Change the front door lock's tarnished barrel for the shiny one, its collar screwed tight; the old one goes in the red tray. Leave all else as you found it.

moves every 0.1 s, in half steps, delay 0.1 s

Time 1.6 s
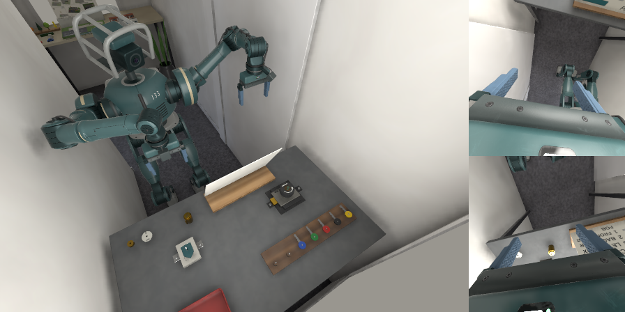C551 R436657366500600500589500546110e363614370 L517640441500600500411500454110e497605511

hold
R500496500 L500496500
R500488500e500488500 L500488500e500488500
R500476500e500476500 L500476500e500476500
R500466500e500464500 L500466500e500464500
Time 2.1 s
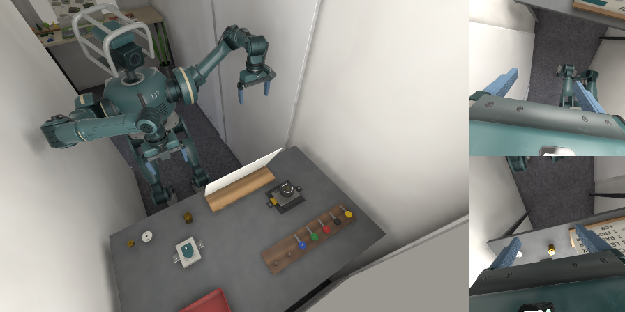C551 R436655366500600500589500546110e363613370 L517638441500600500411500454110e497604510

R500458500e500460500 L500458500e500458500
R500448500e501454502 L500448500e499454498
R500450500e501454502 L500448500e499454498
R500452500e501454502 L500452500e499454498
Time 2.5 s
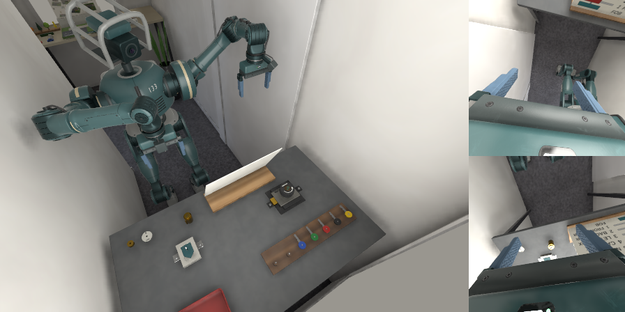C551 R436645366500600500589500546110e363605370 L517628441500600500411500454110e497596510

R500456500e500456500 L500458500e500456500
R500456500e500456500 L500458500e500456500
R500458500e500458500 L500458500e500458500
R500460500e500460500 L500460500e500460500
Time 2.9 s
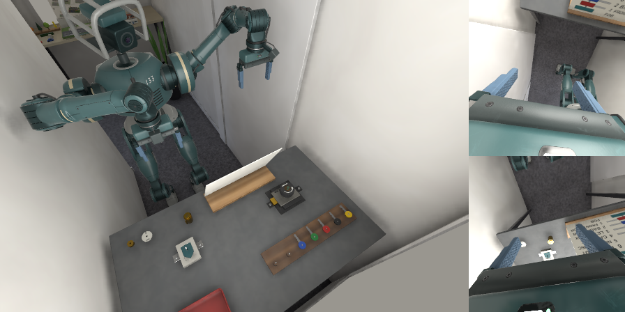C551 R436635366500600500589500546110e363595370 L517618441500600500411500454110e497586510

R500462500e500460500 L500462500e501462502
R500460500e500460500 L500462500e500460500
R500460500e500460500 L500458500e500458500
R500458500e500458500 L500458500e500458500
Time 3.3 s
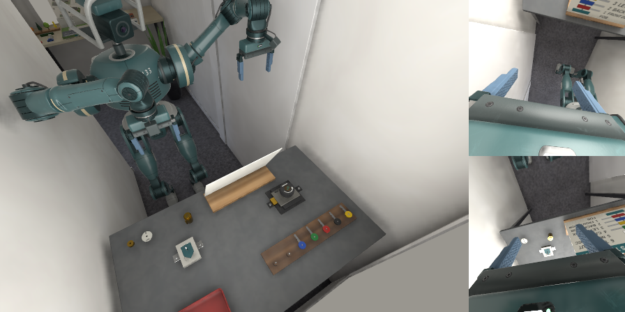C551 R436627366500600500589500546110e363586370 L517610441500600500411500454110e497577510

R500458500e500458500 L500458500e500458500
R500460500e500458500 L500462500e500460500
R500462500e499460498 L500462500e500460500
R500460500e499460498 L500460500e500460500
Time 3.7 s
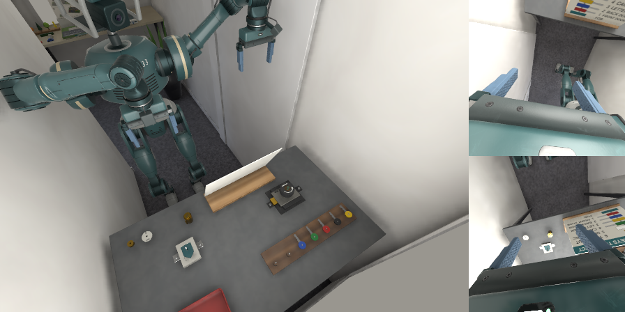C551 R436618366500600500589500546110e363577370 L517601441500600500411500454110e497568510

R500460500e499460498 L500460500e500460500
R500466500e499462498 L500466500e501462502
R500478500e498468497 L500476500e504470502
R500490500 L500488500
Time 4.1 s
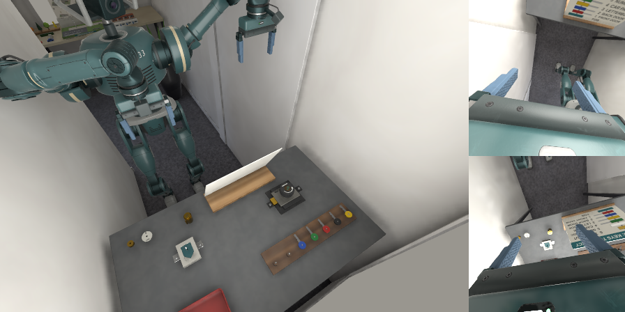C551 R436610366500600500589500546110e363569370 L517593441500600500411500454110e497560510

hold
hold
hold
hold
R500496507500512500470 L481500501
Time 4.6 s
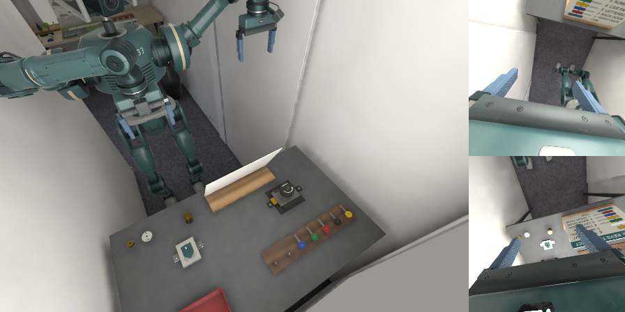C551 R436610366500600500589500546110e363567370 L517592441500600500411500454110e497558511

R501496514500528500500 L459502505
R502496526500544500500 L433502506
R500496534500556500500 L414502508
R500494537500564500500 L401504510
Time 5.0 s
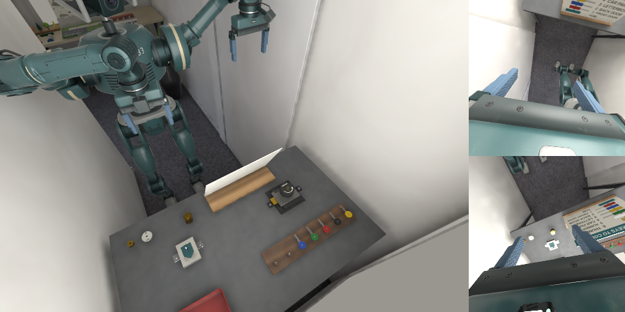C551 R437609369500600500596500528091e363565371 L509593442500600500411500454110e496558513

R501494539500570500500 L397506510
R502494540500570500500e498472518 L397504510
R502496540502570499500e498470518 L397504510
R501494539502568499500 L398504509
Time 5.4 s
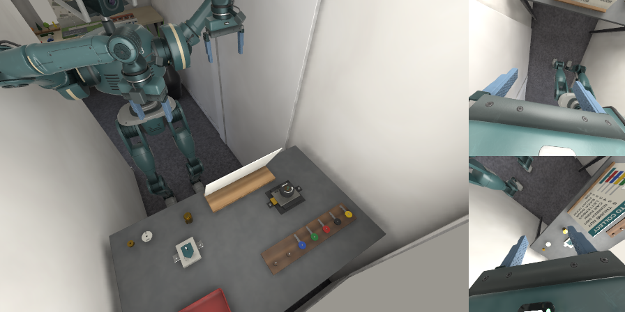C551 R437608377500600500598500479080e363560374 L487594444501600500411501454110e492556517

R501494536500564500500 L404504507
R500496527500550500500 L426504507
R501498519500536500500 L447502506
R500498510500518500500 L472500503
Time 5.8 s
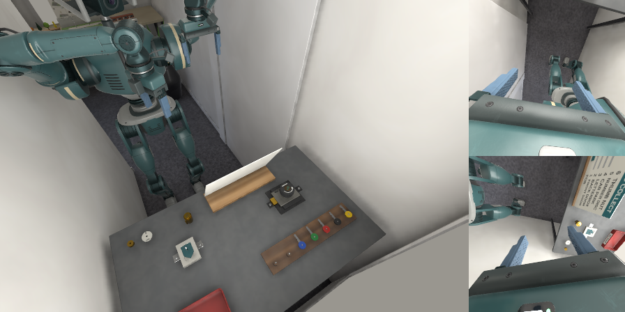C551 R437607385500600500579500438080e363555377 L468595446501600500411501454110e487550518

hold
R500500500
hold
hold
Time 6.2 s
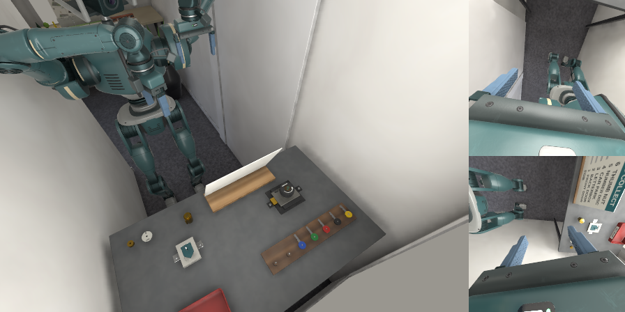C551 R437607386500600500574500432080e363555378 L464595446501600500411501454110e485549518

B503501506
B508503516
B515505527
L503502498 B521508538
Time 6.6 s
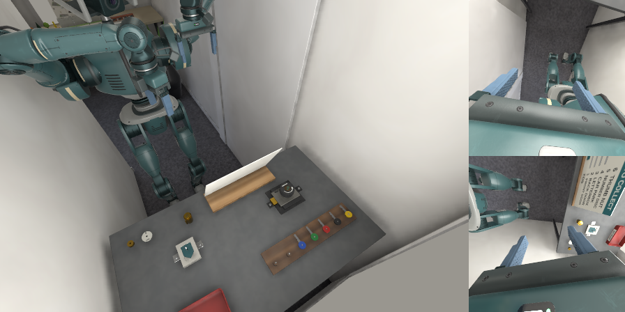C551 R441606386500600500576499435080e366555376 L466595447501600500413501451110e486549519

B526510548
B530512557
B534514565
B538516571
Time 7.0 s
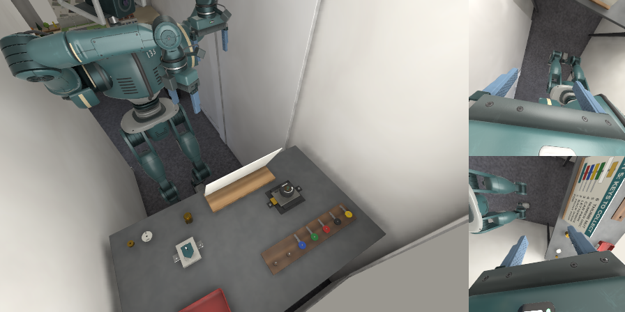C551 R463607388500600500585500447080e387555368 L479595452501600500421500439110e487549525

B540517575
B541517579
B541517580
B541518579
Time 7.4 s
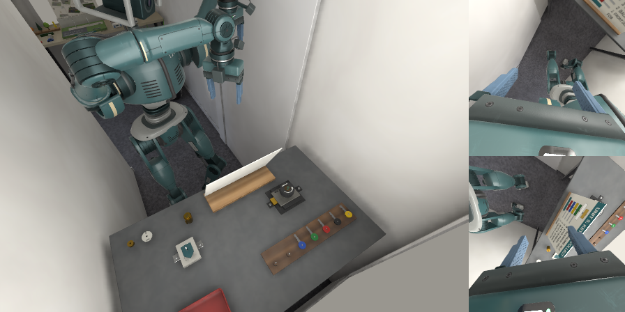C551 R495607397500600500595500467080e424555361 L496596463500600500437500422110e487549536

B541518577
B539516574
B536515569
B532513562
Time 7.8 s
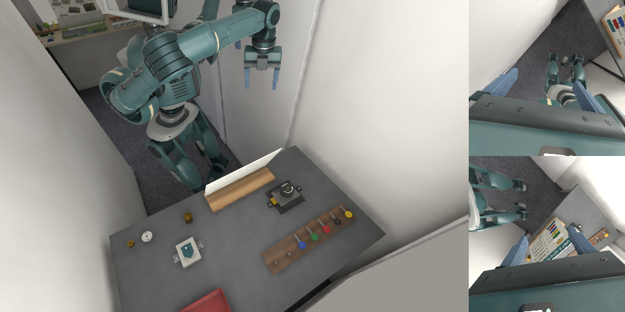C551 R523607414500600500599500490080e464555362 L509596478500600500456500410110e484549547

B528511553
B523509544
B518507534
B512505523
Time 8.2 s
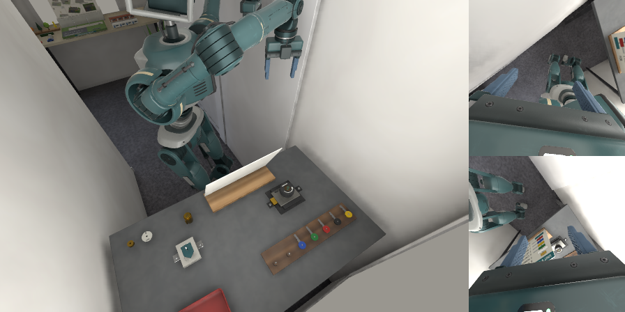C551 R540607428500600500600500505080e491555369 L516596490500600500470500404110e481549555

B506502511
hold
hold
hold
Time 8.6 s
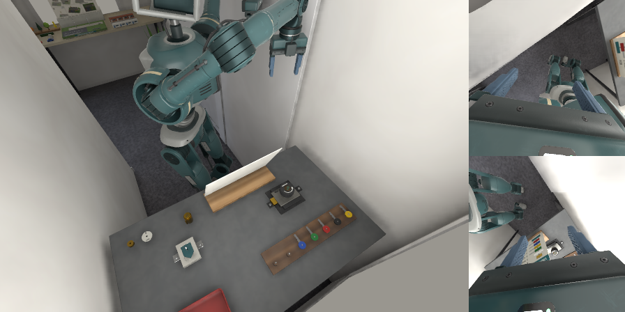C551 R543607431500600500600500508080e498555371 L517595492500600500473500404110e479549556

hold
hold
E492503
E470510
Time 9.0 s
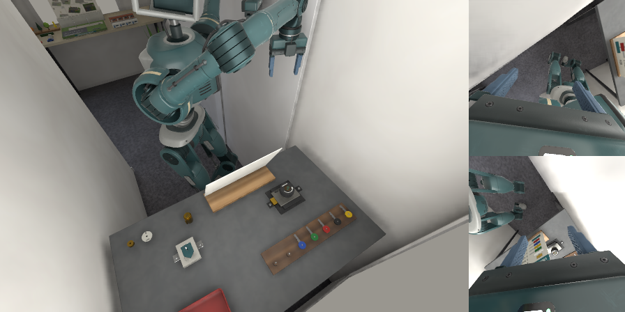C551 R543607431500600500600500508080e498555371 L517595492500600500473500404110e479549556

E439522
E406533
E378544
E358551
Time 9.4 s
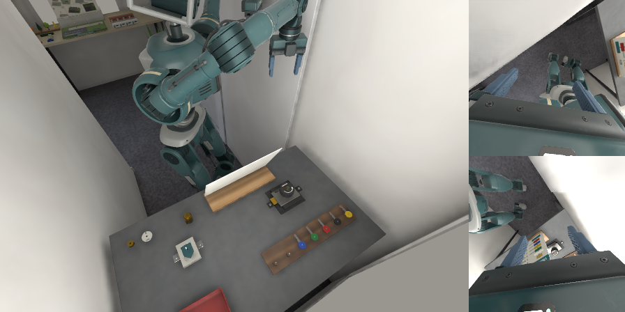C551 R543607431500600500600500508080e498555371 L517595492500600500473500404110e479549556

E348554
E350553
E362549
E386541
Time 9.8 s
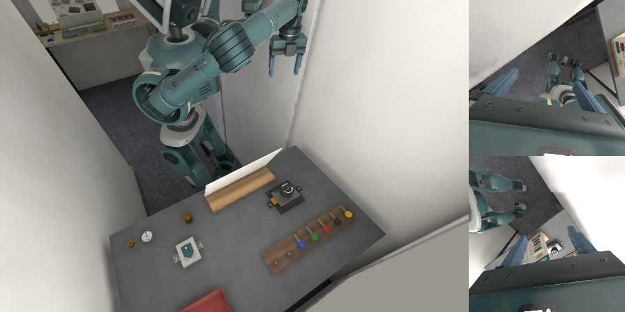C551 R543607431500600500600500508080e498555371 L517595492500600500473500404110e479549556

E418529
hold
hold
hold
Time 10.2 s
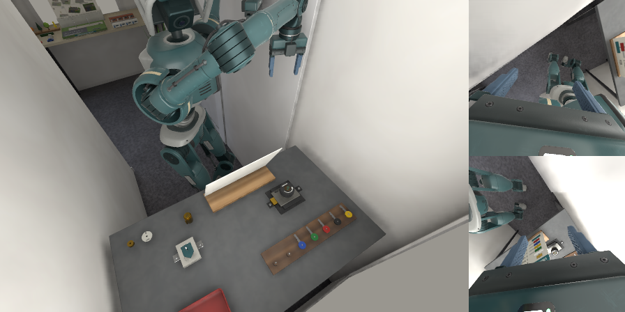C551 R543607431500600500600500508080e498555371 L517595492500600500473500404110e479549556

hold
hold
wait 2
R501506487500516500500
R501514469500536500500
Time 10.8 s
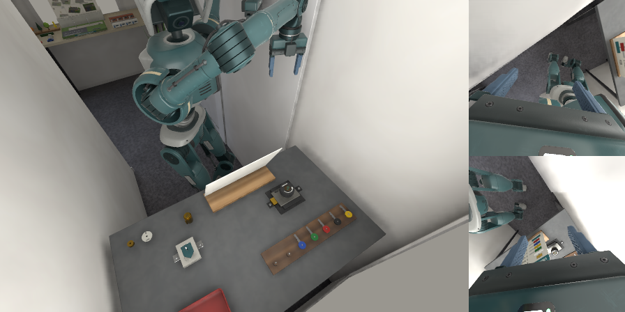C551 R543607431500600500600500508080e498555371 L517595492500600500473500404110e479549556

R502522451500558500500
R502526437500574500500
R503530428500584500500e471490457
R504534422500590500500e469490458
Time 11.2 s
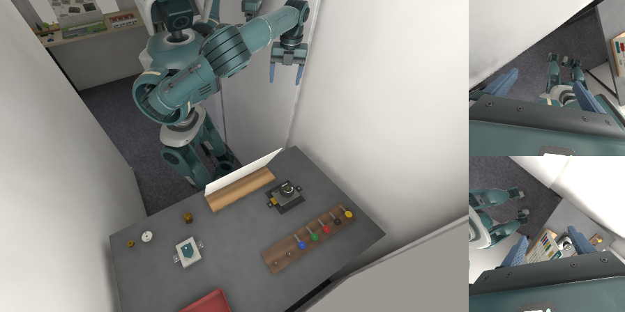C551 R543611422500600500595500469080e495554364 L517595492500600500473500404110e479549556

R504534422500594500500e469492460
R504534422500594500500e470494463
R504534422500594500500e473496467
R504534422500594500500e473496469
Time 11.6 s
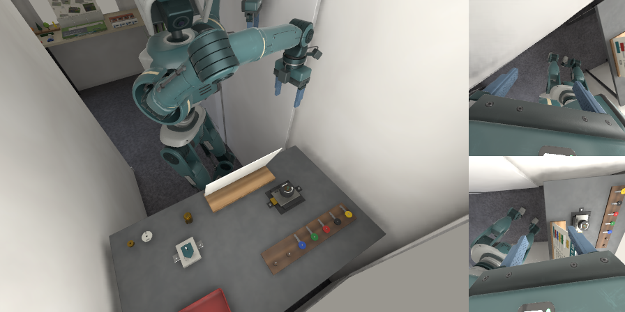C551 R544618405500600500554500416080e488552356 L517595492500600500473500404110e479549556

R502536421500594500500e478508465
R504534422500594500500e483520456
R504538422500596500500e487536449
R505540425500596500500e490546447
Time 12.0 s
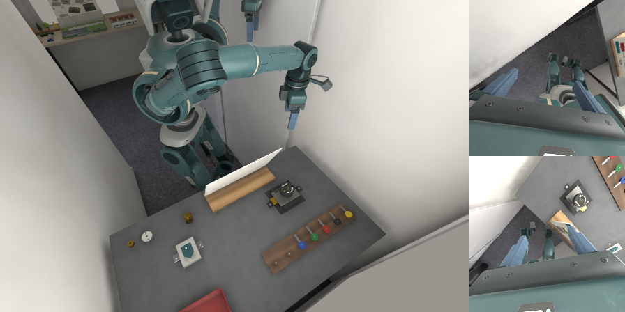C551 R544626388500600500488500401080e483554348 L517595492500600500473500404110e479549556

R503542428499594502500e491550450
R504544431500594500500e491548454
R504550434500594500500e490544460
R504552438500594500500e491544466
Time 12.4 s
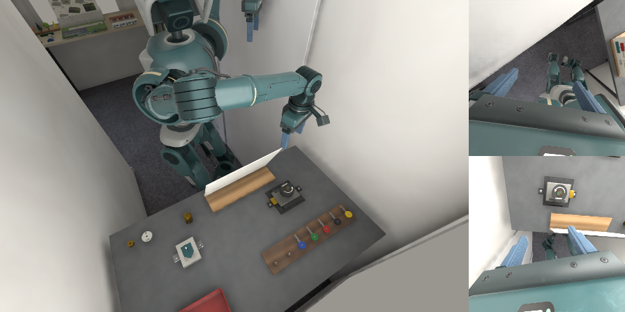C551 R545635373500600500426500433080e481564337 L517595492500600500473500404110e479549556

R502558442499594502500e494546469
R501564448500594500500e496544475
R502574455498594499500e499550477
R503580465498592499500e504546484
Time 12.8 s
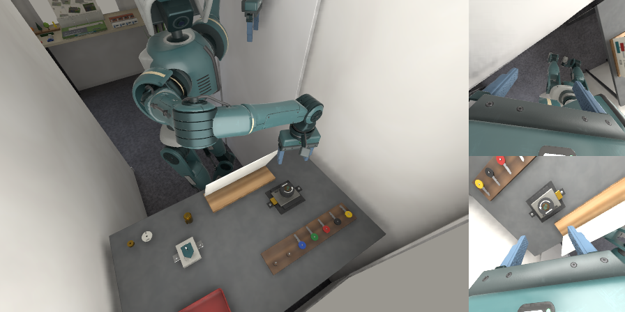C551 R545648360500600501400500496080e479574330 L517595492500600500473500404110e479549556

R503582479500584500500e511540492
R500580488500572500500e514532499
R500562496500552500500e514520503
R500542500500536500500
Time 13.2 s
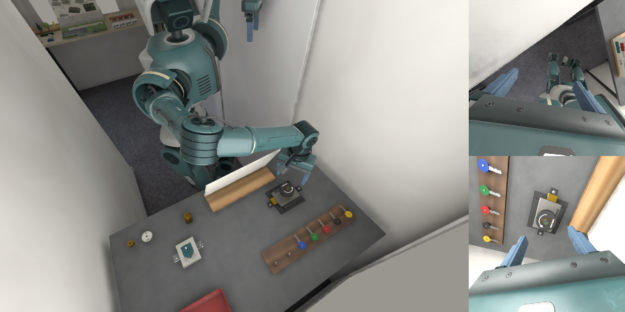C551 R546665355500600500416500554080e481583328 L517595492500600500473500404110e479549556

R500520500500518500500
hold
R500500500
hold
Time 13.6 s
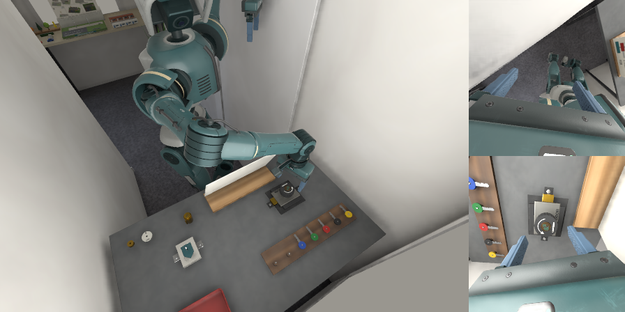C551 R546671355500600500426500568080e483585328 L517595492500600500473500404110e479549556

R500502500500500500488
R498518499
R499536497
R499548497e506534497
R497552496e503538495
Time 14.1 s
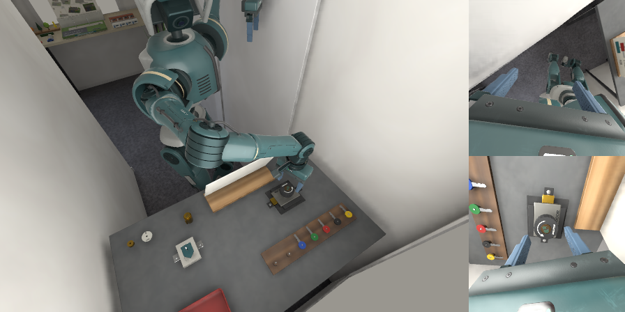C551 R545675354500600500426500568068e484586328 L517595492500600500473500404110e479549556

R497544496e504530497
R501528498e503518499
R500514500
R500504500
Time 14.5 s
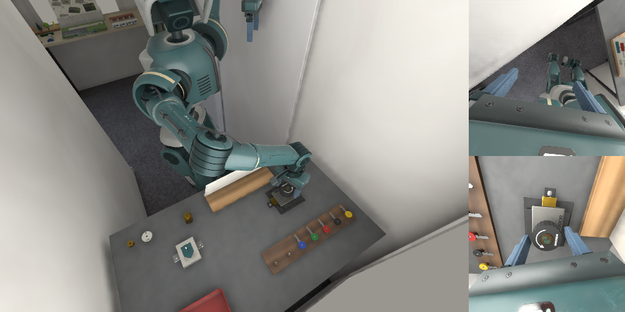C551 R545684354500600500426500568068e485593328 L517595492500600500473500404110e479549556

hold
R500500500500500500460
R500500500500500500460
R500500500500500500460
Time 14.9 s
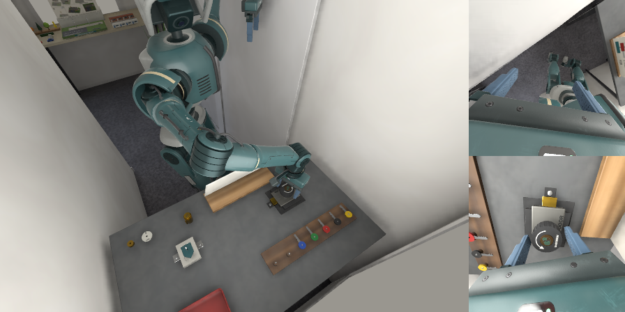C551 R545684354500600500426500568064e485593328 L517595492500600500473500404110e479549556

R500500500500500500460
R500500500500500500460
R500500500500500500490
R500500500500500500490
R500500500500500500490
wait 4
R500500500500484500500
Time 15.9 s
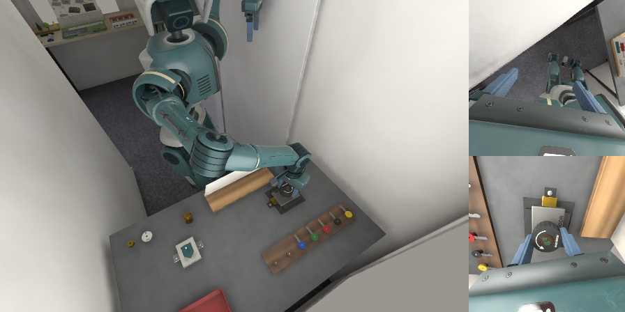C551 R545684354500600500426500568052e485593328 L517595492500600500473500404110e479549556

R500500500500464500500
R500500500500434500500
R500500500500410500500
R500500500500400500500
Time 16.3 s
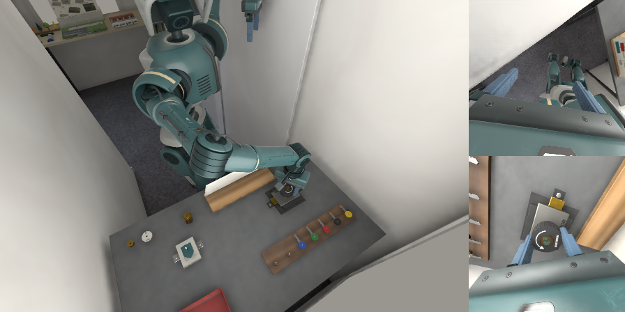C551 R545684354500600500408500539052e485594328 L517595492500600500473500404110e479549556

R500500500500396500500
R500500500500396500500e498500499
R500500500501396498500
R500500500501396498500
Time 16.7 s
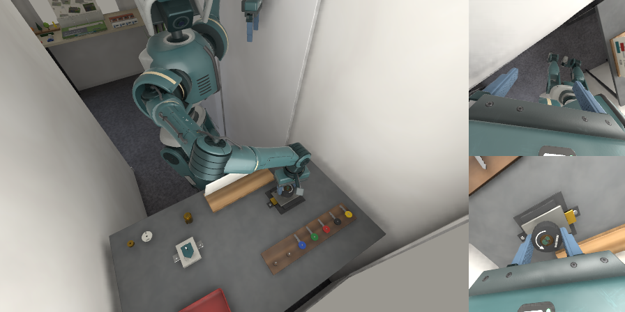C551 R545684354500600500406500465052e484595327 L517595492500600500473500404110e479549556

R500500500500398500500
R500500500501398498500
R502500501501398498500e498498499
R502500501501398498500
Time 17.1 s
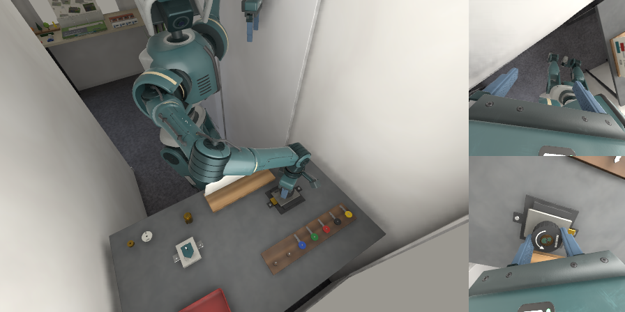C551 R545684354500600500456500410052e483597327 L517595492500600500473500404110e479549556

R502500501501398498500
R502500501500396500500
R502500501500396500500
R502500501501396498500
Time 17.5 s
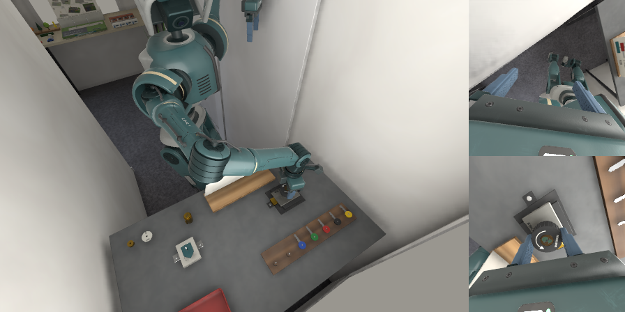C551 R545684354500600500530500405052e483597326 L517595492500600500473500404110e479549556

R502500501501398498500e498498499
R502500501500398500500
R502500501500396500500
R502500501500396500500
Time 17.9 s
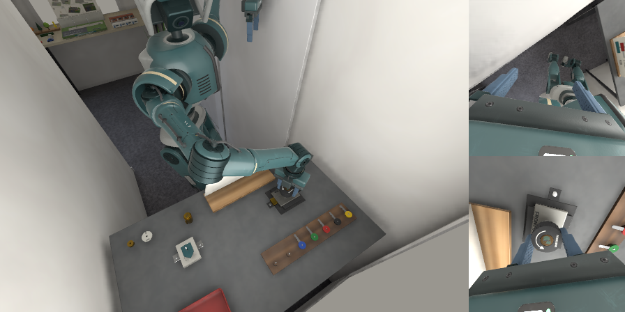C551 R545684354500600500587500451052e483597326 L517595492500600500473500404110e479549556

R501500503500404500500
R501500503501440498500
R501500503500478500500
R501500503500496500500
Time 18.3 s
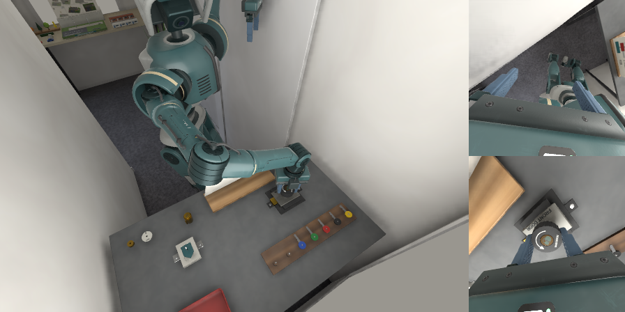C551 R545684354500600500600500504052e483599326 L517595492500600500473500404110e479549556

hold
R501500503500500500516
R501500503501504498500
R500500500500514500500
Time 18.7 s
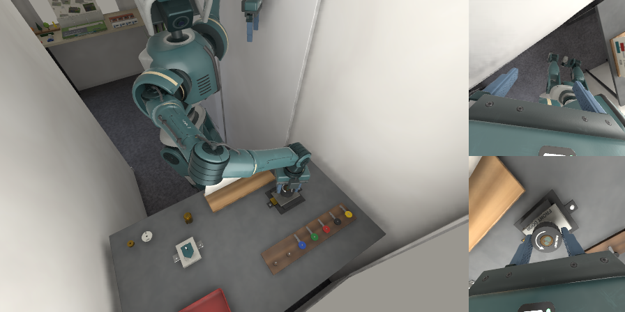C551 R545684354500600500600500505061e483599326 L517595492500600500473500404110e479549556

R499500497500546500500
R498500499500580500500e502494501
R498500499500598500500
R500500500502602501500
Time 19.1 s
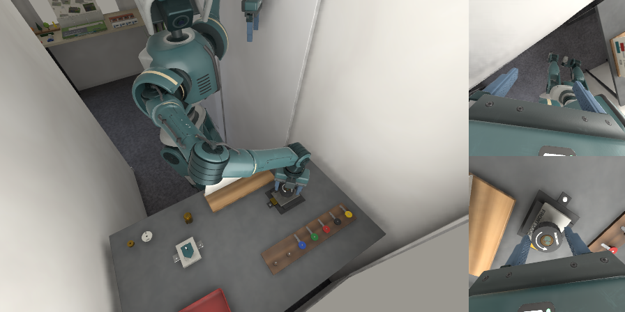C551 R545684354500600500593500464068e483598326 L517595492500600500473500404110e479548556

R500502500502602501500e503494504
R500500500500602500500 Le498506499
R500498500500602500500e500496500
R502496501500602500500
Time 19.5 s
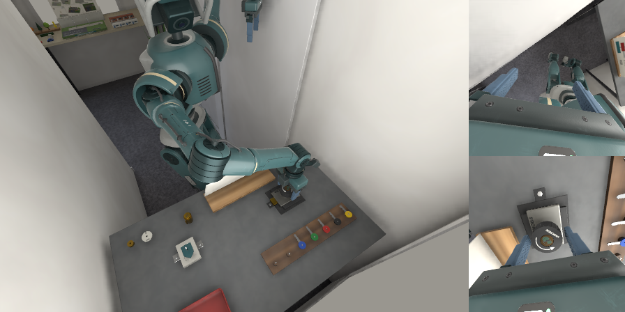C551 R545684354500600500543500410068e483597326 L517595492500600500473500404110e479549556

R498504499499602502500
R500500500500602500500
R500500500500602500500e503490504
R500500500500602500500
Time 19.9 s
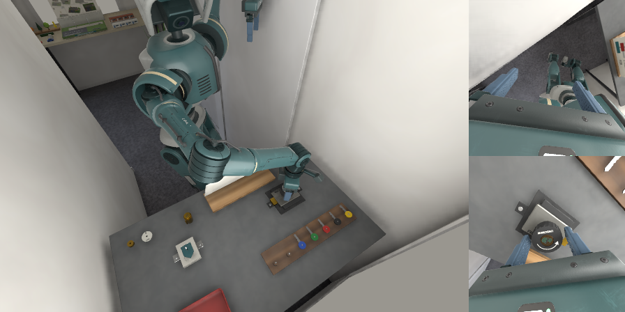C551 R545684354500600500470500405068e483597326 L517595492500600500473500404110e479549556

R500500500500602500500
R500500500502602501500
R500500500502602501500
R500500500500602500500
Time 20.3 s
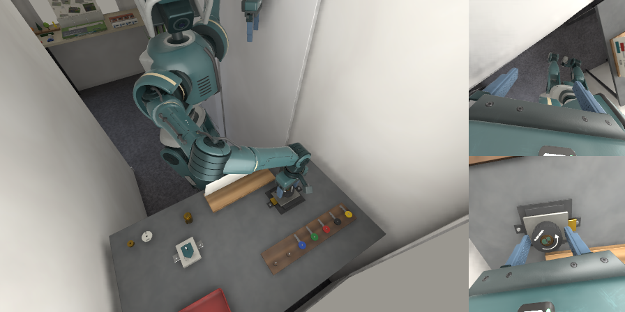C551 R545684354500600500413500451068e484596327 L517595492500600500473500404110e479550556

R500500500500602500500
R500500500500602500500e504492502
R500500500499602502500
R500500500500596500460
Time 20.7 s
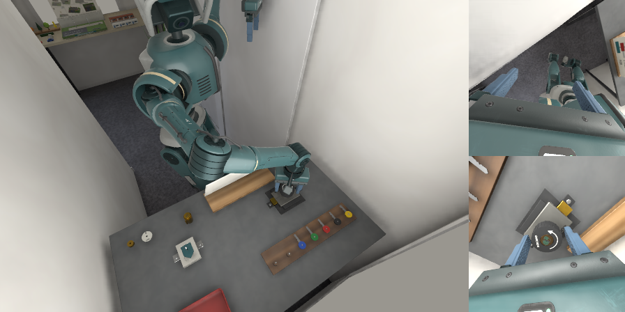C551 R545684354500600500403500524068e484595327 L517595492500600500473500404110e479549556

R500502500500564500460
R500500500500526500460
R500500500500492500460
R500500500500466500490e500498500
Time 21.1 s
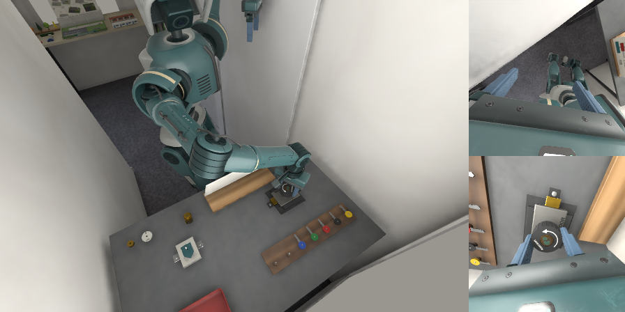C551 R545684354500600500418500558053e484594327 L517595492500600500473500404110e479549556

R500500500500434500490
R500500500500406500490
R500500500500392500500
R500500500500390500500e498502499
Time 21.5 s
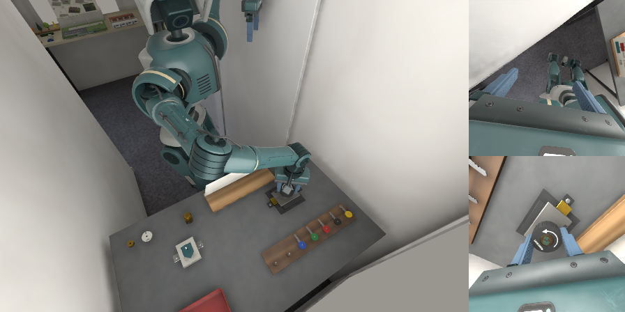C551 R545684354500600500400500508052e484595327 L517595492500600500473500404110e480548556

R500500500500388500500
R500500500500388500500
R500500500500388500500
R500500500500388500500
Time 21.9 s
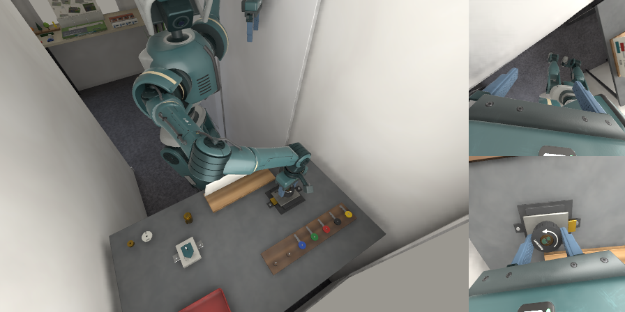C551 R545684354500600500426500433052e484596327 L517595492500600500473500404110e479549556

R500500500500388500500e500502500
R502500501500388500500
R502500501500388500500
R502500501501390498500
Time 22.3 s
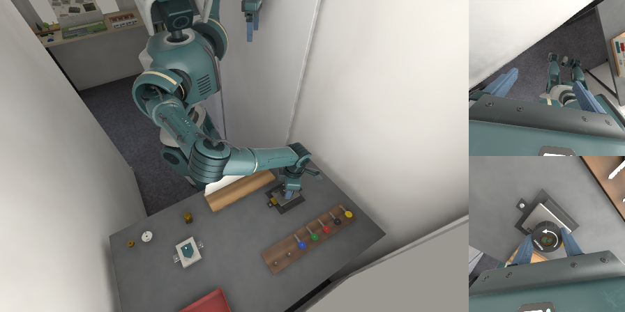C551 R545684354499600500499500400052e483597326 L517595492500600500473500404110e479549556

R502500501501388498500e498500499
R502500501501388498500
R502500501501388498500
R501500503501390498500
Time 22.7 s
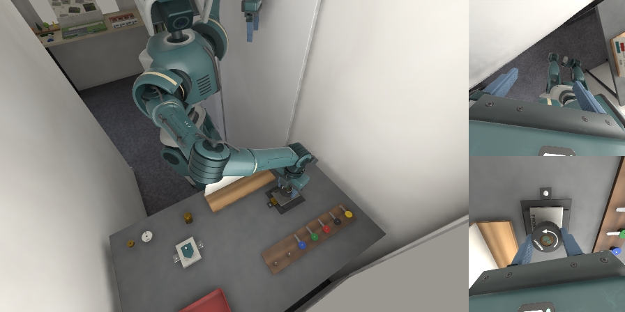C551 R545684354500600500572500431052e483597326 L517595492500600500473500404110e479549556

R501500503500390500500
R501500503500396500500e500500500
R501500503501434498500
R499500502501474498500
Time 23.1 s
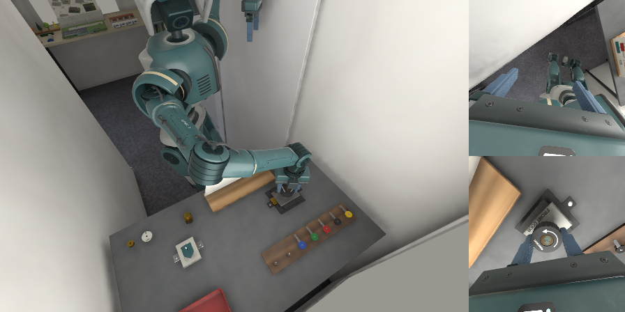C551 R545684354499600500600501500052e483598326 L517595492500600500473500404110e479549556

hold
hold
R501500503500504500516
R501500503500514500500
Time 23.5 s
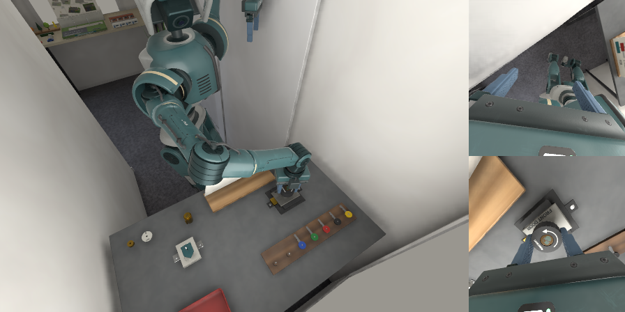C551 R545684354499600500600501505052e483598326 L517595492500600500473500404110e480548556

R500500500501548498500
R499500497501582498500
R499500497500598500500e502494501
R500500500499602502500
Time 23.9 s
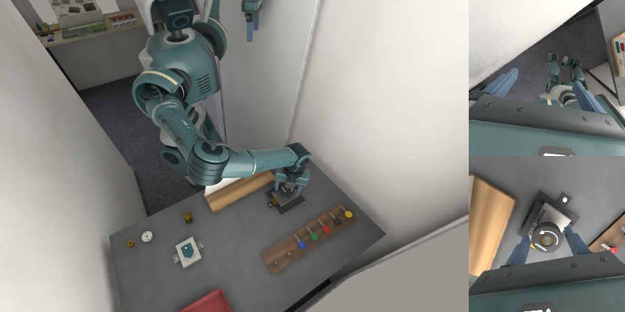C551 R545684354500600500593500464068e482599326 L517595492500600500473500404110e479548556

R502500501500602500500
R500500500500602500500
R500500500500600500500e501490503
R500500500500600500500
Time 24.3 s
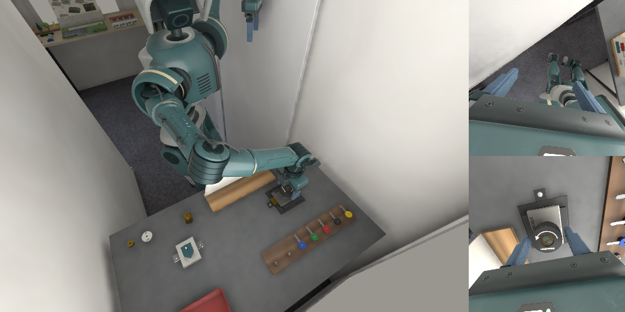C551 R545684354500600500543500410068e483598326 L517595492500600500473500404110e480548557

R499498502500602500500
R500498500500602500500
R500502500500602500500
R500502500502602501500
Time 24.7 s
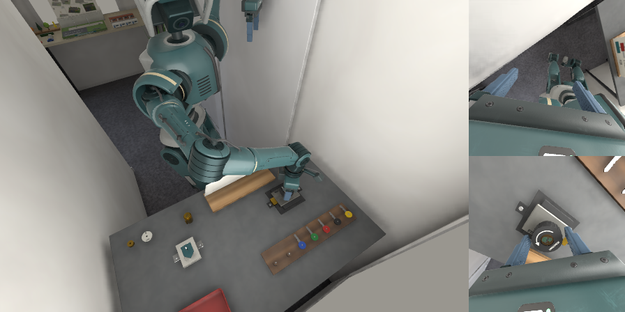C551 R545684354500600500470500405068e483596326 L517595492500600500473500404110e479549556

R500500500502602501500e504494502
R500500500500602500500
R500500500500602500500
R498502499500602500500
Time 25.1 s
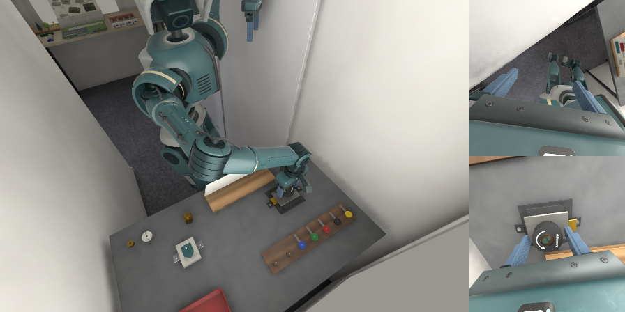C551 R545684354500600500413500451068e484595327 L517595492500600500473500404110e479548556

R500498500500600500500e504488505
R500498500502600501500
R500500500502602501500
R500500500499596502460
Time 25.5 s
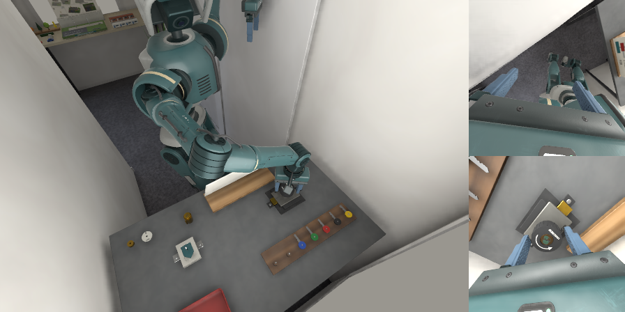C551 R545684354500600500403500523068e484594327 L517596492500600500473500404110e479549556

R500500500499564502460
R500500500500528500460
R500500500500494500460
R500500500500466500490
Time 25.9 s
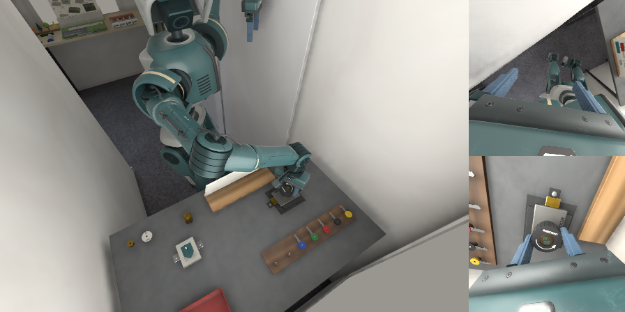C551 R545684354500600500418500558053e484594328 L517595492500600500473500404110e479549556

R500500500500432500490
R500500500500406500490
R500500500500392500500e498500499
R500500500500388500500
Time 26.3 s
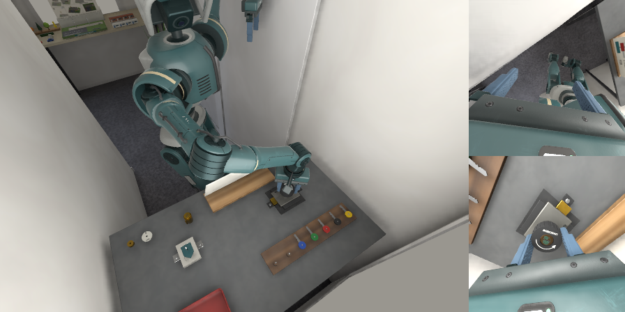C551 R545684354500600500400500508053e484595327 L517595492500600500473500404110e479549556

R500500500500388500500
R500500500501390498500
R500500500501388498500
R500500500501390498500e498500499
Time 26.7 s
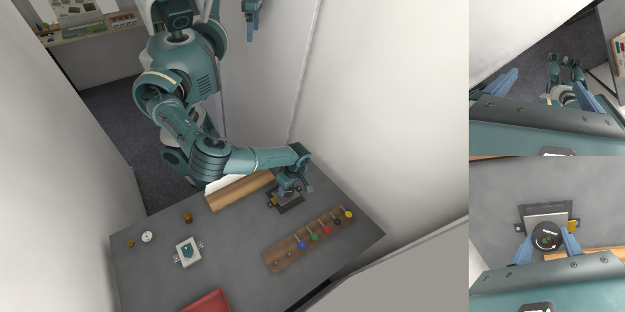C551 R545684354500600500427500432053e484596327 L517595492500600500473500404110e479549556

R502500501501390498500
R502500501501388498500
R502500501501388498500
R502500501501388498500
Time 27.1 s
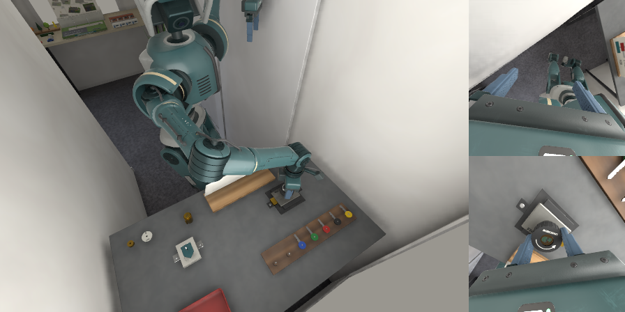C551 R545683354500600500499500400053e483596327 L517595492500600500473500404110e479549556

R502500501501390498500e498500499
R502500501501390498500
R502500501500388500500
R501500503500390500500
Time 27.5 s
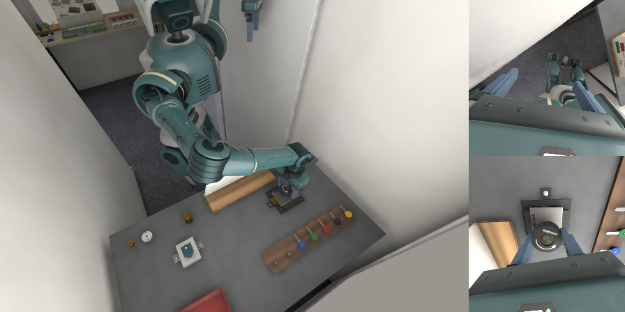C551 R545683354500600500573500431053e483597326 L517595492500600500473500404110e479549556

R501500503501390498500
R501500503500396500500e498500499
R501500503500434500500
R501500503500474500500
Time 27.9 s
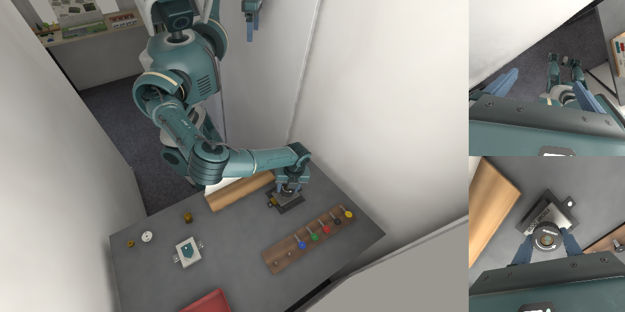C551 R545683354500600500600500500053e483598326 L517595492500600500473500404110e479549556

hold
hold
R499500502500504500515
R499500502500514500500
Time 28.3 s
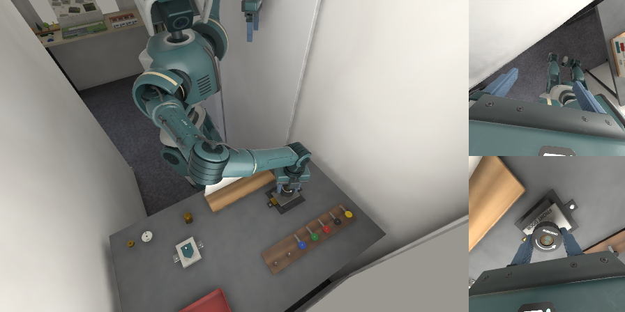C551 R545683354500600500600500505053e483598326 L517595492500600500473500404110e479549556

R500500500500548500500
R500500500500582500500
R500500500500598500500
R500500500500600500500e502494501
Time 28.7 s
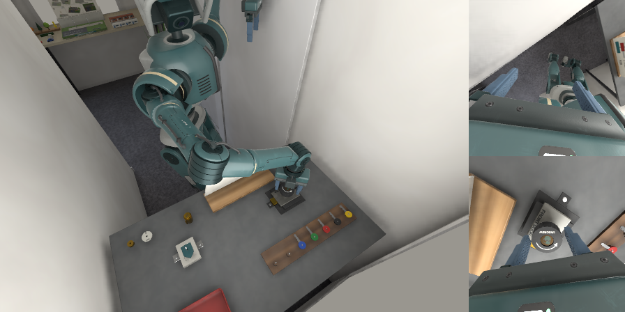C551 R545683354500600500593500464068e483598326 L517595492500600500473500404110e479549556

R500500500500602500500
R500502500500602500500
R500502500500602500500e501492503
R501500498500602500500
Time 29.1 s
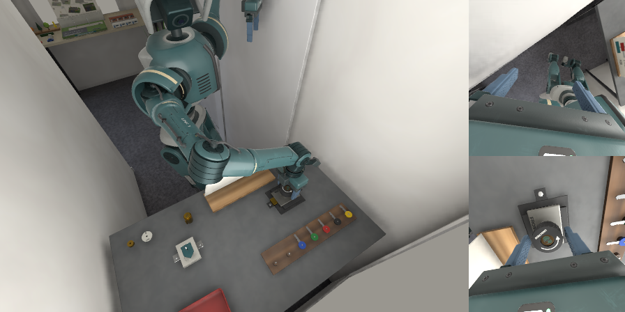C551 R545684354500600500543500410068e483598326 L517596492500600500473500404110e480548557

R500498500500600500500
R500498500500600500500
R500500500500602500500
R500500500502602501500
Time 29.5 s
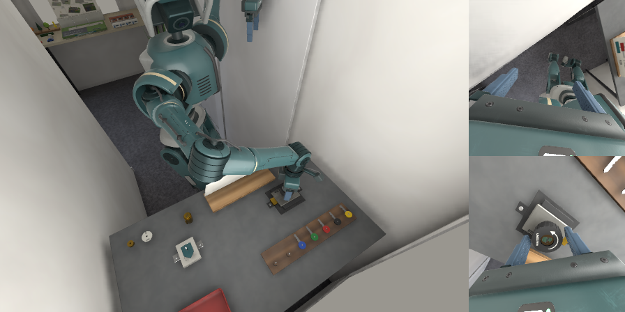C551 R545683354500600500471500404068e483596327 L517595492500600500473500404110e479549556

R500500500500602500500e502494501
R500500500500602500500
R500502500500602500500e504488505
R500502500500602500500
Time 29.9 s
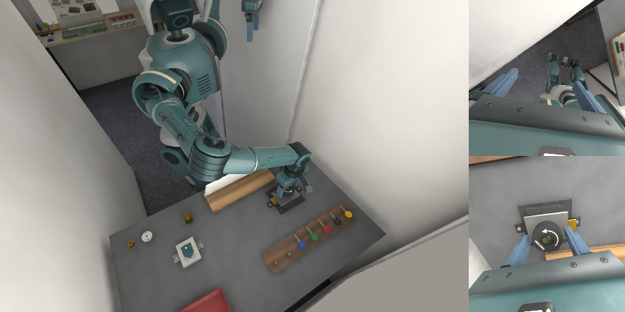C551 R545683354500600500413500450068e484596327 L517595492500600500473500404110e479548556

R500498500500602500500
R500498500502600501500
R498500499502602501500
R500500500500596500460
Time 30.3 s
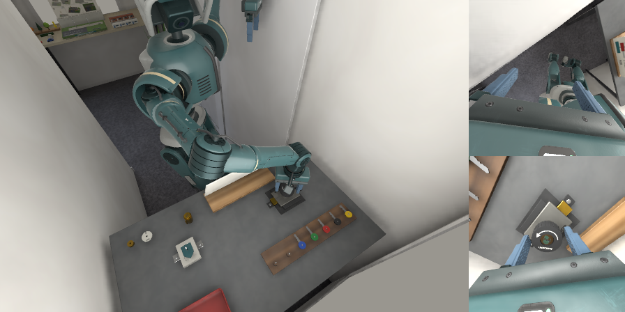C551 R545683354500600500403500523068e484594327 L517595492500600500473500404110e479549556

R500500500500564500460
R499500502500526500460
R500500500500494500460
R500500500500468500490
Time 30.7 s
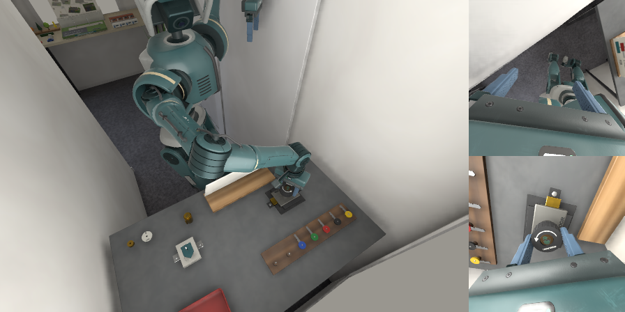C551 R545683354500600500418500557053e484594327 L517595492500600500473500404110e479549556

R500500500500432500490e500498500
R500500500500404500490
R500500500500392500500
R500500500498390499500
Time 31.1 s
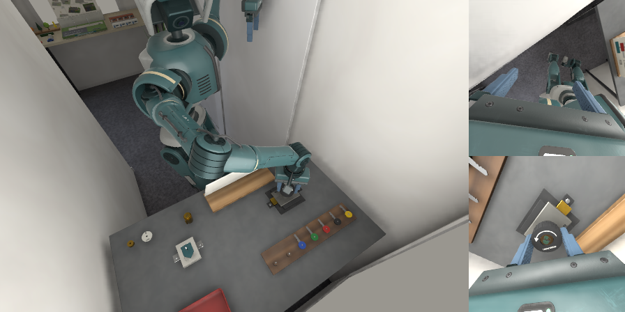C551 R545683354500600500400500507053e484594327 L517595492500600500473500404110e479549556

R500500500498388499500
R500500500500388500500
R500500500500390500500e500500500
R500500500501390498500
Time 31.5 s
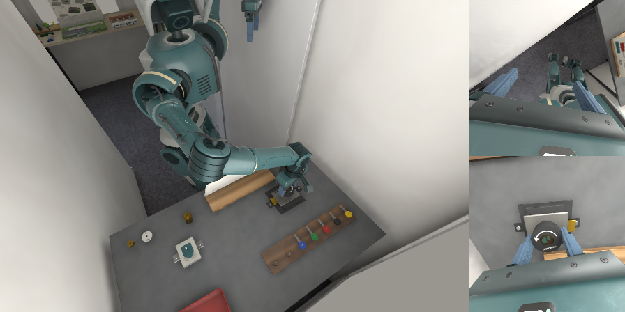C551 R545683354500600500427500432053e483596327 L517595492500600500473500404110e479549556

R500500500501388498500
R500500500501388498500
R502500501501390498500
R502500501501390498500e500500500
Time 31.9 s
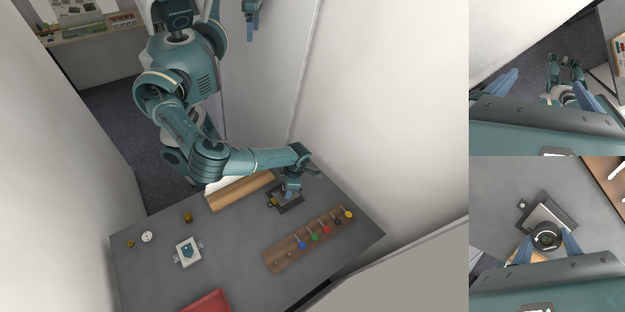C551 R545683354499600500500500400053e483597326 L517595492500600500473500404110e479549556

R502500501501390498500
R502500501501390498500
R500500500501388498500
R500500500501388498500
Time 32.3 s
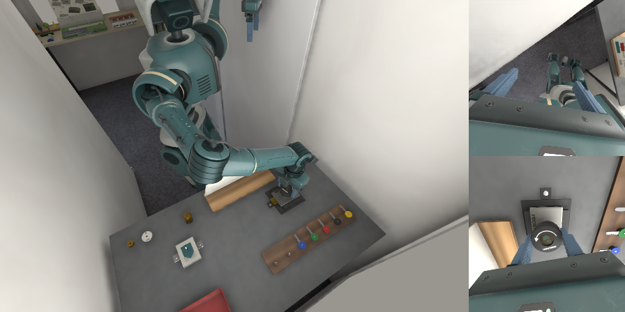C551 R545683354500600500572500431053e483597326 L517595492500600500473500404110e479549556

R500500500500390500500e500500500
R502500501500398500500
R502500501500434500500
hold
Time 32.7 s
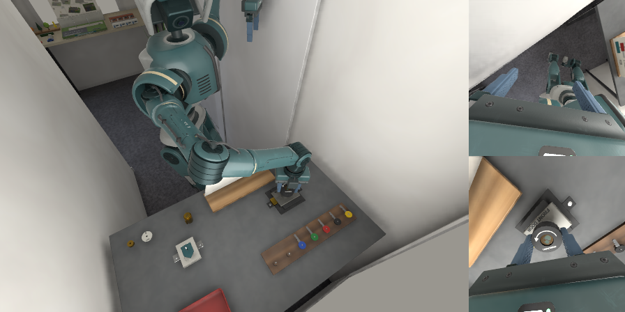C551 R545683354500600500600500500053e483598326 L517595492500600500473500404110e479549556

hold
hold
R500500500501502498515
R500500500500512500500
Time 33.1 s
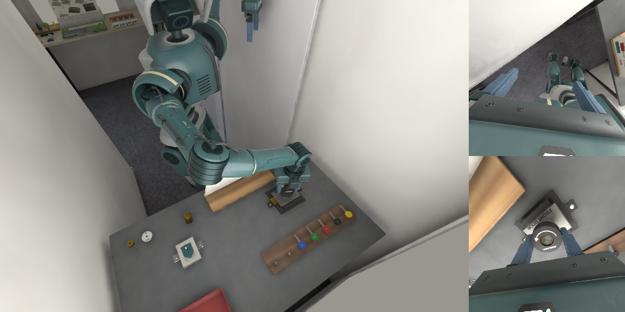C551 R545683354500600500600500504054e483598326 L517595492500600500473500404110e479549556

R500500500500552500500
R500500500500590500500
R498502499500608500500e504494502
R500502500500612500500
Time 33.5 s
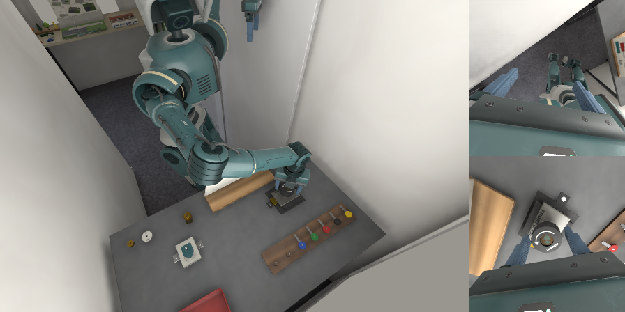C551 R545683354500600500592500460068e482598326 L517595492500600500473500404110e479549556

R500500500500614500500
R500500500502612501500
R500498500500612500500e503490504
R500500500500612500500
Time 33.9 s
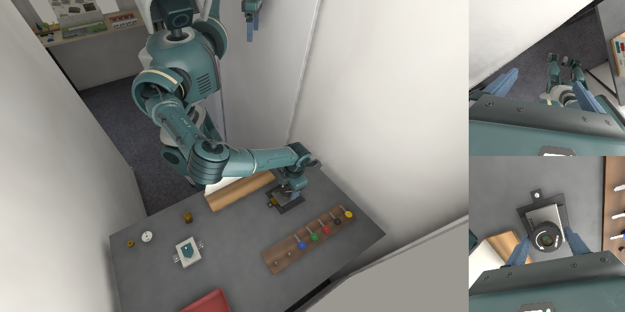C551 R545683354500600500532500405068e483598326 L517596492500600500473500404110e480548557

R499500502500612500500
R500498500502612501500
R500500500502612501500
R500500500500612500500e505494503
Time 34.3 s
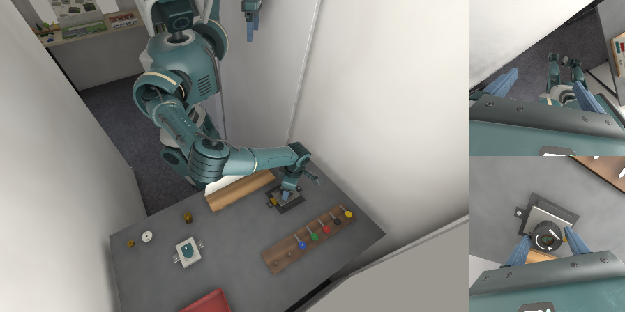C551 R545683354500600500453500412068e483596326 L517595492500600500473500404110e479549556

R500500500499614502500
R500500500500614500500
R500502500500612500500e503490504
R500500500500612500500
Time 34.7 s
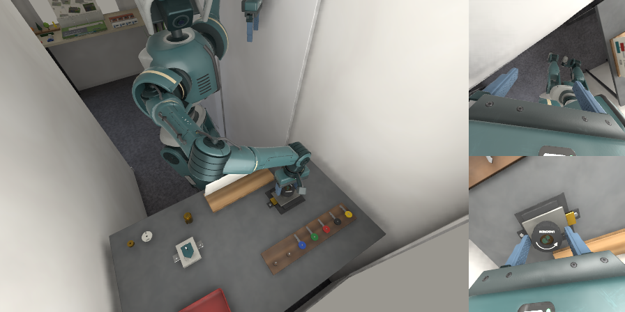C551 R545683354500600500403500476068e484595327 L517596492500600500473500404110e480548556

R500500500502612501500
R500500500502604501460
R500500500500570500460
R500500500500530500460
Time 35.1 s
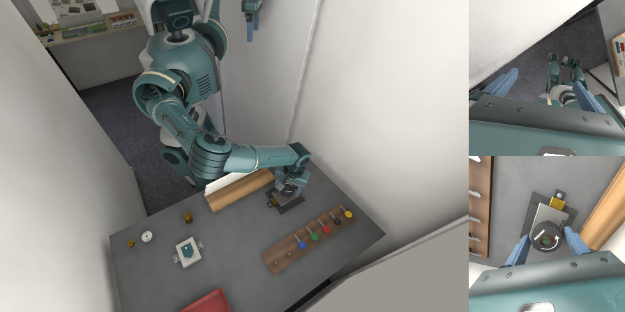C551 R545683354500600500413500550064e484594327 L517595492500600500473500404110e479549556

R500500500500494500460
R500500500500468500490
R500500500500434500490
R500500500500406500490e500500500
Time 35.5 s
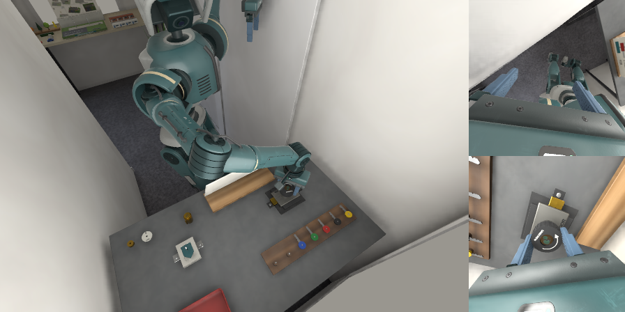C551 R545683354500600500409500541053e484594327 L517595492500600500473500404110e479549556

R500500500500392500500
R500500500500388500500
R500500500498390499500
R500500500498390499500
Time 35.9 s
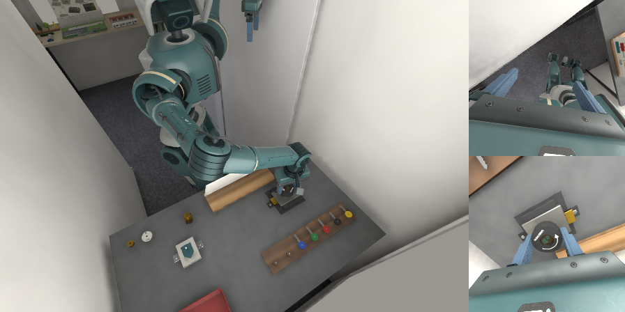C551 R545683354500600500406500465053e484595327 L517595492500600500473500404110e479549556

R500500500498390499500
R500500500500390500500e502502501
R502500501500390500500
R502500501501388498500
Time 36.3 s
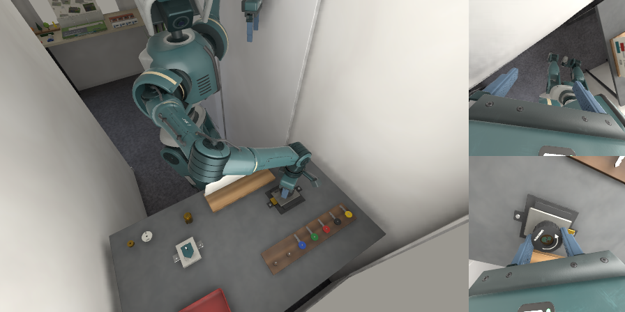C551 R545683354500600500461500408053e483596326 L517596492500600500473500404110e479549556

R502500501501390498500
R502500501501390498500e498498499
R502500501501390498500
R502500501501390498500
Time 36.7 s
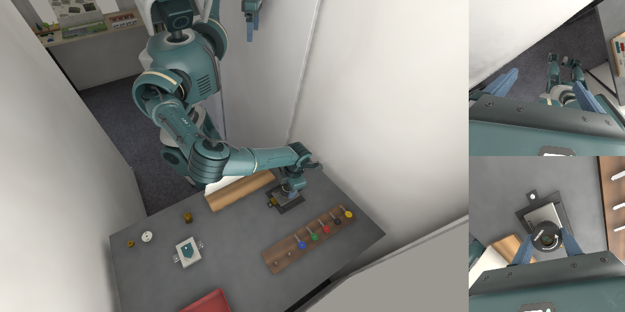C551 R545683354499600500540500408053e483597326 L517595492500600500473500404110e479549556

R502500501501390498500
R502500501501390498500
R502500501501390498500
R502498501501398498500e500498500
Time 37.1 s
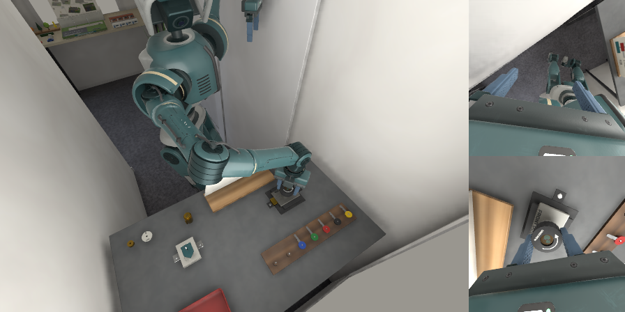C551 R545683354499600500594500466053e483598326 L517595492500600500473500404110e479549556

R501494503501434498500
R499492502
R500494500500496500500
hold
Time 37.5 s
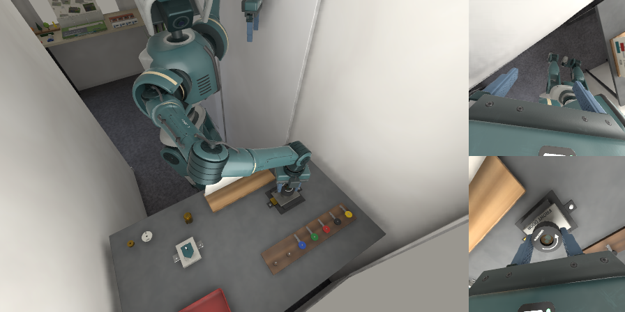C551 R545682354500600500600500505053e482597326 L517595492500600500473500404110e479549556

hold
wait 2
R500482500
R498468495
R488466473
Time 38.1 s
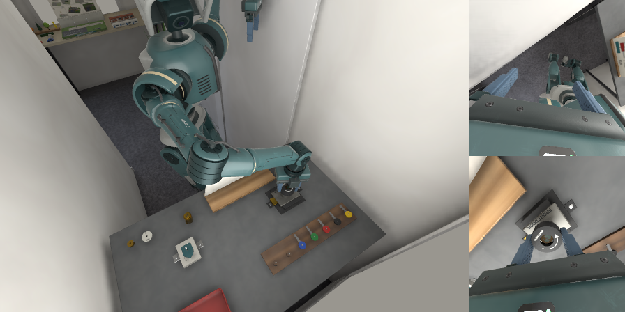C551 R545681354500600500600500505053e482597326 L517595492500600500473500404110e479549556

R474478447
R465490426
R461504417
R460514414
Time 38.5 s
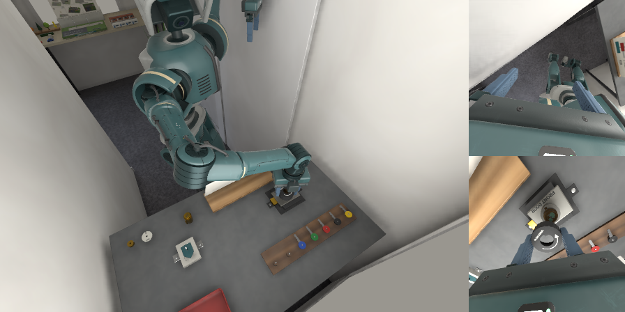C551 R541676344500600500600500505053e474595321 L517595492500600500473500404110e479549556

R461524417
R470546438
R481566460e496518498
R492568482
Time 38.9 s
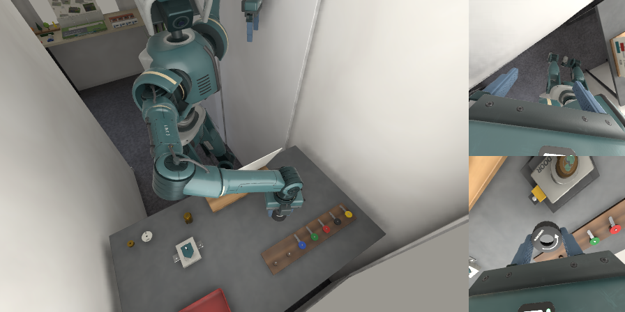C551 R533681327500600501600500504053e464599317 L517595492500600500473500404110e479549556

R498556495
R500540500
R502524501
R502512501
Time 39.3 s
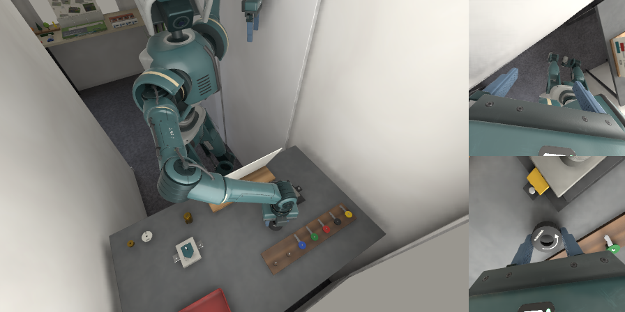C551 R532694325500600500600500505053e466603317 L517595492500600500473500404110e479549556

hold
hold
R500500500500500500515
hold
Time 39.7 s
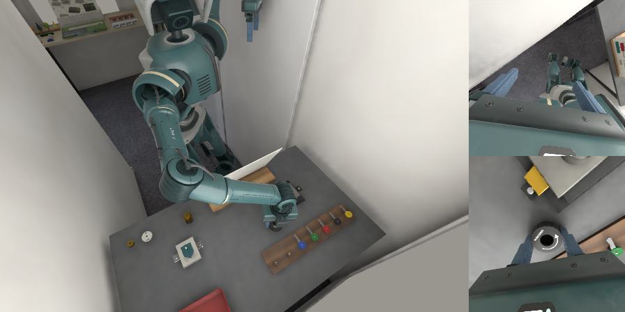C551 R532695325500600500600500505053e467603318 L517595492500600500473500404110e479549556

hold
hold
R500496500
R500482500
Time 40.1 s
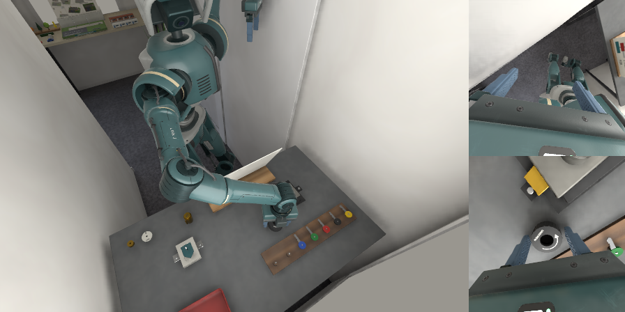C551 R532695325500600500600500505068e467603318 L517595492500600500473500404110e479549556

R500464500
R500440504
R505424512500500500480
R517426535
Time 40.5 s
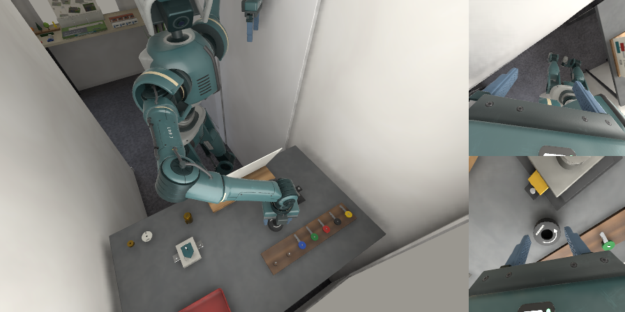C551 R532688325500600500600500505068e465600317 L517595492500600500473500404110e479549556

R528440561
R538460580e544474520
R540480588
R542494589
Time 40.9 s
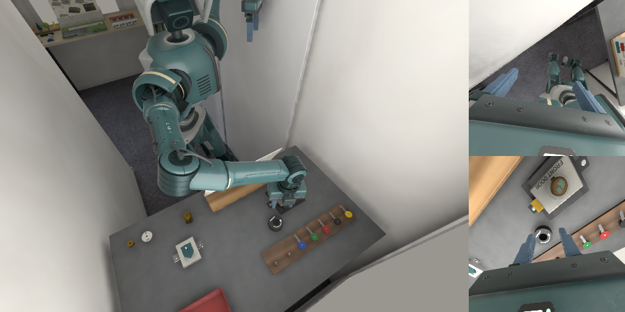C551 R537675337500600500600500505048e469595319 L517596492500600500473500404110e479549556

R538506580
R525526555
R511542526
R502542505
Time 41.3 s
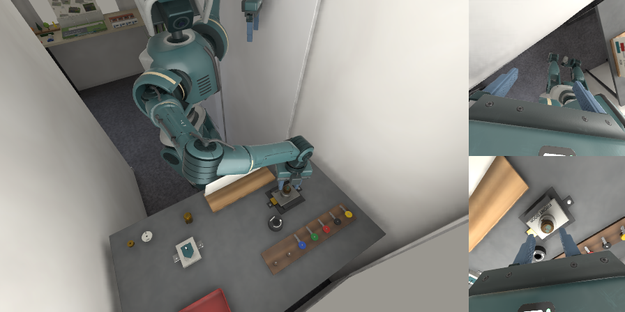C551 R545676353500600500600500504048e481595325 L517595492500600500473500404110e479549556

R500530500
R500516500
hold
hold
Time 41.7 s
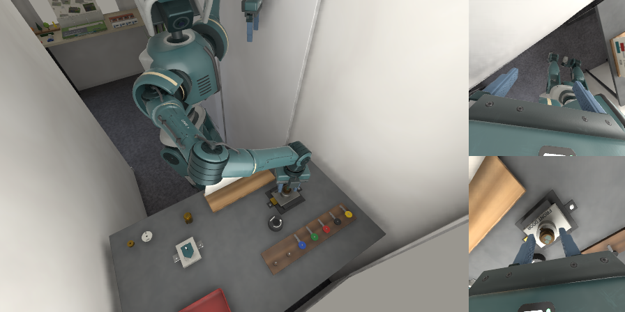C551 R545683354500600500600500504048e483598326 L517595492500600500473500404110e479549556

R498500499500500500460
R498500499500500500460
R500500500500500500460
R500500500500500500466
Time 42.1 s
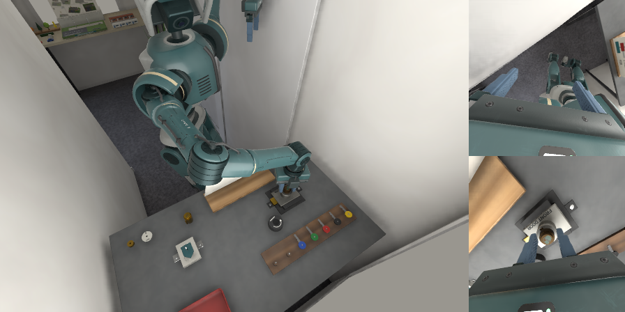C551 R545683354500600500600500504034e482598326 L517595492500600500473500404110e479549556

hold
hold
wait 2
R500480500
R499460497
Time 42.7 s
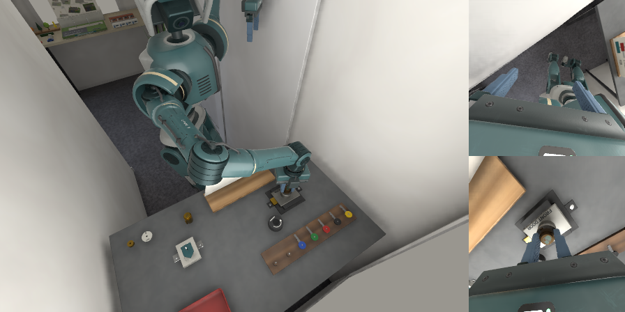C551 R545683354500600500600500505028e482598326 L517595492500600500473500404110e479549556

R496436491
R486426479e469462485
R463444450
R443474421
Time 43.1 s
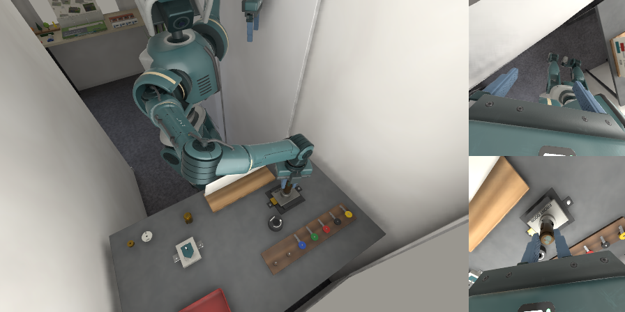C551 R544671352500600500600500504028e478593324 L517595492500600500473500404110e479549556

R431496405
R430500402
R431502405
R431502405
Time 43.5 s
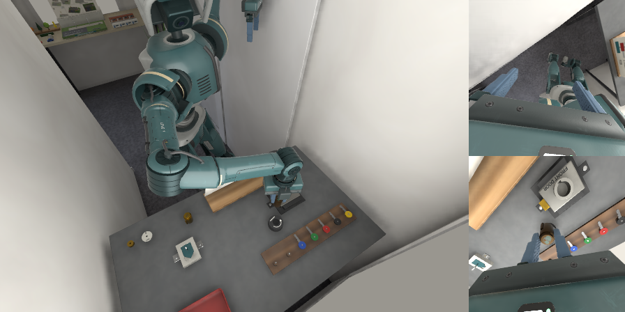C551 R530668333500600500600500504028e460594316 L517595492500600500473500404110e479549556

R430502402
R430502402
R432502403
R430502402
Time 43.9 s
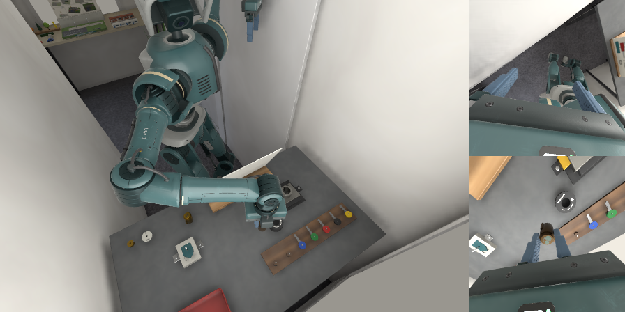C551 R515669313500600501600500505028e442598313 L517595492500600500473500404110e479549556

R431502405
R431502405
R430502402
R430502402
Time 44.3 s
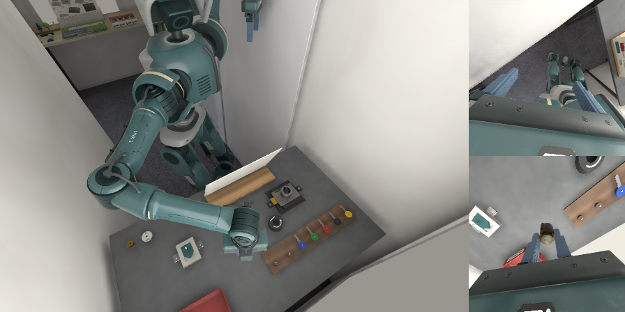C551 R500670292500600501600500505028e430601313 L517595492500600500473500404110e479549556

R431502405
R431502405
R433502406
R435504407
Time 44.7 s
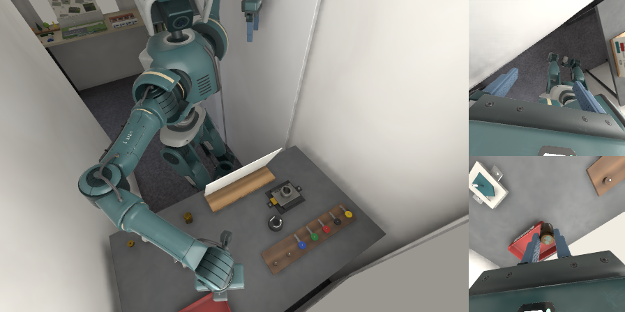C551 R485670272500600501600500505028e425602314 L517595492500600500473500404110e479549556

R442510418
R453518436
R472524460
R488526480
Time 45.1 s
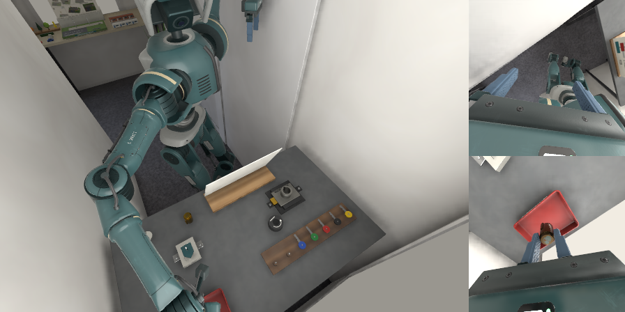C551 R472673254500600501600500504028e429602313 L517595492500600500473500404110e479549556

R497518494
hold
hold
hold
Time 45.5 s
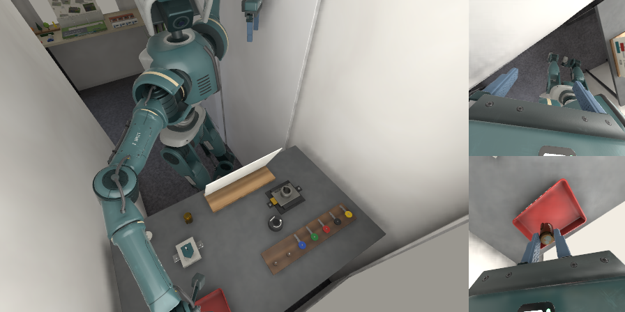C551 R471676252500600500600500505028e432603313 L517595492500600500473500404110e479549556

hold
R499516502
R499532502
R500542500
R502544501e520504497
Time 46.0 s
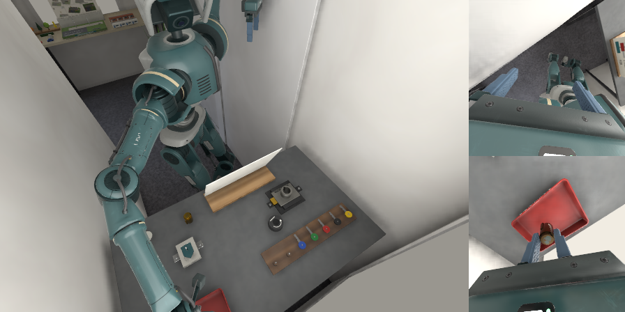C551 R471680252500600500600500505028e432604313 L517595492500600500473500404110e479549556

R502536501e522502498
R501522498
R500510500
hold
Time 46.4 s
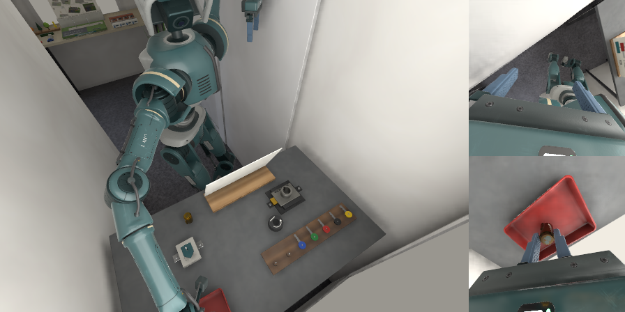C551 R471687252500600500600500505028e437605313 L517595492500600500473500404110e479549556

hold
R500502500500500500520
hold
hold
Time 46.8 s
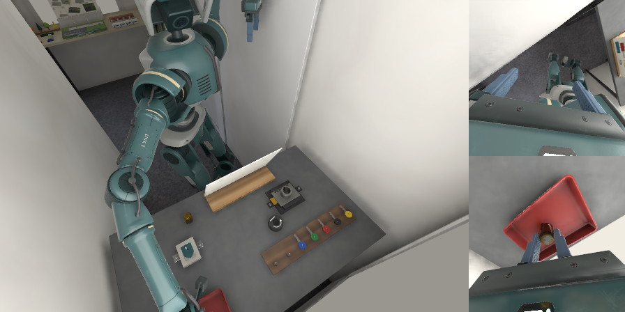C551 R471688252500600500600500505031e436605313 L517595492500600500473500404110e479549556

hold
R500496500
R500482500
R499464502
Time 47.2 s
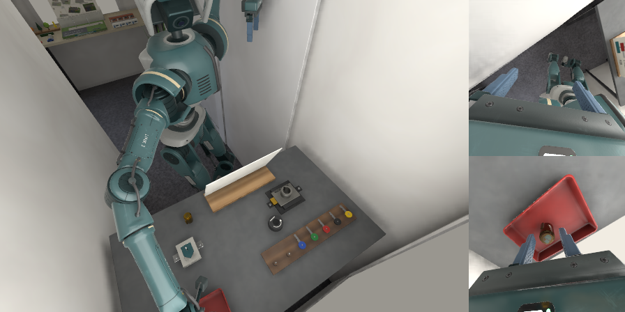C551 R471688252500600500600500505048e436605313 L517595492500600500473500404110e479549556

R494446515500498500500
R489438533500494500500
R482460561500488500500
R475486587500484500500
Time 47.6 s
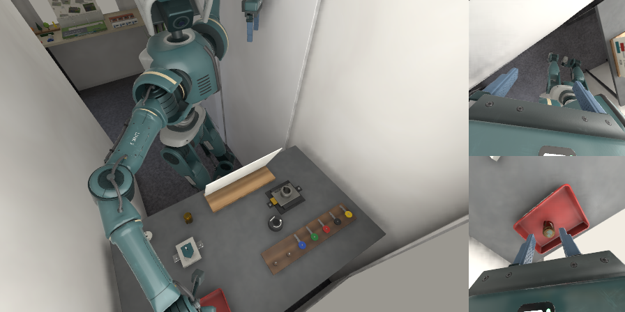C551 R470677255500600500600500507048e426603314 L517595492500600500473500404110e479549556

R471500598500482500500
R470502600500482500500
R471504603502482501500e421522541
R471504603502482501500
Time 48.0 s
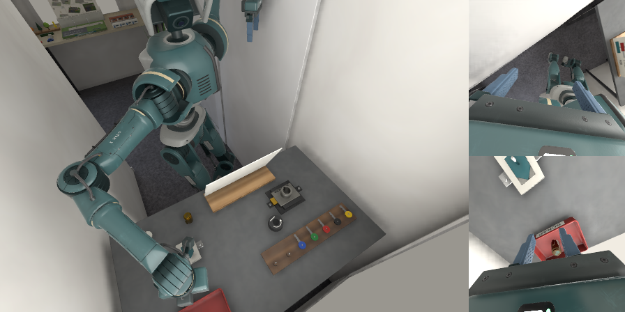C551 R464676275500600499598500519048e406607320 L517595492500600500473500404110e479549556

R472506601503482499500
R469506602502482501500
R471506603502480501500e446508544
R471504603502480501500e451504544
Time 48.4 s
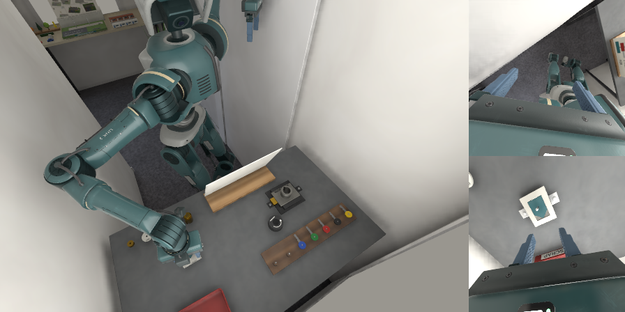C551 R458677296500600499595500532048e392609329 L517595492500600500473500404110e479549556

R472504601502482501500e453500545
R471504598502482501500e457498545
R473504590503484499500e463496543
R477504579503486499500e471492536
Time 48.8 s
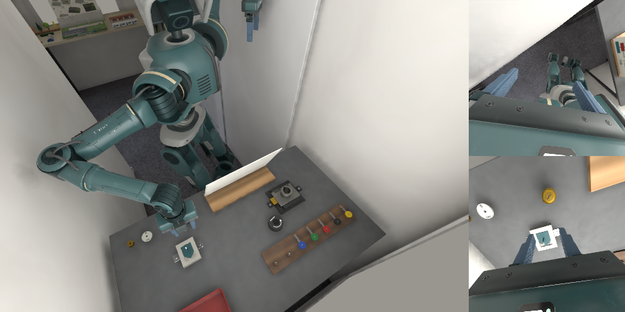C551 R452677318500600499589501545048e381610339 L517595492500600500473500404110e479549556

R483504559502490501500e479492525
R490502540502492501500e489498517
R494502519
hold
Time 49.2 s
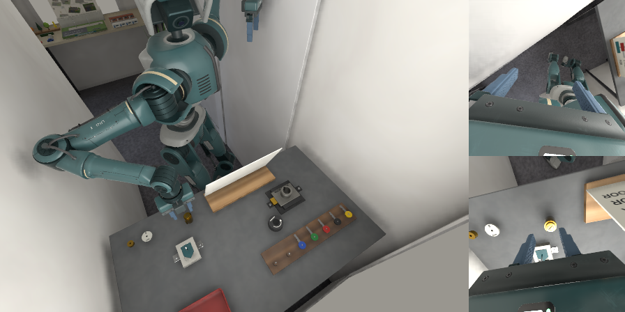C551 R449678331500600499585500552048e376609345 L517595492500600500473500404110e479549556

hold
hold
R507514499
R513530501
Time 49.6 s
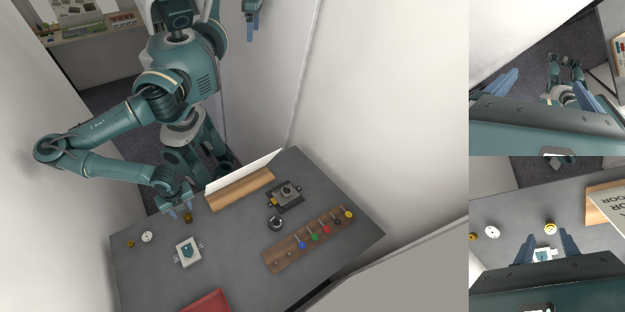C551 R448678332500600500585500552048e376609346 L517595492500600500473500404110e479549556

R513540501
R507542499e513508484
R503534499
R503524499
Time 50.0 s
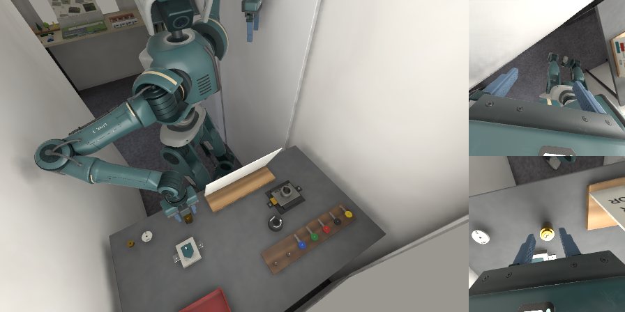C551 R451687332500600500585500552048e379610342 L517596492500600500473500404110e479549556

R500512500
hold
hold
R500500500500500500460
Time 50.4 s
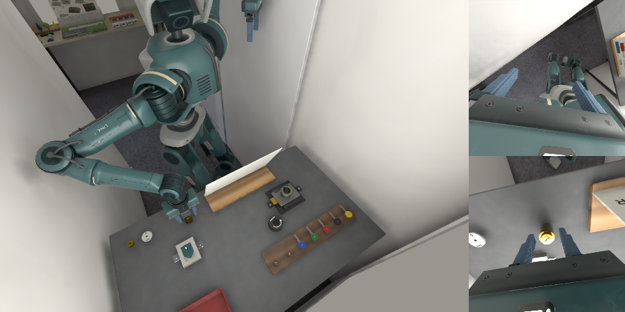C551 R451689332500600500585500552048e380610341 L517595492500600500473500404110e479549556

R500500500500500500460
R500500500500500500460
R500500500500500500466
hold
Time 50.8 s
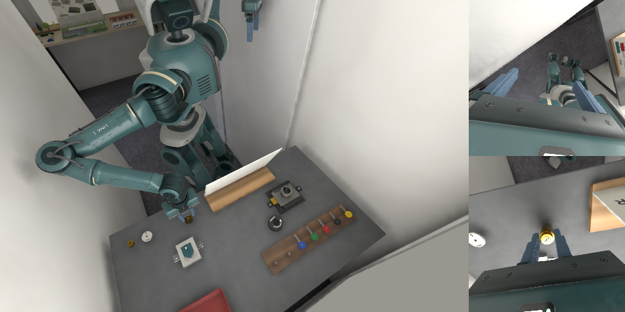C551 R451689332500600500585500552029e380610341 L517595492500600500473500404110e479549556

hold
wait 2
R500480500
R504460497e493500508
R514446478500506500500e504504497
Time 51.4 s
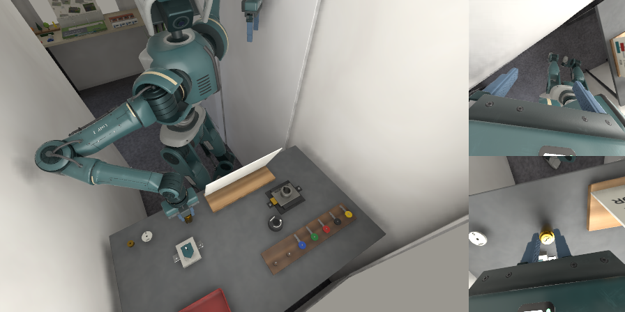C551 R451686332500600500585500552028e380610341 L517595492500600500473500404110e479549556

R529442455500512500500e519506478
R547454427500520500500e540506456
R561472410500526500500e560504440
R578480413500536500500e580496430
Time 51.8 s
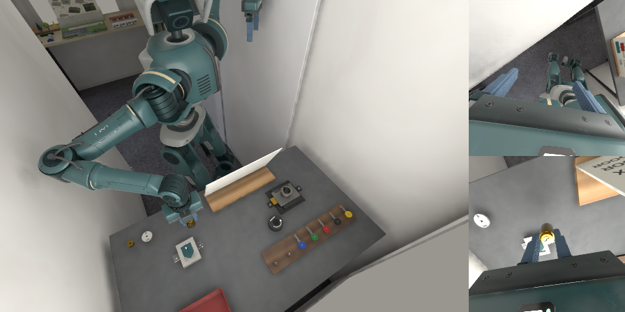C551 R458676320500600500590500543028e383611337 L517595492500600500473500404110e479549556

R590482431500546500500e588490432
R605482466498560499500e596484437
R613484503498570499500
R614486533498574499500
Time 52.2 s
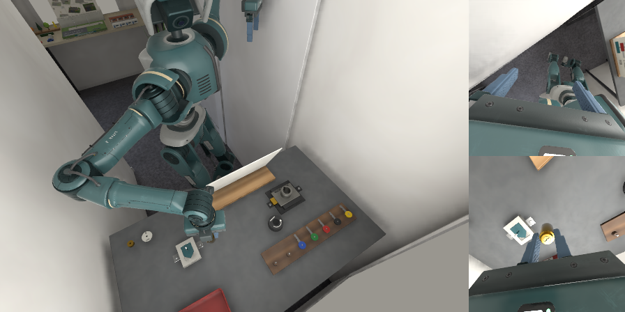C551 R478672309500600500600500506028e402609322 L517595492500600500473500404110e479549556

R609488551501574498500
R602490563501574498500
R601490569501572498500
R598490574500572500500
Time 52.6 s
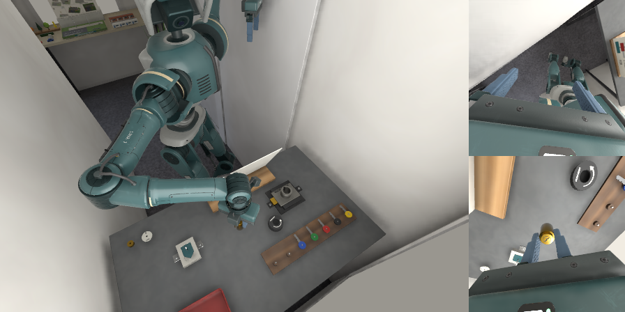C551 R501670320500600500588500453028e425602314 L517595492500600500473500404110e479549556

R597492576500572500500
R595492577501570498500e613474510
R593492576501570498500
R594488574501570498500
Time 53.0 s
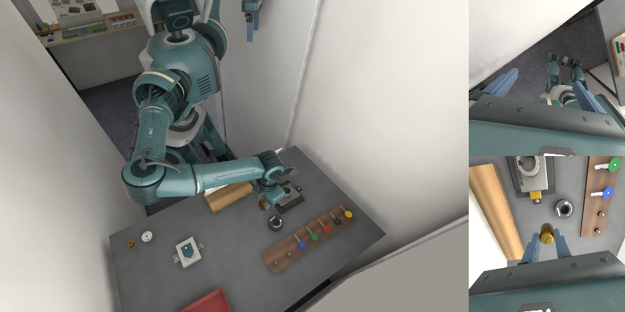C551 R522668335500600500554500416028e450597313 L517596492500600500473501404110e479549556

R593492576500568500500
R583500569500560500500
R568508555501550498500
R541518534501532498500
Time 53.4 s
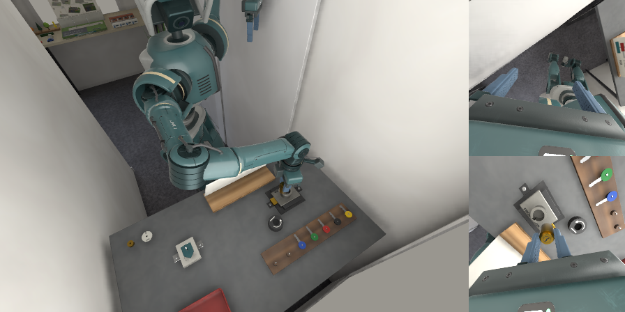C551 R541668351499600500510500401028e473594321 L517596492500600500473500404110e479549556

R519526515500516500500
R507520504500506500500
R502506501
hold
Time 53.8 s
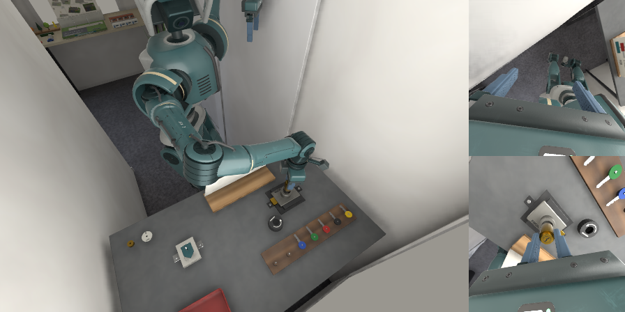C551 R546672354500600500498500400028e480596324 L517595492500600500473500404110e479549556

hold
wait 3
R498498499
hold
hold
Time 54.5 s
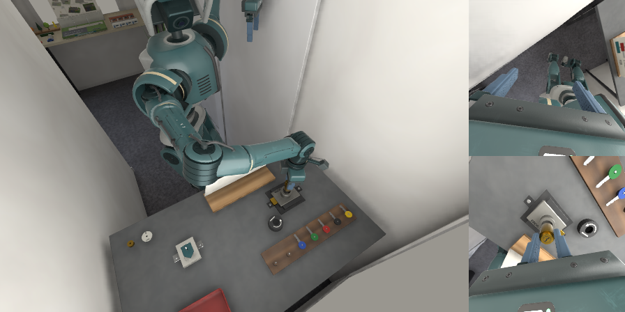C551 R545672354500600500498500400028e480596324 L517595492500600500473500404110e479549556

hold
R500506500
R500514500
R500518500
R502518501
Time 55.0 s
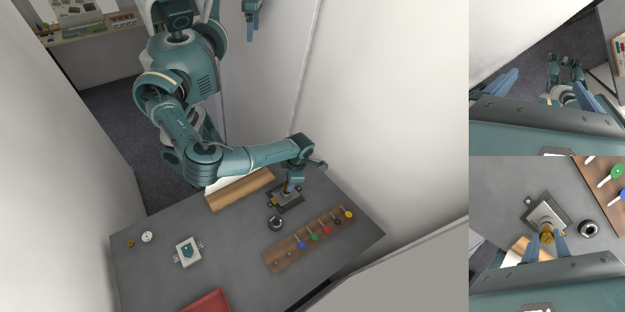C551 R545674354500600500498500400028e480597324 L517595492500600500473500404110e479549556

R502516501
R500514500
hold
R500502500
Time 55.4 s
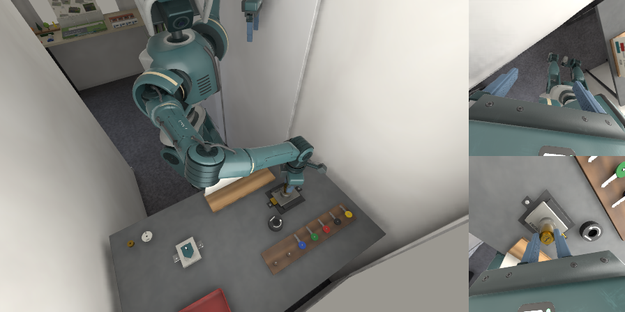C551 R545677354500600500499500400028e481598325 L517595492500600500473500404110e479549556

hold
hold
R500512500
R500526500e507506504
R500528500e509508505
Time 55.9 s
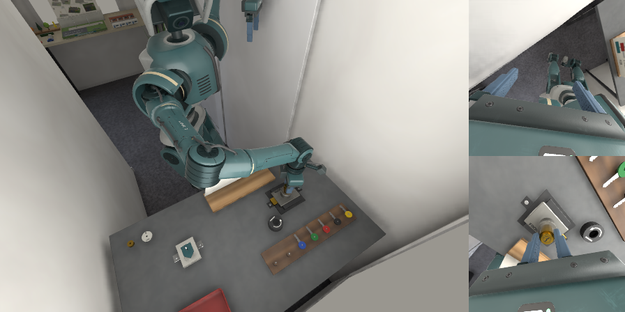C551 R545679354500600500498500400028e481599325 L517595492500600500473500404110e479549556

R500520500e504506502
Re502506501
R500502500
hold
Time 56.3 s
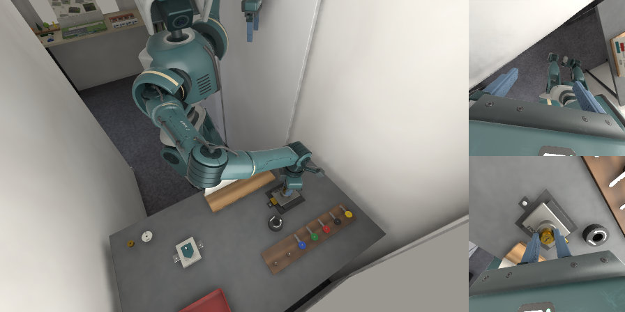C551 R545683354500600500498500400028e482600325 L517596492500600500473500404110e480548556

hold
R500502500500500500518
hold
hold
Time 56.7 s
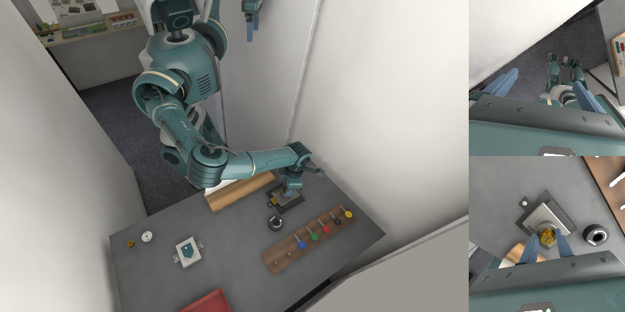C551 R545683354500600500499500400038e482600325 L517595492500600500473500404110e479549556

hold
R500496500
R500484500
R499468497500498500526
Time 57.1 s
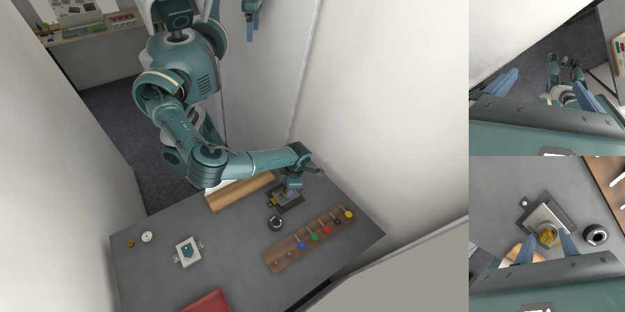C551 R545682354500600500499500400046e482600325 L517595492500600500473500404110e479549556

R493460487500482500500
R487462474500464500500
R481480460500444500500
R477498451500430500500
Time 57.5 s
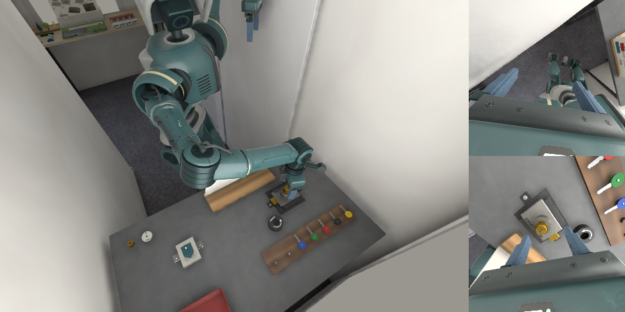C551 R543675350500600500517500401072e478597323 L517595492500600500473500404110e479549556

R475508445500424500500
R476510444500424500500e466502483
R474516443500424500500e465500485
R473522442500424500500
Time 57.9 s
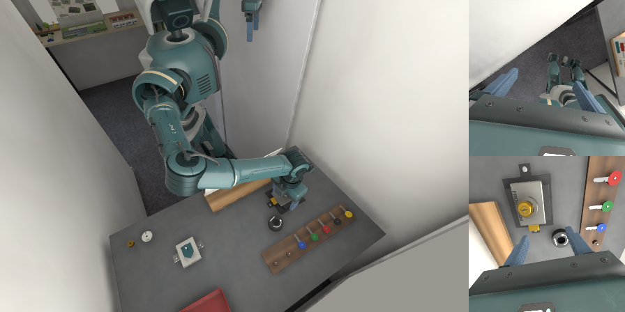C551 R538676338500600500566500425072e470598319 L517595492500600500473500404110e479548556

R474526447500432500500
R480526453500442500500
R483526464498456499500
R488520475498470499500
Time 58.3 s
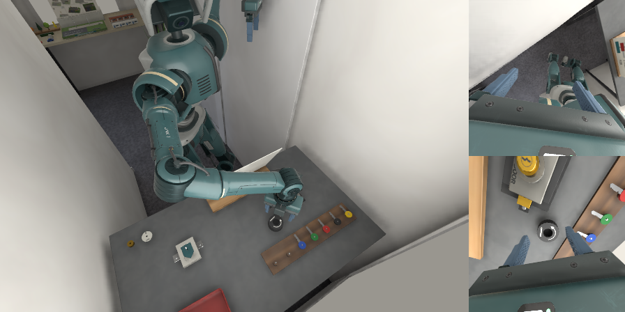C551 R533682327500600500593500463072e464600317 L517595492500600500473500404110e479549556

R493512487500484500500
hold
hold
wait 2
R502514501
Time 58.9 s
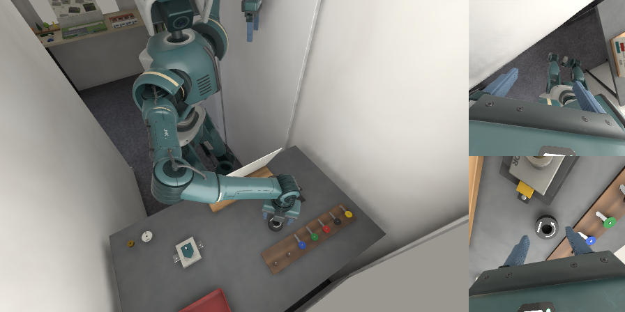C551 R532684325500600500596500473072e463602316 L517595492500600500473500404110e479549556

R502532501
R500544500
R499544502
R501534503
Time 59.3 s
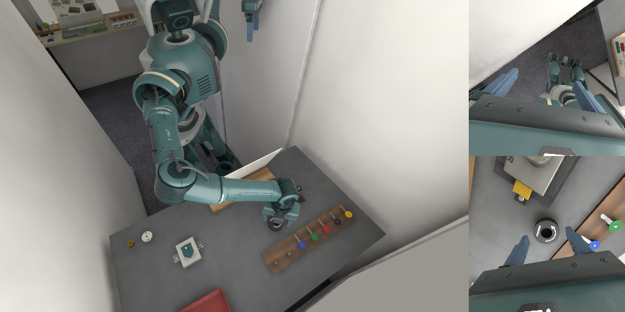C551 R532690325500600500596500473072e464604317 L517595492500600500473500404110e479549556

R500524500
R500512500
hold
hold
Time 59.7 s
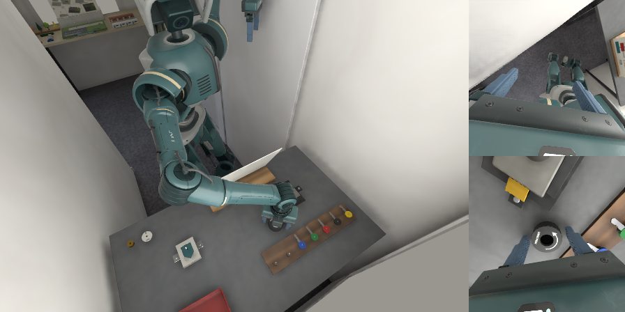C551 R532695325500600500596500473072e466606317 L517595492500600500473500404110e479549556

R500500500500500500460
R500500500500500500460
R500500500500500500460
R500500500500500500460
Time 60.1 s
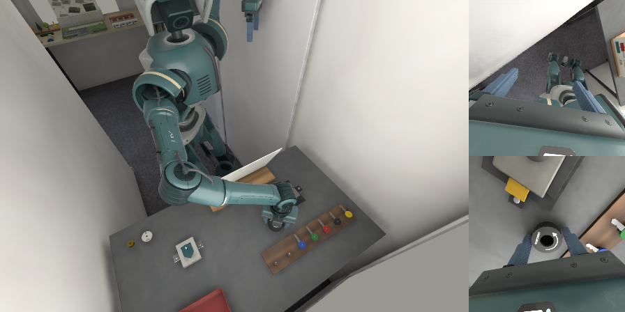C551 R532695325500600500596500473057e466606317 L517595492500600500473500404110e479549556

R500500500500500500490
R500500500500500500490
R500500500500500500490
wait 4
R500482500
R500460500
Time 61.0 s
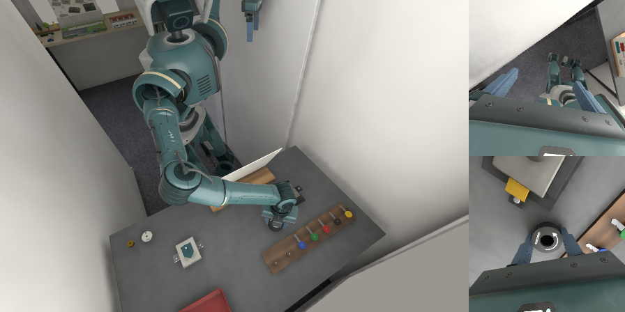C551 R532695325500600500596500473053e466606317 L517595492500600500473500404110e479549556

R504436502
R504424509500498500500e490468497 Le499500502
R516426534500488500500e504464502
R526440560499480502500
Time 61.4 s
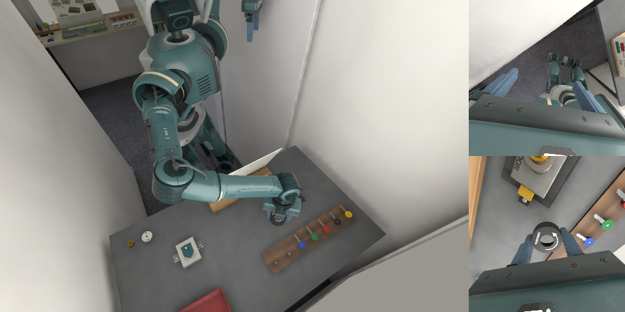C551 R533681327500600500597500474053e463601316 L517595492500600500473500404110e479549556

R537464582499474502500
R540486588500472500500
R536498584500472500500
R533500573501476498500
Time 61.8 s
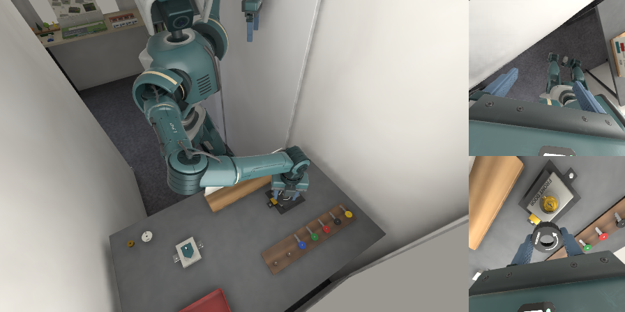C551 R540675344500600499600500493053e471598320 L517595492500600500473500404110e479549556

R524506552503484499500
R513512530502490501500
R506508515
R503502504
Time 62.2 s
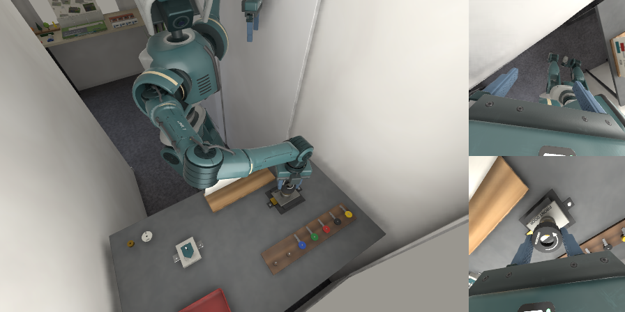C551 R545676354499600500600501504053e480598324 L517595492500600500473500404110e479549556

hold
hold
R500514500
R500526500
R500528500
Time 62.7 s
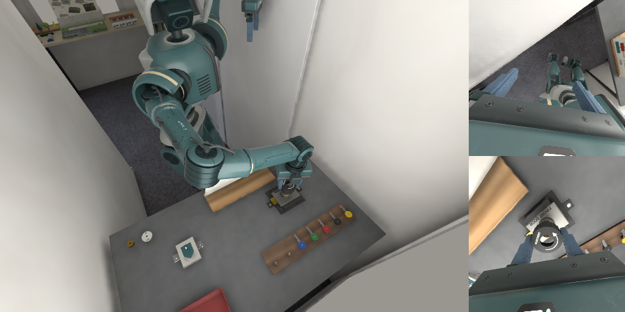C551 R545677354500600500600500504053e480599324 L517595492500600500473500404110e479549556

R500522500
R500518500
R500514500
hold
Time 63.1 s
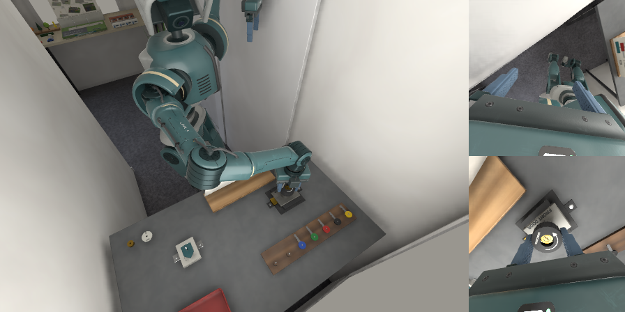C551 R545682354500600500600500504053e481601325 L517595492500600500473500404110e479549556

hold
hold
R498502499500516500500
R498502499500536500500e501496498
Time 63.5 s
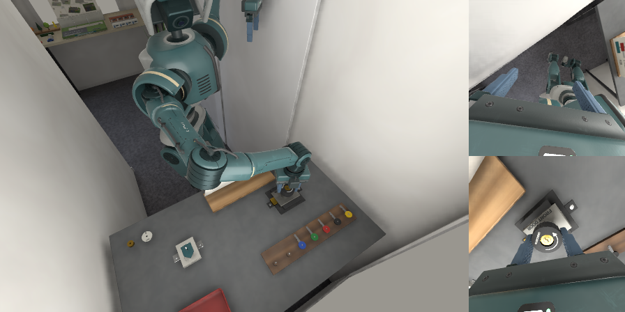C551 R545683354500600500600500503053e481602325 L517595492500600500473500404110e479549556

R498502499500564500500
R498502499500588500500
R498502499500602500500
R498502499500604500500e502494501 Le500502500
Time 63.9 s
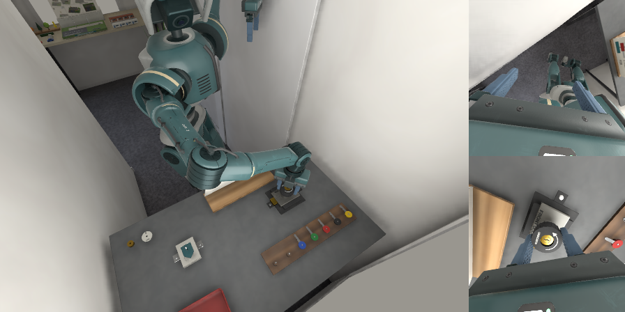C551 R545683354500600500588500453053e481601325 L517596492500600500473500404110e479548556

R498502499500604500500
R498502499500604500500
R498502499502606501500
R498502499502604501500
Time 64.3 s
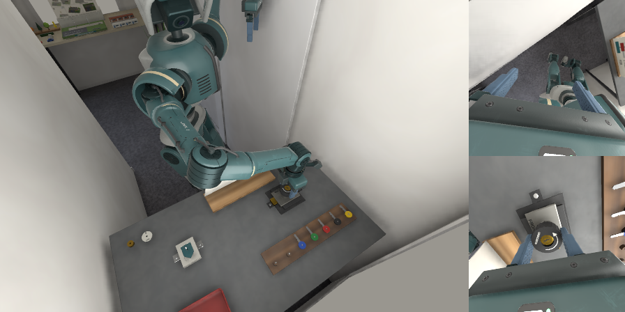C551 R545683354500600500531500405053e482601325 L517595492500600500473500404110e480549556

R498502499502604501500e502494501 Le500502500
R498502499502604501500
R497502501502604501500
R497502501502604501500
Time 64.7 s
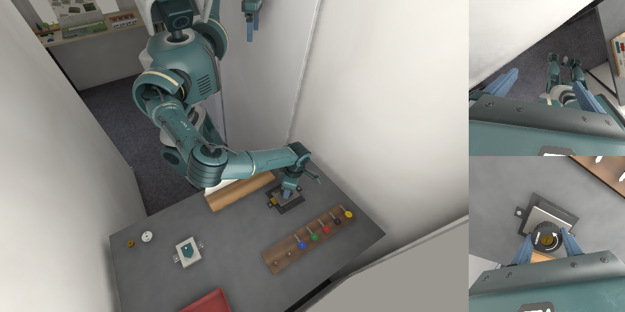C551 R545683354500600499456499410053e482600325 L517596492500600500473500404110e480549556

R497502501502604501500
R497502501502604501500
R497502501503604499500e500496500
R497502501503604499500
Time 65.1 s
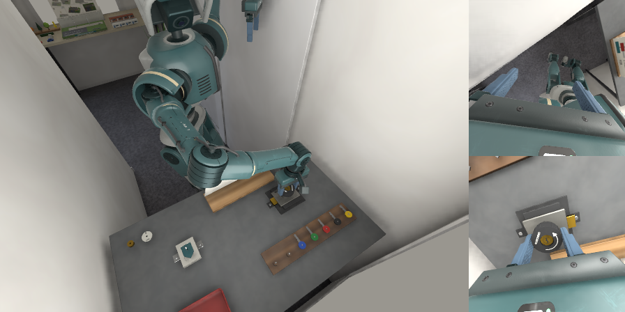C551 R545683354500600499406500466053e482600325 L517595492500600500473500404110e480549556

R499502502503604499500
R499502502503604499500
R499502502500604500500
R499502502500596500500e502496501
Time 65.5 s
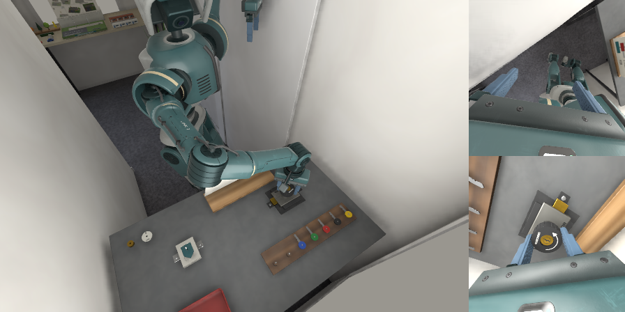C551 R545683354500600500409500541053e482600325 L517595492500600500473500404110e480549556

R500500500500560500500
R500500500500522500500
hold
hold
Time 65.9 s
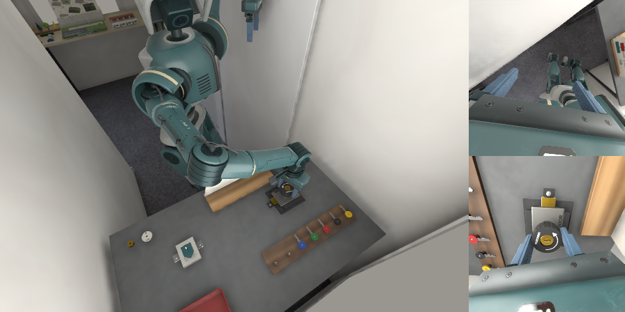C551 R545683354500600500429500571053e482599325 L517596492500600500473500404110e480548557

R500502500500498500515
R500502500500488500500
R500500500500454500500
R502498501501418498500
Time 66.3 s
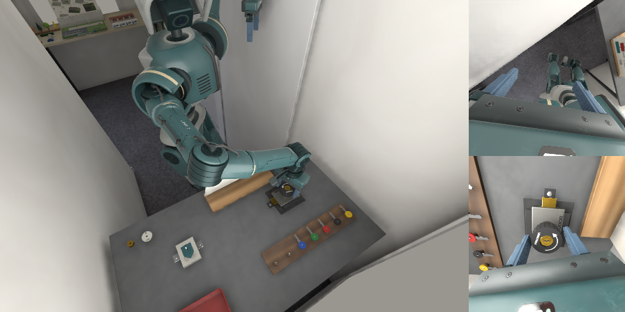C551 R545684354500600500424500565068e482599325 L517595492500600500473500404110e480548557

R500500500500402500500
R500500500500398500500
R502500501500398500500e502496501 Le500502500
R500500500500398500500
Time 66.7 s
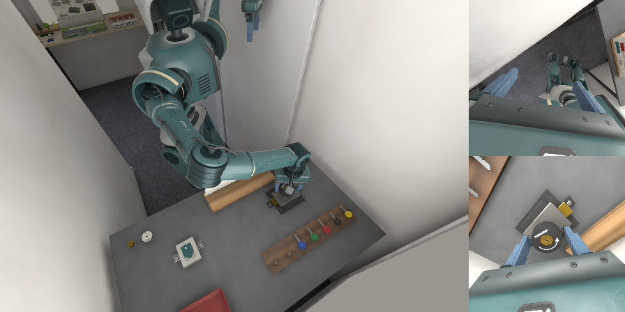C551 R545683354500600500400500499068e482600325 L517595492500600500473500404110e480548557

R500498500500398500500
R500500500501398498500
R500500500501398498500
R500500500498398499500
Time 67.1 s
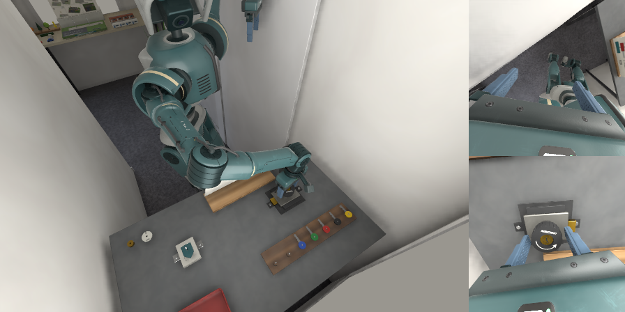C551 R545683354500600500428500431068e482600325 L517595492500600500473500404110e480548557

R500500500498398499500e502496501 Le500502500
R500500500500398500500
R500500500500400500500
R500500500500398500500
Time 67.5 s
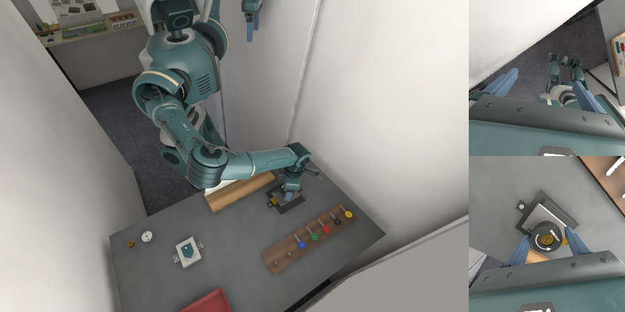C551 R545683354500600500494500400068e482600325 L517595492500600500473500404110e480549557

R500500500500398500500
R500500500500398500500
R500500500500398500500e500496500 Le500502500
R500500500500398500500
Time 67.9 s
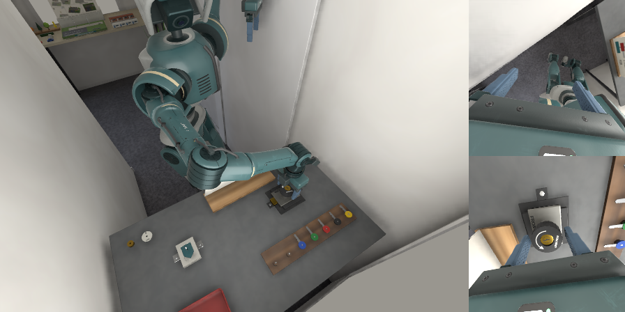C551 R545683354500600500564500423068e481601325 L517595492500600500473500404110e480549556

R500500500501398498500
R500500500500404500460
R500500500500436500460
R500500500500472500460
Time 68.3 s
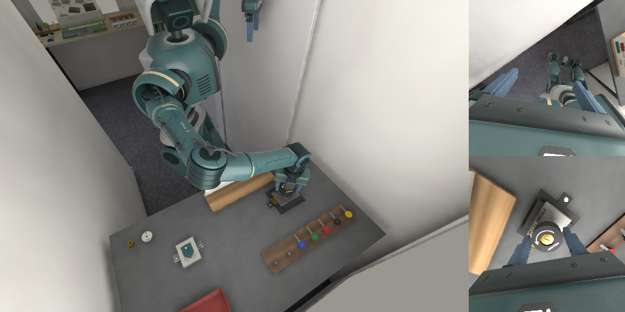C551 R545683354500600500598500483058e481601325 L517595492500600500473500404110e480549556

R500502500500506500460
R500502500500534500490
R500502500500568500490e500496500
R500502500500594500490
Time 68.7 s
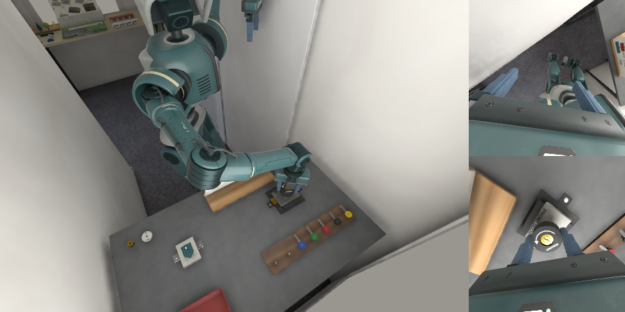C551 R545683354500600500596500471052e481602325 L517595492500600500473500404110e480549556

R500502500500608500500
R500502500500610500500e502496501 Le500502500
R500502500500612500500
R500502500502610501500
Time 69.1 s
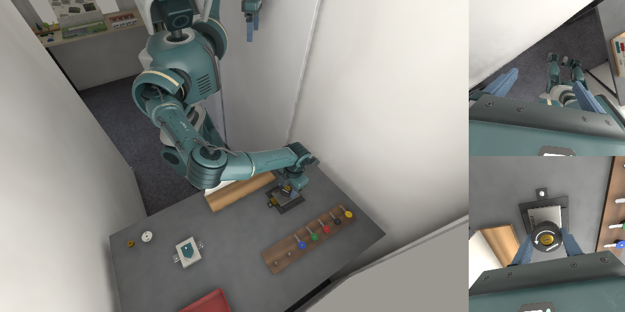C551 R545683354500600500548500412052e482601325 L517596492500600500473500404110e480549557

R500502500502612501500
R500502500502610501500e499494502
R500502500502610501500
R500502500502612501500
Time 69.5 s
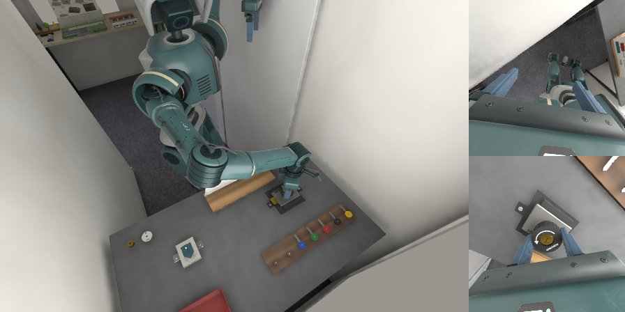C551 R545683354500600499469499405052e482600325 L517596492500600500473500404110e480549556

R500502500502612501500
R500502500500612500500
R500502500500612500500
R500502500500612500500e500496500
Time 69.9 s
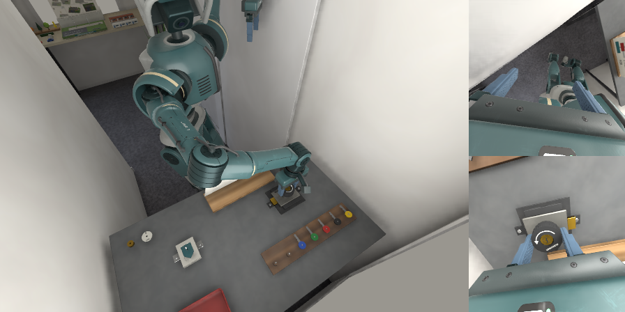C551 R545683354500600500409500458052e482600325 L517595492500600500473500404110e480549556

R498502499500610500500
R498502499500610500500
R498502499500612500500e500496500 Le500502500
R498502499500604500500
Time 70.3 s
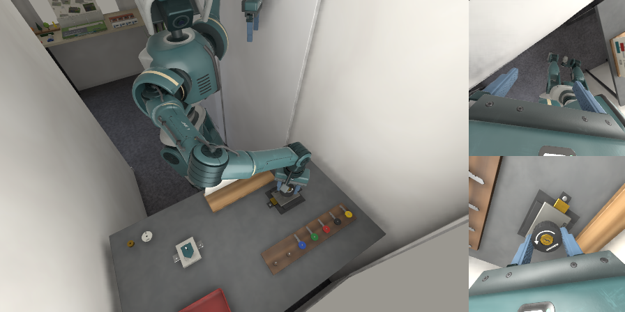C551 R545683354500600500407500538052e482600325 L517596492500600500473500404110e480549557

R498502499500566500500
R498502499500526500500
hold
hold
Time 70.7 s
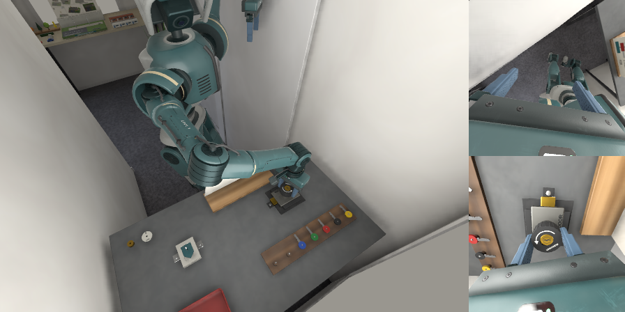C551 R545683354500600500430500571052e482599326 L517595492500600500473500404110e480549557

R498502499500496500516
R498502499500486500500
R498500499501452498500
R502498501501418498500
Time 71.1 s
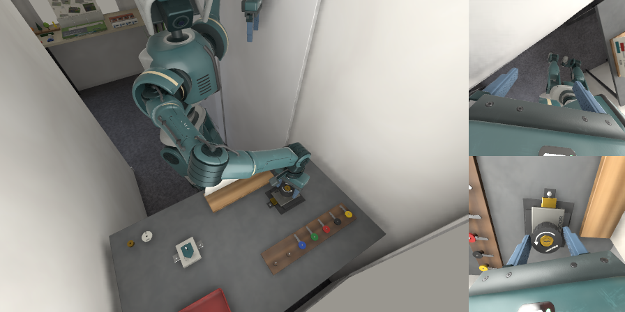C551 R545684354500600500424500565067e482600326 L517595492500600500473500404110e480549557

R502500501500402500500
R502500501500398500500e502500501
R500498500500398500500
R500500500498396499500
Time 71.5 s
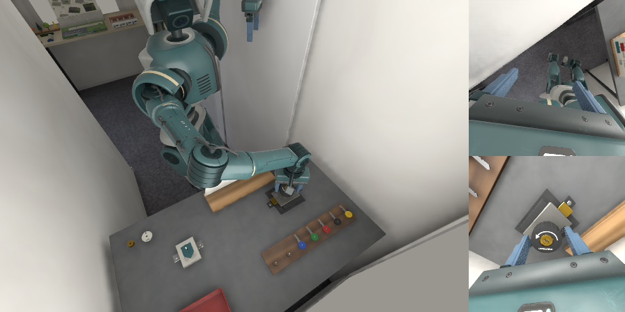C551 R545684354500600500400500499068e482600325 L517595492500600500473500404110e480549557

R500500500498398499500
R500500500500398500500
R500500500500398500500e500496500 Le500502500
R500500500500398500500
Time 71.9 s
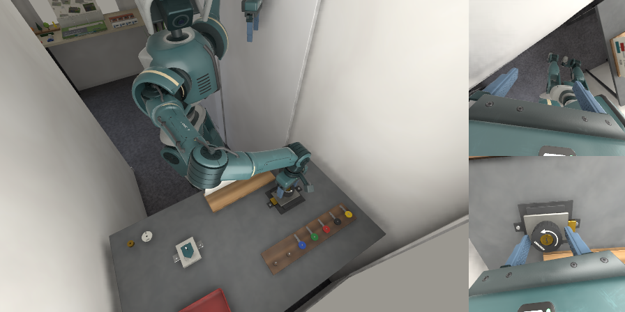C551 R545684354500600500428500431068e482601325 L517595492500600500473500404110e480548557

R500500500500398500500
R500500500500398500500
R501500498500398500500
R500500500500398500500
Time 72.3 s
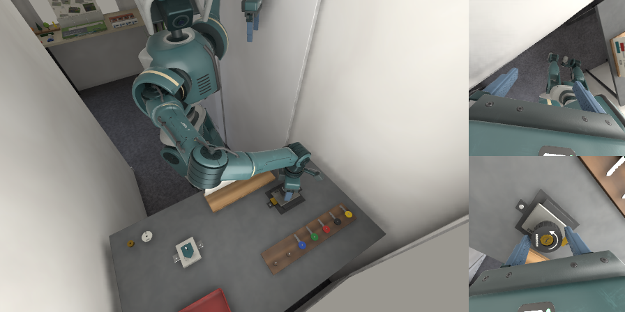C551 R545684354500600500495500400068e482601325 L517595492500600500473500404110e480549557

R500500500501398498500e498496499 Le500502500
R500500500501398498500
R500500500500398500500
R500500500500398500500
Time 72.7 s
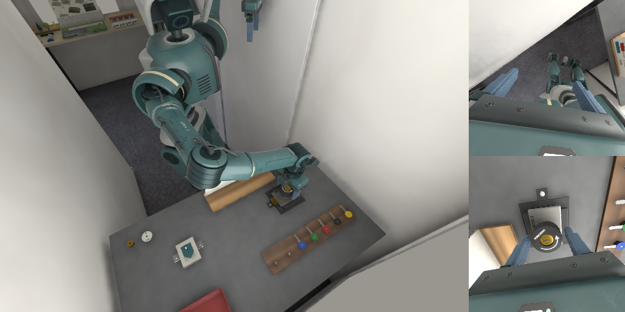C551 R545684354500600500564500424068e481601325 L517595492500600500473500404110e480549557

R500500500500398500500
R500500500500404500460
R500500500500434500460
R500500500500474500460
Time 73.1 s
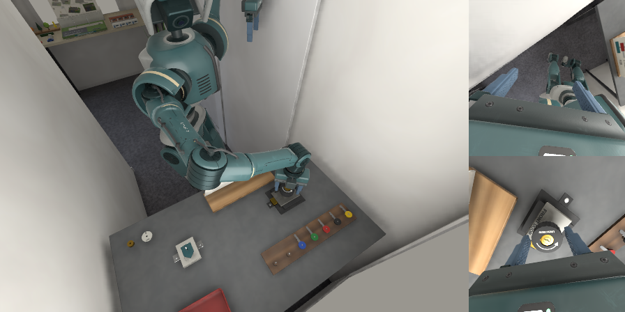C551 R545684354500600500599500484064e481602325 L517595492500600500473500404110e480549557

R500500500500508500460
R500500500500532500460e502492501 Le500502500
R500500500500566500490
R500500500500596500490
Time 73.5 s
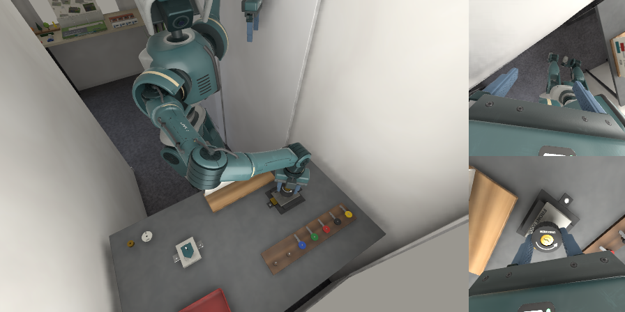C551 R545684354500600500596500473052e481601325 L517596492500600500473500404110e480549557

R500500500500610500490
R500500500500612500500
R500500500500612500500e500496500
R500500500500610500500
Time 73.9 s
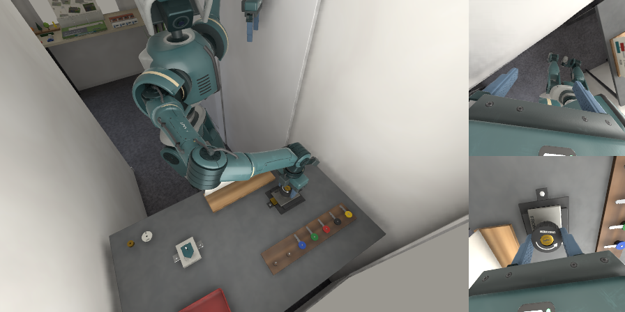C551 R545684354500600500548500412052e481602325 L517595492500600500473500404110e480549557

R500500500502610501500
R500500500502612501500e502496501 Le500502500
R500500500502612501500
R500500500502612501500
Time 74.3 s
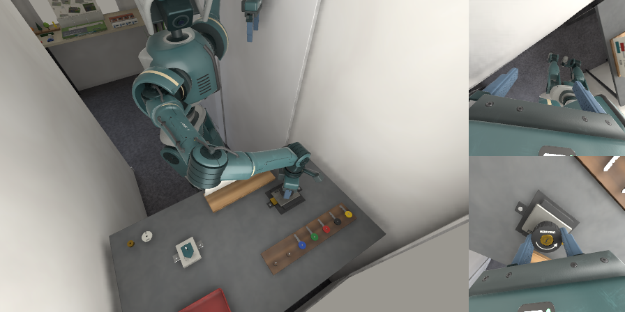C551 R545684354500600499469499405052e482601325 L517596492500600500473500404110e480549557

R500500500502612501500
R500500500502612501500e500496500 Le500502500
R500500500502612501500
R500500500503612499500
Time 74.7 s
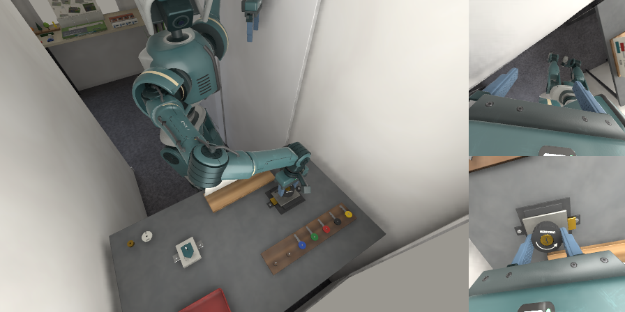C551 R545684354500600499409499458052e482600325 L517596492500600500473500404110e480549557

R498500499503612499500
R498500499503612499500e500496500
R498500499501610498500
R498500499500604500500
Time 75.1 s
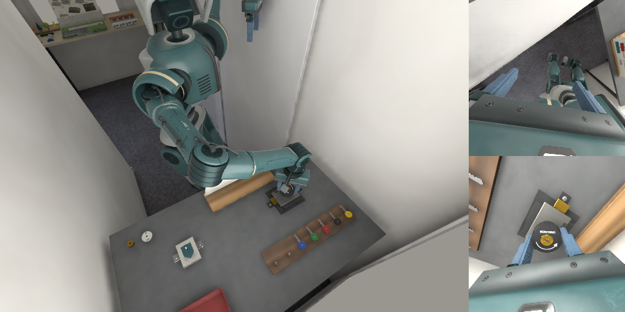C551 R545684354500600500407500538052e482600325 L517595492500600500473500404110e480549557

R498500499500566500500
R498500499500524500500
hold
hold
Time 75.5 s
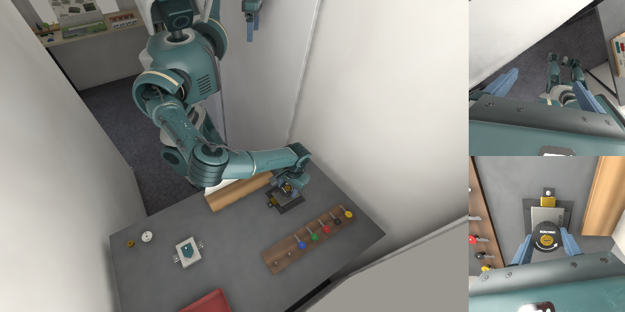C551 R545684354500600500429500571052e482600326 L517595492500600500473500404110e480549557

R498500499500498500516
R498500499500488500500
R500500500501454498500
R500500500500418500500
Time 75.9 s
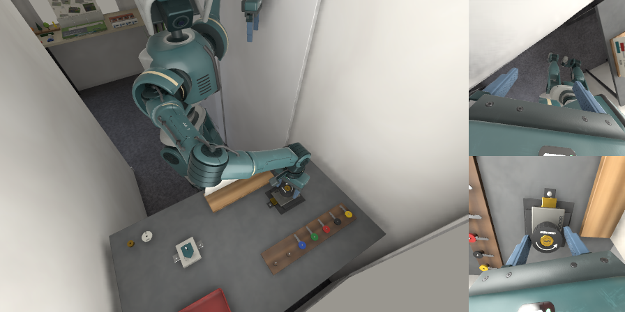C551 R545684354500600500424500565068e482600325 L517595492500600500473500404110e480549557

R500500500500402500500
R502500501500398500500e502498501
R500500500498398499500 Le495498497
R500500500498398499500e500500500
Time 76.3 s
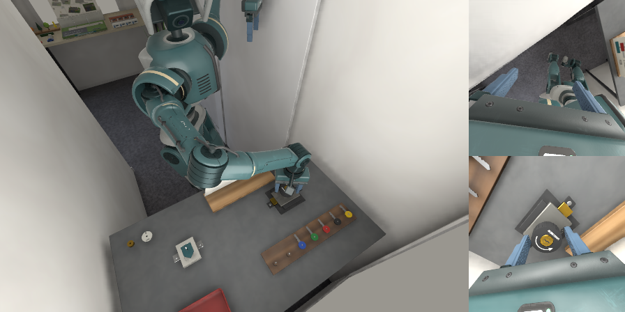C551 R545684354500600500400500499068e482600325 L517595492500600500473500404110e480549557

R500500500500400500500
R502498501500400500500
R500502500500398500500
R498500499500398500500e500496500 Le500502500
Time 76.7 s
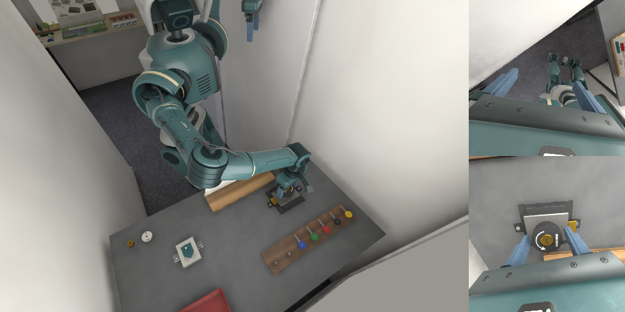C551 R545684354500600499427500432068e482601325 L517595492500600500473500404110e479548556

R498500499500398500500
R500500500500398500500
R502500501500398500500
R500500500500398500500
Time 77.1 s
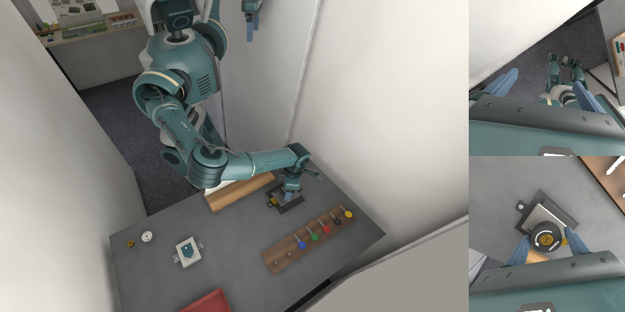C551 R545684354500600500493500400068e482601325 L517595492500600500473500404110e479549556

R500500500500398500500
R500500500500398500500e499494502
R500500500501398498500
R500500500500398500500
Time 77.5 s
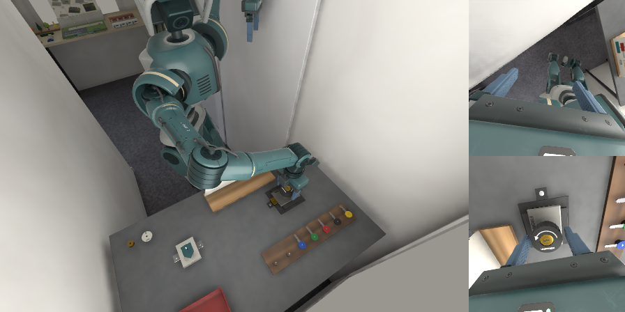C551 R545684354500600500563500423068e482601325 L517596492500600500473500404110e479549556

R500500500500398500500
R500500500500406500460
R500500500500436500460
R500500500500474500460
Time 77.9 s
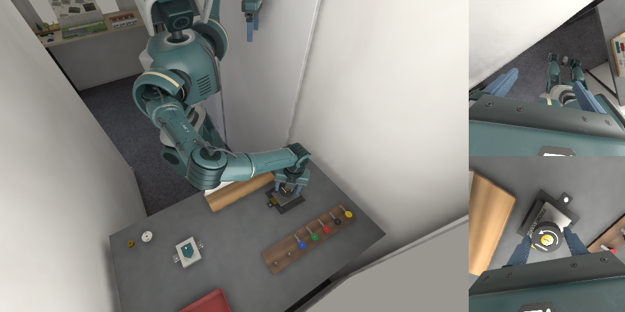C551 R545684354500600500598500482060e481602325 L517595492500600500473500404110e479549556

R500500500500508500460
R499500502500532500490
R499500502500566500490e502496501
R499500502500596500490
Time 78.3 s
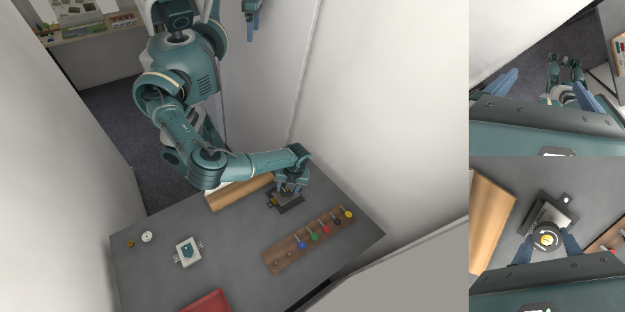C551 R545684354500600500596500471053e481602325 L517595492500600500473500404110e479549556

R499500502500608500500
R500500500502610501500e503498499
R500500500502610501500
R500500500502612501500
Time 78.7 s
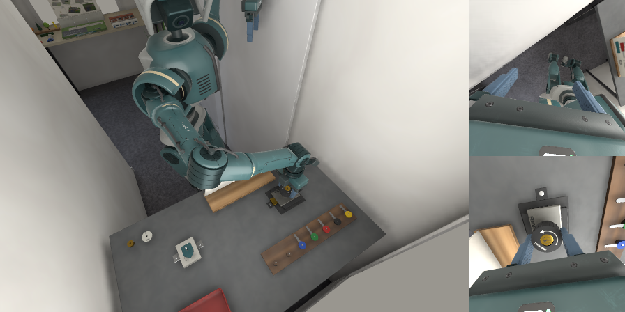C551 R545684354500600500547500412053e482601325 L517595492500600500473500404110e480548556

R500500500502612501500
R500500500502612501500e502494501 Le500502500
R500500500502612501500
R500500500502612501500
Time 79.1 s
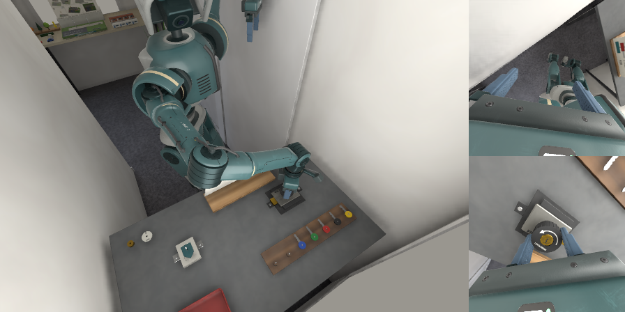C551 R545684354500600499468499405053e482601325 L517596492500600500473500404110e480548557

R500500500503610499500
R500500500503610499500
R500500500503612499500e500496500 Le500502500
R501500498501612498500
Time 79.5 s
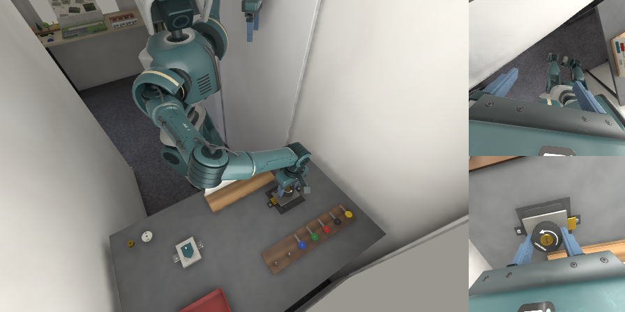C551 R545684354500600499409499458053e482601325 L517595492500600500473500404110e480548556

R499500497501612498500
R498500499501610498500
R498500499501612498500
R498500499501604498500e500496500
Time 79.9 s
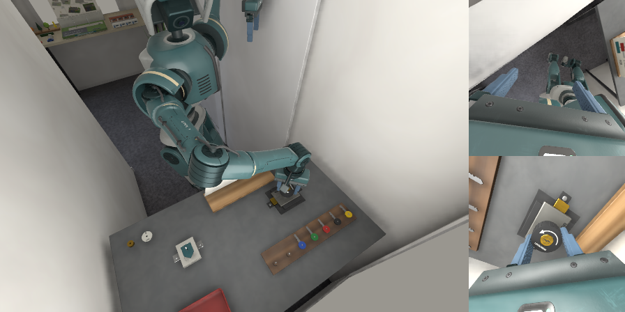C551 R545684354500600500408500538053e482600325 L517595492500600500473500404110e480549556

R498500499500566500500
hold
hold
hold
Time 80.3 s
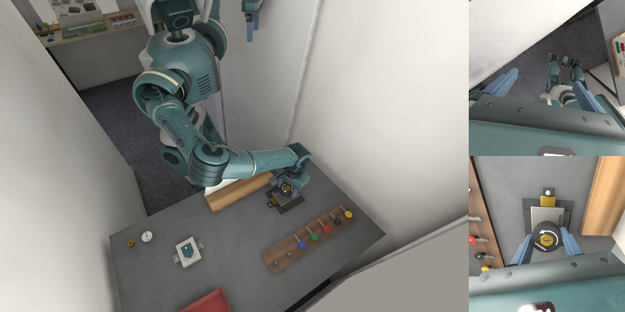C551 R545684354500600500429500571053e482600326 L517595492500600500473500404110e480549556

R498500499500496500515
R498500499500488500500
R498500499501454498500
R500500500501418498500
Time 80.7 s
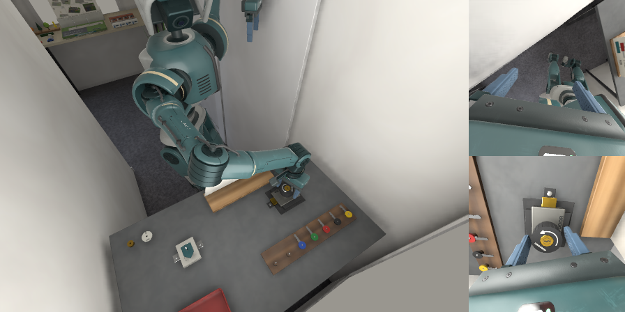C551 R545684354500600500424500565068e482600326 L517595492500600500473500404110e480549556

R500500500500400500500
R500500500498398499500e502500501
R502500501498398499500
R502500501500398500500
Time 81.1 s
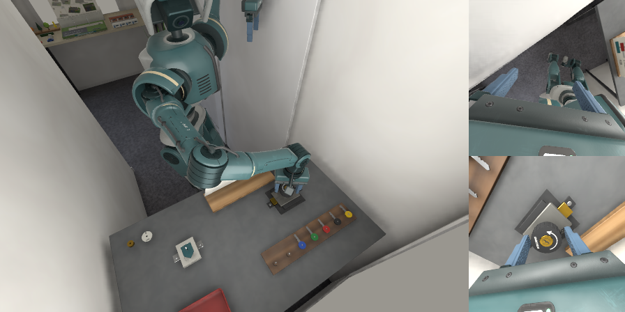C551 R545684354500600500400500500068e482601325 L517595492500600500473500404110e480549556

R500500500500398500500
R498500499500398500500e500498500 Le500502500
R498500499500398500500
R502500501500398500500
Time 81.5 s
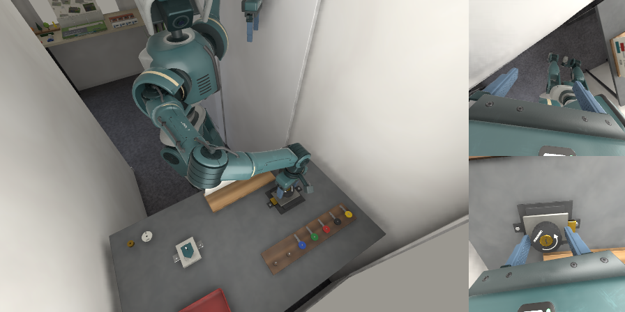C551 R545684354500600500428500431068e482601325 L517596492500600500473500404110e480549557

R502500501500398500500
R500500500500398500500
R498500499501398498500e496496500
R498500499501398498500
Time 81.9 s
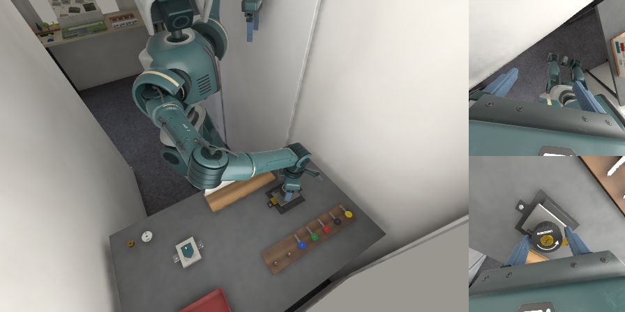C551 R545684354500600500494500400068e482601325 L517595492500600500473500404110e480549556

R500500500498398499500
R502500501498398499500
R500500500500398500500
R500500500500398500500
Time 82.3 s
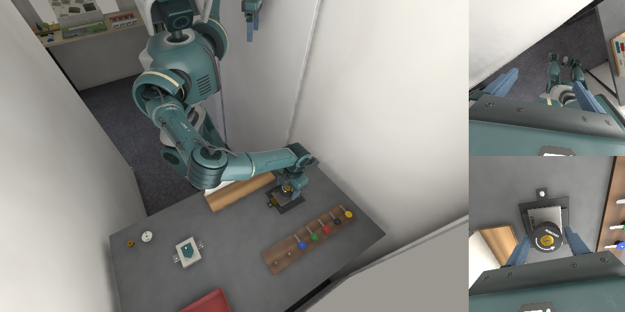C551 R545684354500600500564500423068e482601325 L517595492500600500473500404110e480549556

R500500500500398500500e503500499
R500500500500406500460
R500500500500436500460
R500500500500474500460
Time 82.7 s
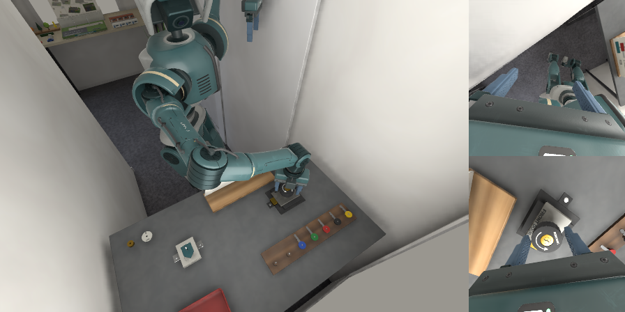C551 R545684354500600500598500482068e481602325 L517595492500600500473500404110e480549556

R500500500500506500500
R500500500500532500500
R500500500500566500460
R500500500500596500460e502494501
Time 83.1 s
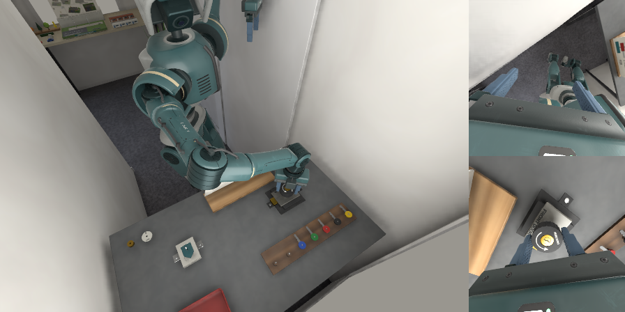C551 R545684354500600500596500472054e481602325 L517595492500600500473500404110e480549556

R500500500500610500490
R500500500502610501490
R500500500502612501490
R500500500502612501500e502494501 Le500502500
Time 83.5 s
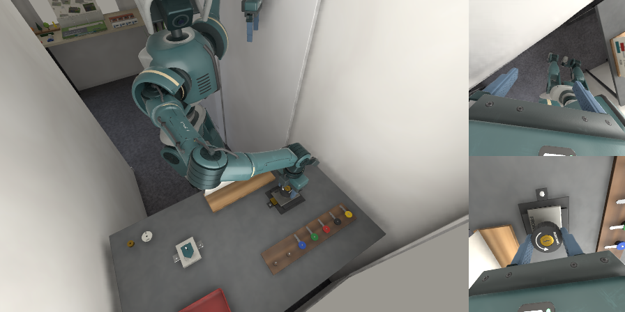C551 R545684354500600500548500412053e482602325 L517596492500600500473500404110e480548557

R500500500502612501500
R500500500502612501500
R500500500502612501500
R500500500502610501500
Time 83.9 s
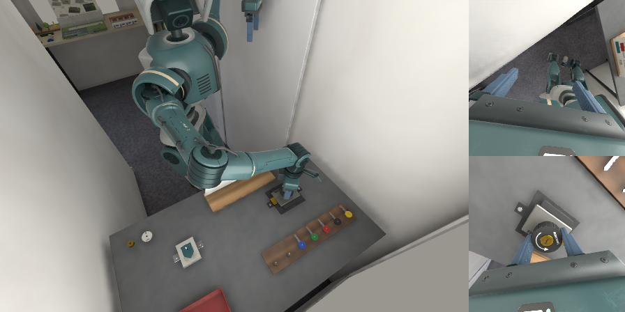C551 R545684354500600499468499405053e482601325 L517595492500600500473500404110e480548557

R500500500502610501500e502496501 Le500502500
R500500500502610501500
R500500500503612499500
R500500500503612499500
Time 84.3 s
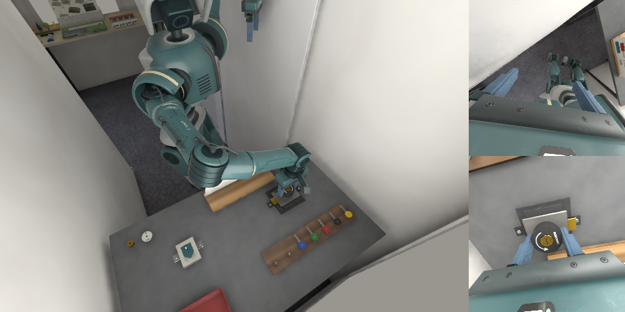C551 R545684354500600499409499458053e482600325 L517595492500600500473500404110e480549557

R500500500503612499500e500496500 Le500502500
R500500500501612498500
R500500500500610500500
R500500500500604500500
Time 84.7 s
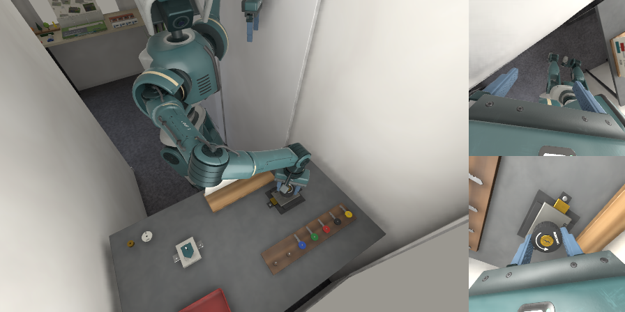C551 R545684354500600500407500538053e482600326 L517595492500600500473500404110e480549557

R500500500500566500500
R500500500500528500500
hold
hold
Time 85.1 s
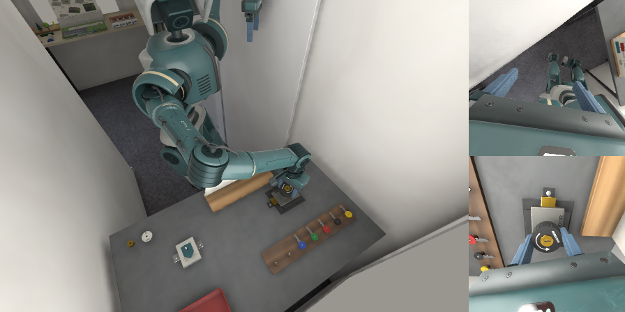C551 R545684354500600500429500570052e482600325 L517595492500600500473500404110e480549557

R498500499500502500522
hold
hold
hold
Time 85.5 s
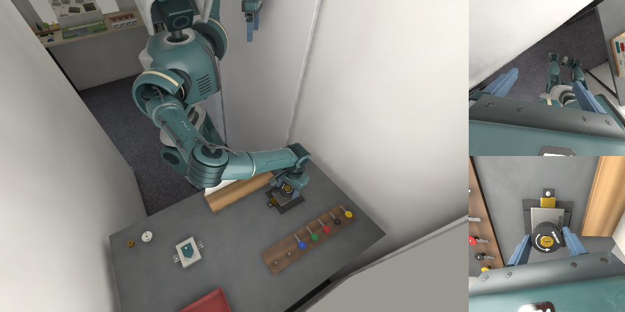C551 R545684354500600500429500571066e482600325 L517595492500600500473500404110e480549557

hold
hold
R502498501
R500482500
R501462498500498500536
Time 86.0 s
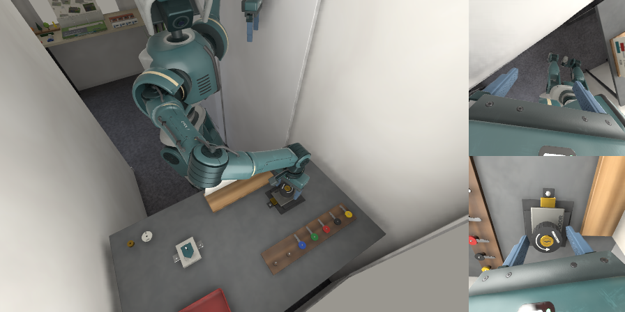C551 R545684354500600500430500571074e482600325 L517595492500600500473500404110e480549557

R503440495
R506424489500500500500e489464496
R510422482e490464497
R513428477e489468499
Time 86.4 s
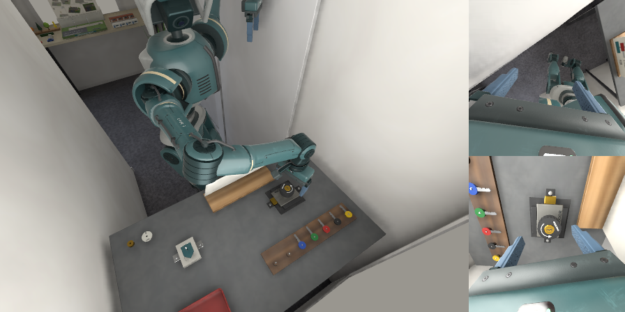C551 R546670352500600500429500571099e480595324 L517595492500600500473500404110e480549557

R511446481
R506462485
R505480491
hold
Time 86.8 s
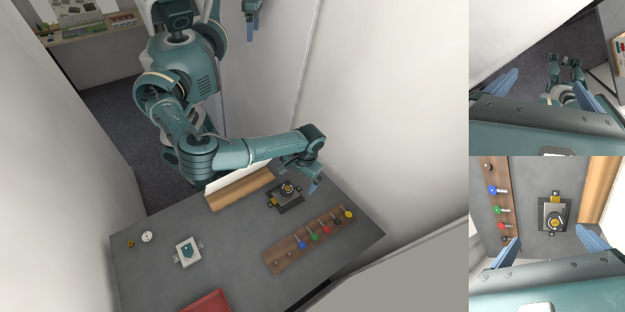C551 R548659348500600500429500571110e479590324 L517595492500600500473500404110e480549556

hold
R499500502
hold
R500500500
hold
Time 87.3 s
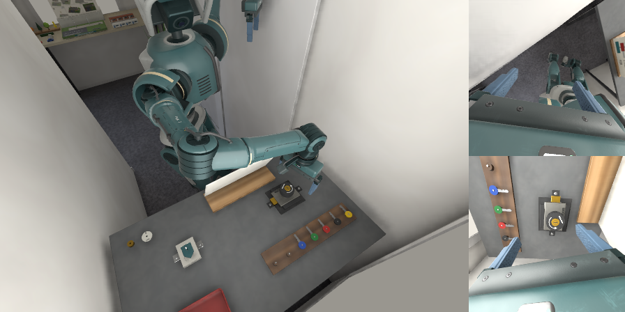C551 R548659348500600500429500571110e478590324 L517595492500600500473500404110e480549556

hold
hold
hold
hold
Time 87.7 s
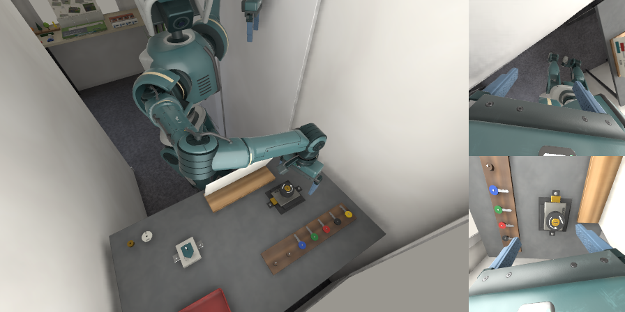C551 R548659348500600500429500571110e479590324 L517595492500600500473500404110e480549557

hold
hold
hold
hold
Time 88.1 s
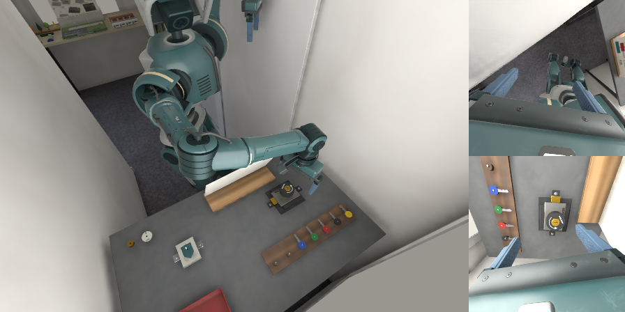C551 R548659348500600500429500571110e479590324 L517595492500600500473500404110e480549557

done
